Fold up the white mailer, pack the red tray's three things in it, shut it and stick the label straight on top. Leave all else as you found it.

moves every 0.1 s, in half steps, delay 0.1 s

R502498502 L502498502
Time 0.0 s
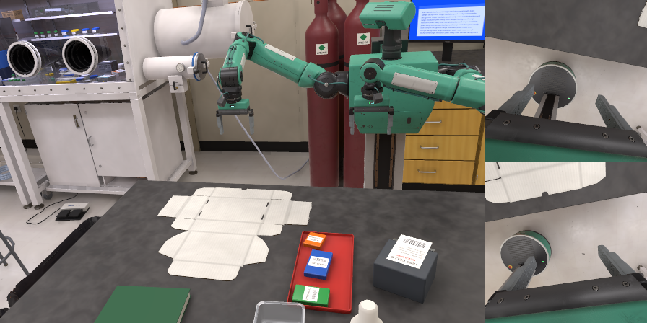C525 R479640622499600500403499526110e495574713 L597638586500600500403500526110e680605551

B501498499
B505491495
B511482489
L496500499 B516473484
B520464480
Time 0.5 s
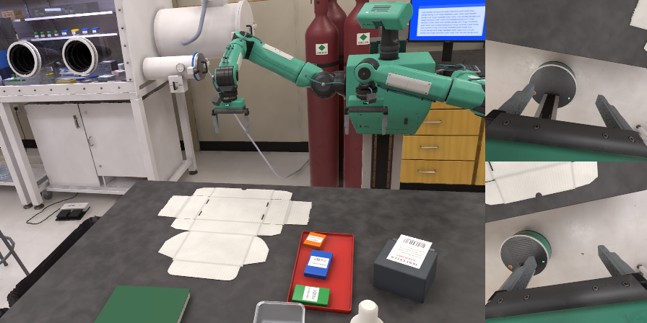C525 R473640624499600500404499528110e492574714 L590638586500600500404500528110e674605549

B524457475
R501498504 B527451471
B529446469
B531442467
B533440465
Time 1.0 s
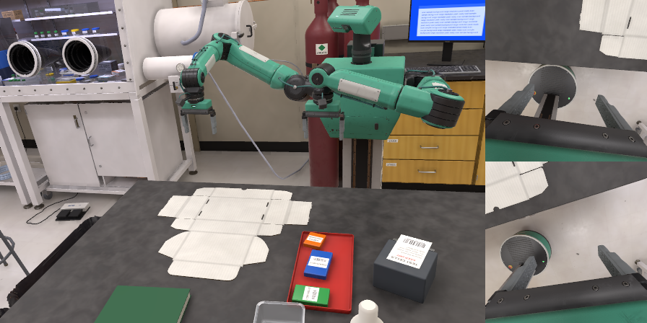C525 R440640635499600500407499537110e469574723 L552638585500600500407500538110e635605541

B533440465
B532441466
B531443467
B529447469
B526452472
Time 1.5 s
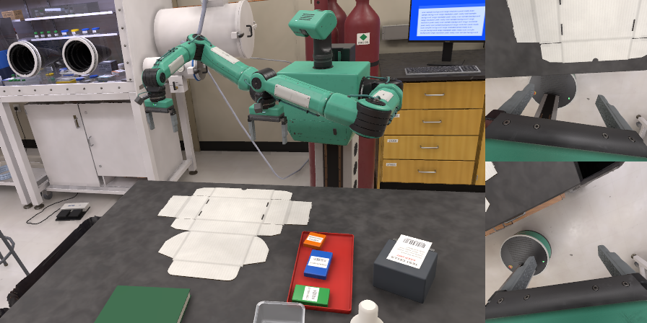C525 R400641654499600500413499549110e441574737 L505638590501600500413500549110e582605535

B523458476
B519466480
B514475485
B509484491
B505493496
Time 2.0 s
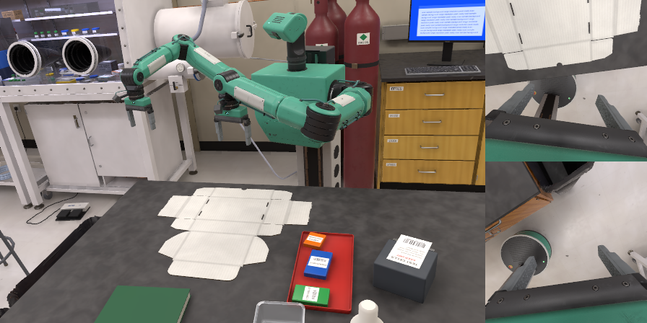C525 R378641668500600500417500555110e424574749 L478638596501600500417501555110e548605535

hold
hold
hold
hold
R523496453477492493460 L491508493502482500460e508478499
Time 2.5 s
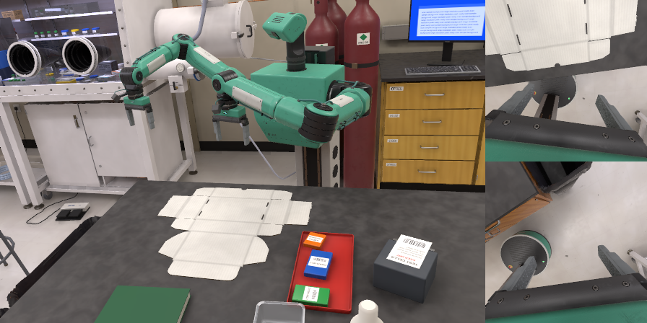C525 R378640668499600500417499556110e422574749 L477638596500600500417500556110e544605535

R550490404453482488460 L486514482502464502460e515474496
R562488385443480486460 L485518476502458502460e513486496
R564488386443480486460 L485518478504458503460
R562486385444478484460 L483518479503458505460
R562484385442478484460 L483518479503458505460
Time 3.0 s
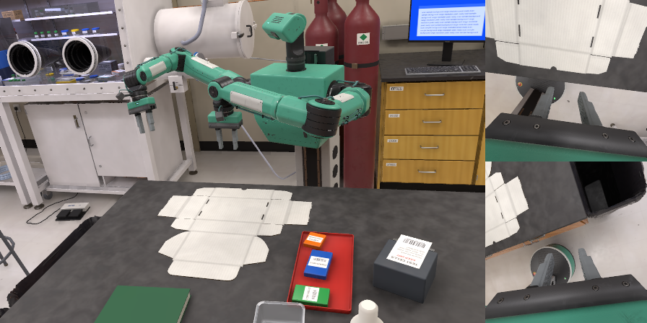C525 R390639643513591461411528536033e416589752 L473642591499600503404498526033e547601535

R562482385442480484475 L485520480504458503476
R564480388441480486500 L489518480502458502500
R564480390441480486500 L493518481502458502500
R563480392444480484500 L496518483504458503500
R565484394448480485500 L502518486504458503500
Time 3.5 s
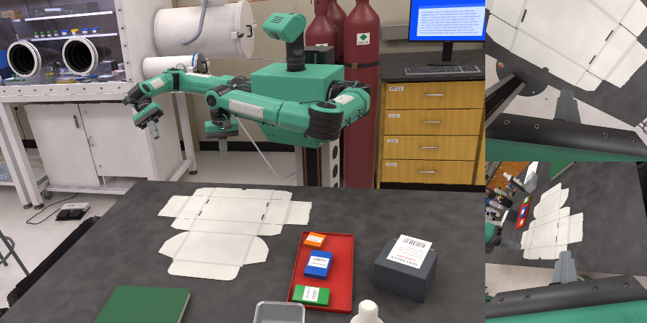C525 R405635613535557426413550498000e406611745 L469648586495600504401496487000e548604533

R565488396453482488500 L506518489502458502500
R568496398465484491500 L514518490501458504500
R570506403480488495500 L523518493503458505500
R575522407502492500500 L533518498504458503500
R576536416521496507500 L540518501504458503500
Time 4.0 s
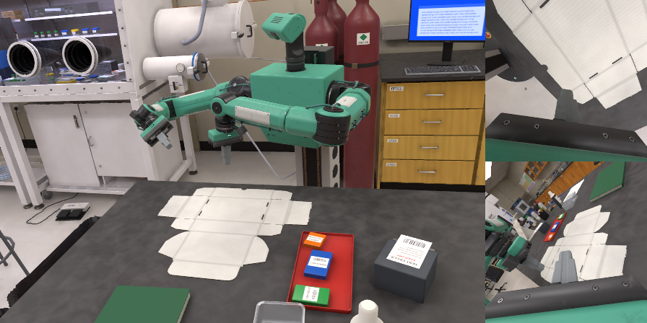C525 R422635586550530419420553470000e397640722 L471653583491600504414495450000e553607530

R573546425537502513500 L548518505504458503500
R567554437548506517500 L554518505504458503500
R562556448556506518500 L555518508502458502500
R556554457560508518500 L555518508502458502500
R552552461560508520500 L555518508504458503500
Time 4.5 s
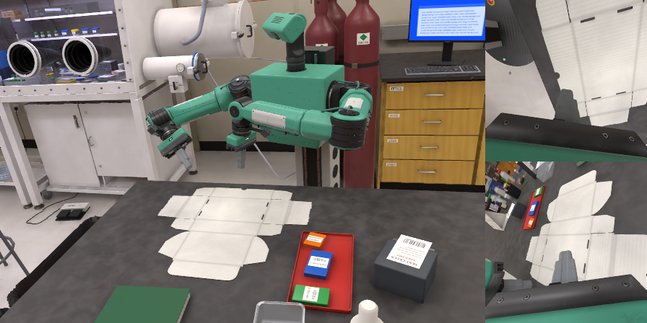C525 R439649567543565438414551493000e393644689 L484659584488599502440495420000e563609526

R552552463558508520500e517466359 L554518505504458503500
R553550465558508520500 L556518506504458501500
R549544468554508518500 L552516507504460501500e535500493
R533526482535506513500 L531510506502476502500e523500495
L512502504500492500500
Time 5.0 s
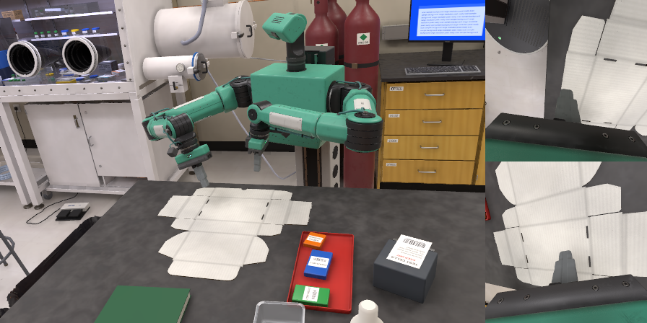C525 R452662557527593477408532521000e398636653 L498664585486599501473497404000e574610524

R499498504
hold
hold
hold
R504498501 L504498501
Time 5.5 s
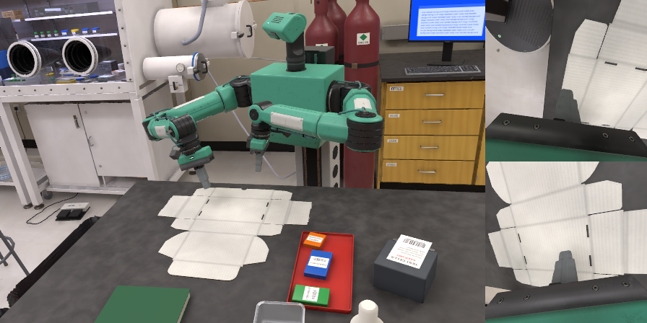C525 R453663557526594478408531523000e400635650 L498664585486599500475497403000e575610523

R504496501 L504498501
hold
hold
hold
R524530487499500492500 L498542518501500490500
R546562474498500486500 L493582533503502478500
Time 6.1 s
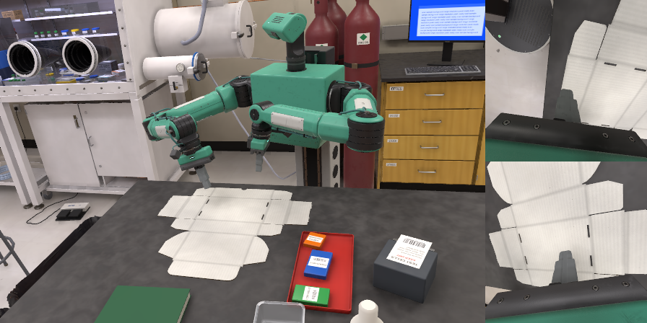C525 R453662557526594478408531523000e400635649 L498664585486599500474497403000e575610523

R551576469496500485500 L492590531501502478500
R544568472496500487500 L495572522500500486500
R532554484495500491500 L500552512501500494500
R519540495 L503534505
R506530499 L502516500
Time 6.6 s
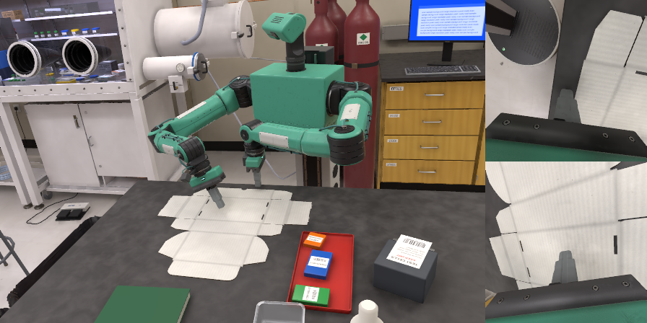C525 R463680550537590476412542521000e405647646 L496683591501600502474502404000e563621526

R502526500
R500518500
hold
R500514500502500500500
hold
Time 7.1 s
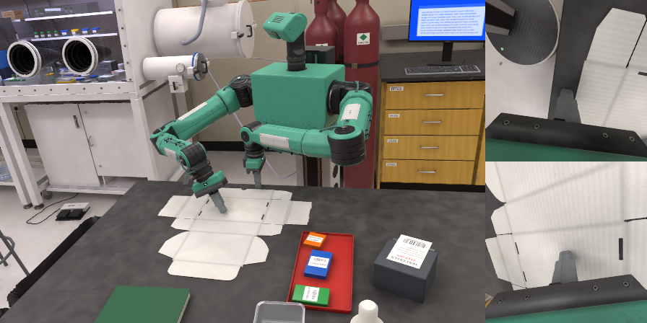C525 R464683550537589475412542521000e405650646 L496684591500600501474501404000e563621526

hold
R500516500 L499506490
L497502479
L495500477
L498496488
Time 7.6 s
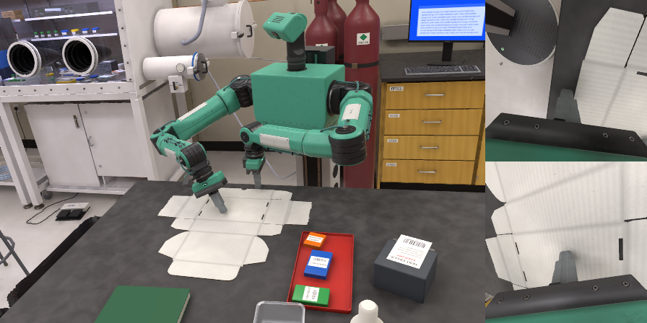C525 R464683550537589475412543521000e405650646 L496684590500600502473502404000e564621526

L499492492496500501500
L499488494490500503500
L499482494481500505500
L499478494475500509500e477458509
L497474492466500515500
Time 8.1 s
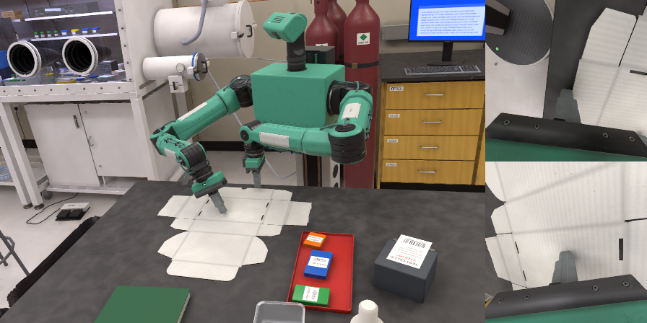C525 R464683550537589475412543521000e405650646 L496682589499600496473496404000e562619526

L496470487461500523500
L492466483460500529500
L493464477461502531500
L494466471468502530500
L498474471476502527500
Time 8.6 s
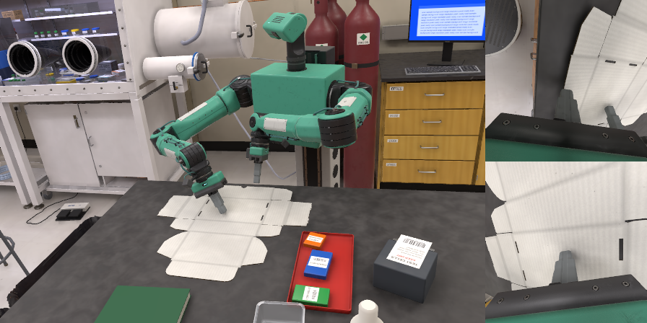C525 R464683550537589475412543521000e405650646 L495675585479591464478460411000e557607529

L502480468489504525500
L505484464501506524500
L507490461513508522500
L508494459522510517500
L508498459526510514500
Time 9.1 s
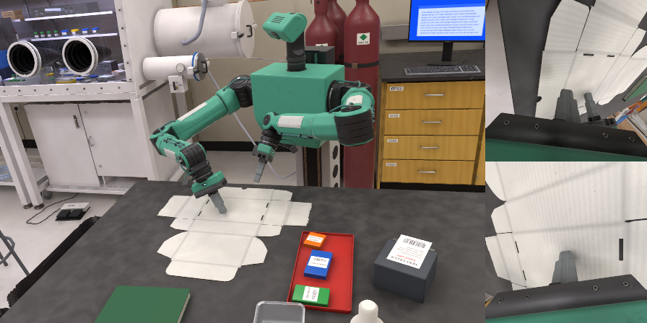C525 R464683550537589475412543521000e405650646 L495671576458582460485451414000e571606524

L508502459527508512500e621520486
L507506461525508507500
L507510463524508505500
L502512468518506500500
L497512475514504498500
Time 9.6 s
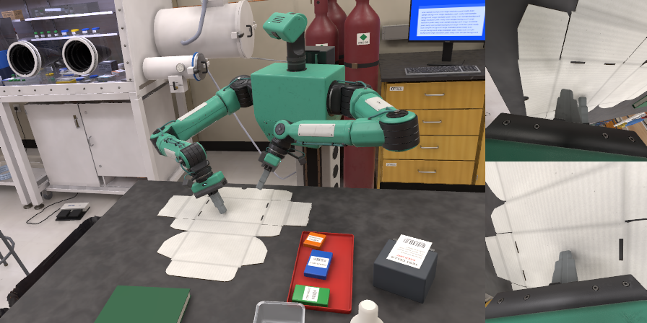C525 R464683550537589475412543521000e405650646 L497672565448584484482470406000e600612522

L494512483512502498500
L496514485510502497500
L497514490508502497500
L499512492506502497500
L499512496506502499500
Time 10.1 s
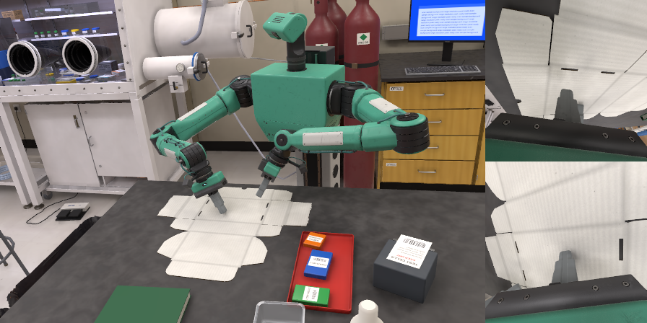C525 R464683550537589475412542521000e405650646 L496675560450586495479482404000e605614522

L500512498504502499500
L500510500
L498506500
L498504500
hold
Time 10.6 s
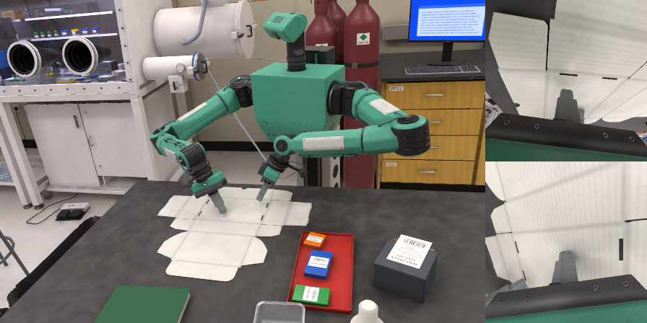C525 R464683550537589475412542521000e405650646 L496678559451587498477485404000e606616522

hold
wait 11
L498500502
hold
hold
hold
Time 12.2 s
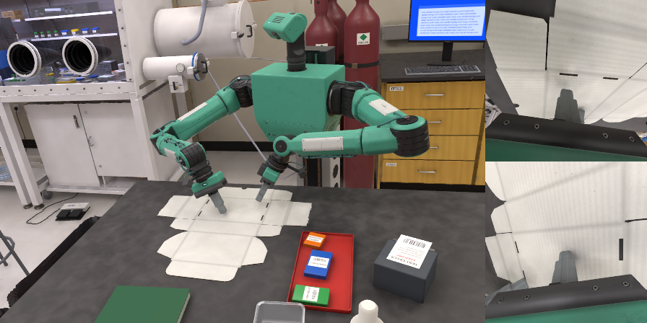C525 R464683550537589475412543521000e405650646 L495679559451587498477485404000e605616522

L501492549503500478500e434468499
L503486595504500454500
L500482617502502444500
L502488615501502446500
L503510599502502454500
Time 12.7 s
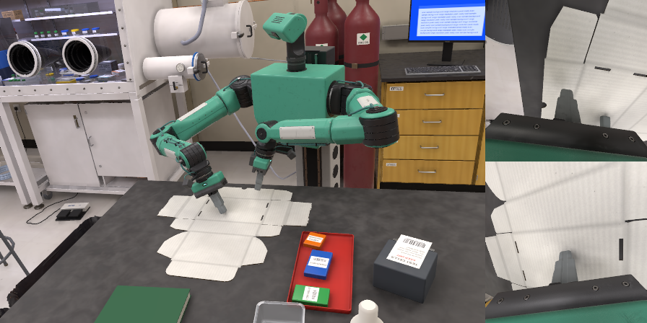C525 R464683550537589475412543521000e405650646 L496676578480598500473494404000e584607522

L500534575505500466500e394506526
L500542542505500480500e439514516
L502534514e477518505
L504520501
hold
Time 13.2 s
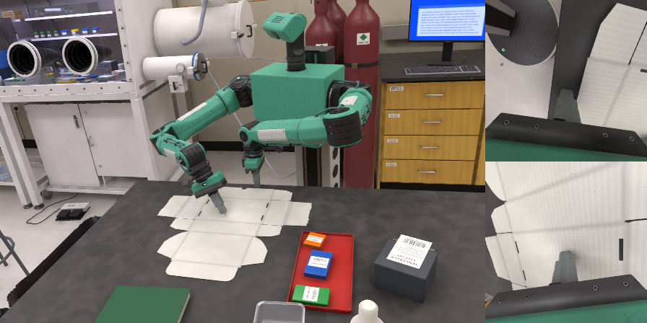C525 R464683550537589475412543521000e405650646 L496684591501600502473502404000e560607528

hold
L496502485
L494500473
L493500475
L498500488
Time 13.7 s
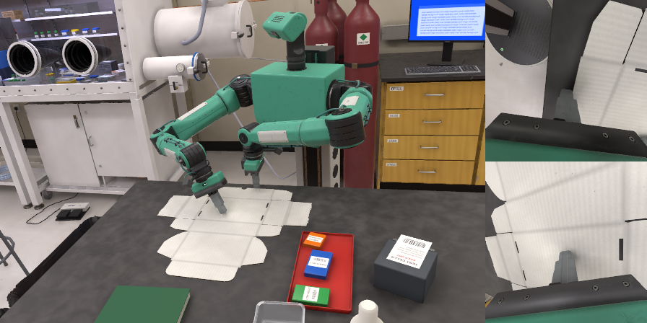C525 R464683550537589475412543521000e405650646 L495684588501600503472503404000e562608527

L497496490494500503500
L497492490489500505500
L497486492481500505500
L497482492475498509500
L495476491465498517500
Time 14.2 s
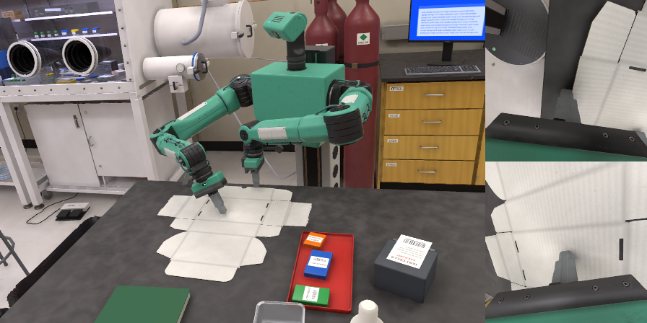C525 R464683550537589475412543521000e405650646 L495682587498600494472494404000e561606528

L496470487460500525500
L494466483460502529500
L494466483464502527500e483454520
L495476489477500517500
L499488496491500507500
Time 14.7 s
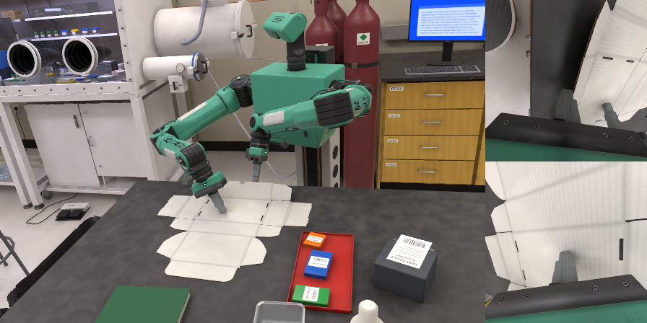C525 R464683550537589475412543521000e405650646 L494676584478590463477458412000e555594532

hold
hold
L502488488490502511500
L502478474483504522500
L505478466490504527500
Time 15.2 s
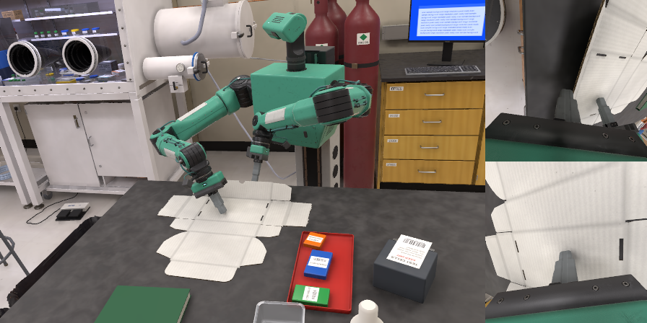C525 R464683550537589475412543521000e405650646 L493674582472586458479452415000e555592533

L507482463503506525500
L510488459513508520500
L510494455522508517500
L510500453526508514500
L510506453527508510500e618526482
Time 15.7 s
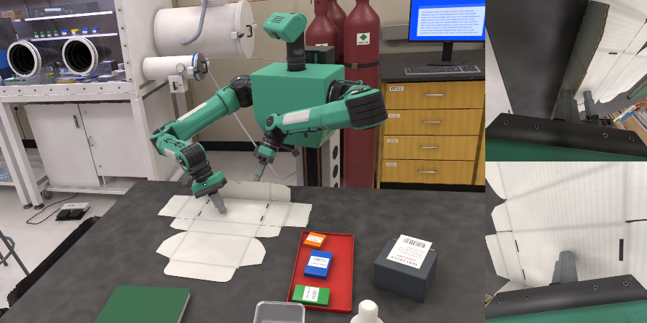C525 R464683550537589474412543521000e405650646 L494670573453582469482457412000e576595526

L510510455523508507500e598524491
L510512459522506503500e581520495
L505514464520504499500e555514499
L500516470514502498500e530510500
L497516477510502497500
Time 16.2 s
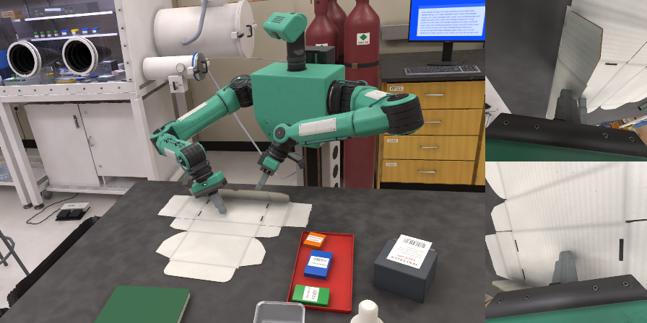C525 R464683550537589475412543521000e405650646 L495673563448585490478475406000e600600523

L498516484509502495500
L500516488509502495500
L500518488508500497500
L501520490506500497500
L501522492505500497500
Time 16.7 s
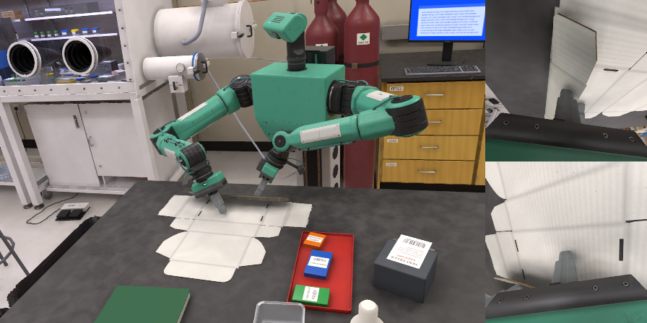C525 R464683550537589474412543521000e405650646 L494675560449586498476484404000e603601523

L501524492
L503526492
L503524494
hold
hold
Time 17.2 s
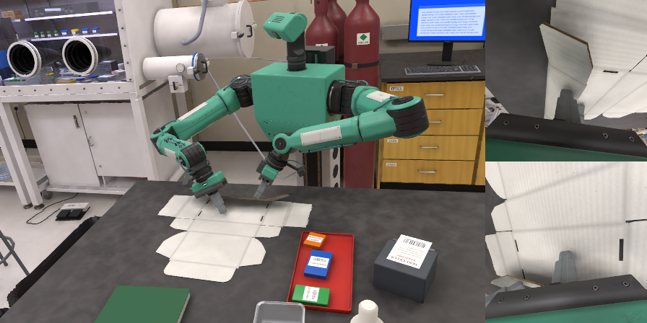C525 R464683550537589474412543521000e405650646 L494676559449586499475484404000e603602523

hold
hold
hold
hold
hold
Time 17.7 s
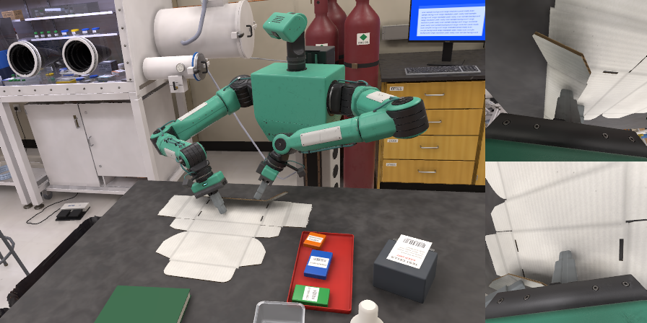C525 R464683550537589474412543521000e405650646 L494676559449586499475484404000e603603523

hold
hold
hold
hold
hold
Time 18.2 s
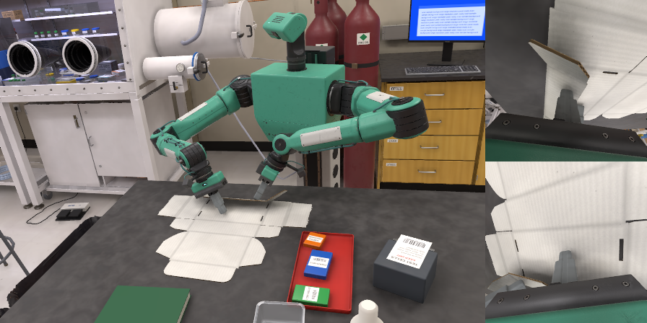C525 R464683550537589474412543521000e405650646 L494677559449586499475484404000e603603523

hold
hold
hold
hold
hold
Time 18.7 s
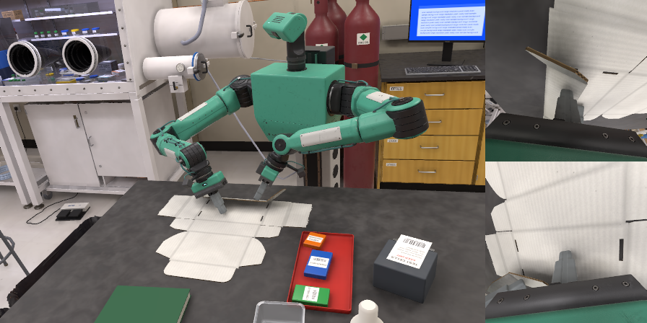C525 R464683550537589475412543521000e405650646 L494677559449586499475484404000e603603523

hold
L504516501
L504518501
L504520501
L504522503
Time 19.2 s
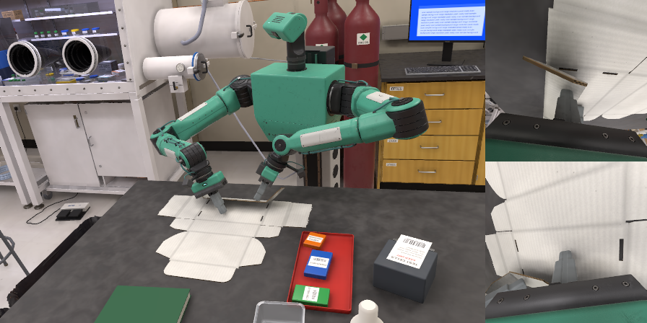C525 R464683550537589475412543521000e405650646 L494677559449586498476484404000e603603523

hold
hold
hold
L505516505
hold
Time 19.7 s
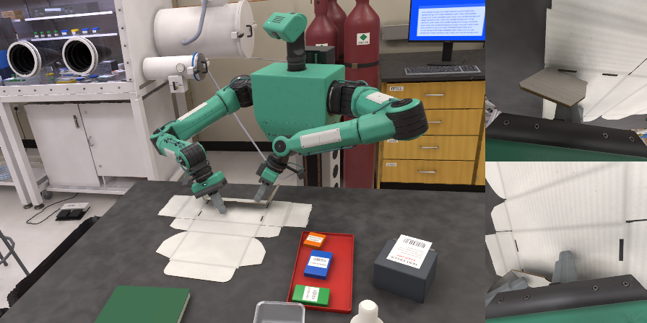C525 R464683550537589475412543521000e405650646 L494678558449586498476483404000e603604523

hold
hold
hold
L519476507495500493530
L532440504485504492500e513448512
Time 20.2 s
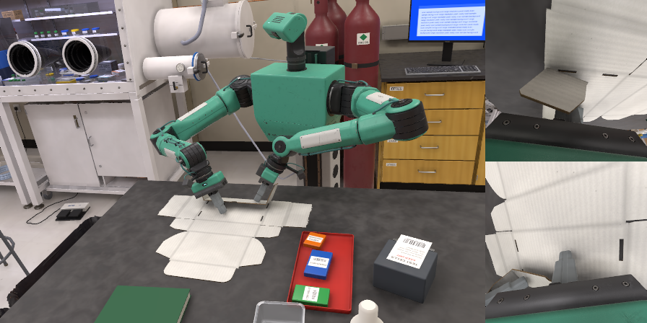C525 R464683550537589475412543521000e405650646 L494678558450586498476483404000e603604523

L538428487477522489500e528432518
L540438473476542481500e534442519
L537456463479554477500e534462515
L534470458481558477500
L531486454483560477500
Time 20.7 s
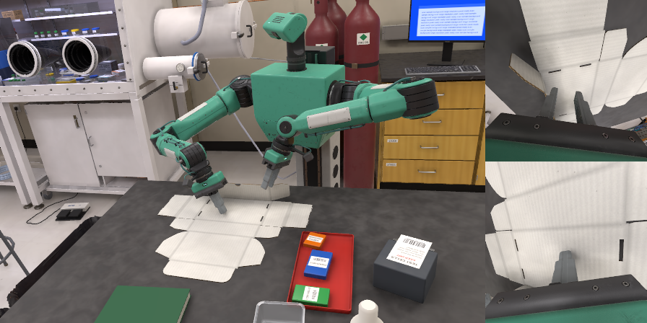C525 R464683550537589475412543521000e405650646 L504663552461592494444471422030e610590527

L527498447485560478500
L525514439489562478500
L525528433491562479500
L524536427491562479500e489518492
L522538424491562479500
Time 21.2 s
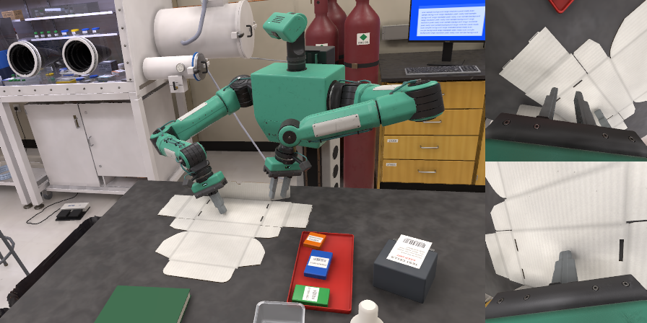C525 R464683550537589475412543521000e405650646 L511666536478597501408479468030e614593527

L522540424491562477500
L522542424491560477500
L520544430493554479500
L516548442493546481500
L507548467494530487500
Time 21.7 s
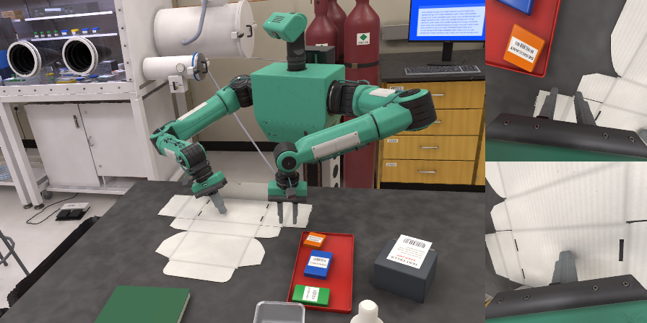C525 R464683550537589475412543521000e405650646 L516677516498600501402498521030e608598524

L499544490495512491500e466508495
L498526500e478506497
Le490504499
hold
hold
L483504504500498500500
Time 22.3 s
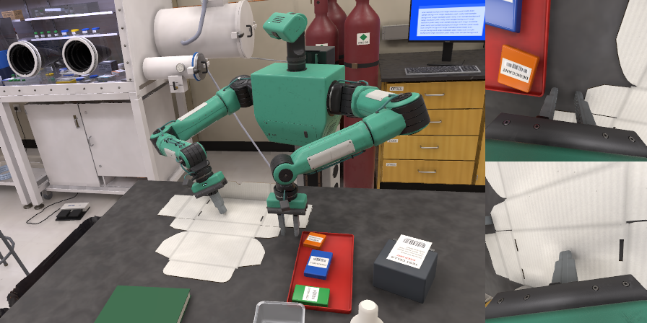C525 R464683550537589475412542521000e405650646 L517684513503600499405503531030e603600523

L469502504502496502500
L471502504
L484500502
L488496502499500506500
L489492505500500512500
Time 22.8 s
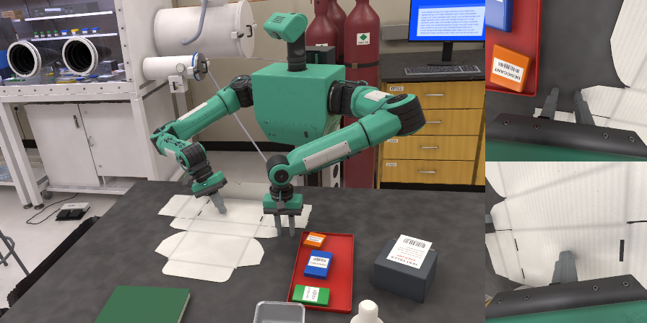C525 R464683550537590475412542521000e405650646 L514684513503600500404503529028e600600523

L491486505505500521500
L491482507508500527500
L487480508511500536500
L483476508512500544500
L478474511512500544500
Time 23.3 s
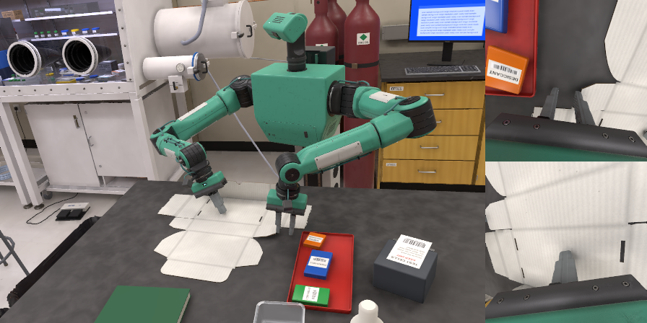C525 R464683550537590475412542521000e405650646 L512681513485599505406484529028e610603524

L474474513513500540500
L470474514512500534500e531518506
L468476514509500525500
L466480513504500515500
L468484512
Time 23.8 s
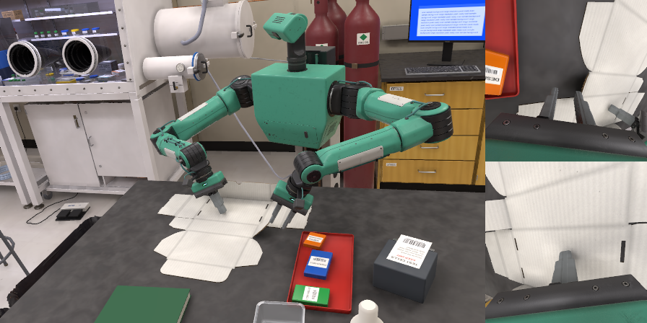C525 R464683550537590475412542521000e405650646 L507674515455588514416453526029e622609526

L485486508501500504500
L502490502
L508516499504502503500
L500538502508502501500
L481526507512504498500
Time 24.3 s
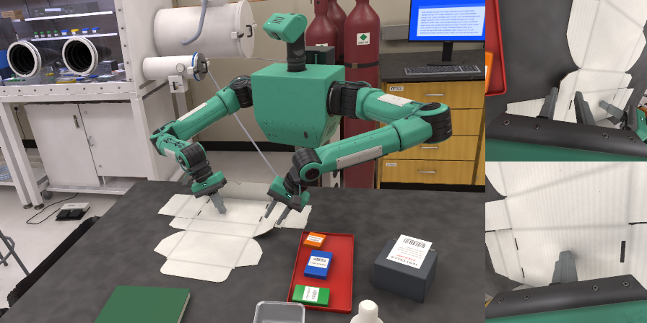C525 R464683550537590475412542521000e405650646 L504672516451586516418448525030e621610525

L462494511513504492500
L451478516511504479500
L449480517509506465500
L451490516505508452500e362460491
L460500515501508448500e359462501
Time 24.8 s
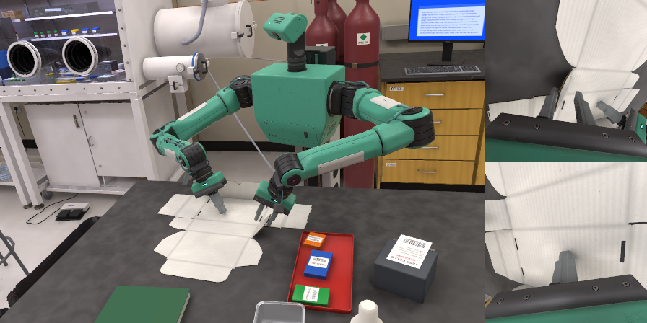C525 R464683550537590475412542521000e405650646 L495673519465590527412459523030e605609522

L474500511499504466500e404478505
Le463496503
hold
hold
hold
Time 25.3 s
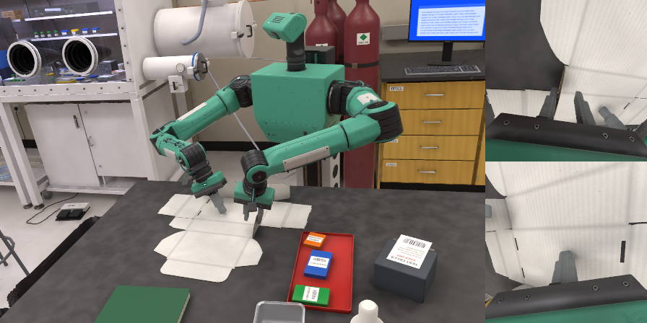C525 R464683550537590475412542521000e405650646 L490673521489595528405481527030e586604523

L504504501499506478482
L508506503499510460500
L503502505498508469500
L502500502500504488500
hold
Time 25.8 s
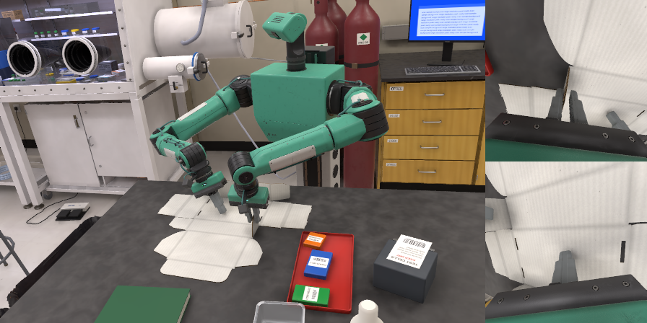C525 R464683550537589475412543521000e405650646 L490674521508596528405499531012e576602524

hold
hold
hold
L502500502500500500496
hold
L500498500500500500497
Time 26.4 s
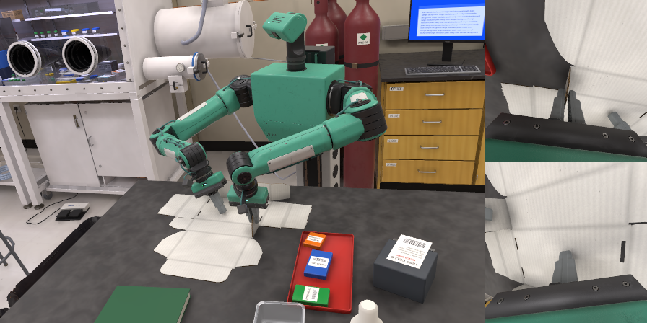C525 R464683550537589475412542521000e405650646 L491674521510596528405500532006e575602524

L500498500
hold
hold
L500498500500498500497
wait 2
L503496505487500504504
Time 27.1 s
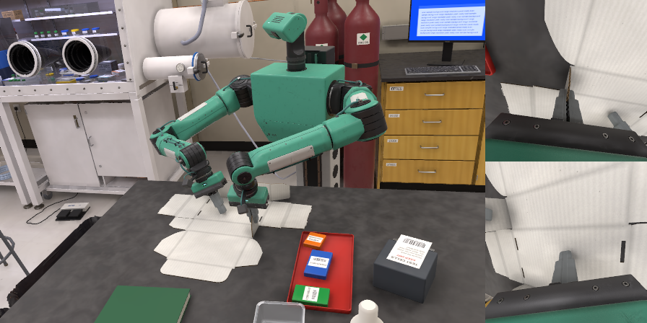C525 R464683550537589475412542521000e405650646 L491674521509596528405500532002e575602524

L505492511472500510500e522464503
L506488517456500514500
L507488521445500517500
L508490527439500520500
L510492530439500520504
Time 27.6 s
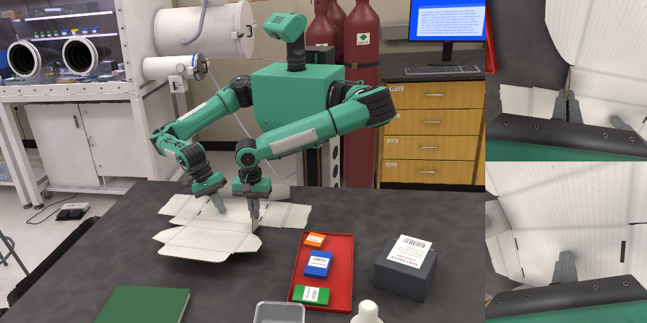C525 R464683550537589475412542521000e405650646 L492672524500600497405500532003e582592526

L510496532445500519500
L510500534453502516500
L511508536473502508500
L511514540
L511522540e486506500
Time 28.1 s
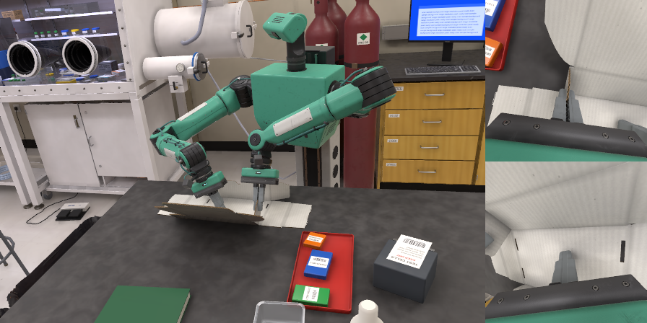C525 R464683550537590476412542521000e405650646 L495671530484586451405500531003e581581529

L509528538506502499500e486510498
L507534535
L506536529504502499500
L505538521500502500500
L500534512496502501500
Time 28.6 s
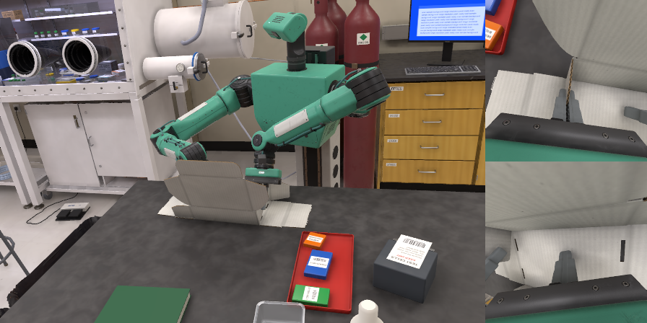C525 R464683550537590475412542521000e405650646 L497676538484585450405500531003e577582530

L499526506
L498518500502502500500
hold
hold
R465488507497506492500 L497512495504502499490
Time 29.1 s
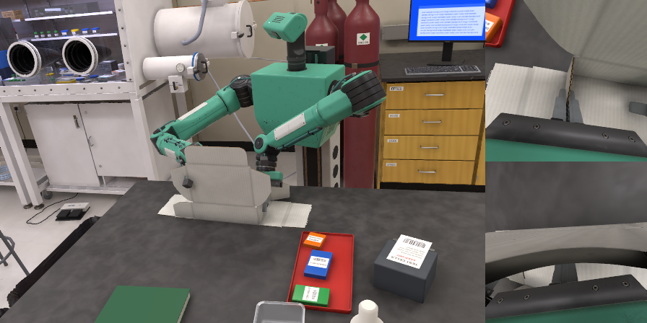C525 R464683550537590475412542521000e405650646 L498679540483583446405500531003e574584529

R423464514493510481500
R390464523493508479500e466492572
R389476527495502479500e473492565
R387488527497498481500
R388492525498496482500
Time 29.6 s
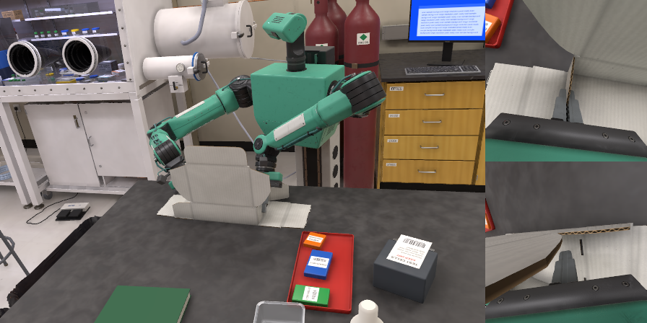C525 R444678554548582470420555523000e399649660 L497679540483583447405500531002e575584529

R392496509500496482500
R403500487500498482500
R442504450502498486500
R486508427
R531508450498500500500
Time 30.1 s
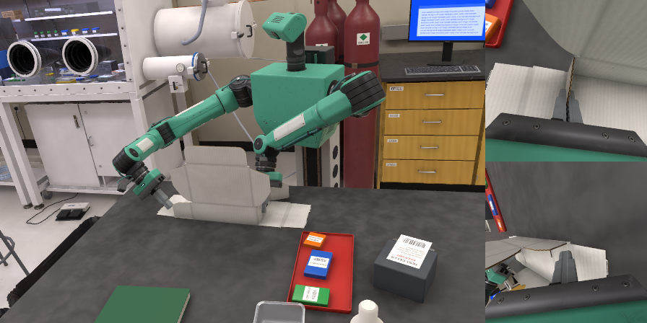C525 R418677553562573471430568521000e399650660 L497679540483583447405500531002e575584529

R553506493490504503500 L502508498
R554504534483508510500e483520568
R544502550478512515500e476512590
R552504546480512526500
R564508535487512535500
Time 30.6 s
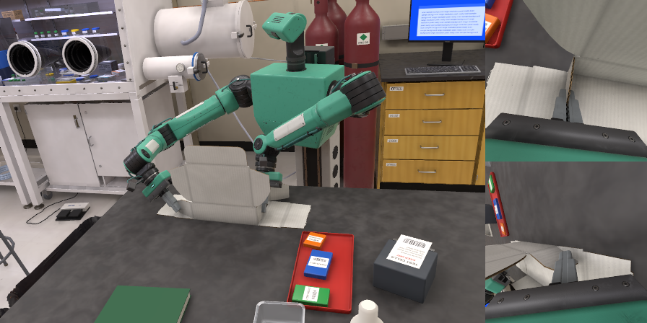C525 R427678553556572459427566517000e398653666 L497679540483583447405500531002e575584529

R568504517492512541500
R568502503500510542500
R564500487506508541500
R560500472511508538500
R552500457514506532500
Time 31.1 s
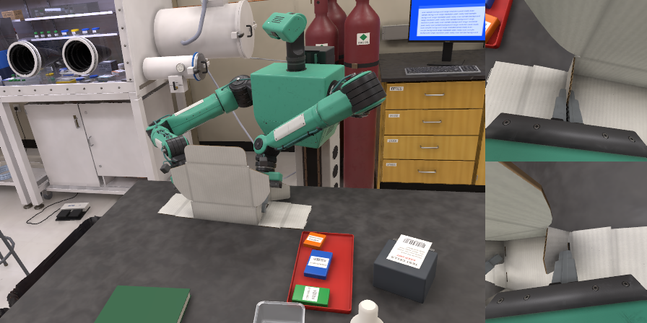C525 R444680556523585452410537522000e397649666 L497679540482583447405500532002e575584529

R541500451513504526500
R525498467508504517500
hold
hold
hold
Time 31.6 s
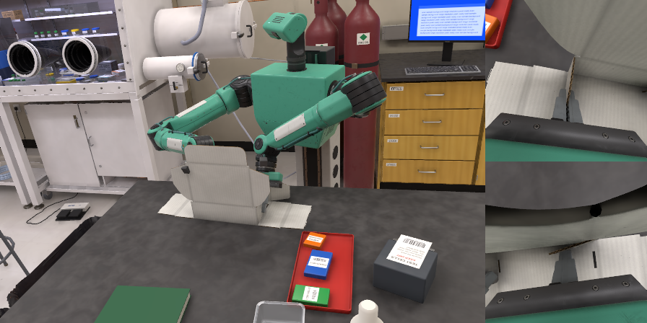C525 R453680547504591459406517529000e403645647 L497679540482583447405500532002e575584529

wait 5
R500500500
hold
hold
hold
R512468530508498499500 L502510500
R524438562516498500500
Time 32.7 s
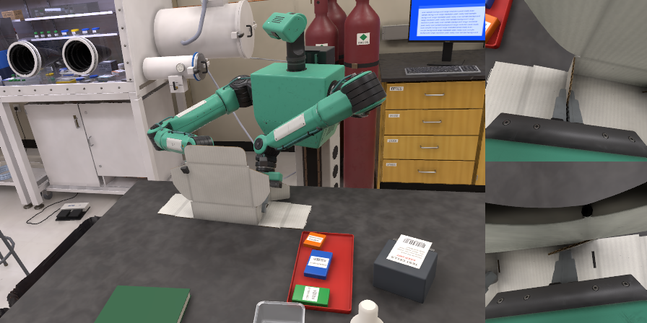C525 R452680547504591459406517529000e403645648 L497679540482583447405500532002e575584529

R521426584518500502500e483452510
R511436594516500504500
R496446604513500506500
R489458610511502508500
R490476614511502510500
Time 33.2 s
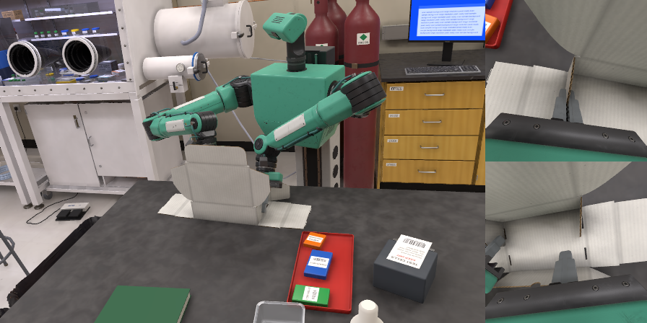C525 R455664569502596471405511530000e398635653 L497679540482582446405500532002e574584529

R496502615513502510500 L502510498
R497534593511500510500
R495560564509500507500
R486574530
R473574502500500500500
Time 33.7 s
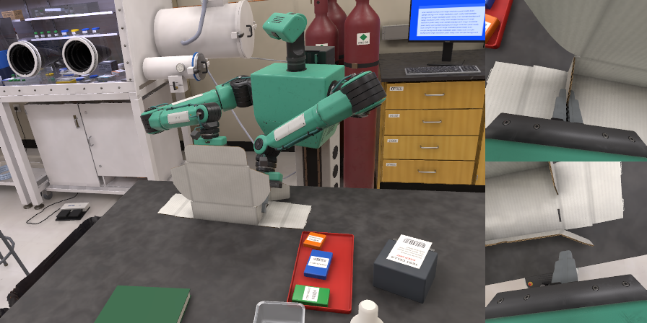C525 R454668594494598479405501532000e393635668 L497679540482583446405500532002e575584529

R454554480494500499500e496516542
R442528466491500495500
R444508452488498484500
R458502442490496472500
R479498431499496466500
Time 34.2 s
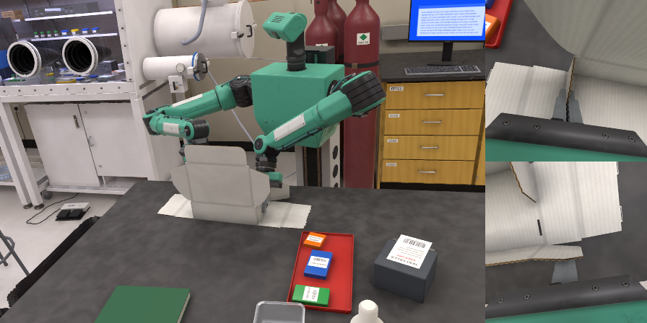C525 R442680588499597474405507531000e392640679 L497679540482583446405500532002e574584529

R502498428511496465500
R528498431526494471500 L502510498
R546498442535494479500
R564496460536494489500
R575498482532494500500e533490404
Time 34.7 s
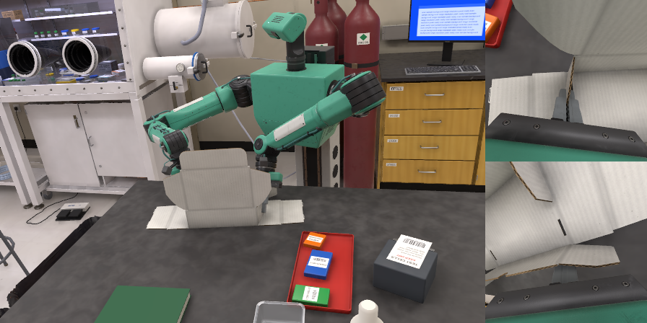C525 R443680571527596489409529531000e397643662 L497679540482583446405500531002e574584529

R580500505522496513500e529484423 L500510500
R572502520513498520500
R542498518506500517500
R513498508
hold
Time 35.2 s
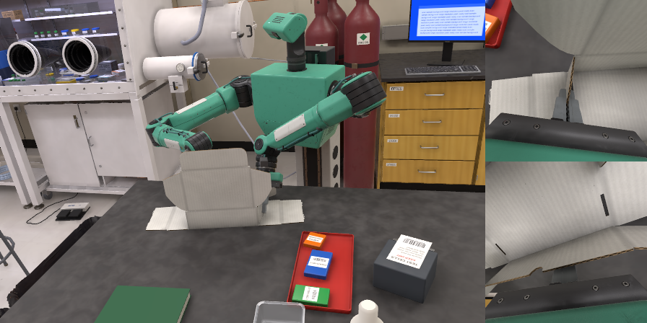C525 R460680571519598508407515533000e403640645 L497680540482582446405500532002e574584529

hold
hold
hold
hold
R489490462485500506540
R477476430472502510500
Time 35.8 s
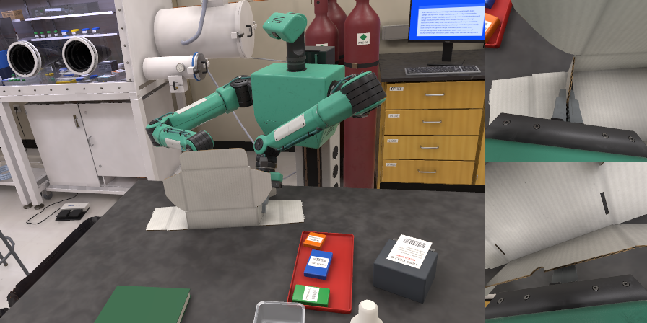C525 R460680570518598507407515533000e403640645 L497680540482582446405500531002e574584529

R474444438476502511500
R472420470486502510500
R447422501497500510500
R418444523505500509500
R398470535507500507500e471472551
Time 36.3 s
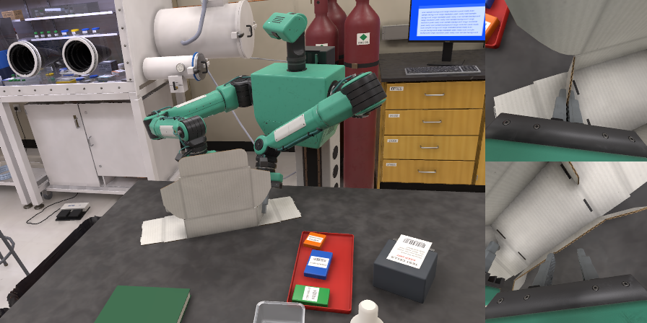C525 R449664561508599494406510532040e402632643 L497680540482583447405500532002e574584529

R392488538507500505500e472480555
R390506537505500507500e476494555
R394520536505500509500e478498556
R394532536505500511500
R396534534503500510500
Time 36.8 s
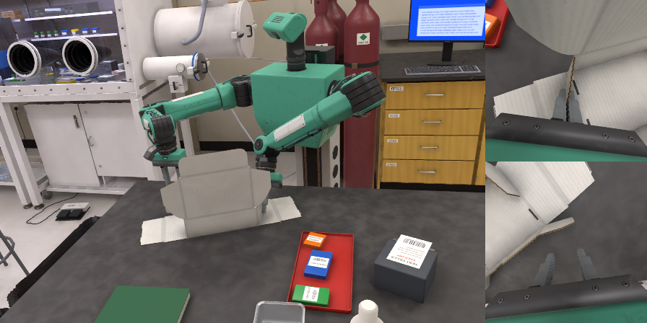C525 R420665571502600499405502532040e395627657 L497680540482582446405500531002e574584529

R407544532503500510500
R424554526503500508500
R455564516
R485566506
R500556502
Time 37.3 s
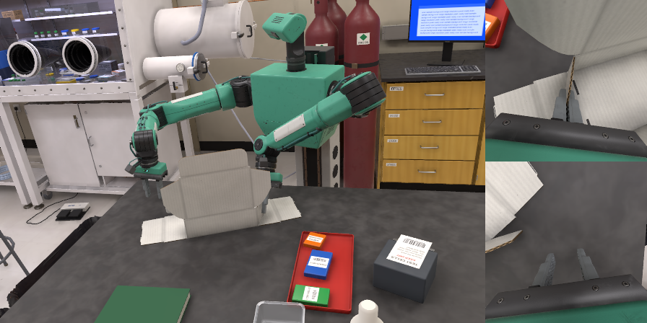C525 R401679578496600502405496532040e393631668 L497680540482582446405500531002e575584529

R502538500
R504518499
R502514500
hold
hold
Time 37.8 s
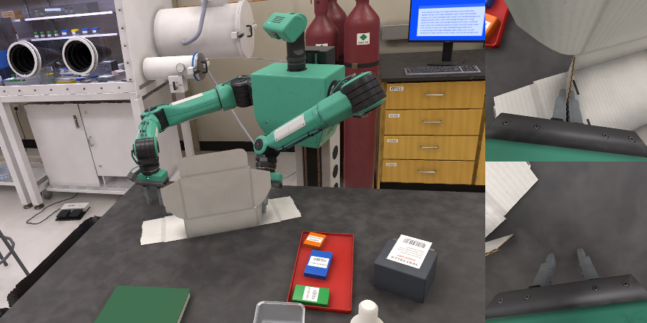C525 R401684578496600501405496532040e393635669 L497680540482582446405500531002e574584529

R505498493500526500500e502494488
R510482483498552498500
R511470475496562497500
R511468479494562497500
R511478479494562497500
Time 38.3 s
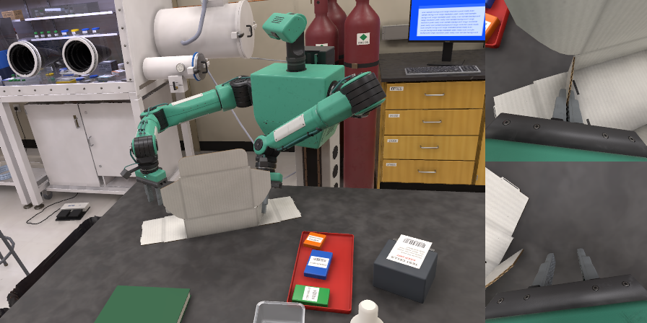C525 R402681574499600500422499563040e394634666 L497680540482583446405500531002e575584529

R511486479495562495500
R511492479495562495500
R511494479495562495500
R511496479495562495500e504500484
R511496479495562495500e504500486
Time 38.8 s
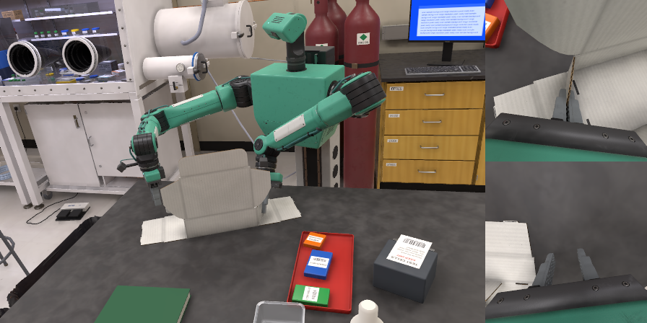C525 R405678568501600495470505595040e395635663 L497680540482583446405500531002e575584529

R513496478495562495500
R521500477495558495500
R537498477497548495500
R552498477498534498500
R561498480498518500500
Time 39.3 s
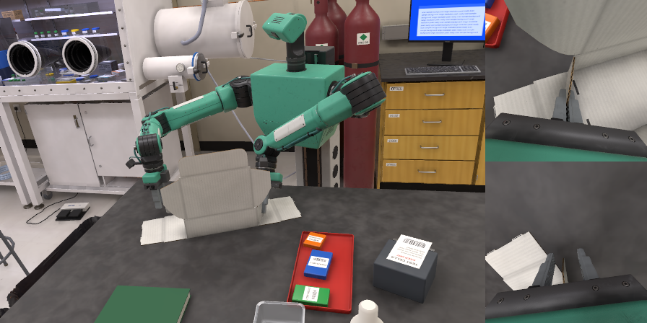C525 R411678562502600490520509598040e396637659 L497680540482583446405500531002e575584529

R561500484
R540498491
hold
hold
R500500502
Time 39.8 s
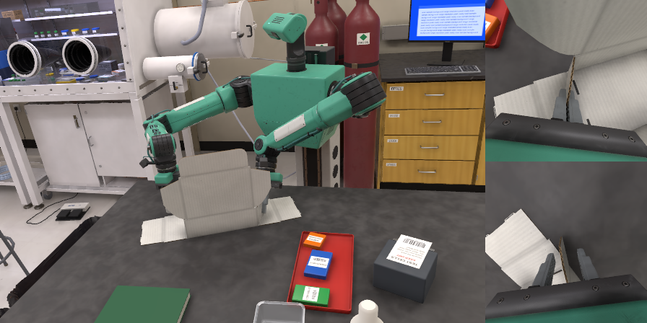C525 R421678559501599489525510596040e399638653 L497680540482583447405500531002e575584529

R500500502500500498460
hold
R502498500
R502498500
hold
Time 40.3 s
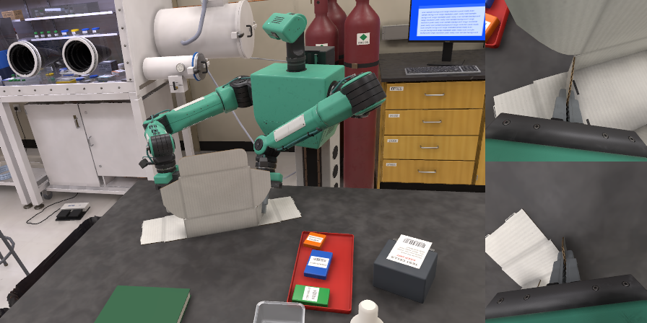C525 R420678559502599490525510596002e399638653 L497680540482583447405500531002e575584529

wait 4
R504498501
hold
hold
R510498514494492503500
R518498529487482504500
R527498540485474506500
R532498543487470508500e486498546
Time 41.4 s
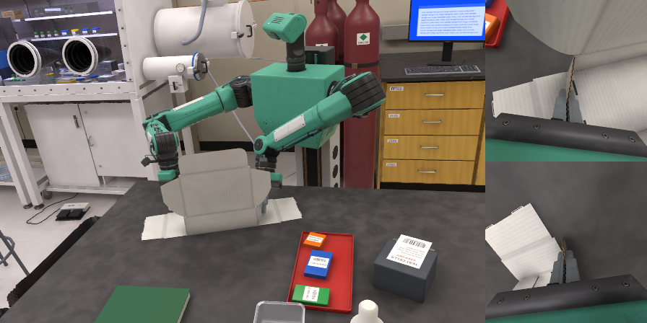C525 R423678563501599484516515597002e397639658 L497680540482583447405500532002e575584529

R537496539492466511500
R540498536498462514500
R543500528504454515500
R543502522508448513500
R542504516513444512500
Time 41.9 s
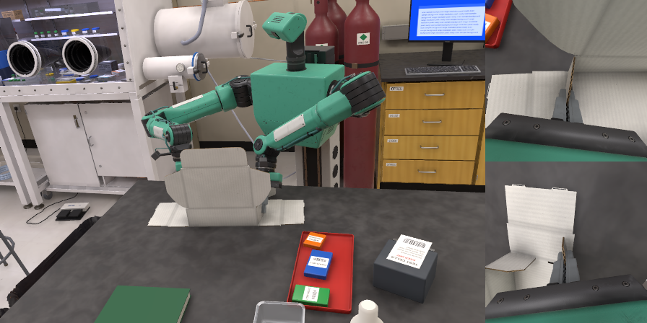C525 R432676572497598481480518596002e395637665 L497680540482583446405500532002e574584529

R543506510515438510500
R540506503513434508500
R538504499511432508500
R535504497509432505500e508486469
R531502496510434503500e508486471
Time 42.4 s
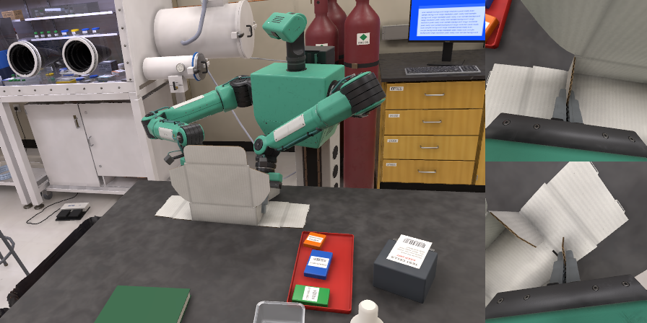C525 R442676573498600492429504570002e397636657 L497680540482583447405500532002e574584529

R523500495506444501500
R515500496504456501500
R510500497504464501500
R510500497504468501500
R506500499502478500500
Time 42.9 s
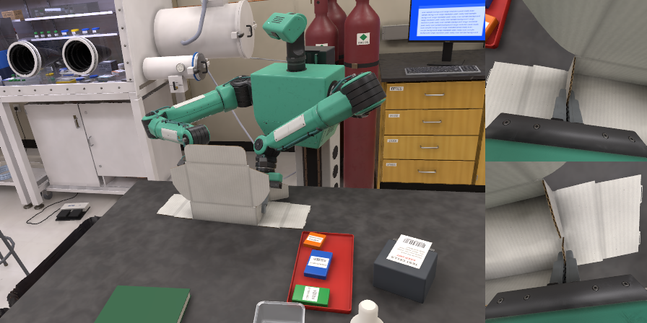C525 R447677571498600496406500533002e399634651 L497680540482583447405500532002e574584529

hold
hold
R500500502500500498538 L504512499
R502500500502502498500 L504514499
R513504492504506499500 L504516499
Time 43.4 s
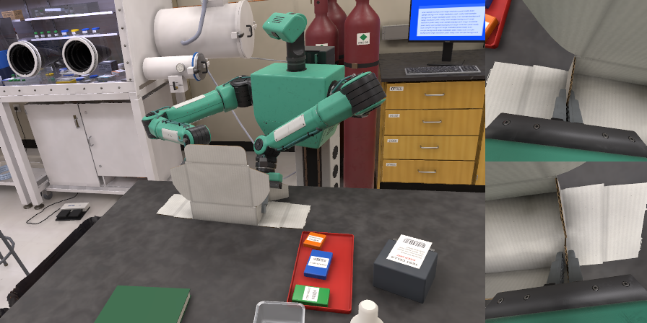C525 R447677571499600496404500527019e399634650 L497680540481582446405500532002e574584529

R527506479506508497500
R533508478508506497500
R535504483508504497500
R536502491508502497500 L502512498
R537502497508500497500
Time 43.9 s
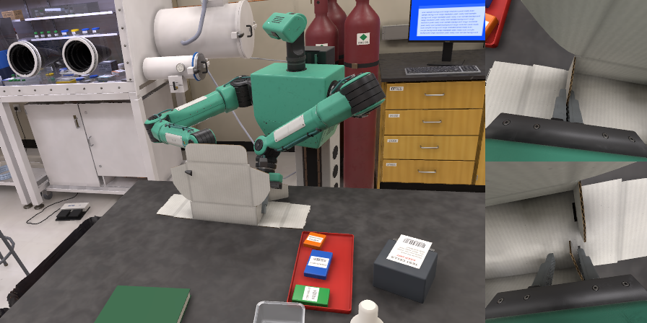C525 R454678567501600503405500532040e403635643 L497680540481582446405500532002e574585529

R536500503506500499500
R537498511504500499500
R534498517
R528500518502500498500
R516500512
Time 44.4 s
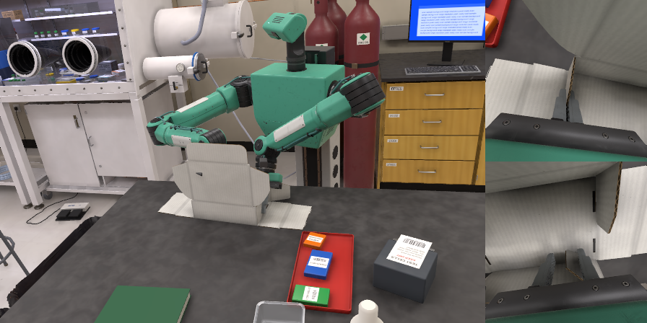C525 R463679569503600508405500532040e406636638 L497680540482582446405500532002e574585529

hold
hold
hold
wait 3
L505514497
L505518497
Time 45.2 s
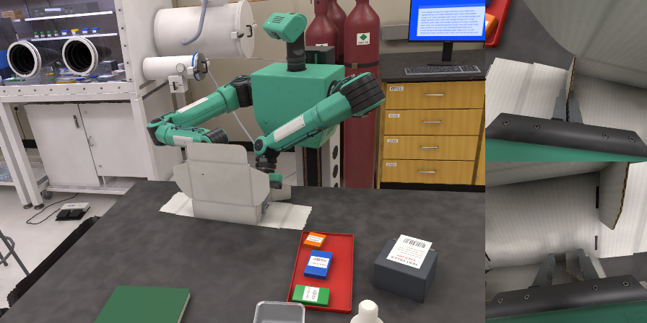C525 R464679570503600508405500532040e406636637 L497680540482582446405500532002e574585529

R506498503500502500500
R509500505500506500500
R511500506500508500500
R512500504500508500500
hold
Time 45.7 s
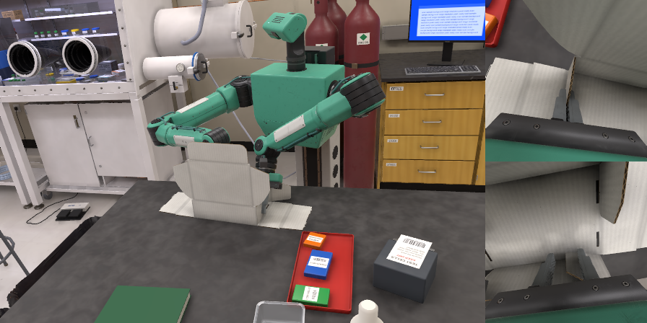C525 R466679571503600508407500536040e406637637 L497680540481582446405500532002e574585529

R504498501500502500500
hold
hold
R500500500
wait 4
R500500500
hold
hold
hold
R480494467487500494500e492496511
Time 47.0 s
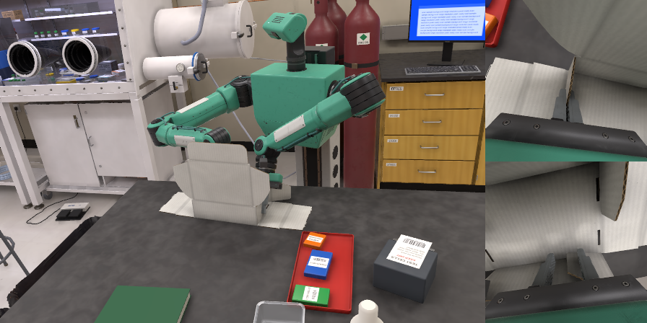C525 R467679571503600508407500537040e407637637 L497680540481582446405500532002e574585529

R462480438473502488500e487496520
R455450443477502491500e485482518
R456424470486500496500e486466512
R439422500496500501500
R420438525503500505500
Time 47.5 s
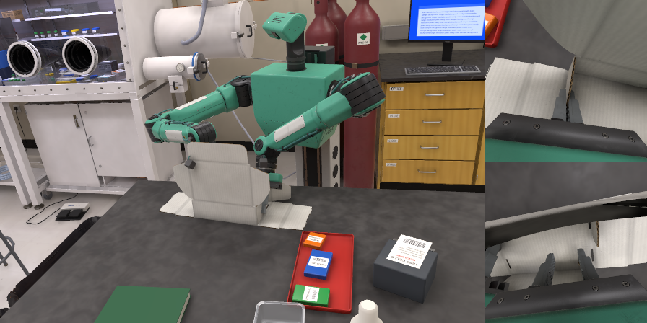C525 R458669561509599493408511537040e404633641 L497680540481582446405500532002e574585529

R402464541505500505500
R393484544507500507500
R389506543507500507500
R391518542505500509500e477496562
R393530542505500511500e479498564
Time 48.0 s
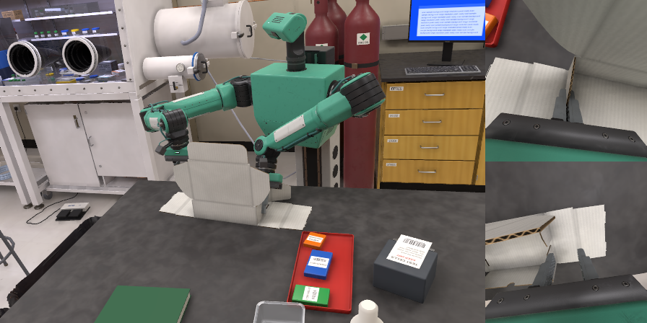C525 R432661571505600498407505537040e396628656 L497680540481582446405500532002e574585529

R396534540505500511500e484502556
R404544537505500509500e489510551
R417554531503500508500e492514541
R451566520503500506500e496520526
R483568506
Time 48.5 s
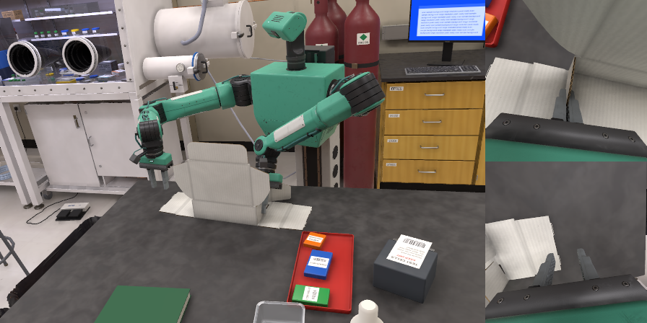C525 R405672582497600501407496537040e392629671 L497680540481582446405500532002e574585529

R500558500
R504540499
R504520499
hold
hold
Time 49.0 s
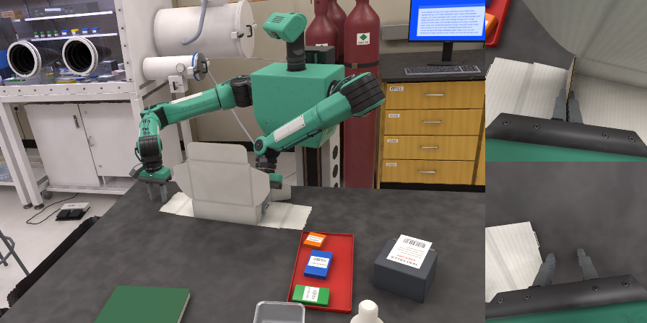C525 R402684583495600502407495537040e392634673 L497680540481582446405500532002e574585529

R517506492500500498500
R530504488498502498500
R530502488
R519500493500500498500
R511494495499500494500
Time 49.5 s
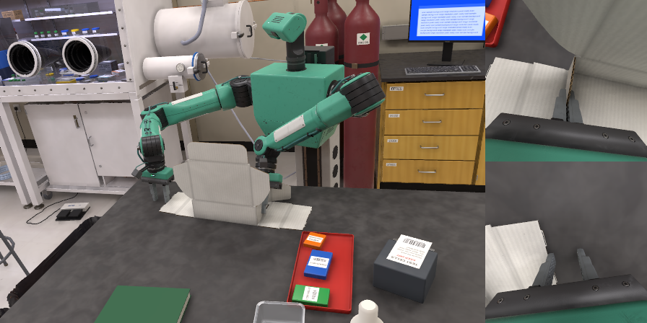C525 R405684582496600501408496538039e392634672 L497680540482582446405500532002e574585529

R511486495496500487500
R511478495491498479500
R511476495488498470500
R513478496487500466500
R515478494487500464500
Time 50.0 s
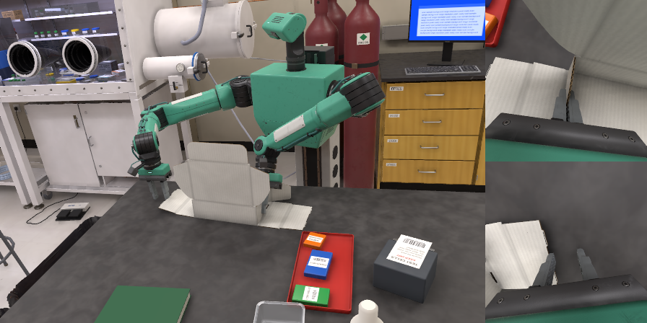C525 R406681581510599496408511537039e392635675 L497680540482582446405500532002e574585529

R521480493485500464500
R526482489485500464500e500510516
R532486486487500466500
R536488485488500470500
R530494488493500481500
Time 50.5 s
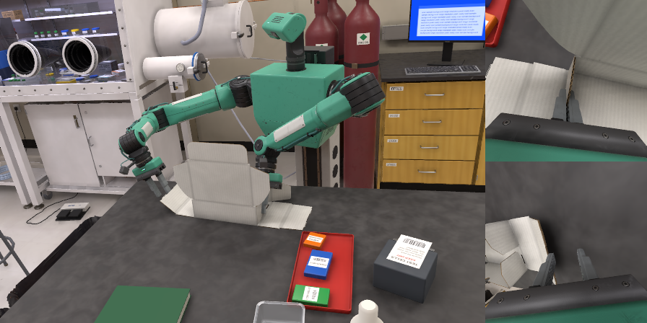C525 R410677580540590484416543534039e392638680 L497680540482582446405500532002e574585529

hold
hold
hold
R523482491495500489500
R545468484491500479500
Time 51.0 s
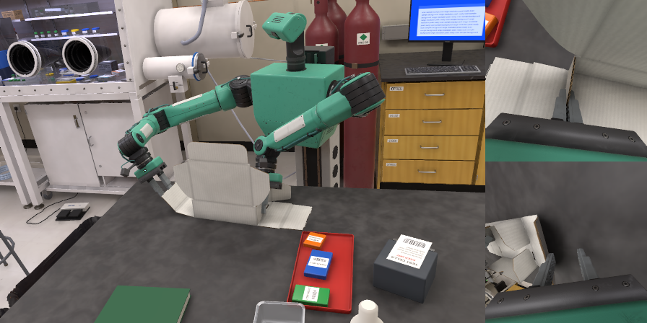C525 R413676578548586481420551532040e392640680 L497680540482582446405500532002e574585529

R553460479491500475500
R553460479491500477500
R555464479491500481500
R558468478492500483500
R562476476494500483500
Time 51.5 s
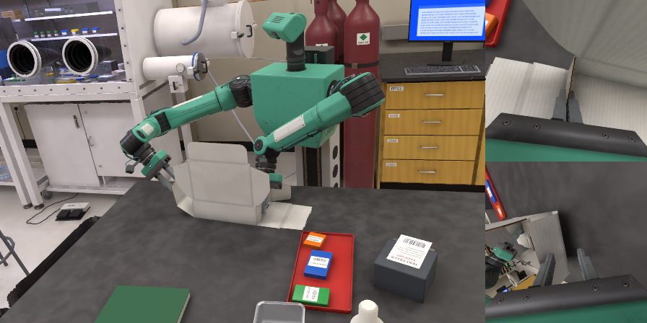C525 R425667574563573474432568527040e393642679 L497680540482582446405500532002e574585529

R566484475496500485500
R564494474497500490500e507512475
R560500476e506504473
R549506480500500502500
R538514485503500510500
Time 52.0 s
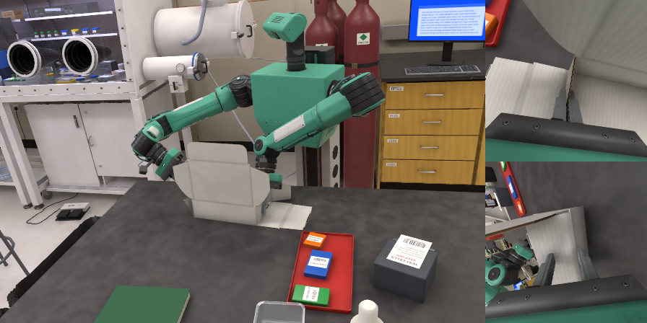C525 R441663567571564471441577524041e395645673 L497680540482582446405500532002e574585529

R524520489507500525500
R515526492508502542500
R511536491507506553500 L503516496
R505532491500510561500 L505514497
R501532490489512563500
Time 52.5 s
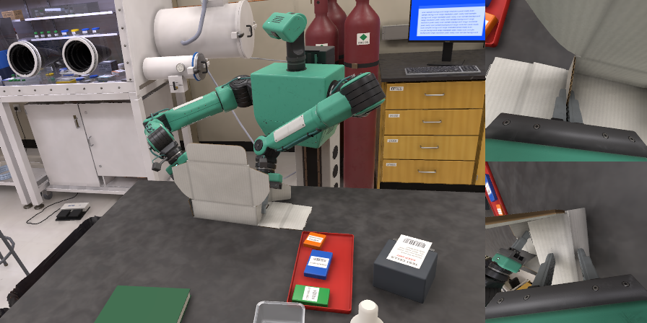C525 R447667565551582473423557529041e395640666 L497680540482583447405500532002e574585529

R498532488483514564500
R496536485479514562500 L502514498
R492532487474514557500
R485528490471512551500
R485522494472510543500
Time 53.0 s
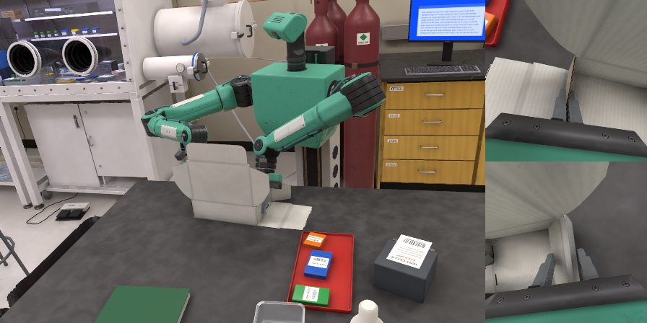C525 R446675562498590456407514534040e395636661 L497680540482583447405500532002e574585529

R488514496482506526500
hold
R498500500
hold
R500500500500500500469
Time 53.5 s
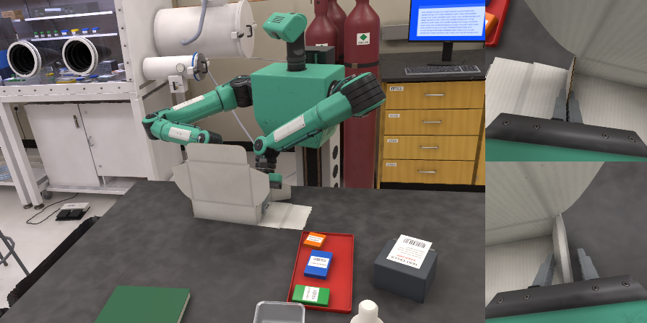C525 R444678561478581445407500537040e396638661 L497680540482583447405500532002e574585529

R496500501
R492500503
R492498503
hold
hold
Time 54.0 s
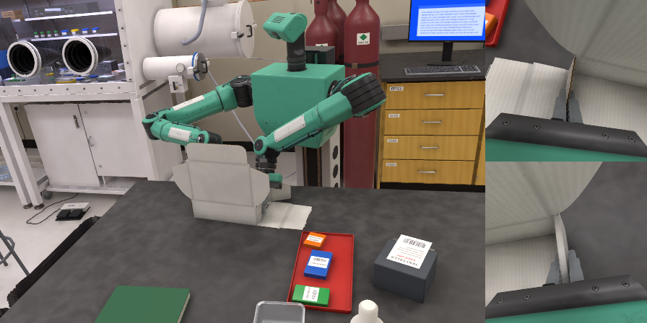C525 R444679561479581445407500537010e396638661 L497680540482583447405500532002e574585529

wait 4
R494504503e500496502
R494512503e499500504
R494516503
R494520503
R494518503
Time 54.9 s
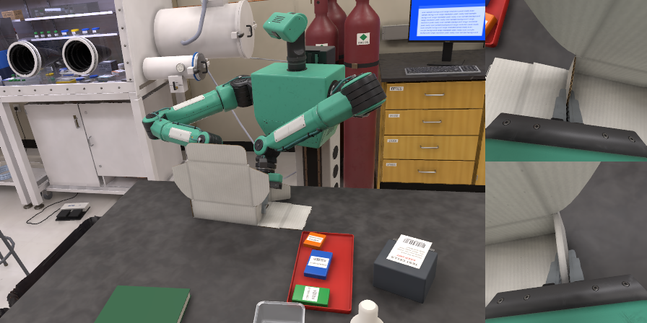C525 R444680561478581445407500537010e396638661 L497680540482583447405500533002e574585529

R494520503
hold
hold
hold
R494518501 L505514497502498498538
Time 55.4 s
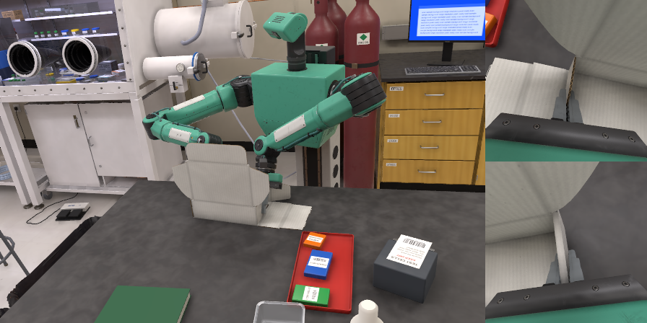C525 R444681561479581446407500537010e396638661 L497680540482583447405500533002e574585529

R494520501 L500512500504498499500
R494520501 L479492509511504495500
R494520501 L461476521517508492500
L457478518521506493500
L464490513521504493500
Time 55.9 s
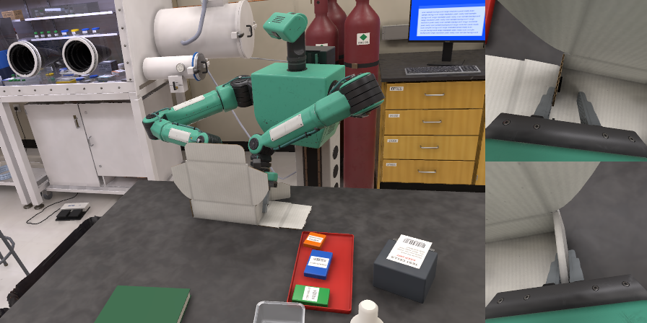C525 R443681561479582446407501537010e396639662 L492679543483588456407500536040e573585529

L467498506515502494500e479504503
L466500501508500497500e473502506
L464500495
L465500491
L468500485500500500500
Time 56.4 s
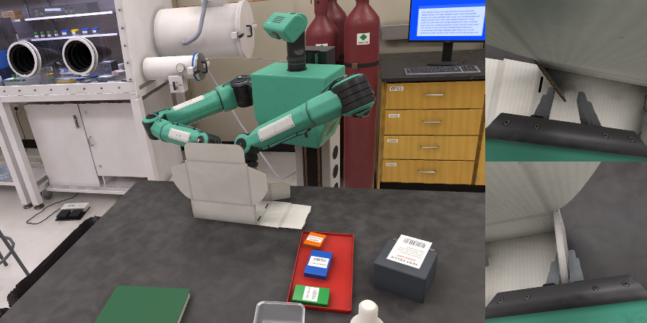C525 R443681561479582446407501537010e396639661 L483679543486593465407500536040e568585531

L474500484
L485498490
L494498497
hold
hold
hold
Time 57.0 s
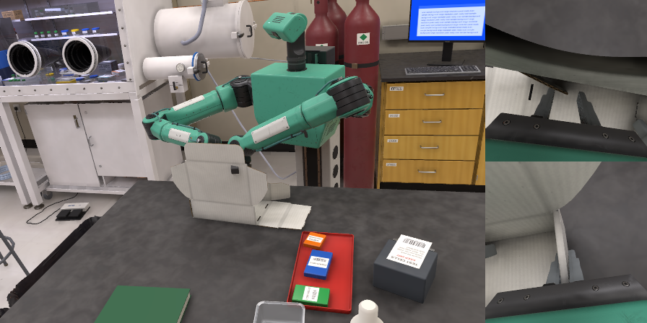C525 R443681561479582447407501537010e396639661 L479679540487593465407500536040e564586531

hold
hold
hold
hold
hold
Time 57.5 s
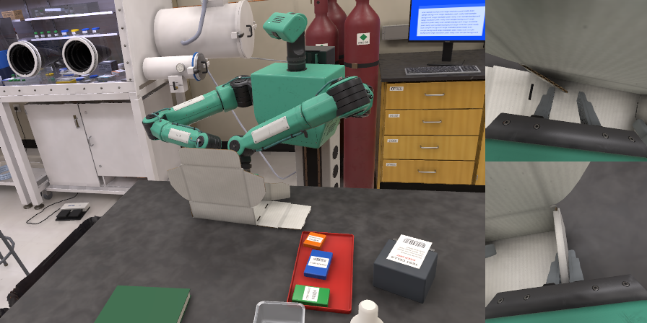C525 R443681561479582447407501537010e396639661 L479679540486593465407500536040e564586531

R496518499495500503497
R496516499495500503507
hold
R496516499496500501510
hold
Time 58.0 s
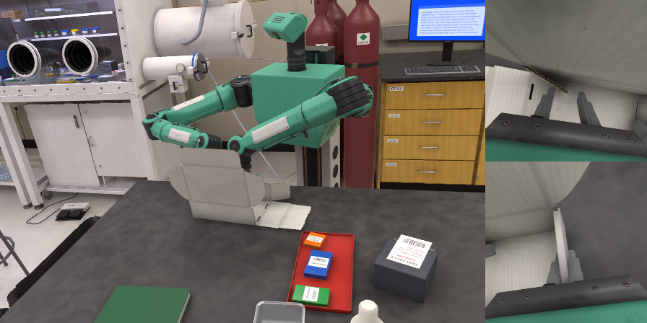C525 R443681561479582447407500538009e396639661 L479679540486593465407500536040e564586531

L500500500
hold
hold
R498516498495498503490
hold
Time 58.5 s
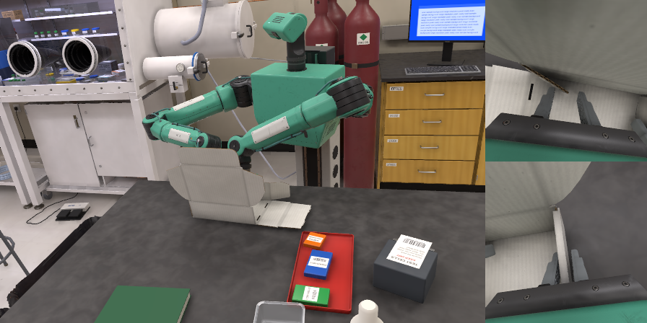C525 R443681561479582447407500538019e396639661 L479679540486593465407500536040e564586531

R498516500496500501500
hold
R498518500
R498520500
hold
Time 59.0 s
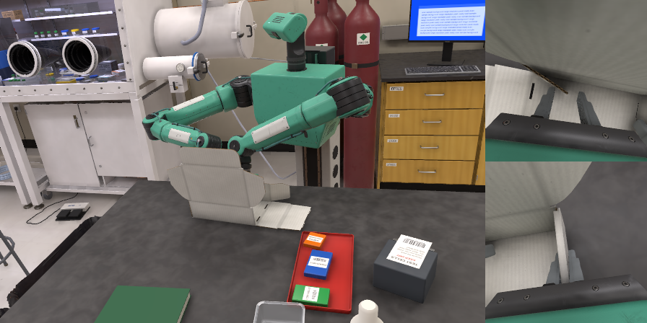C525 R443681561479582447407500538010e396639661 L479679540486593465407500536040e564587531

hold
hold
hold
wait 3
R498518500496498501495 L517466526511504506460
R498514500496498501495 L535436551520508513500
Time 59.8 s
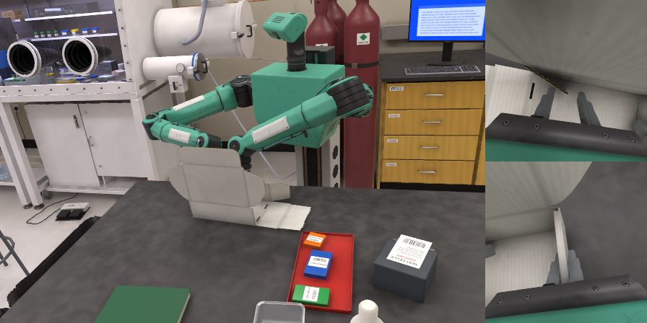C525 R443681561479582447408500538010e396639661 L479679540486593465407500536040e564587531

R498514498495500503495 L554426564521506511500
L567434568516504504500e573468500
L575444571511502495500e560462506
L583458574505500491500e545462512
L584478580502500486500e525468511
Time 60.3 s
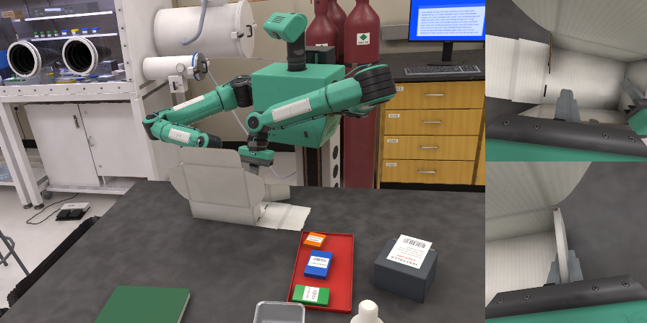C525 R443681561478582447408500538009e396639661 L493662556480596479409489540000e583578530

L580500582502498484500e503476510
L565532568502498486500e483494504
L550560547502500488500e472514496
L534576515501500492500
L522576485500500498500
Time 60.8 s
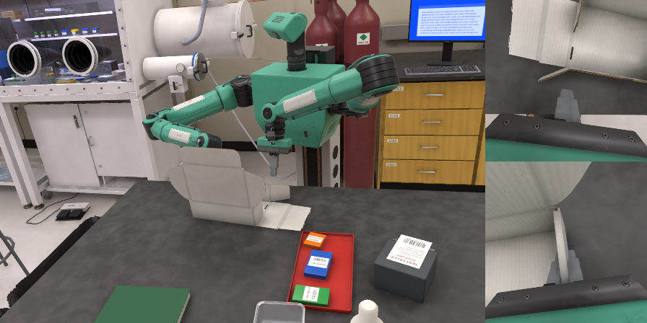C525 R443681561478582447408500538009e396639661 L512666574491598480408499539000e584574532

L524556457497500504500
L527528435494500511500
L516508426501502520500e607528488
L498502425510504528500e618536492
L473500434521504525500e590540494
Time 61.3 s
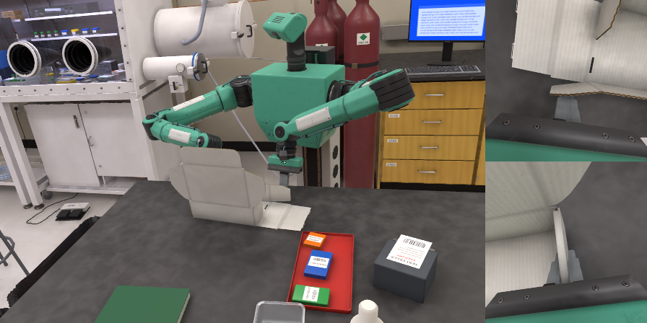C525 R443681561478582447408500538009e396639661 L517678562484597480408493539000e596584527

R498514500496498501500 L453502445532504517500e549540493
L434500463540506505500e495534489
L428500484541506496500e456530486
L425498514534506487500e419522487
L430498537523504479500e400510492
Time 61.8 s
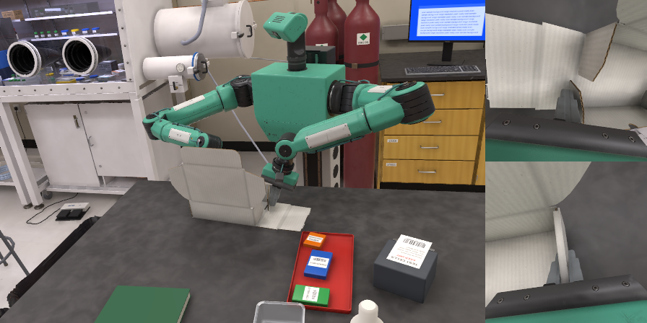C525 R443681561478582447408500538009e396639661 L505678549473596510412471537000e604594525

L444498557509502475500e386488505
L459498563497502475500
L478498541494502485500
hold
L502500502
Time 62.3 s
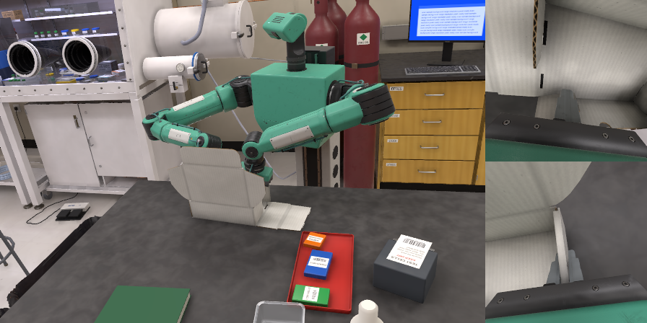C525 R443681561479582447408501538009e396639661 L492678561493598518408486537000e580591526

hold
hold
hold
hold
L485492464485498506540
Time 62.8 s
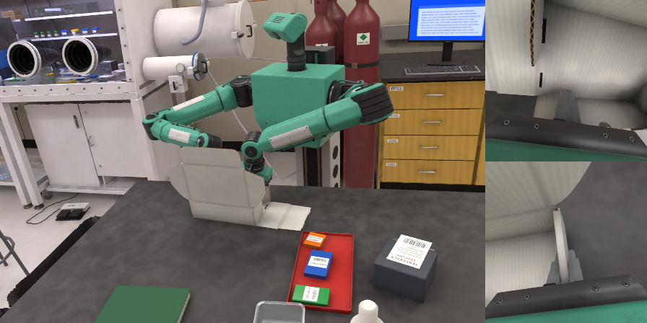C525 R443681561479582447408500538009e396639661 L492678561492598518408486537000e579591526

L473478430472498510500
L481446435475498507500e506456513
L504420456484498500500e520448515
L541422465493500495500e549458511
L578444464497500492500
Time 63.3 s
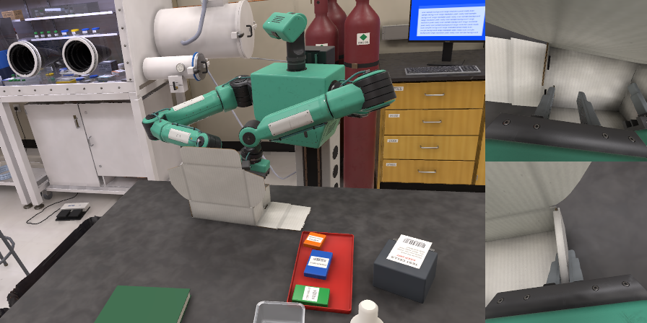C525 R443681561479582447408501538009e396639661 L490666548489599501408489538040e581583529

L598470459501500490500
L607488456501500490500
L607508456499500490500e593510503
L607522458497500490500e586514506
L605532458497500490500e582524505
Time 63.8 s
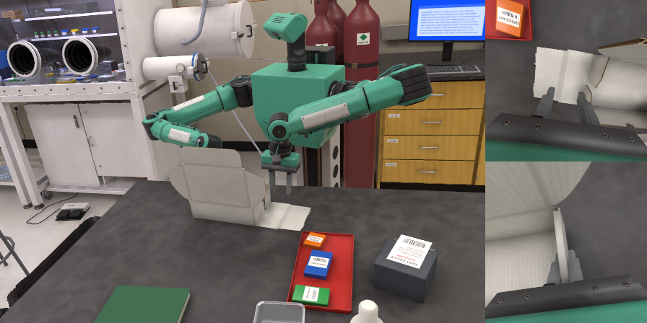C525 R443681561478582447408500538009e396639661 L516661537496600501408496539040e605581529

L603536458496500487500e576526506
L594546462495500489500
L576556472497500492500e554550501
L545564484499500494500e525552493
L515566494
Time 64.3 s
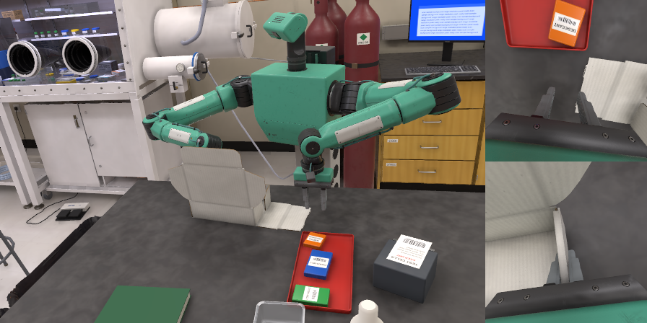C525 R443681561478582447407500538009e396639661 L540674527504600498408504538040e626590531

L500556500
L500540502
L500520502
hold
L500506502
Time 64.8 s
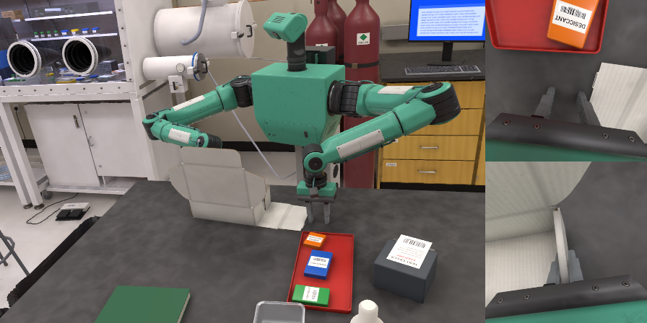C525 R443681561478582447407500538009e396639661 L541684526504600498408505539040e626596529

hold
L497506504
L483504510500500500500
L468502514
L470502514500500502500
L483500508
L489492507503500506500
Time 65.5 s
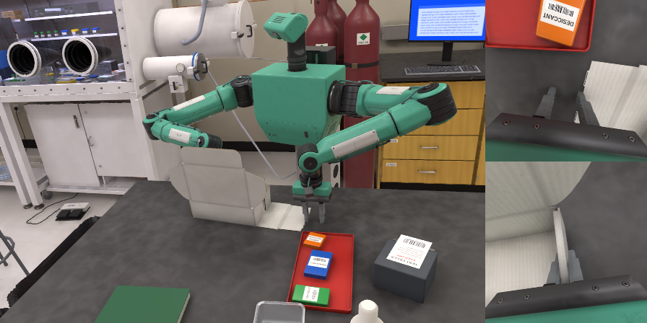C525 R443681561478582447407500538009e396639661 L538684528504600498408504539037e622596528

L489486507506500513500
L489480505509500523500
L491476505512500530500
L489478507513500534500
L487480508515502536500e560522522
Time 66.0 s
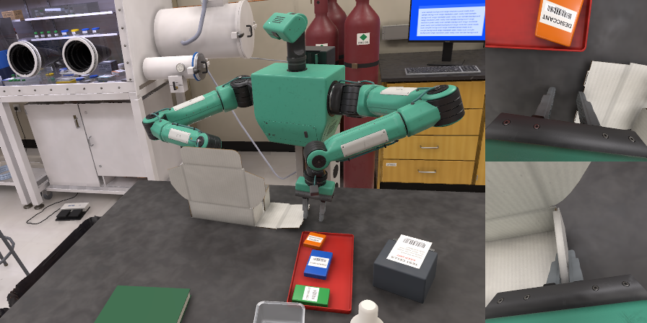C525 R443681561478582447408500538009e396639661 L537681528491599504408490538039e631599530

L483480510515502536500
L476482513515500536500
L470486516513500534500
L465488517512500532500
L472494514507500519500
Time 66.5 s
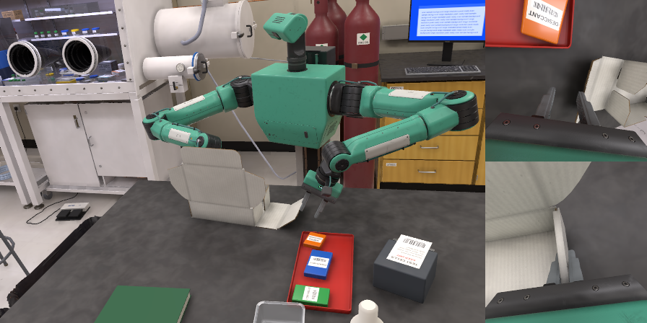C525 R443681561478582447408499538009e396639661 L533676530460590517417457535039e644606536

hold
L494498503502500502500
hold
hold
hold
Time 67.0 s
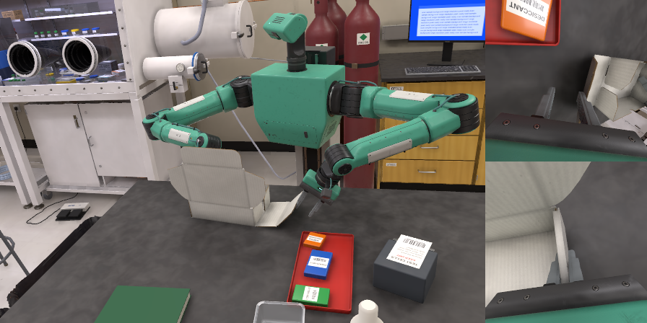C525 R443681561478582447408500538009e396639661 L529675531453586520421448533040e645608536

L476484511503500510500
L453468520507500521500
L446462525511500524500
L448460523509500521500
L446464523507500519500e478498487
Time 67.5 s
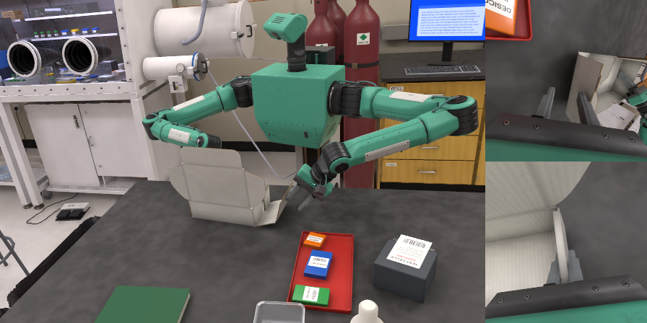C525 R443681561478582447408500538009e396639661 L521669535441577525429436529040e644609535

L444470525507500519500e472494486
L440478526508500517500e464502481
L440486528506502513500e459506478
L438492528503502508500e453498475
L442500526501500504500e444494478
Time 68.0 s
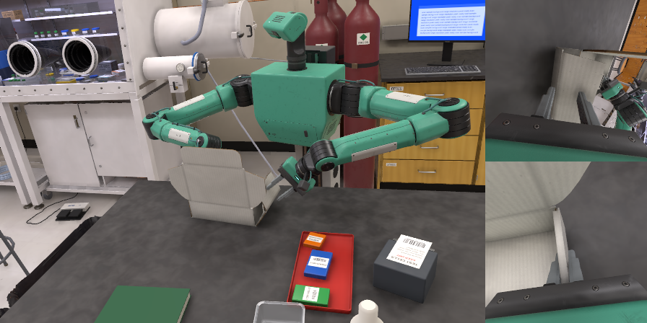C525 R443681561478582447407500538009e396638661 L506662541431566529439425525040e636609531

L453506522500500500500e450490481
L466514515495500491500e452482483
L478518511487498478500e435452487
L485526506479496465500e420424491
L490526501467494459500
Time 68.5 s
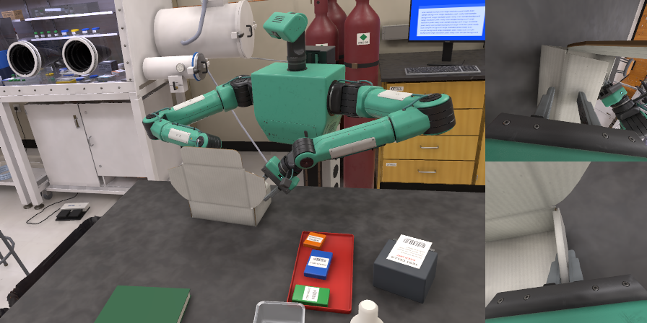C525 R443681561478582447407500538009e396638661 L496665545437573525433432529041e623603527

L492528497457492458500
L493528493449488461500
L493528491442486464500e381438514
L496528487441486472500e387464513
L500528484442488478500
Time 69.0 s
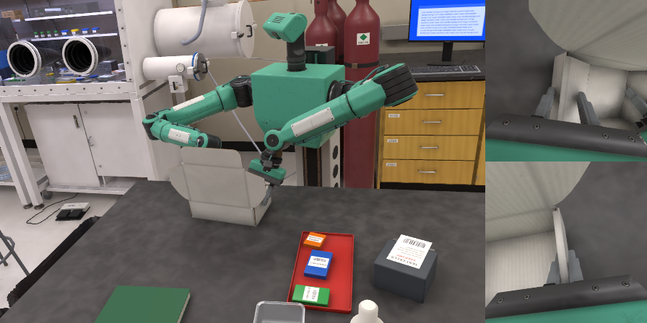C525 R443681561478582447407500538009e396639661 L494673544466592483412475541040e595581529

L502526482444488484500
L504524482449490489500e407506514
L506514489469494494500e449516503
hold
hold
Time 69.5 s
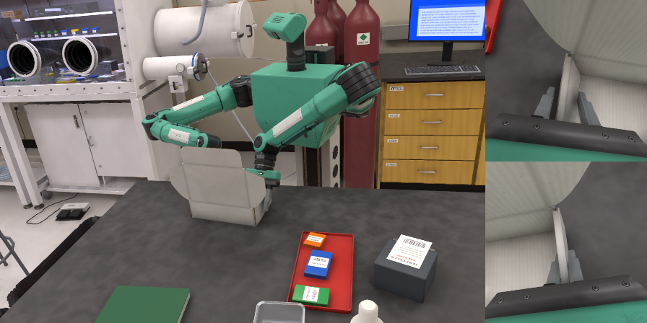C525 R443681561478582447407500538009e396639661 L494678541477581446408500539040e572578532

hold
L506502499500500500469
L508502497
L508502497
L509502495
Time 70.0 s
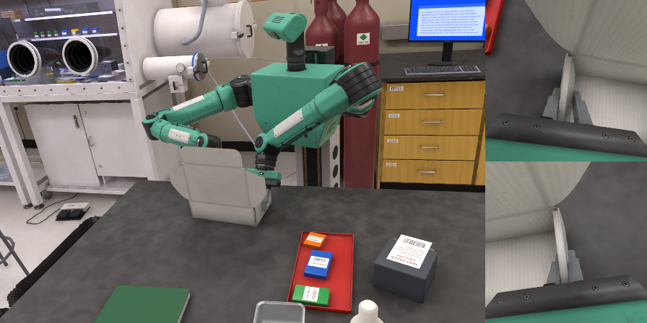C525 R443681561478582447407500538009e396639661 L495678540476581446408499539021e573579532

hold
hold
hold
L502506498499500496494
hold
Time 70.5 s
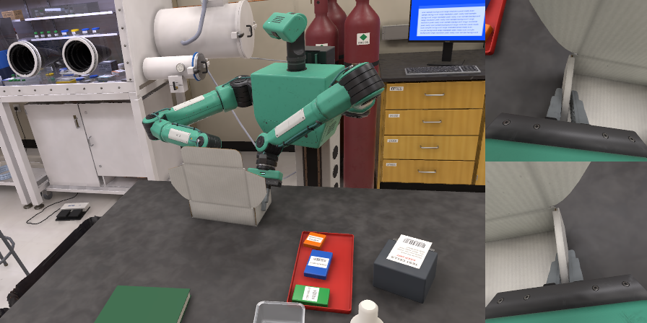C525 R443681561478582447407500538009e396639661 L496677540476581446408498539015e574579532

L502504498499500496510
L502500498498500498505
L502496498
L502494498500500498500
hold
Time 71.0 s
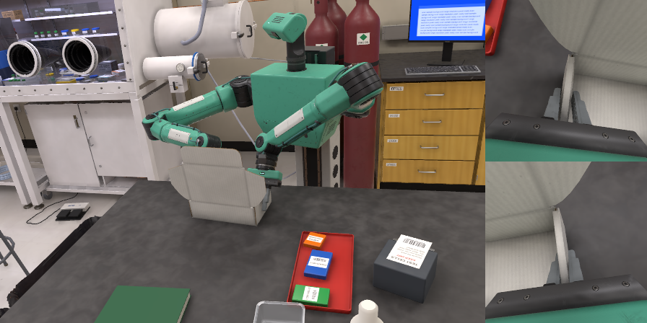C525 R443681561479582447407500538009e396639661 L496677540477581446408500539020e573578532

hold
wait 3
L504498501500500500480
hold
L504498499
hold
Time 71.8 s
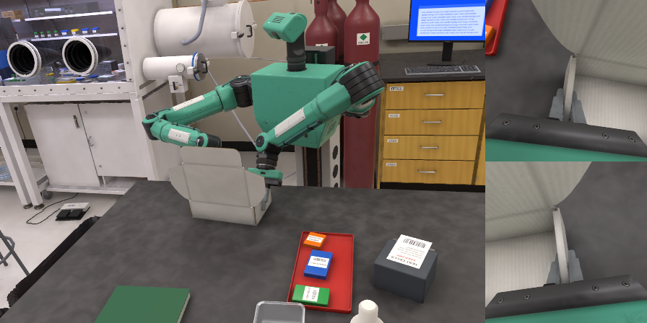C525 R443681561479582447407500538009e396639661 L496677540478581446407500538009e574578532

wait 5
L497498504
hold
hold
L497500504500502502510
L497502504
L498510502
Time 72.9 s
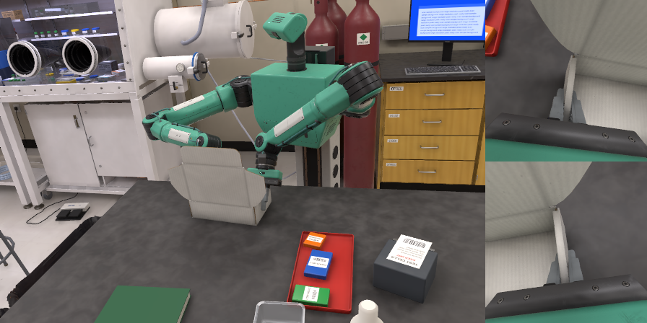C525 R443681561479582447407500538009e396639661 L496677540478581446408501538012e573578532

L502518500
L502520500
L502518500500500500490e502528488
L502516500e506536485
L502520500e506536485
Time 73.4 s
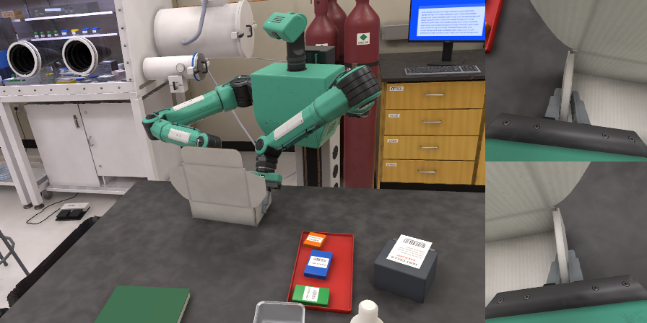C525 R443681561478582447407500538009e396639661 L495680540477581445408500538015e572581531

Le499526490
L500522500
L500522500500500498496
hold
hold
L500512500500502498490
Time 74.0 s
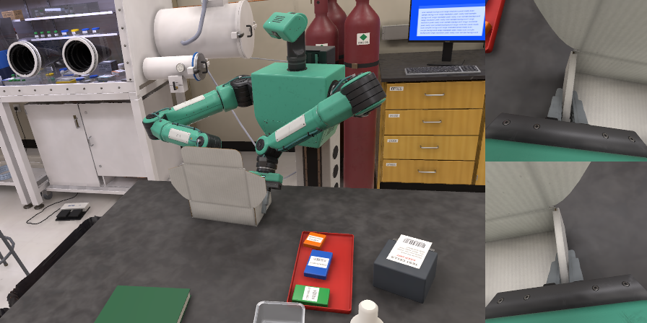C525 R443681561478582447407500538009e396639661 L496680540477580445408499538013e574585529

L500504500
L498498502500502498495
L498494502
hold
L497494504
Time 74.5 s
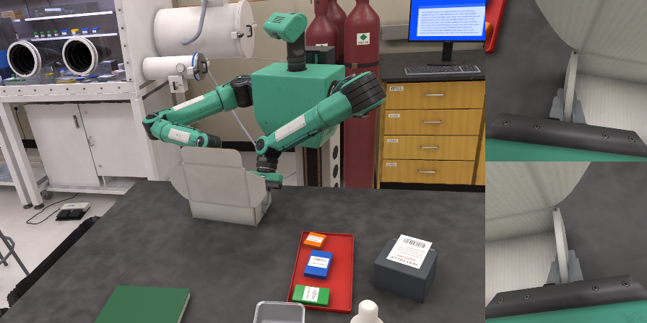C525 R443681561478582447407500538009e396639661 L496680540478581445408500538009e574584529

L497496504
hold
hold
L497500504502502502508
L497502504
L497506504
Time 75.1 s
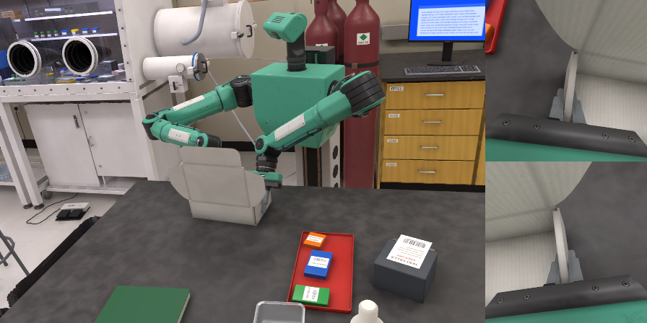C525 R443681561479582447407500538009e396639661 L496679540478581445408501538009e574584530

L497508504
L497510504
L497514504
L497518504500502500508
L498518502
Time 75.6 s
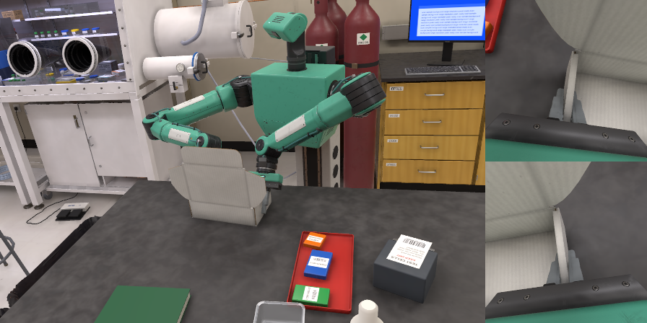C525 R443681561478582447407500538009e396639661 L496680540478581445407501538010e574585529

L498518502500502502500
hold
hold
hold
hold
R500514498494498501510 L498514502498502502510
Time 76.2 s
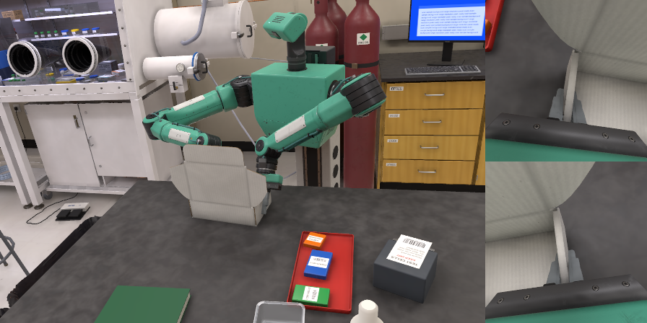C525 R443681561478582447407500538009e396639661 L496681540478582446407500538010e574585529

R500514498494498501505 L498514502498502502504
hold
hold
R500516500 L500514500
R500518500 L500516498
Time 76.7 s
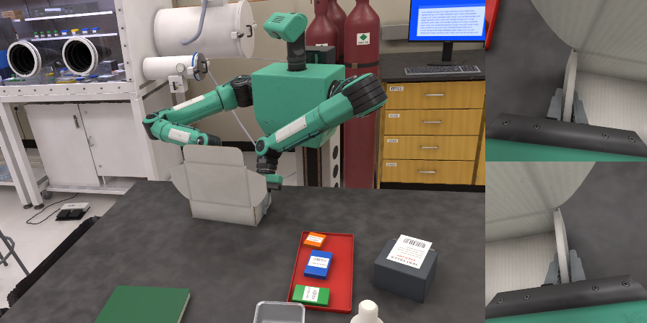C525 R443681561479582447407500538014e396639661 L496681540477582448408499539014e575585529

R500520500
L500516498
hold
hold
R498520500495500503526 L500516498494498501526
hold
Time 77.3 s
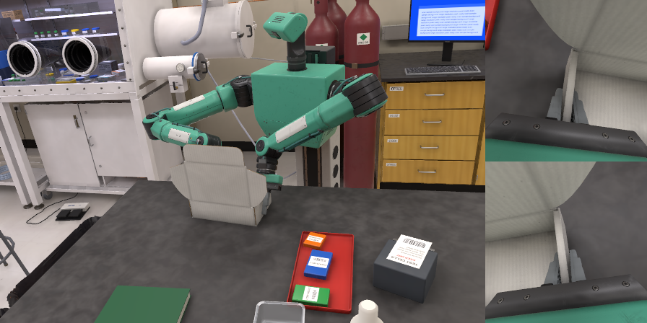C525 R443681561479582447407500537014e396639661 L496681541477583448408499539014e575585529

hold
hold
R500506502498500500500 L502500500496500497500
R501480508508500497500 L503476506505500495500
R502448514515500494500 L507444511515498494500
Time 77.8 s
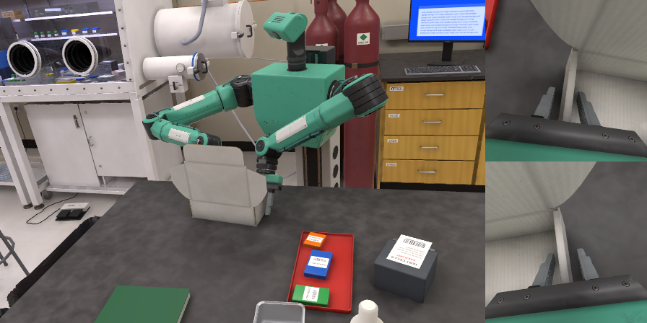C525 R443682561479583449407500537040e396638661 L496681541478584450408499539040e575585529

R505424521519500491500e496448487 L514422518523498491500
R504414531528500484500 L525410522532500490500
R497406538536500475500 L535402523540502491500
R489414535535506466500 L557414510544502492500
R485436524532520458500 L584444487538500489500e611508499
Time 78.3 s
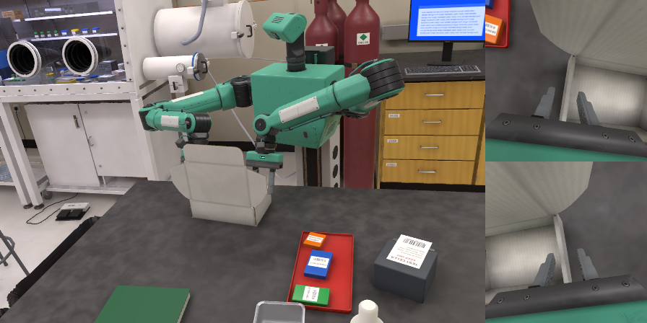C525 R442663568491595469408504538040e395626659 L500661545485595472408497539040e590576531

R480460513527530453500 L604476464530500488500e611522501
R479476505523536453500 L610498448520500487500e605534502
R478486501521538452500 L604512435514500486500e588540504
R476488499518540454500 L590518419512500487500e568536505
R474490496516540456500 L564520402507500491500
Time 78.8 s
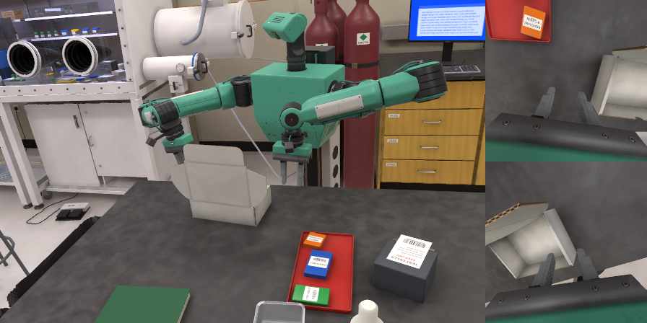C525 R437652571527596489428528564040e394626661 L525655535495600496408497539040e619582532

R476492495516540456500 L534520388503498494500
R477492493518540456500 L512520383501498496500
R475492493518542456500 L500518379
R473490492516542456500 L496518378e456514482
R473488492516542454500 L495518378e446514481
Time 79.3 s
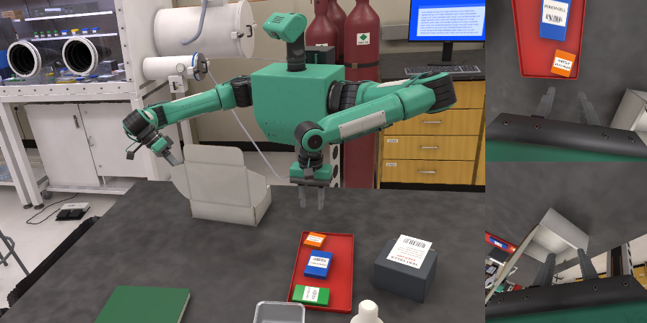C525 R430650569560579486472536589040e393631666 L533659506500600501408499538040e622589530

R473488492516540454500 L496516378498498500500e440518480
R473488490516540456500 L496518378
R471488488516540456500e498518526 L497514405
R471488488516542456500 L498508453
R469486490516542456500
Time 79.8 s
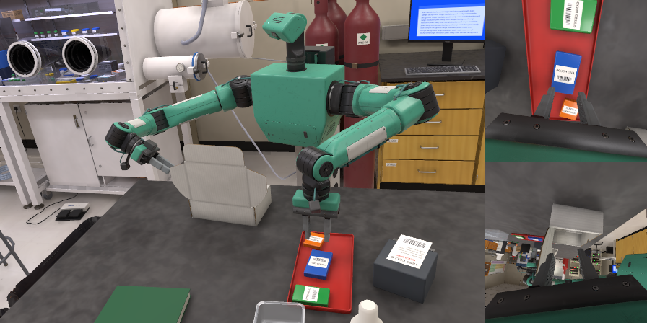C525 R423647566579552469521523595040e393637673 L531664475500600501407499537040e609594525

R469486492516540456500
R475490493513532465500
R489496494506516483500 L502500500
R498498498
hold
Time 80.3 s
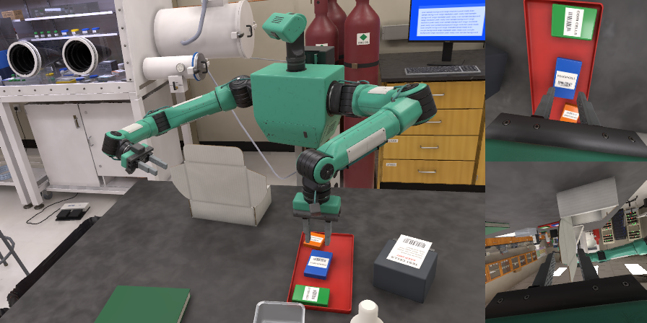C525 R416645563581531450553500585040e393642680 L531664474500600500407500537040e608594525

hold
hold
hold
R503498505
hold
hold
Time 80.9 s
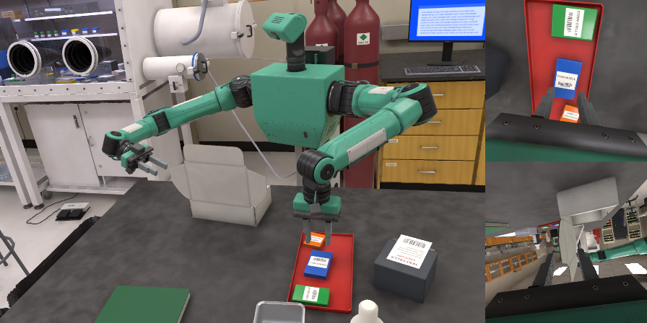C525 R416645563581531450553500585040e393642680 L531664474500600500407500537040e608594525

hold
L500526498500500500536
L501554496
L500564498
L500556498
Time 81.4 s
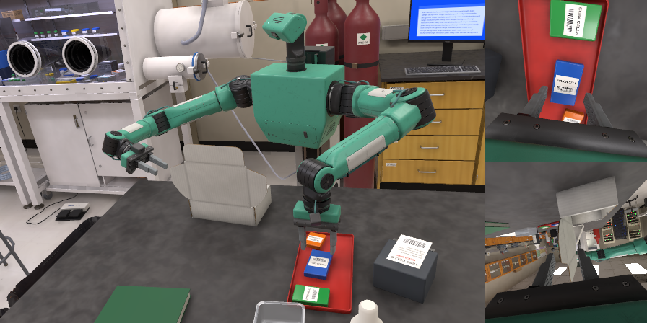C525 R416645563581531450553500585040e393642681 L531672473500600500407500537075e607597525

L502548500
L502538500
L502520500
L502506502
hold
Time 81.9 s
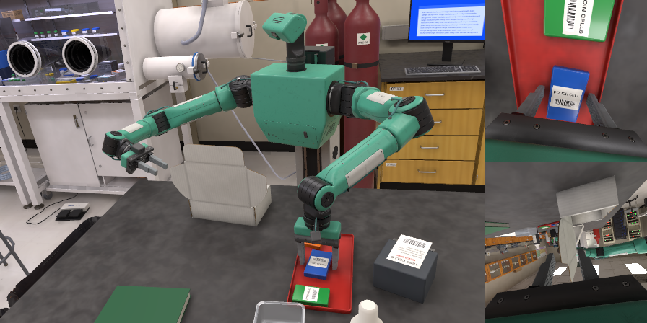C525 R416645563581531450553500585040e393642681 L531682472500600500407500537076e606602523

L502498502
hold
hold
hold
L504498501
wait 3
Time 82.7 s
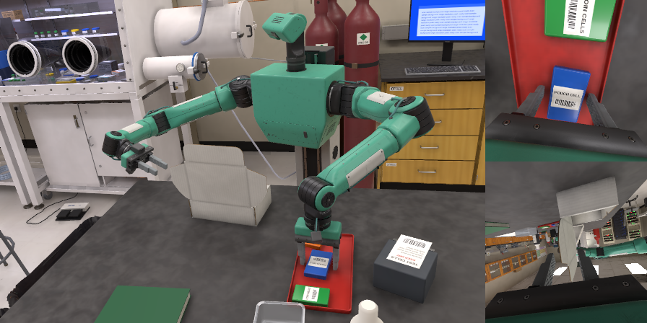C525 R416645563581531450553500585040e393642681 L531682472500600500407500537076e607602523

L500498502500500500460
L500498502500500500460
L502498502500500500460
L502498502500500500490
L502498502500500500490
L502498502500500500490
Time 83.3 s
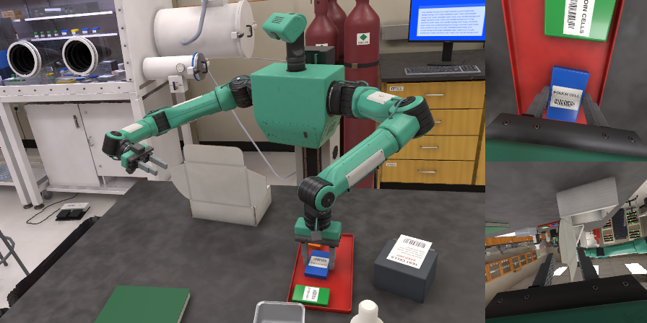C525 R416645563581531450553500585040e393642681 L531682472500600500407500537057e606602523

L502480502e492488501
L502446502
L501418510
L503410521
L504424547
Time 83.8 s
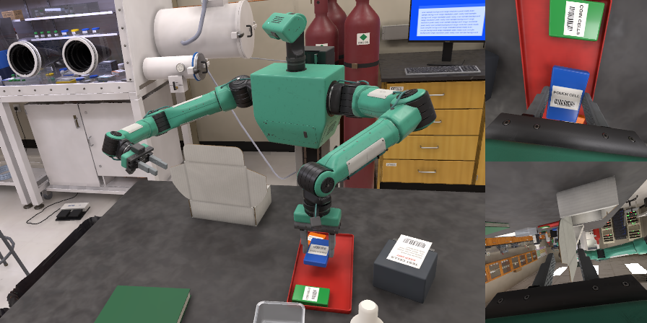C525 R416645563581531450553500585040e393642681 L531670474500600500407500537057e608598524

L505448579e532466515
L508470602
L509480614
L508486616
L508488616502502500500e530484514
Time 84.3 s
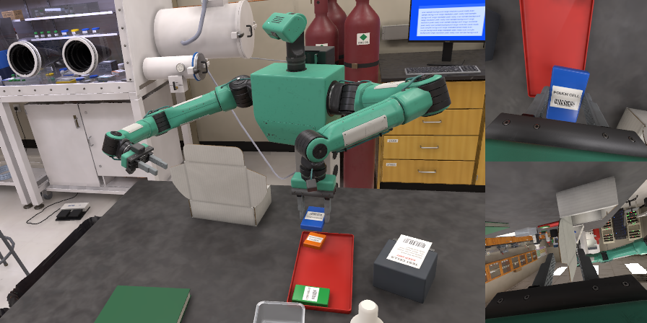C525 R416645563581531450553500585040e393642681 L533659497500600499407500537057e619590529

L504490618
L500488619
L486490615
L467492609e464476497
L442494597e433470491
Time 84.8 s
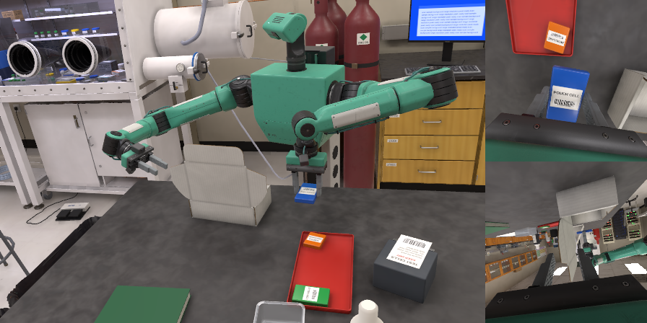C525 R416645563581531450553500585040e393642680 L532657527500600499408500538057e625586532

L420496582502502500500e407472487
L406500568e390478489
L398504555e382484492
L395508544e379492496
R502496502 L392512536e377500501
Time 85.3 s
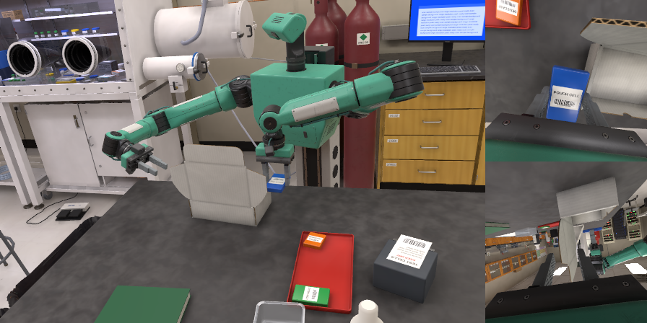C525 R416645563581531450553500585040e393642680 L509657546501600500408501539057e601578530

L389516527e380508506
L388520521e382516510
L414516512
L459506506
L494500501
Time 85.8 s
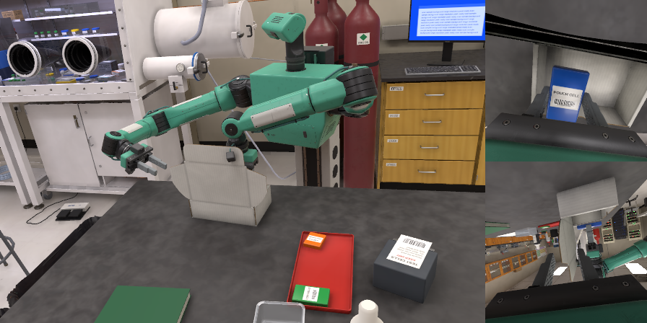C525 R415645564581531450553500585040e393642680 L483661552501600500408501539057e571580532

hold
hold
hold
L500532500
L502564498500498500500
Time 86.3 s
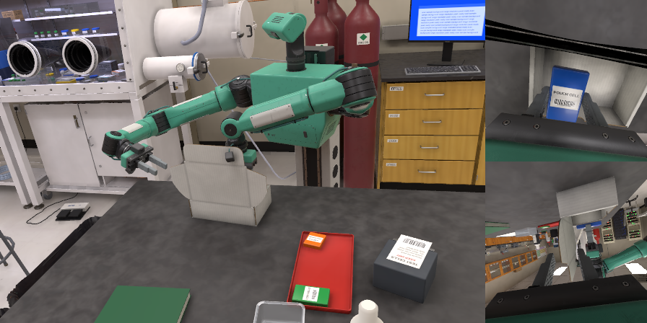C525 R415645564581531450553500585040e393642681 L482662552500600500408500539057e570580532

L504578499
L502572498e481536493
L502558500
L502540502
L504520503
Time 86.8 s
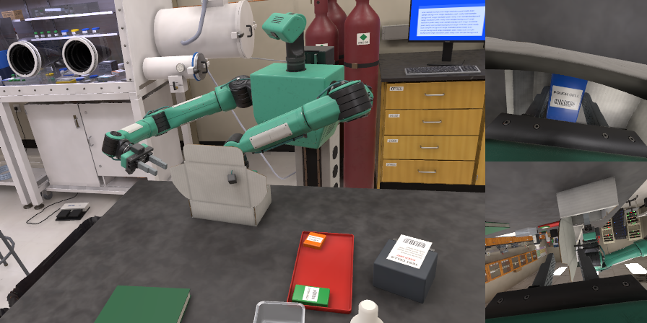C525 R415645563581531450553500585040e393642681 L482680551501600501407500538057e566589530

L504506501
hold
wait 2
L502498500500500500517
hold
hold
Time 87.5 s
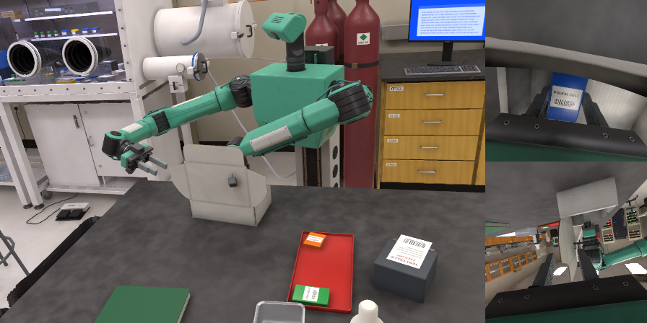C525 R415645564581531450553500585040e393642681 L482682551500600500407500538061e565590530

hold
L504492503
L503458505
L505418505
L516398502e529450510
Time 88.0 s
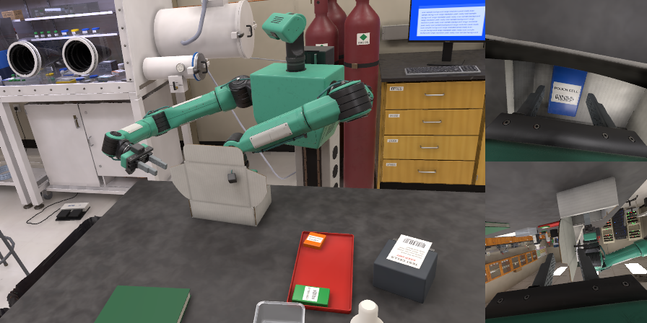C525 R415645563581531450553500585040e393642681 L482676552500600500408500538074e566589530

L532402500e543450508
L566426493e571464500
L595452485e596478493
L614476475
L620488466
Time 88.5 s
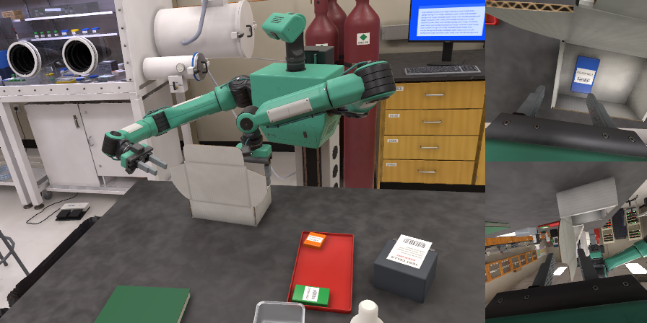C525 R415645564581531450553500585040e393642681 L498657550500600500408500538074e583577531

L619496456e621516498
L614500447500498500500e621522504
L604502434500492500500e608526509
L590504419500484498500e589526510
L562504402500468498500
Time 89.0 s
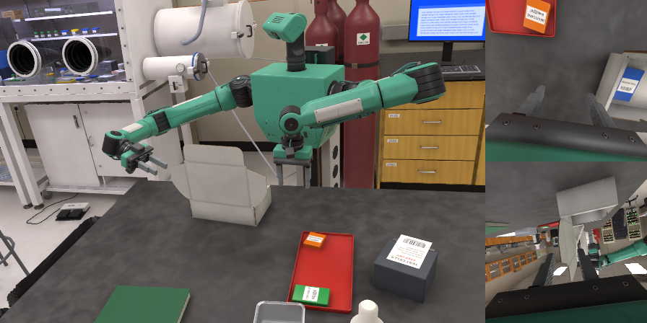C525 R416645564581531450553500585040e393642681 L527656535499600500406499535074e616581531

L534508388500452498500
L508510382498442498500
L494512384498438498500e463504487
L485510385498436500500e450502485
L484510385498434500500e444506484
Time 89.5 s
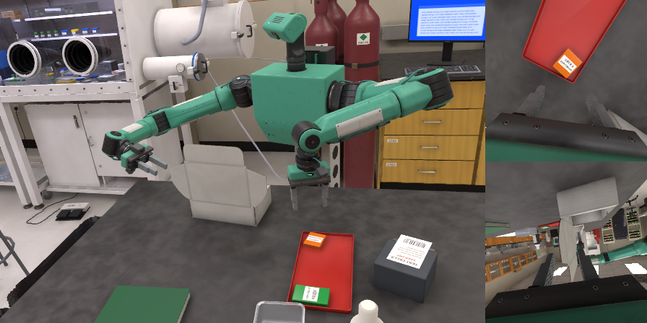C525 R416645563581531450553500585040e393642680 L531659505500600501401501488074e621586531

L483510387498434500500e434512481
L483510387498436500500e430514482
L484510385496436501500e422518481
L484510385496434501500
L483510387498434500500
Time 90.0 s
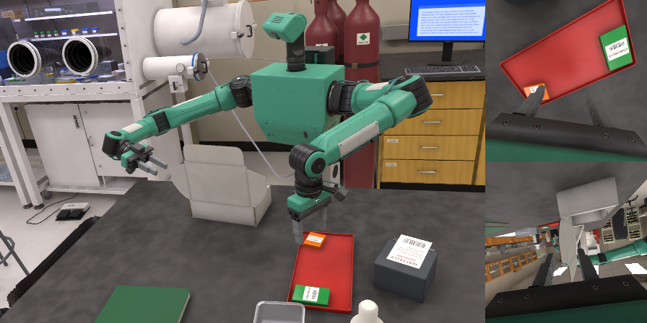C525 R416645563581531450553500585040e393642681 L527662475500600501425501434074e605589526

L483510391498438500500
L486508409496448499500
L489504430496460499500
L490502440496464499500
L491504450498470500500
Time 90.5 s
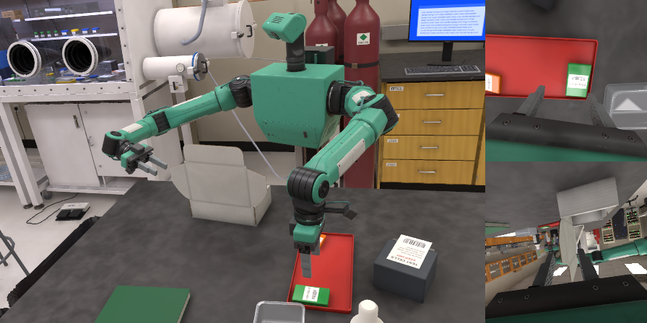C525 R416645563581531450553500585040e393642681 L523664450500600501464501407074e582599524

L493504475498484502500
hold
L504498503498498500500
hold
hold
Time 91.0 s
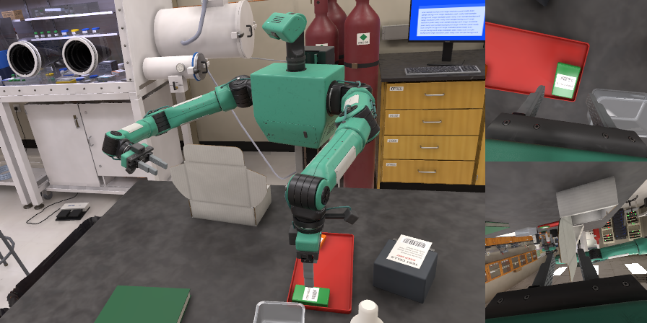C525 R416645564581531450553500585040e393642681 L522664444500600500475500403074e570605525

L499530506500504500491
L499558508500506500500
L499566506500506500500
L499556506
L499544506498502500500
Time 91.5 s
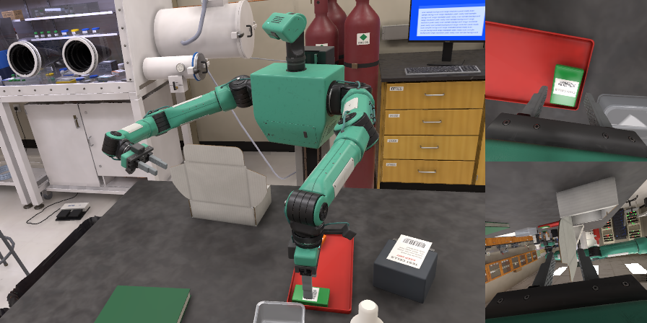C525 R416645563581531450553500585040e393642681 L521676444500600501471501404065e569611525

L503534506
L503518505
hold
hold
hold
L503502505
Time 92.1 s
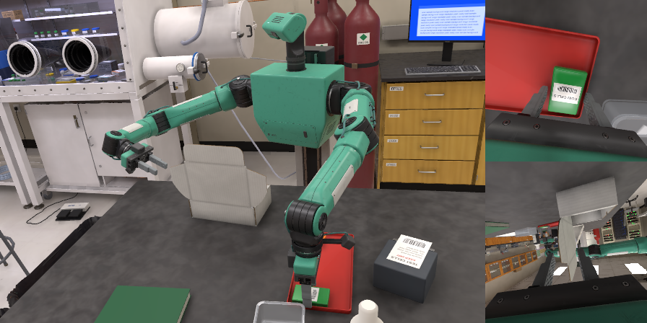C525 R416645564581531450553500585040e393642681 L521681445500600499471499404065e569614524

L505498507
L506498513
L509498521
L511500524
L509502519
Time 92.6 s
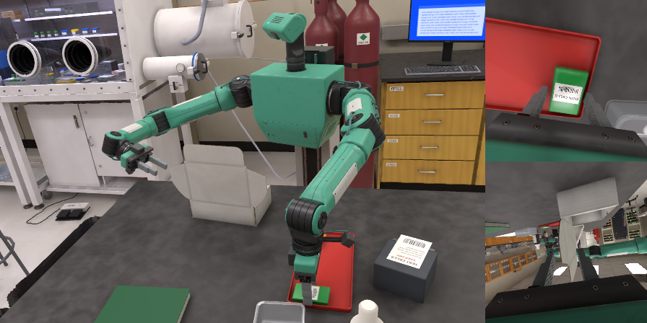C525 R415645563581531450553500585040e393642681 L521681447500600499471499404065e574611523

L507506511502500500500
L503508506
hold
hold
L505496505
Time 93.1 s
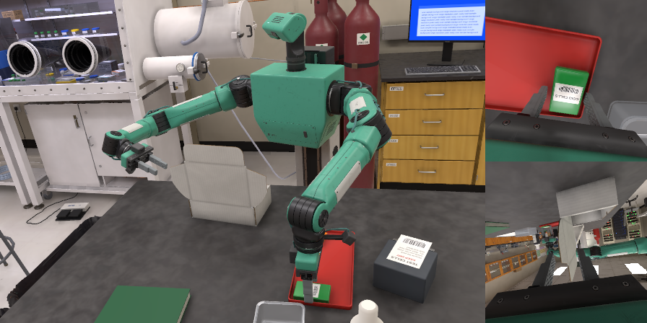C525 R416645564581531450553500585040e393642681 L522681448500600499471499404065e577609523

L507486509e492490503
L510484517e508482501
L510488528
L509500523
L506506513
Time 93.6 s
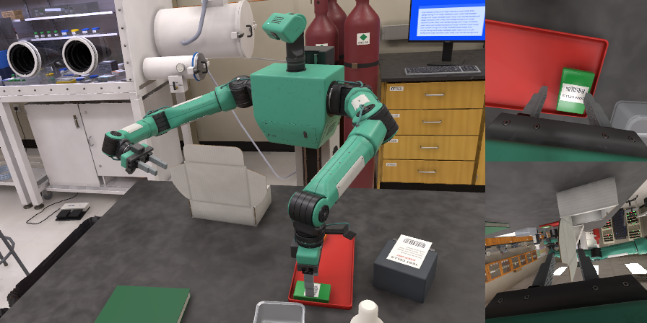C525 R416645564581531450553500585040e393642681 L523679452500600500471500404065e582605523

L501512506
L502512502
hold
hold
hold
L505508511
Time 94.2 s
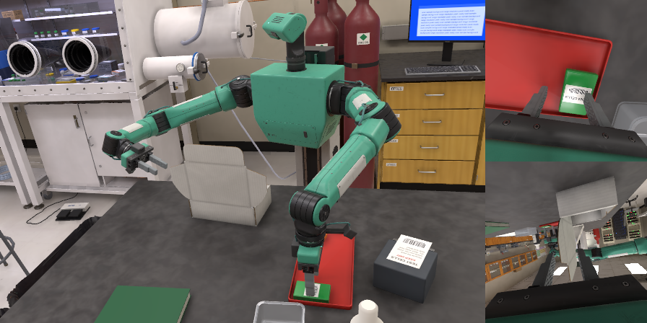C525 R416645564581531450553500585040e393642680 L524680453500600499471499404065e583605523

L506506517
L509506519e514510498
L509506519e513516496
L509506519
L507506519
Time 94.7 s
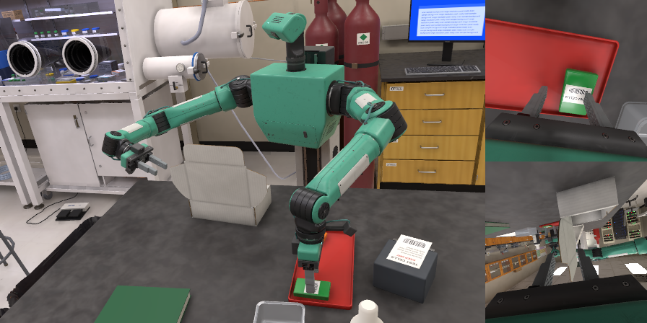C525 R415645564581531450553500585040e393642681 L524680456500600499471499404065e588604522

L506504513
L505502507
L504494503
L503486496
L497484481
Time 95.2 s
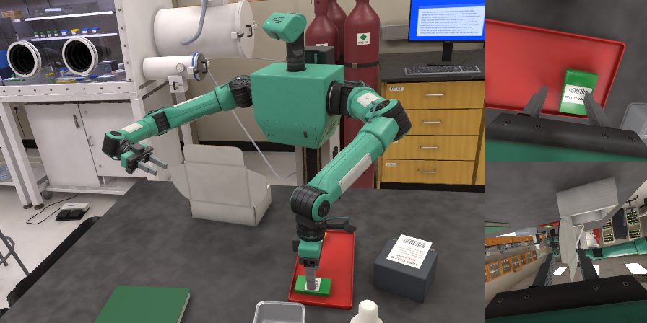C525 R415645563581531450553500585040e393642681 L525680458500600500471500404065e590603522

L492488471
L493494479
L499498494
hold
hold
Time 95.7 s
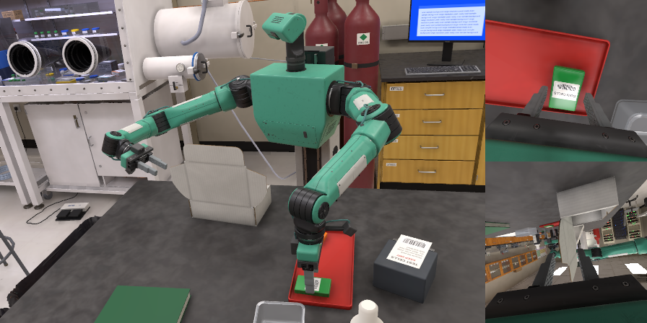C525 R415645563581531450553500585040e393642681 L523678453500600501471501404065e584605523

hold
hold
L502518502
L501534504
L501528504
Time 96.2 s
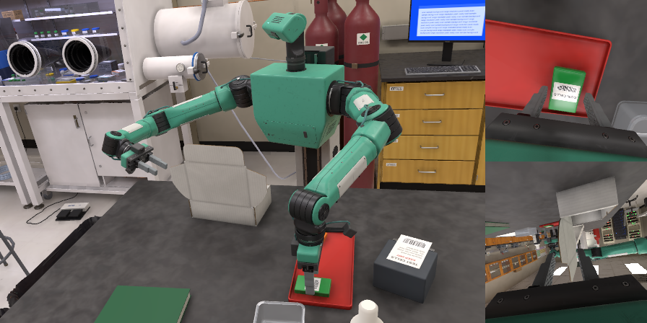C525 R416645564581531450553500585040e393642681 L524680453500600500471500404065e584606522

hold
hold
hold
hold
L502498500500500500460
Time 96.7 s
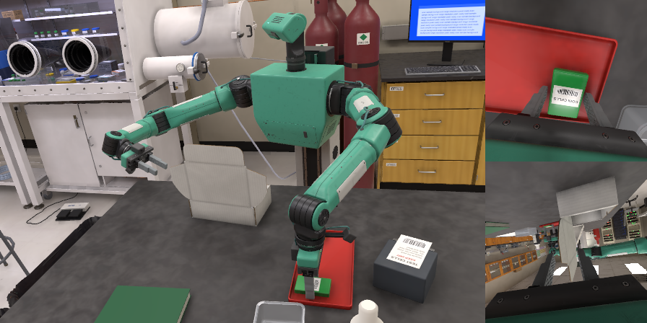C525 R416645563581531450553500585040e393642681 L523683453500600500471500404065e584608522

L502498500500500500460
L502498502500500500460
L502498502500500500490
L502498502500500500490
L502498502500500500490
L504492503
L503460505
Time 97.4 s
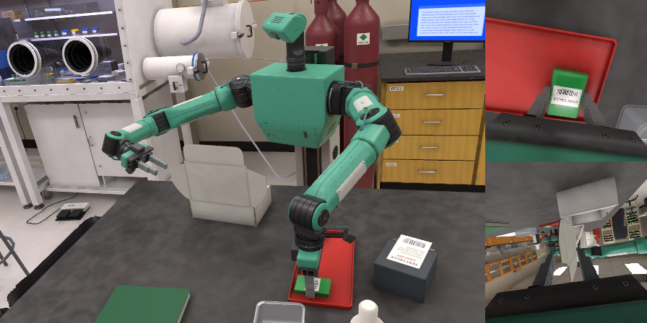C525 R416645563581531450553500585040e393642681 L523683453500600500471501404054e584608522

L503424506500502502500
L503406521500510502500
L507412537500520500500
L511436566500538500500e551448509
L514464593502556498500
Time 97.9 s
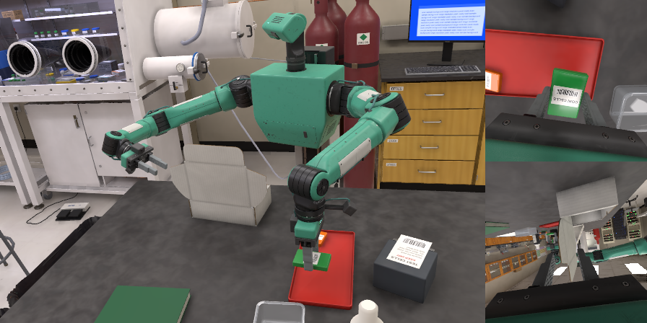C525 R416645564581531450553500585040e393642681 L524664459500600500460500408054e590598523

L516482607502564498500
L515490609502564500500
L515492609502564500500
L515492609502564500500
L515492609502566498500e545492512
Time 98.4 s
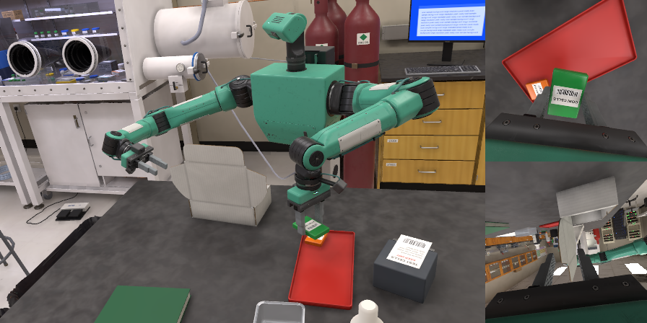C525 R416645563581531450553500585040e393642681 L528660486500600499416500445054e610590527

L516490607502566498500e539492511
L515492609502564500500e535496511
L513492609502564500500
L509492612502564500500
L499492613502562498500
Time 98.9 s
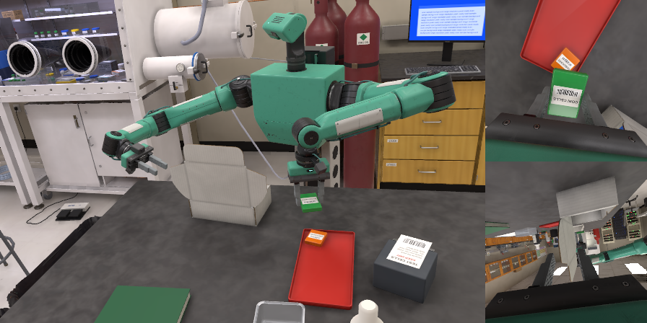C525 R416645563581531450553500585040e393642681 L532657515500600499400500502054e623588530

L473494611502552498500e468484496
L443496605502540500500e435476489
L417496590500524500500e405474485
L401500573e385478486
L391504560502502500500e374484491
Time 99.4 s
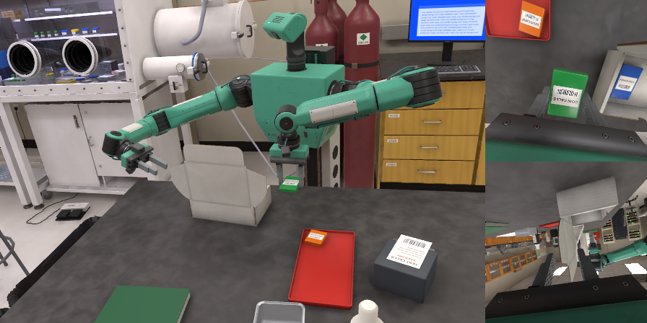C525 R416645563581531450553500585040e393642680 L520656541501600499407501538054e613584529

L386506551e371490496
L385506545e372496505
L384508539e373504511
L382510534e375512517
L381512532e380516522
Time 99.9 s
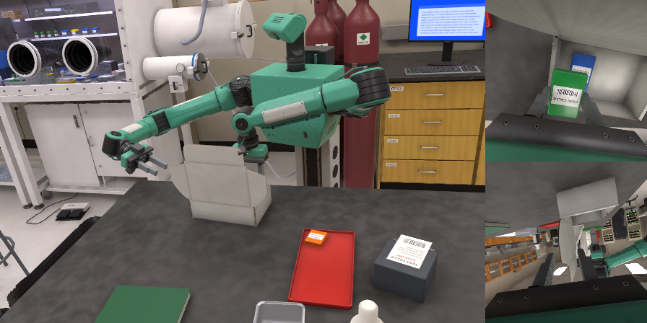C525 R415645563581531450553500585040e393642680 L489658553501600500407501538054e579581530

L381512530e381520530
L391512527
L433506517
L477502507
hold
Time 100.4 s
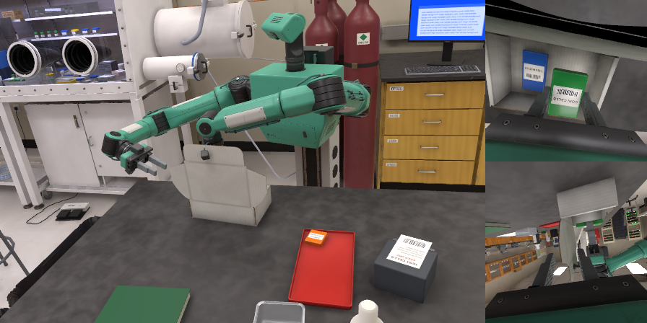C525 R415645564581531450553500585040e393642681 L463661560501600500407501538054e552585537

L506498499500500502500
hold
L502504500
L502532500
L506562501
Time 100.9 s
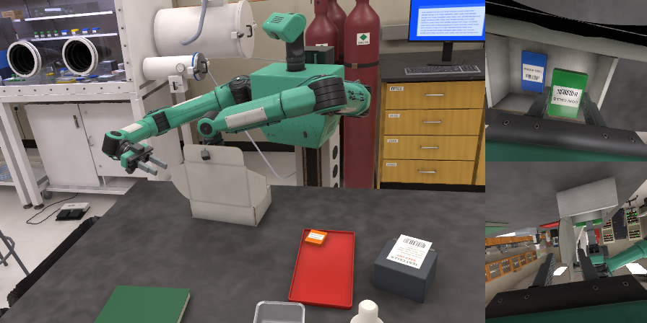C525 R415645564581531450553500585040e393642681 L464663560500600500407500538054e552585537

L508576501
L508572501
L506558503e486528498
L504542503
L502518500
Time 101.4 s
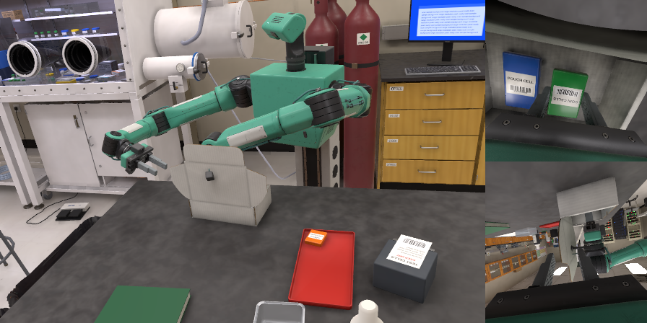C525 R415645563581531450553500585040e393642681 L465681560500600500407500538054e549594535

L504506501
L504498501
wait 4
L504498501
hold
hold
hold
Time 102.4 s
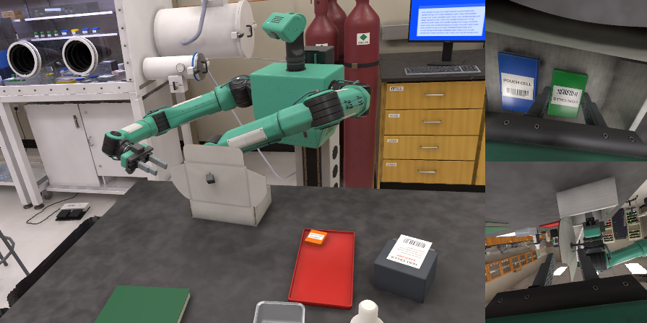C525 R415645564581531450553500585040e393642681 L465682560500600500407500538054e549595535

L504498501500500500517
hold
hold
L502498500
L502476500
L504436503
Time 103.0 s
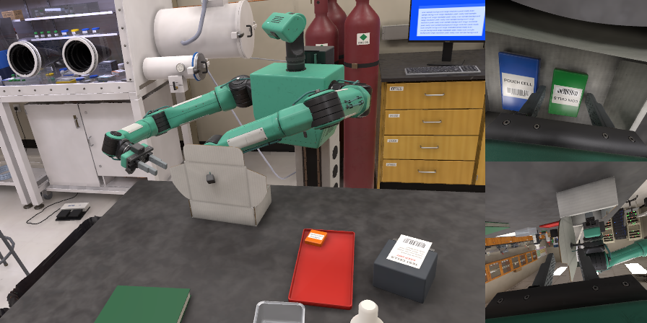C525 R415645564581531450553500585040e393642681 L465682560500600500407500538071e549595535

L510408501
L518398500
L541414494e547454496
L575438482e573462486
L603464474e596476477
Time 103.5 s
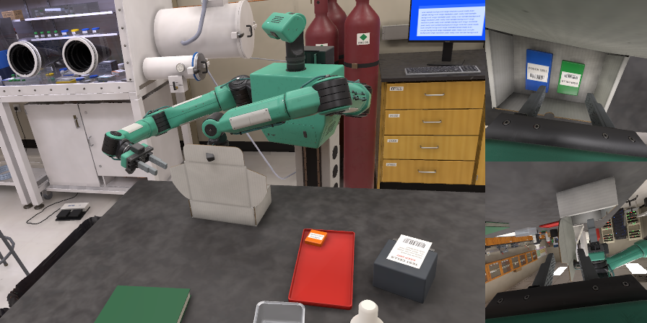C525 R415645564581531450553500585040e393642681 L469662560500600500407500538071e556584535

L615482469e605490474
L617494468e610498477
L617496468e614504481
L618498464e617510488
L617498457e620512494
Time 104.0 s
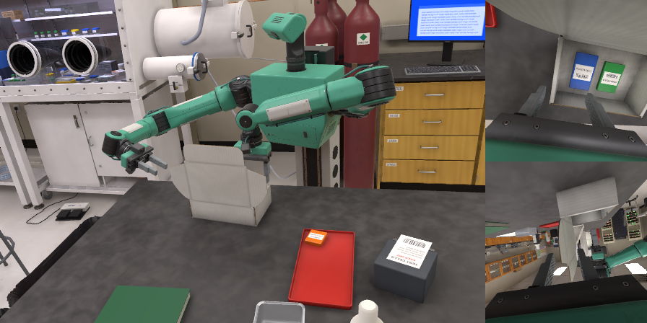C525 R416645563581531450553500585040e393642681 L498656552500600500407500538071e586580529

L614500451e619518500
L609500444e614526506
L600504433500502498500e608532509
L588508417500504498500e587534510
L564516404500506498500e558532506
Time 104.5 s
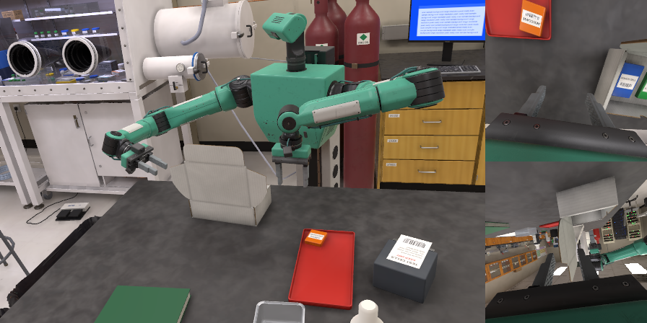C525 R416645564581531450553500585040e393642681 L526656538500600500408499538071e618585530

L537524394498510498500e524528499
L515530387498512498500e495524491
L502530385498512500500e474524484
L498524411498510500500e472516486
L498512457
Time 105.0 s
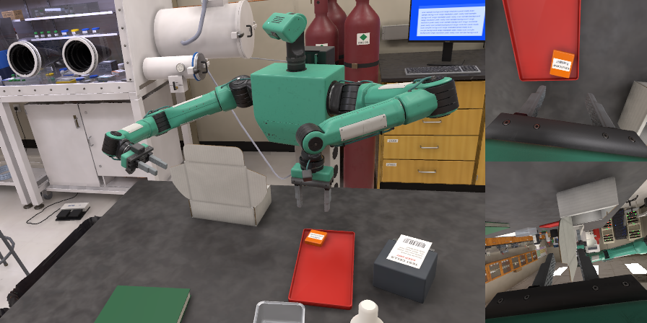C525 R416645563581531450553500585040e393642680 L535663509500600501411500546071e625593530

L499502490
hold
hold
hold
hold
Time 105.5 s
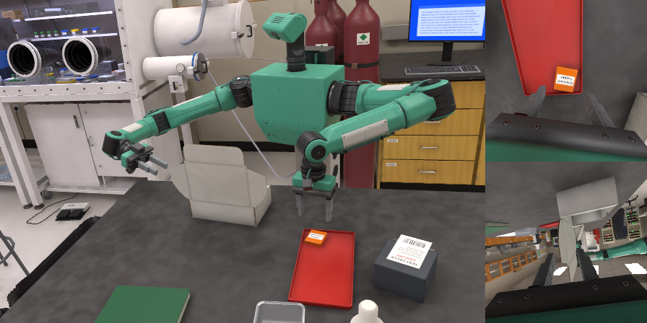C525 R416645564581531450553500585040e393642681 L534664503500600500412500548071e623593529

L500500502
hold
L500498502
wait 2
L507530505500500500489
L513560508
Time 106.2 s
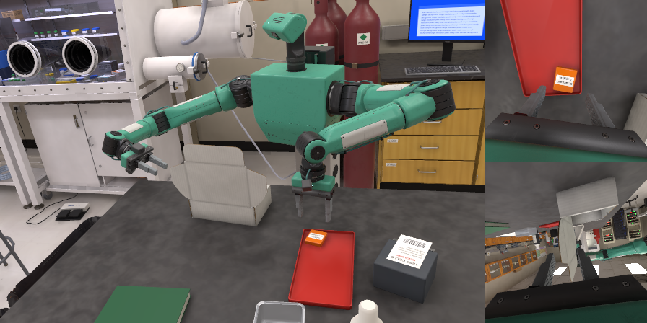C525 R416645563581531450553500585040e393642681 L534665503500600500412500548071e623594529

L515568508500502500500
L509556505
L506546503
L504534503
L502518502e490502497
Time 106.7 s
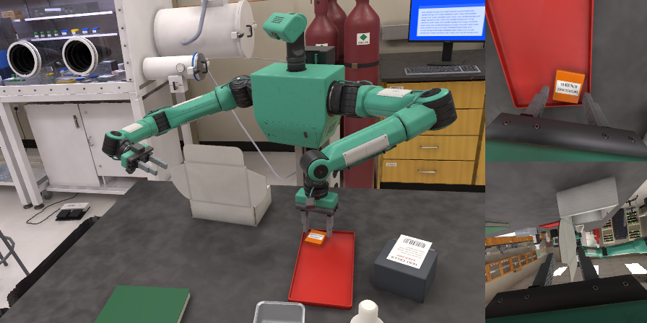C525 R416645563581531450553500585040e393642681 L536680505500600500413500549060e623600527

hold
L500498502
hold
L502498500500500500460
L502498500500500500460
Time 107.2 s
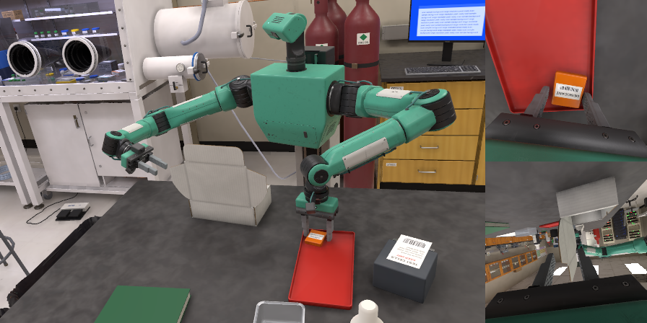C525 R416645563581531450553500585040e393642681 L536682505500600500413500549060e623600527

L502498502500500500460
L502498502500500500490
L500498502500500500490
L500498502500500500490
L502492502
L502462502
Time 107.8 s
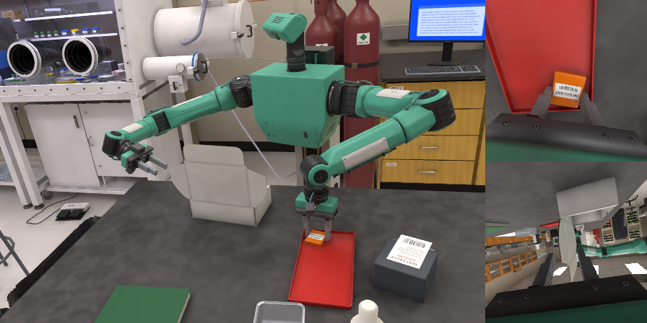C525 R416645563581531450553500585040e393642681 L536682505500600500413500549049e623600527

L502428502
L500410512500498500500
L500412530500496500500e507464511
L500428561500492500500
L498448591500488500500
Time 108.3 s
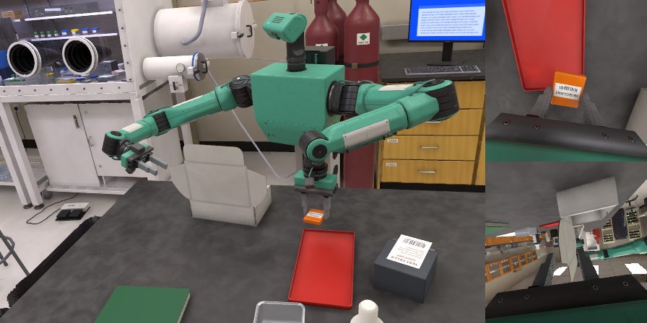C525 R416645563581531450553500585040e393642681 L536663509500600500412500547049e626594530

L487466607502488500500
L473476609502488500500e474470500
L448484600
L425490589502494500500
L407496574
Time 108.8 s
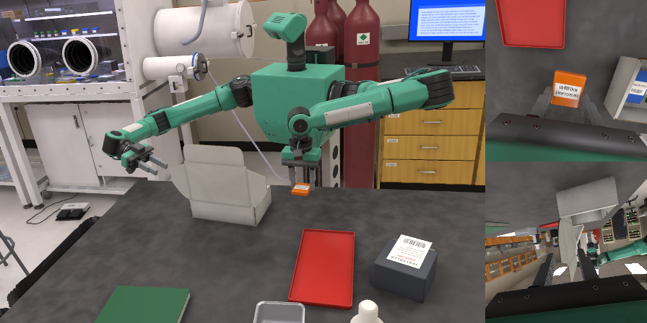C525 R416645564581531450553500585040e393642680 L528656535500600500408500539049e622586531

L401500563e383478488
L397504557e378478495
L394506552e377486501
L393508546e378498505
L391510542e380504510
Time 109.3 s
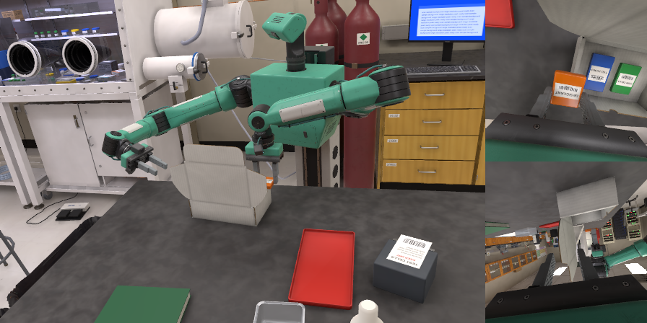C525 R416645563581531450553500585040e393642680 L501657551501600500407501537049e592580529

L392510538e383508516
L392510538e386512523
L392512540
L400510537
L438506522
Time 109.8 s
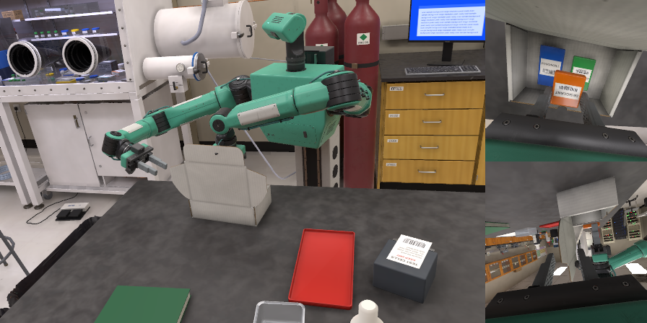C525 R415645564581531450553500585040e393642681 L472661562501600501407501538049e561582534

L479500505
L503498496
hold
hold
hold
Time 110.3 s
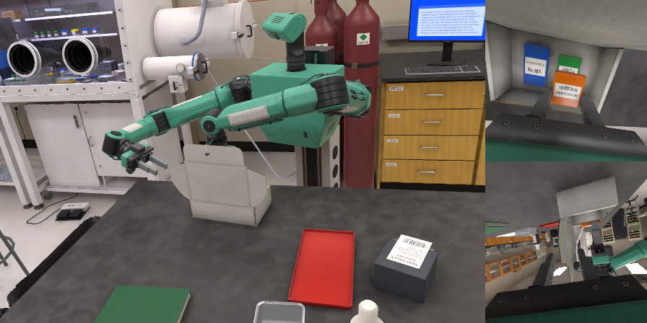C525 R416645563581531450553500585040e393642681 L466661563500600501407500538049e553584537

L502528500
L502556500
L502566500e482532498
L502558498
L504544501
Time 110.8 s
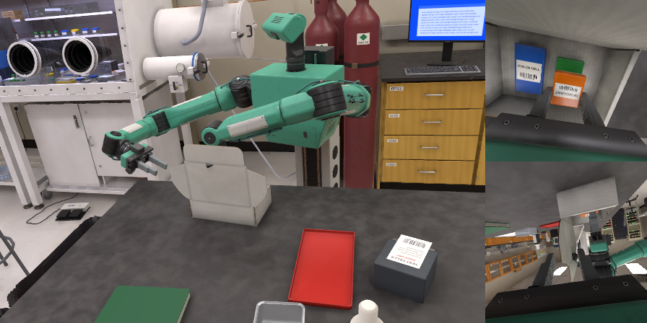C525 R415645563581531450553500585040e393642681 L466672563500600501407500538049e551588536

L504532503
L504516503
hold
L502498500
hold
hold
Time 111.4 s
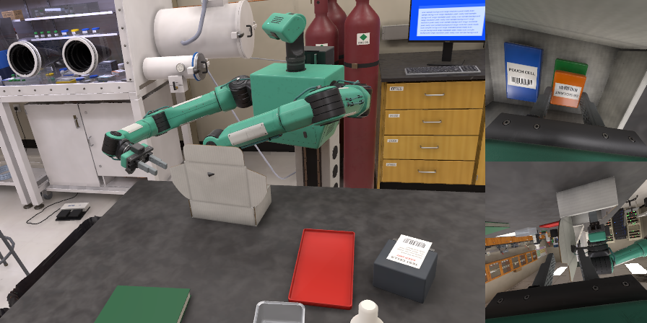C525 R415645564581531450553500585040e393642681 L466678563500600501407500538049e550592535

hold
L504498501
L506498501
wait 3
L502498500498500500516
hold
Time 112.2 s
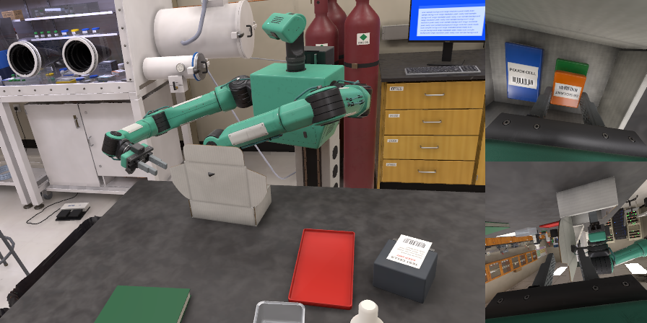C525 R415645564581531450553500585040e393642681 L466678563500600501407500538049e550592535

hold
L504498501
L504486501
L504466501
L507452491501500504500
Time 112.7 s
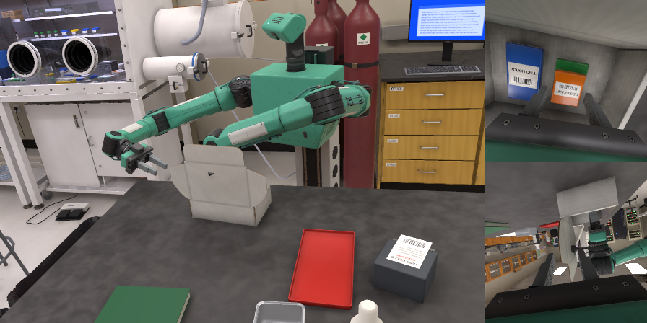C525 R415645563581531450553500585040e393642681 L466678563500600500407501537065e550592535

L514450472503500508500
L517462468505500509500
L511482481
hold
hold
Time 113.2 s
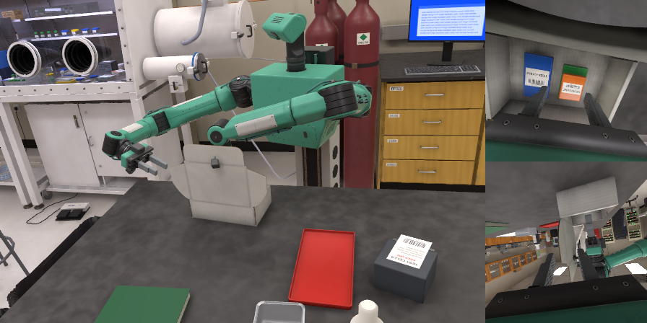C525 R416645563581531450553500585040e393642681 L469668558495600502407495538065e558588533

L502498502
R504502482500494500516 L518500486501500506460
R507512448500482500500 L546504458507500519460e581516467
R511520419500474500500 L561514440511500526460e609530458
R514524409500470502500 L558526445509500521467e597536467
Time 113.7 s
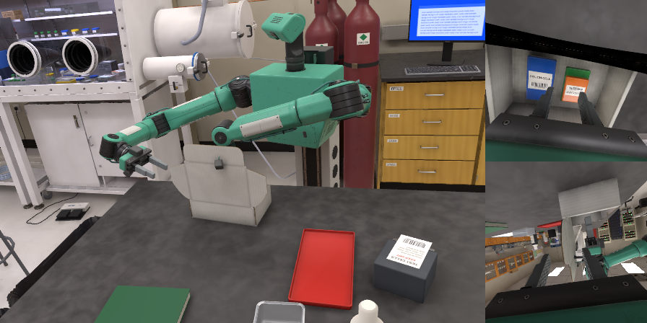C525 R415646559584530454548500588056e394642672 L472668555490599504408489537033e566590530

R525522423500472502500 L539532467506500515500
R545516440500474500500 L518534488
R548510462500480500500 L506536499
R528504484500490502500 L502536502
R513500506500496502500 L502528502
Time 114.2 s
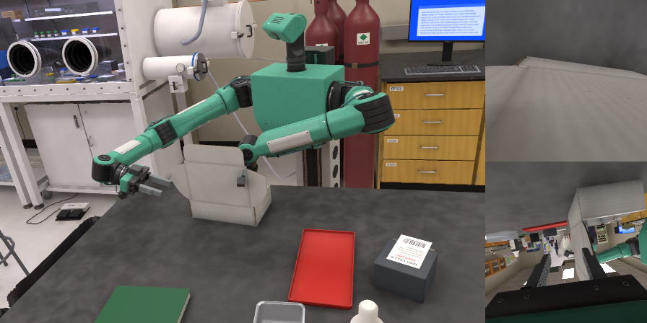C525 R423652540592530476525500597056e405641641 L480677546478597509410476537000e580597524

R515500522500494500500
R520502531500492500500 L502514502500500500500
R521502535500492500500e487502520
R523498537500490500500e489502523
R527492536500490500500
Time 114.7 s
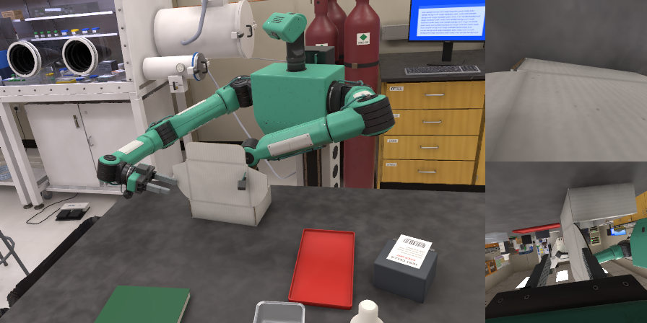C525 R427652545593531482519500598056e404642644 L480679546477597509410476537000e580599524

R534486533500490500500
R539480528500490500500
R544476516500492500500
R548470503500498498500
R550466491500510498500
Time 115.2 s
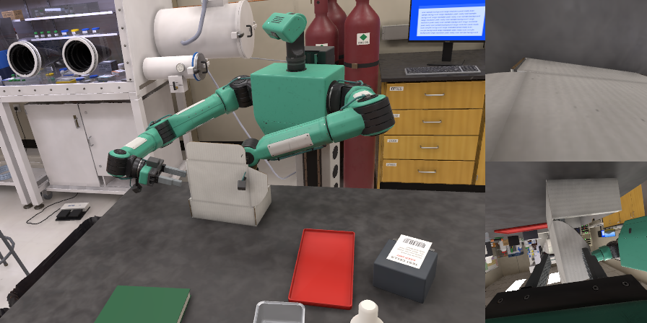C525 R436649552594532489511500599056e402643649 L480679546477597509410476537000e580599524

R545464480500522500500
R536472475500532500500
R526480473500536500500e486496530
R515488480500530498500
hold
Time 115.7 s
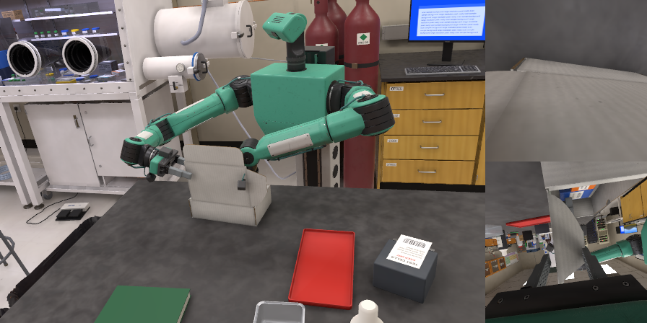C525 R446642547590531470531500595056e399643655 L480679546478597509410476537000e580599524

R501498496500504500500
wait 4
R502500498
hold
hold
hold
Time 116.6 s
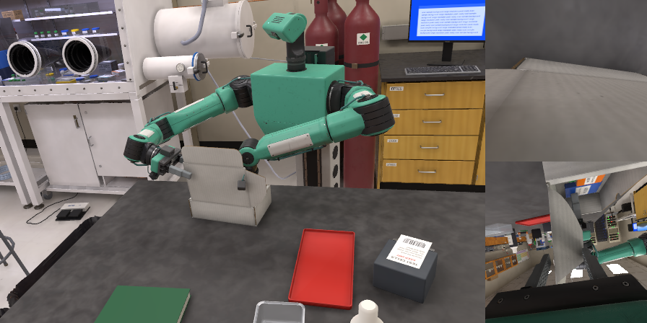C525 R447641546588531465537500593056e399642656 L480679546478597509410476537000e580599524

R502498498500500500460
R502498498500500500460
R502498500500500500460
R502500500500502500490
R502500500500500500495
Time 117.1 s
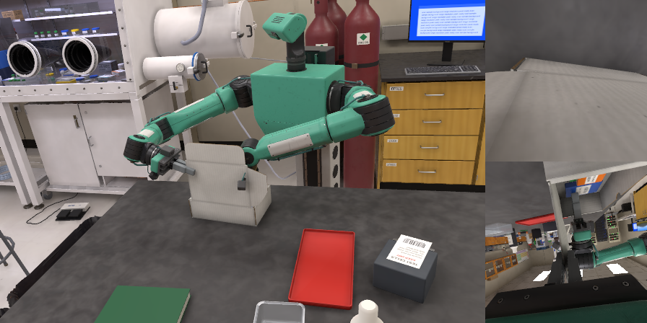C525 R447641546588531465537500593007e399642656 L480679546478597509410476537000e580599524

R502500500502500500494
R502500500502500500495
hold
L509488507497500504500
L522444517493500509500e532464504
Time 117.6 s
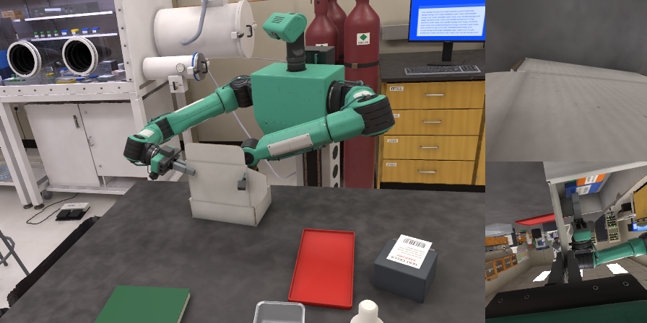C525 R447641546588531465537500593006e399642656 L480679546477597509410476537000e580599524

L538404519487498518500e568444507
L556394516486496526500e600450510
L573408500486496530500e628472511
L582426475482498532500e643494516
L587444451480496532500e650516523
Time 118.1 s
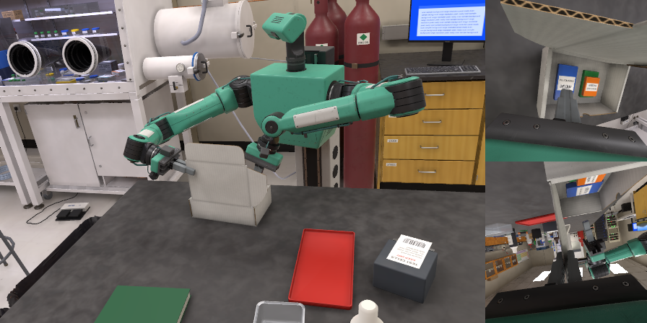C525 R447641546588531465537500593006e399642656 L494657548457590497416462538000e602588526

L590458436478496527500e647532530
L576466420475494523500e623536533
L548468402471494520500
L504474398474494517500
L456480405483494510500
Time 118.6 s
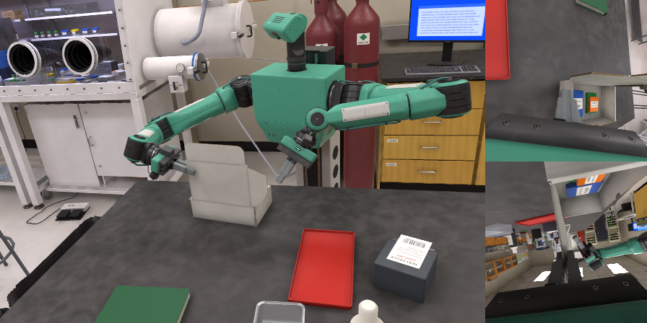C525 R447641546588531465537500593006e399642656 L511646527438575475424452545000e637595534

L437488441489496505500e441486476
L453494491
L480496530
L498498544
L502498547
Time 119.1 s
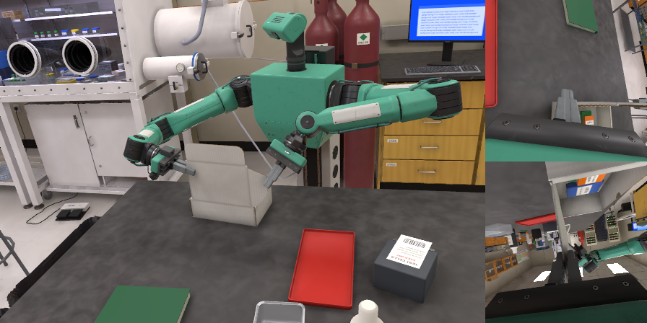C525 R447641545588531465537500593006e399642656 L502644520437571469425453546000e629594531

L495498550
L485500550508504501500
L477502549522508503500
L474502545534514505500e482498496
L470500542540516505500
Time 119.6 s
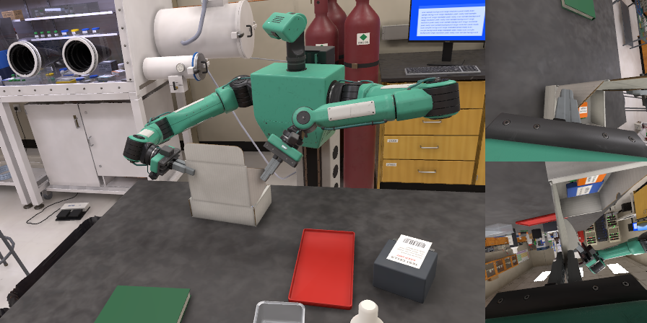C525 R446641546588531465537500593006e399642656 L499645531435573478427448544000e627594530

L469500534540516505500
L473498519536514505500
R505500507492502503500 L484500514524510503500
R509502519481502507500 L498504518
R514504530470500512500 L507510525502502502500
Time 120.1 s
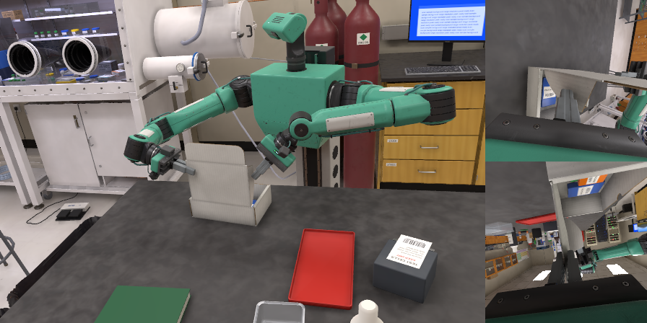C525 R447641546588531463538504593006e398642657 L494645537432573507433434535000e624597528

R516506532466500513500 L508514527
R516510532464500513500 L509520525500500500500
R515514534462500515500 L509524525
R515518534462500515500 L509528523
R513520534462500515500 L509528521
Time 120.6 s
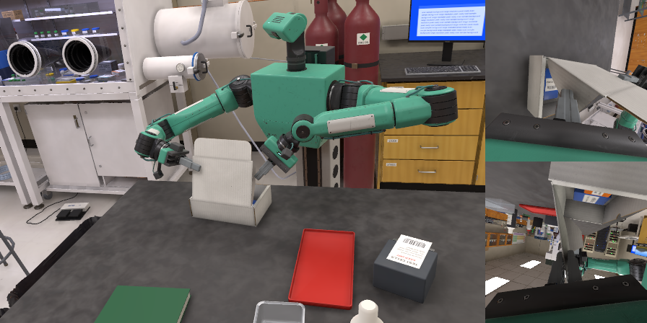C525 R450643555584529453535538586006e397648668 L496649544431572508434433535000e625598528

R512522532462500515500e502528547 L507530519e496504497
R510524528464500515500e502526543 L506530517e494502497
R511524526466500513500e507530537 L504528517
R509526523468500514500e510532534 L504528515
R506520517476500511500e509526523 L503520510
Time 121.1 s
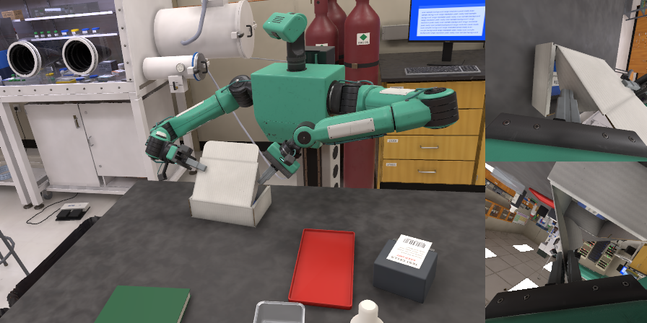C525 R454648562580522445528568568006e397656681 L498657548431572508434433535000e626600528

R503510508489500505500e505512511 L501510506
Re500502500
R500502500500500500500
hold
hold
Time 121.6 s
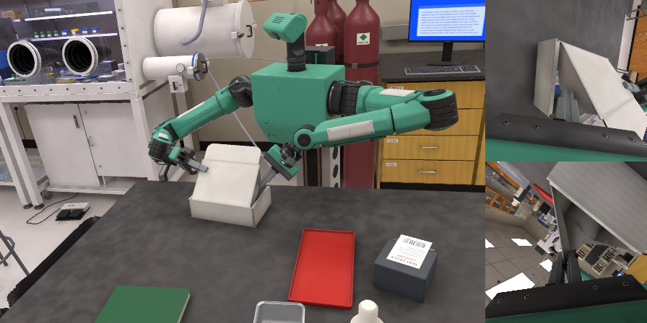C525 R454650563579521443525574562006e398659684 L498659549431572508434434535000e625601528

L517460490491500491500
L531420478483500479500
R502502502 L516394484481498475500e486424514
L488396498483496477500e450412511
L451416521486496482500
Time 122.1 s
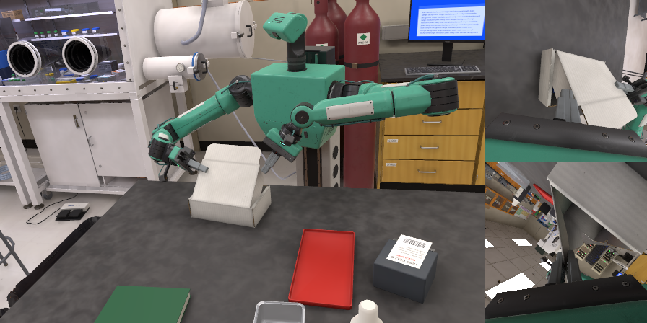C525 R454650563579521443525574562006e398659684 L501643546442581499426447541000e626591530

L423446544492496487500
L408472556495498493500
L405482562494498497500e375450511
L406486564494498497500e374454519
L404486564494498497500e378462524
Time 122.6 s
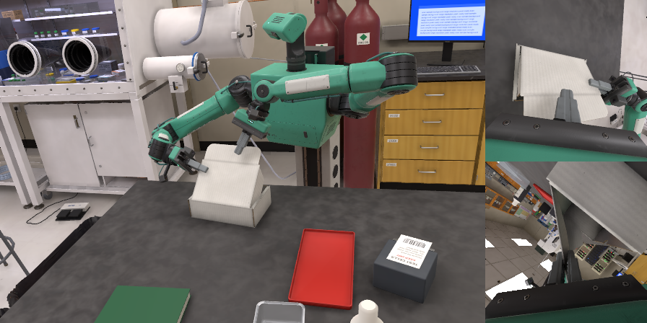C525 R454650563579521443525574562006e398659684 L480632558450586492420457542000e598573532

L405488562e379472530
L413490561496500497500e390478533
L453506550e430490525
L495526540e470500510
L518534531e490504501
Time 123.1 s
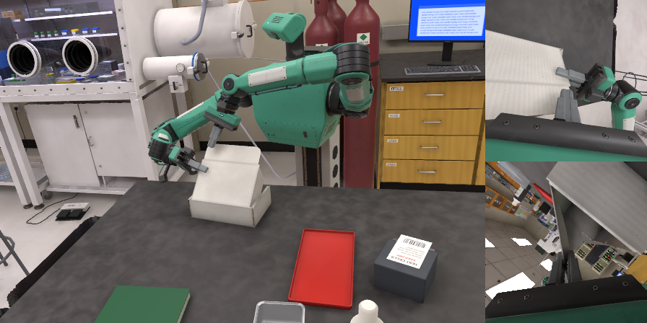C525 R454650563580520443525574562006e398659684 L460632573452587489418461543000e569566540

L519536527e490506499
L511540520e488510496
L508544513
L504544503
L501542492
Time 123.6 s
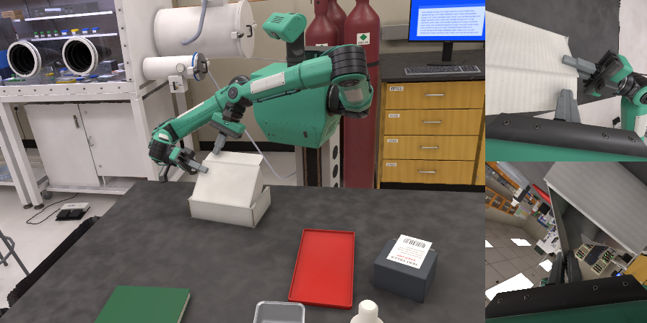C525 R454651564579521443524575562007e398659684 L462642579451587488419460543000e566567540

L497534481
L495528475
L492522471
R505498507498498500500 L492518471
R507506511490498503500 L498520484
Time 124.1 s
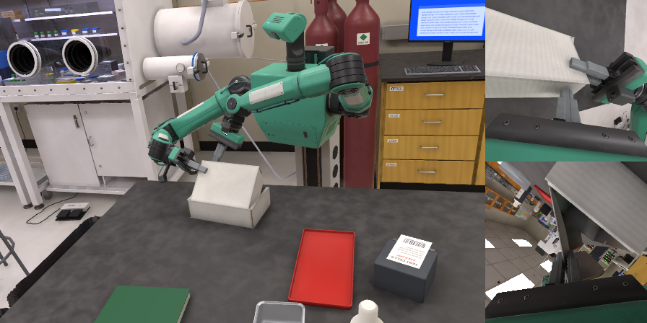C525 R453650563579521442525575561006e398659684 L461649575452587489419460543000e565571538

R510514517481498507500 L504528499
R511520520477498509500 L505530507e488510498
R509522519475498509500 L505530507e488508500
R510522517474498511500 L506532503
R510524516474498511500 L506532503
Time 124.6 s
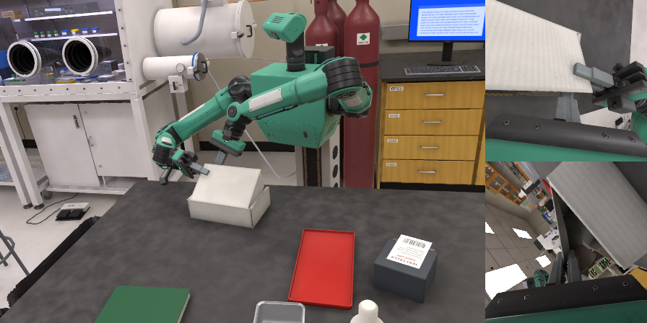C525 R454655566577515438519587546006e400664689 L461656576452587489419460543000e562574537

R508522515477498509500 L507528505
R508520513479498507500 L507520507
R507514509487498504500 L511492512
L517462508500500498500
L531440482502498486500
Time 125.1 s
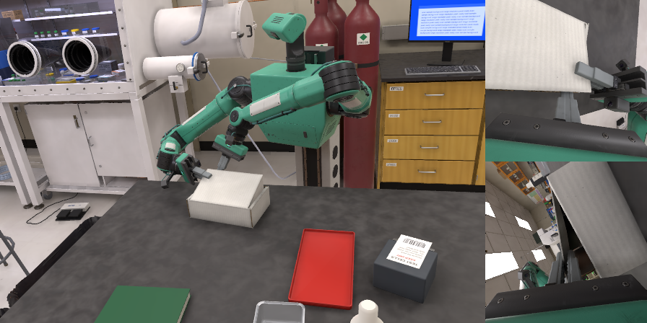C525 R455659568576510436513595530006e404671693 L463660579452587489419460543000e560576537

R504500503500498500500 L545438454505498476500
L552462430508500471500
L555498425510502469500
L540524447507500477500e521522483
L525532477504500488500e503514492
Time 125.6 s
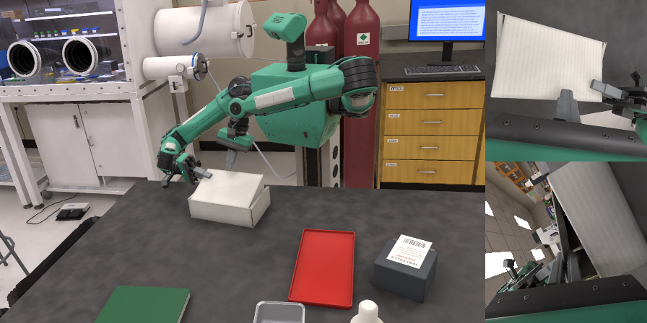C525 R456659568577511437512595530006e404671693 L474652565473596495412477541000e572574534

R502500502 L512522498e499508496
hold
hold
hold
R502498500500500498536 L502500500
hold
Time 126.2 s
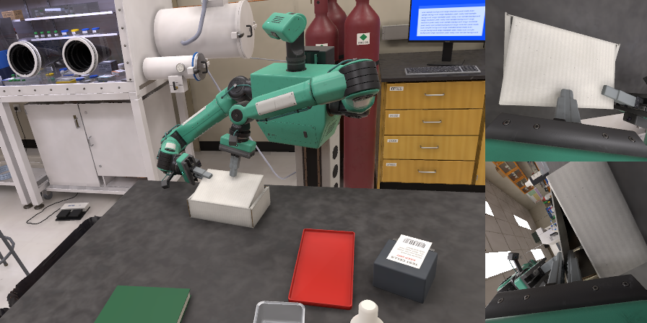C525 R456659568577511437512595530006e404671693 L476655564475597496411479541000e573575533

hold
R504498501
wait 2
R504500503
R504496503
R505494505505496509500
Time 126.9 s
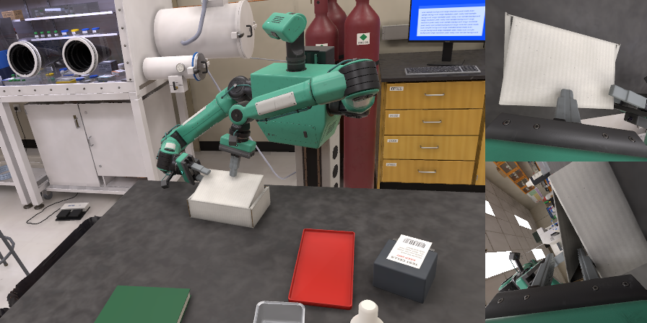C525 R455659568577510437512595530042e404671693 L476655564476597496411479541000e573575533

R505498505511490526500
R506500503515484540500
R504502503518482547500
R497506504518484547500
R493508505516486543500e480442457
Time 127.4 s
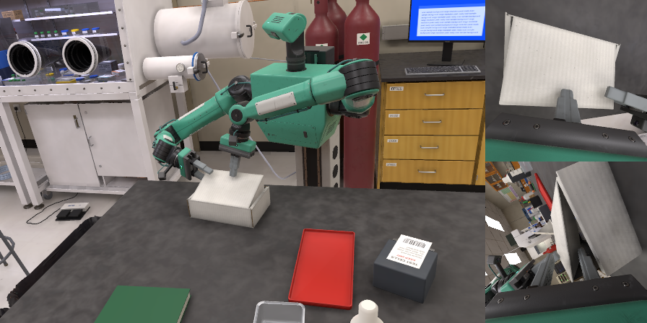C525 R456659569577535447485591539043e399660686 L476655564476597496411479541000e573575533

R489504509514488532500
R483496510507492519500
R470490512503496510500
R456480512
R448472513 L504506503
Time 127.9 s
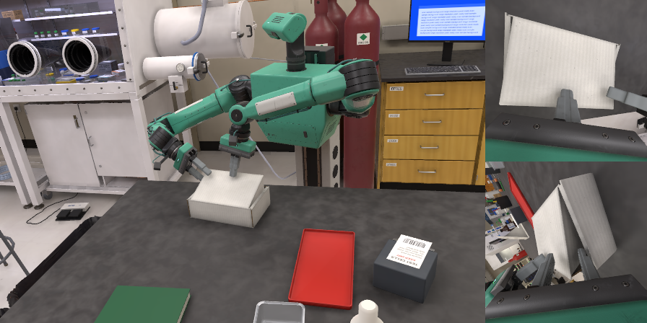C525 R451659571570559458460580545042e395650681 L476656564475597496411479541000e573575533

R444466512 L505516507
R434466525495496509500 L505526509
R429468549484486528500 L505530509
R424468566476478541500 L505530507
R421468572475474547500e491460563 L505528505
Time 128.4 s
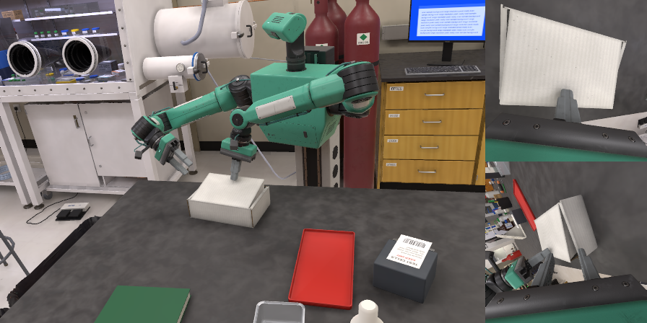C525 R434652577566563458451578539042e393645689 L476660565475597496411479541000e572577533

R440474556481480538500e495468550 L503526505
R474486527e497482520 L504522503
Re500500502 L504516501
R502500498500500500500
hold
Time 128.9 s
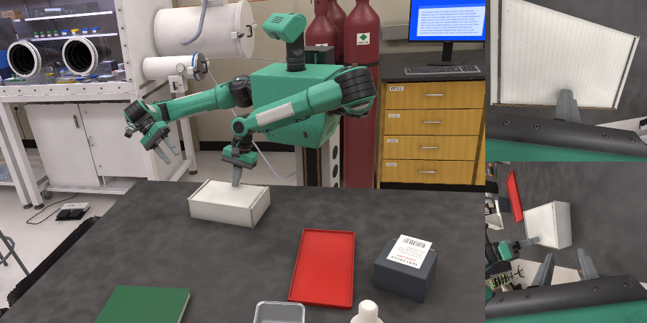C525 R421647589555572457429567521042e392638699 L477667566475597496411479541000e570580532

L504500501
hold
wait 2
R504496501
hold
hold
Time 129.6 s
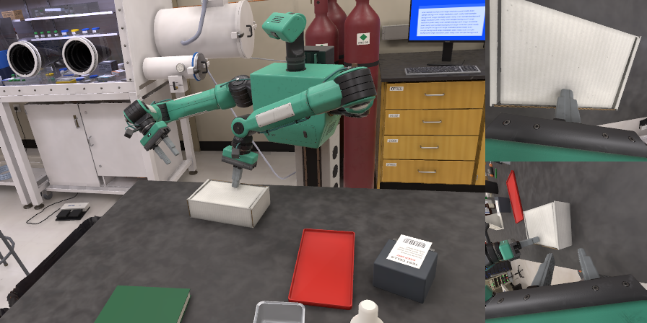C525 R421647589555572457429567521042e392638699 L477667565475597496411479541000e570580532

hold
R504498501500500500488 L517454496500500502530
L532410488499500504500
L558402478501498510500e595466501
L579422468502496514500e622482496
L593452454506492517500e641512491
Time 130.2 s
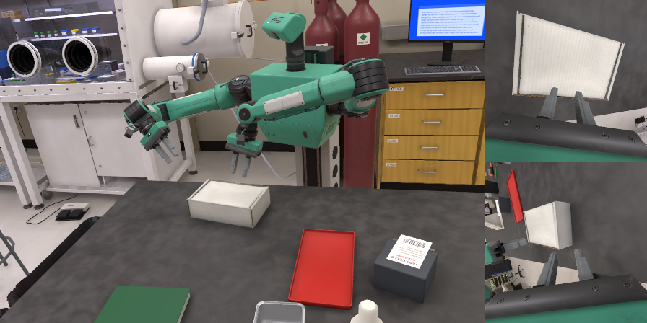C525 R422647589555572457429567521030e392638699 L483653563472596496412476540030e582575532

R507498493502500502500 L596478445510488517500e649536490
R527504463515498510500 L597496439512486518500e650554498
R552508432528496518500 L600504435512484518500e650562510
R566508414533496523500 L600508433512484518500
R567506412533496525500 L602506435512484518500
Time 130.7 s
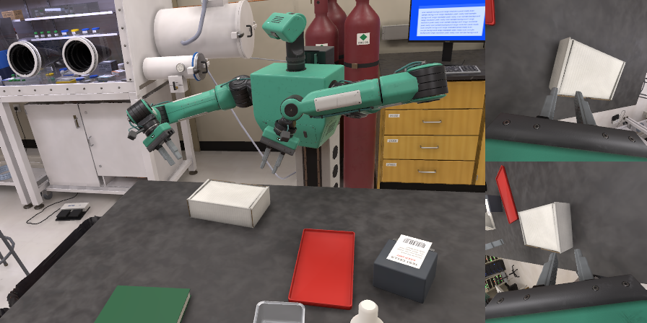C525 R427648581551579466424560526030e391638686 L508647548456590499413458528030e623584532

R566506416533496523500 L599504439512484518500
R564506418533498523500 L599502439512482518500
R562506418531498522500 L597502439512482518500
R559504425529496522500 L598504437512484516500
R537502455518498515500e546468417 L598506437512484516500
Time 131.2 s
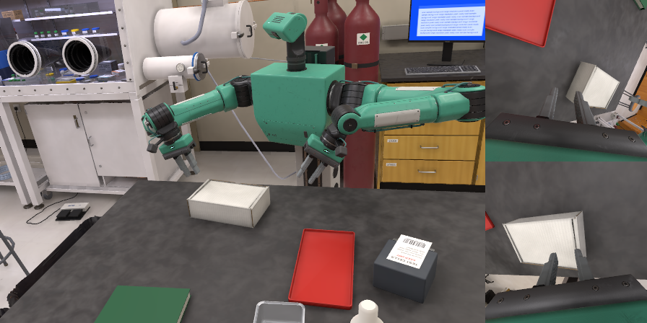C525 R444650558533594495414533539030e401630644 L534648531441581501419442509030e658605546

R512500486 L595504438512484518500
L593500442512484518500
L593500440512484518500
L598504437512482518500
L600506435512482516500e528532548
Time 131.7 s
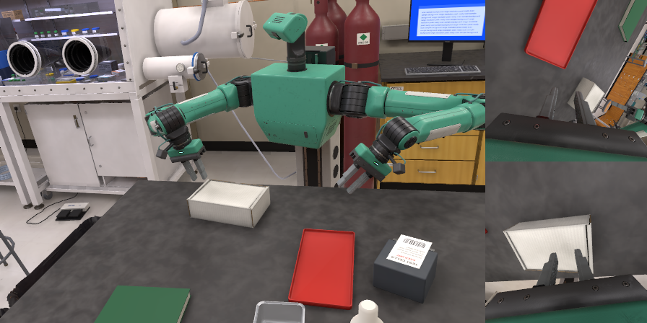C525 R448650552527596503412524540030e407625634 L559649513429570500430429491030e676620564

L598504437512484516500e519532537
L595500438512484518500
L595502438512484518500
L595504438512484518500
L596502436512482518500
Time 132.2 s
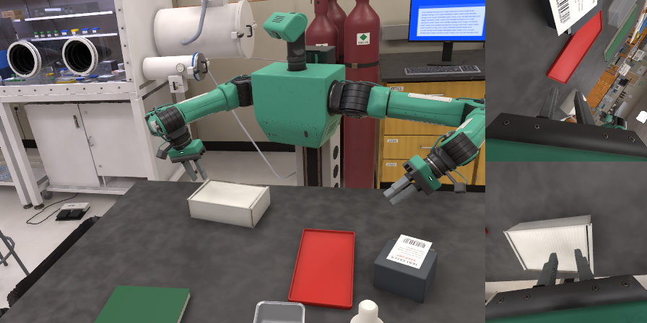C525 R448651551527596503412524540030e407625634 L586651495418557496446421472030e682627575

L598502437512482516500
L598502437512484516500e494498487
L589500442510484516500e491500481
L556498463505490511500e492496483
hold
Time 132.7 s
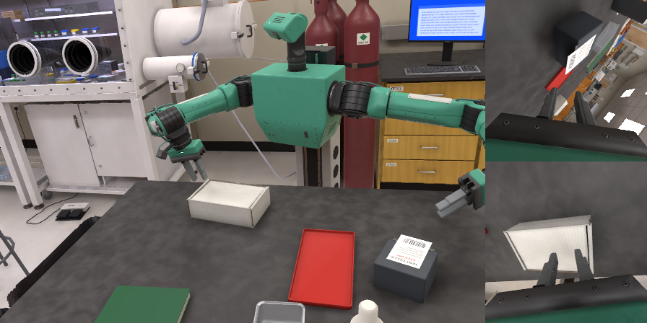C525 R448651551527596503412524540030e407626634 L612652477411544489464418456030e682628575

hold
L497496504
hold
hold
R497498504 L497498504
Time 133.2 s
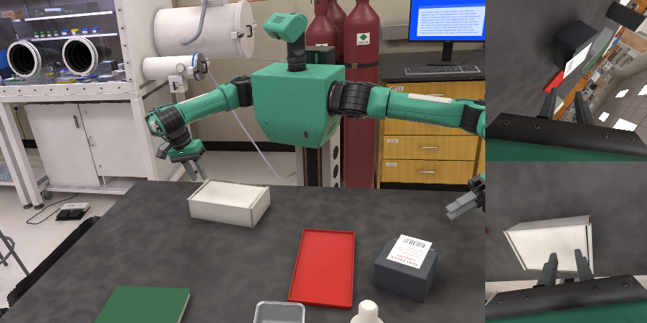C525 R448650551527596503412524540030e407626634 L614652476411543488466417455030e682627574

L495496505
hold
hold
L500498502
hold
L484506500
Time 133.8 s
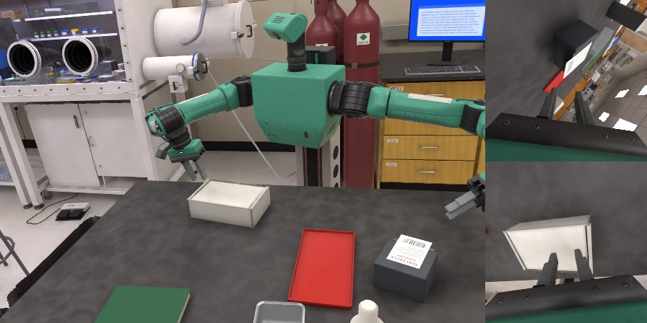C525 R448650552527596503412524540030e407626635 L614652476411543488466417455030e682627574

L456524496
L437538491
L433542491
L437536487
R499498504 L444528484
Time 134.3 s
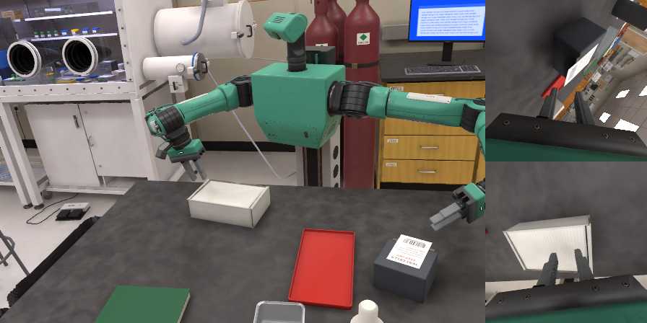C525 R448650551527596503412524540030e407626635 L602659473410543488466417455030e679624569

L454518480
L467508475
L479492477
L489476488
L498474500
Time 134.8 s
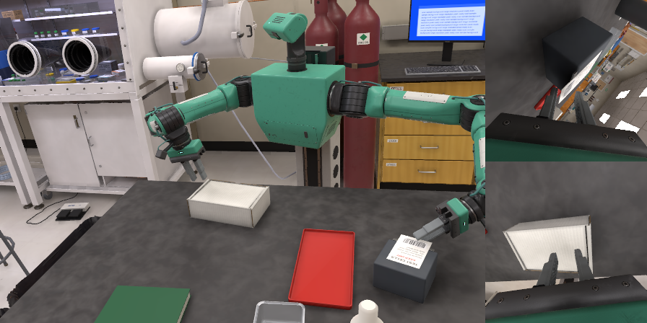C525 R448650551527596503412524540030e407626635 L591664467410543488466417455030e673618560

L501484504
hold
hold
hold
L499496504500500500470
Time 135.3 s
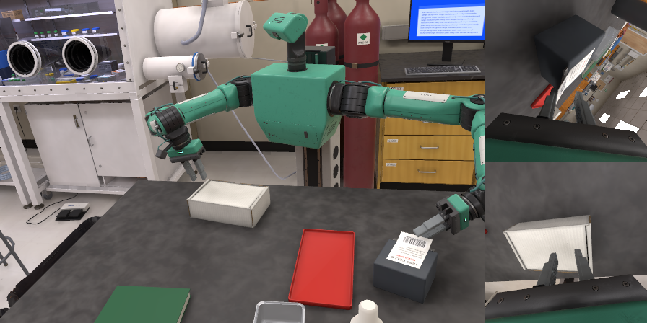C525 R448650552527596503412524540030e407626635 L591661467410543488466417455030e673618560

L499496504
hold
hold
hold
hold
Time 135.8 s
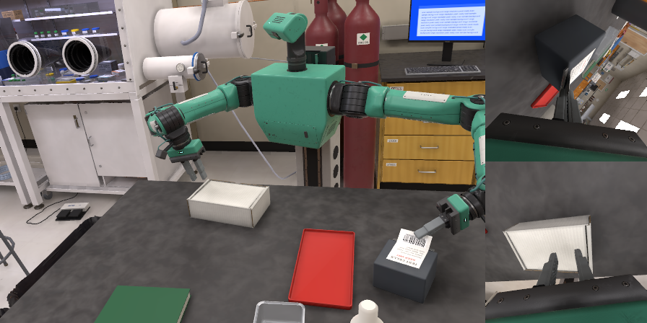C525 R448650552527596503412524540030e407626635 L591661467411543488466417455000e673618560

L500486502
L499464504
L503442508505498497500
L506426513511500491500
L500420518516500490500
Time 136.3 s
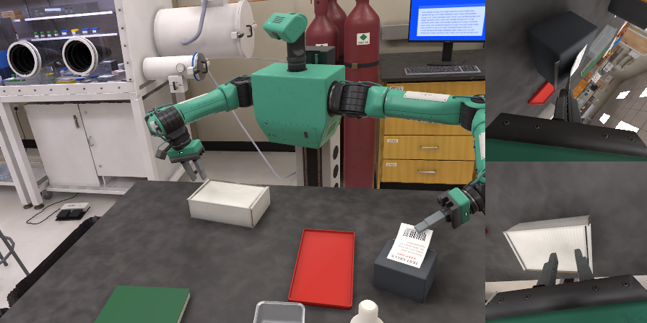C525 R448651551527596503412524540030e407626635 L591654467411544488465418454000e674619561

L486418526518498488500
L460432541514498490500
L427460559509496493500
L406484570504496499500
L397496573502496500500
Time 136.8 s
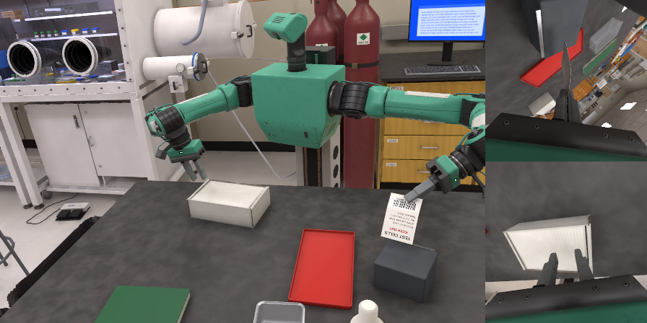C525 R448650552527596503412524540030e407626635 L584637476416554493459428444000e674618562

L395498572500496500500
L395498572500494500500
L395500572500494500500
L395500572500496502500
L395500572500496502500
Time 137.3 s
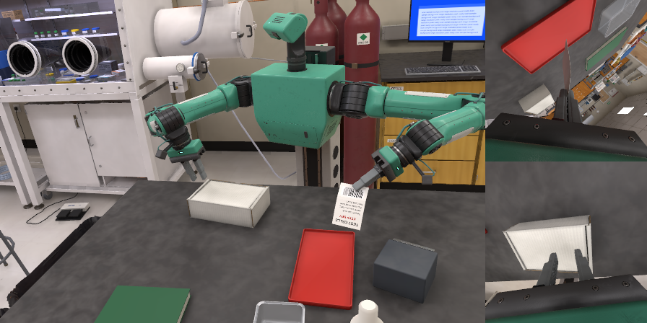C525 R448650552527596503412524540030e407626635 L556638495417554489461429441000e673617560

L395498572500496500500e461464458
L395498572500494500500e454452453
L395498572500494500500
L397500575502496500500
L395500572502496500500
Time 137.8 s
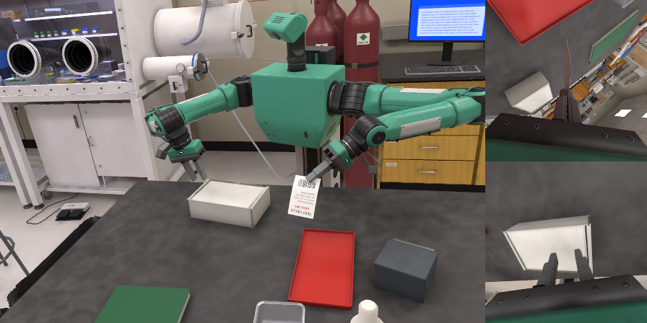C525 R448651552527596503412524540030e407626635 L529638513418555485464429439000e663607550

L395500572502494500500
L395500572500494500500e391444443
L397500573500494500500
L397500573500494502500
L395500572502494502500e367488452
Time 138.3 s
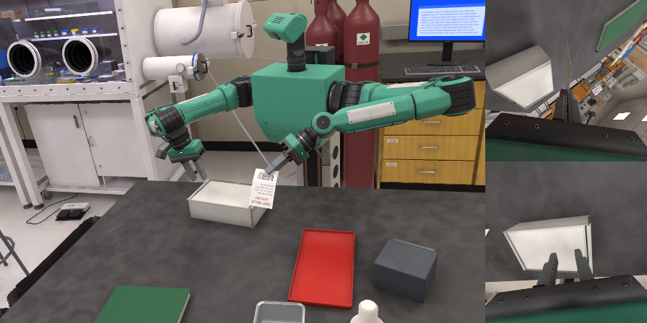C525 R448650552527596503412524540030e407626634 L501639532419555482466430437000e637594535

L395498572502494500500e358486460
L397498573500494500500e357490470
L397500573500494500500e353494482
L420500556e386496492
L462498529e446500499
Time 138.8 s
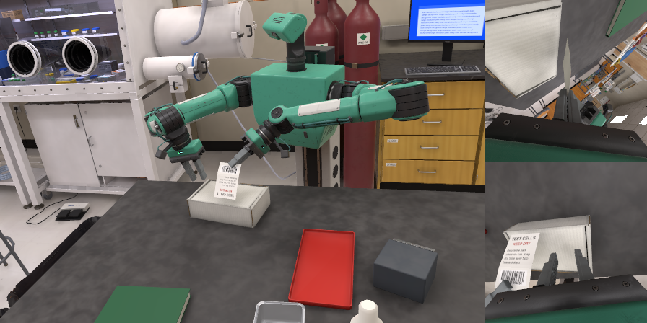C525 R448651552527596503412524540030e407626635 L473640551420556478470431434000e600590525

L497496508500500502500e490504499
hold
L504498501
L500514500
L498536500500498500500
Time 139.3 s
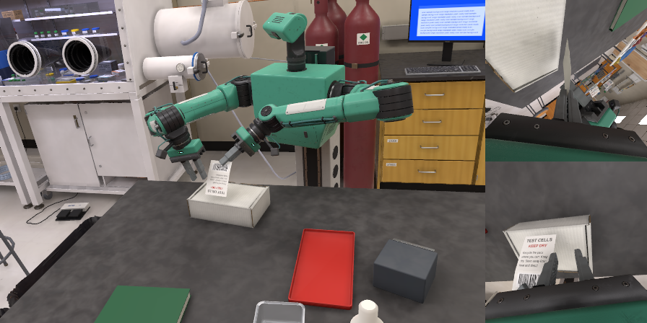C525 R448650552527596503412524540030e407625635 L468640554420555478471431434000e593590525

L503546506
L509542519e487530494
R521510495506500503500e510488485 L512538528
R555534483513502508500e530478456 L513540534
R570552475518502513500 L514542530
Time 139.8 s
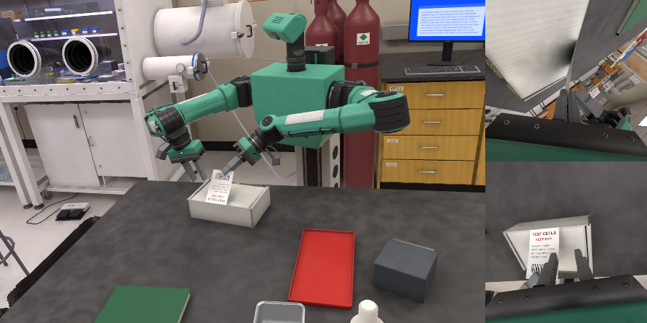C525 R449651551527596504412523541030e407624634 L469650557420555477471431434000e591598523

R561562480516500516500 L513542522
R540560489510498516500 L510538516
R518548498505500511500 L504530513
R506528503501500504500 L501518510
R501514504
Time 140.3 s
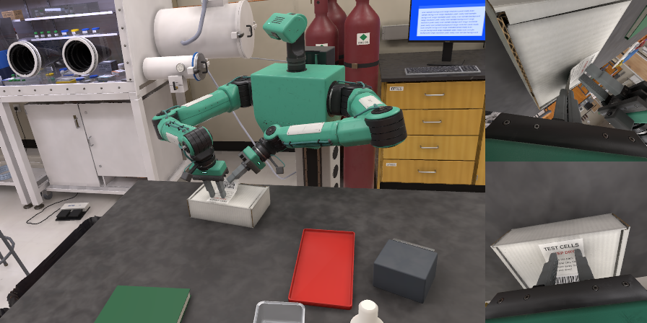C525 R462666547515598516410507543030e417625622 L472661562420555477472431434000e588607522

hold
hold
L499500506502502498520
L501496508
L507488521e498486502
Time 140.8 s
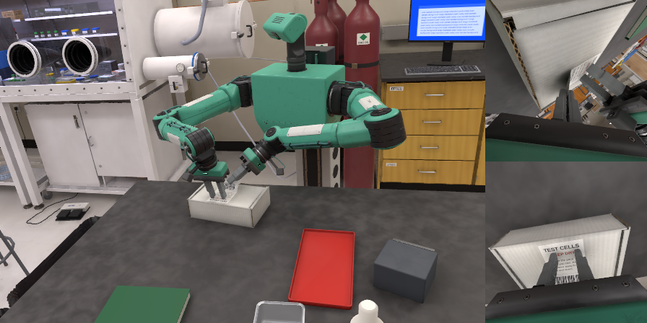C525 R462666547514598516410506543030e417625622 L472662562420555477471431434012e588608522

L522474533e501474504
L550464519503500490500e531454506
R502510502 L577458496507500481500e573430512
R502498502498500500500 L594454475507500475500
R503486508494500503500 L603456458508500471500
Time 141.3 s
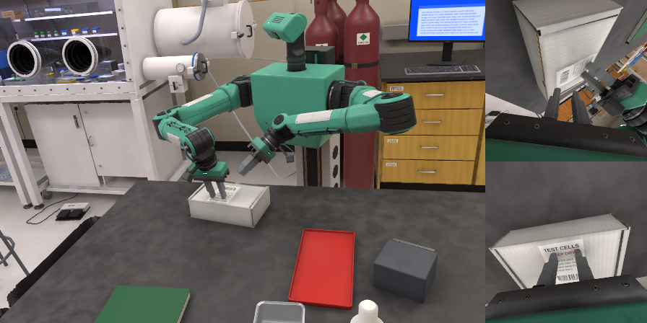C525 R462666547514598516410506543030e417625622 L484654565425563479465435432020e595598523

R517484539487500508500 L602456445508500469500
R529492567484500514500e466492540 L601456441510500469500e619456543
R523512556482500516500 L601458441510498469500e609476541
R507524521482500516500 L592460444508500471500e592494535
R500522502 L557478463507500481500e550500521
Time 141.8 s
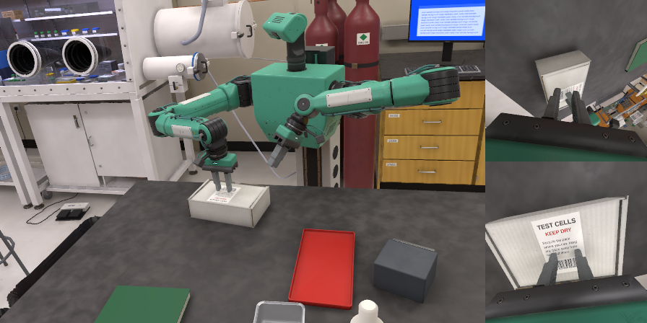C525 R466666556503600502409501542030e411624628 L511643551445582484450453428020e627585533

R500506500 L520492485503500492500e515500506
R498494502500500500500
R501480506
R515478534
R528490562
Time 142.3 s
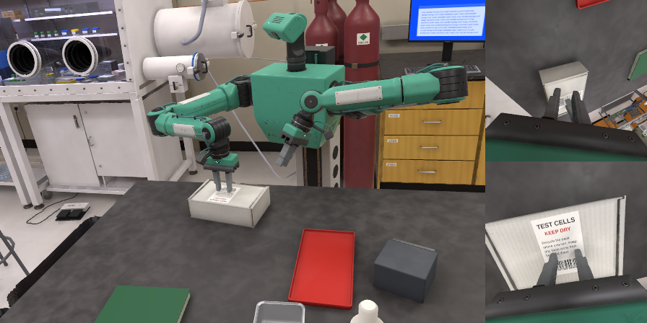C525 R467665557500600500409500542030e411623629 L516642547450585486447457427020e634586536

R521510551
R507524521
R500522502
hold
hold
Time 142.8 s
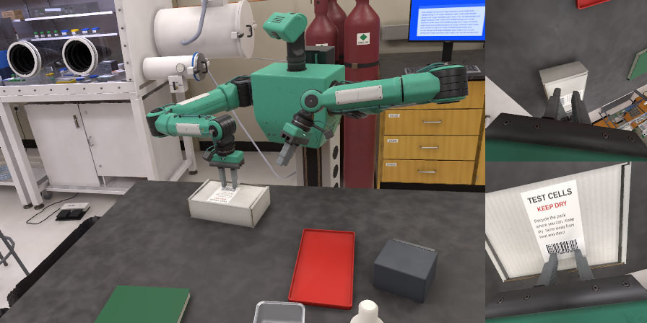C525 R470668565500600500409500542030e408625632 L516641547450585486447457427020e634585536

R489466505500500498500 L500498502500500500540
R475428509498500498500 L500498502500500500540
R447424519495500493500e467464546 L499496504500500500540
R423446532493500491500 L499496506500500500534
R406458536491500489500
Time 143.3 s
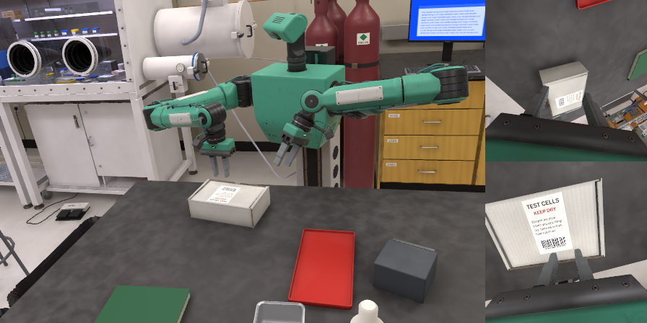C525 R463656567503600498409504542030e405620637 L516641547450585486447457427071e634586536

R405460533491500489500
R409464532491500489500
R411464532491500491500 L502500500
R409462534491500491500
R413462530493500491500
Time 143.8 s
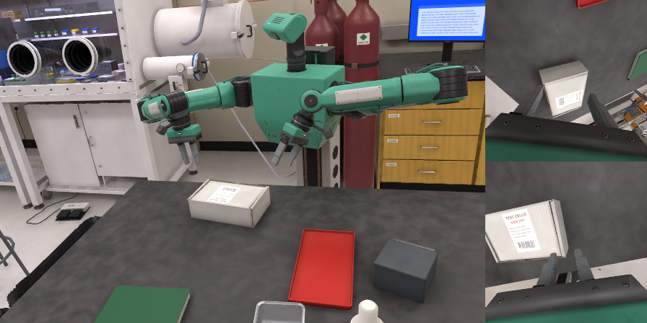C525 R438646576513599489410516541030e394620660 L516641547450585486447457427080e634586536

R447476521497500494500
hold
hold
hold
hold
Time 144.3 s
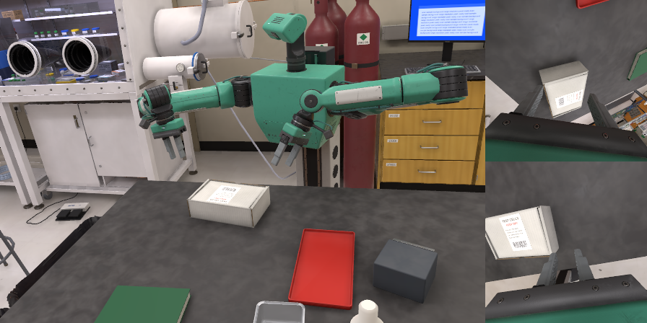C525 R428642579517598487411521541030e392620669 L516641547450585486447457427080e634586536

hold
hold
R502498502
hold
hold
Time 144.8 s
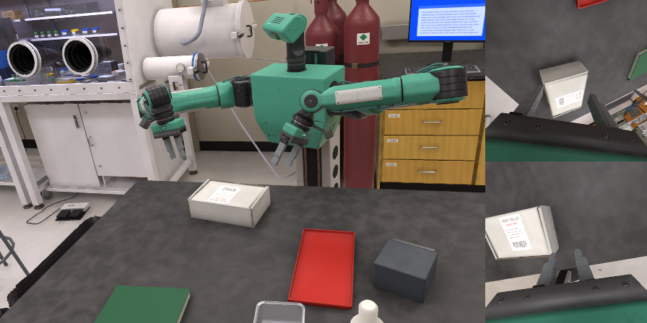C525 R428642579517598487411521541030e392620669 L516641547450585486447457427080e634586536

hold
hold
hold
hold
hold
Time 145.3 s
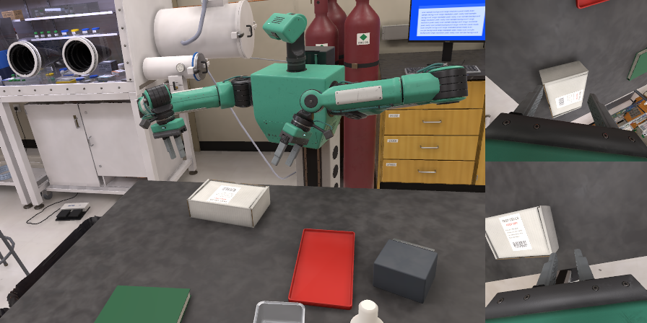C525 R428642579517598487411521541030e392620669 L516641547450585486447457427080e634586536

done
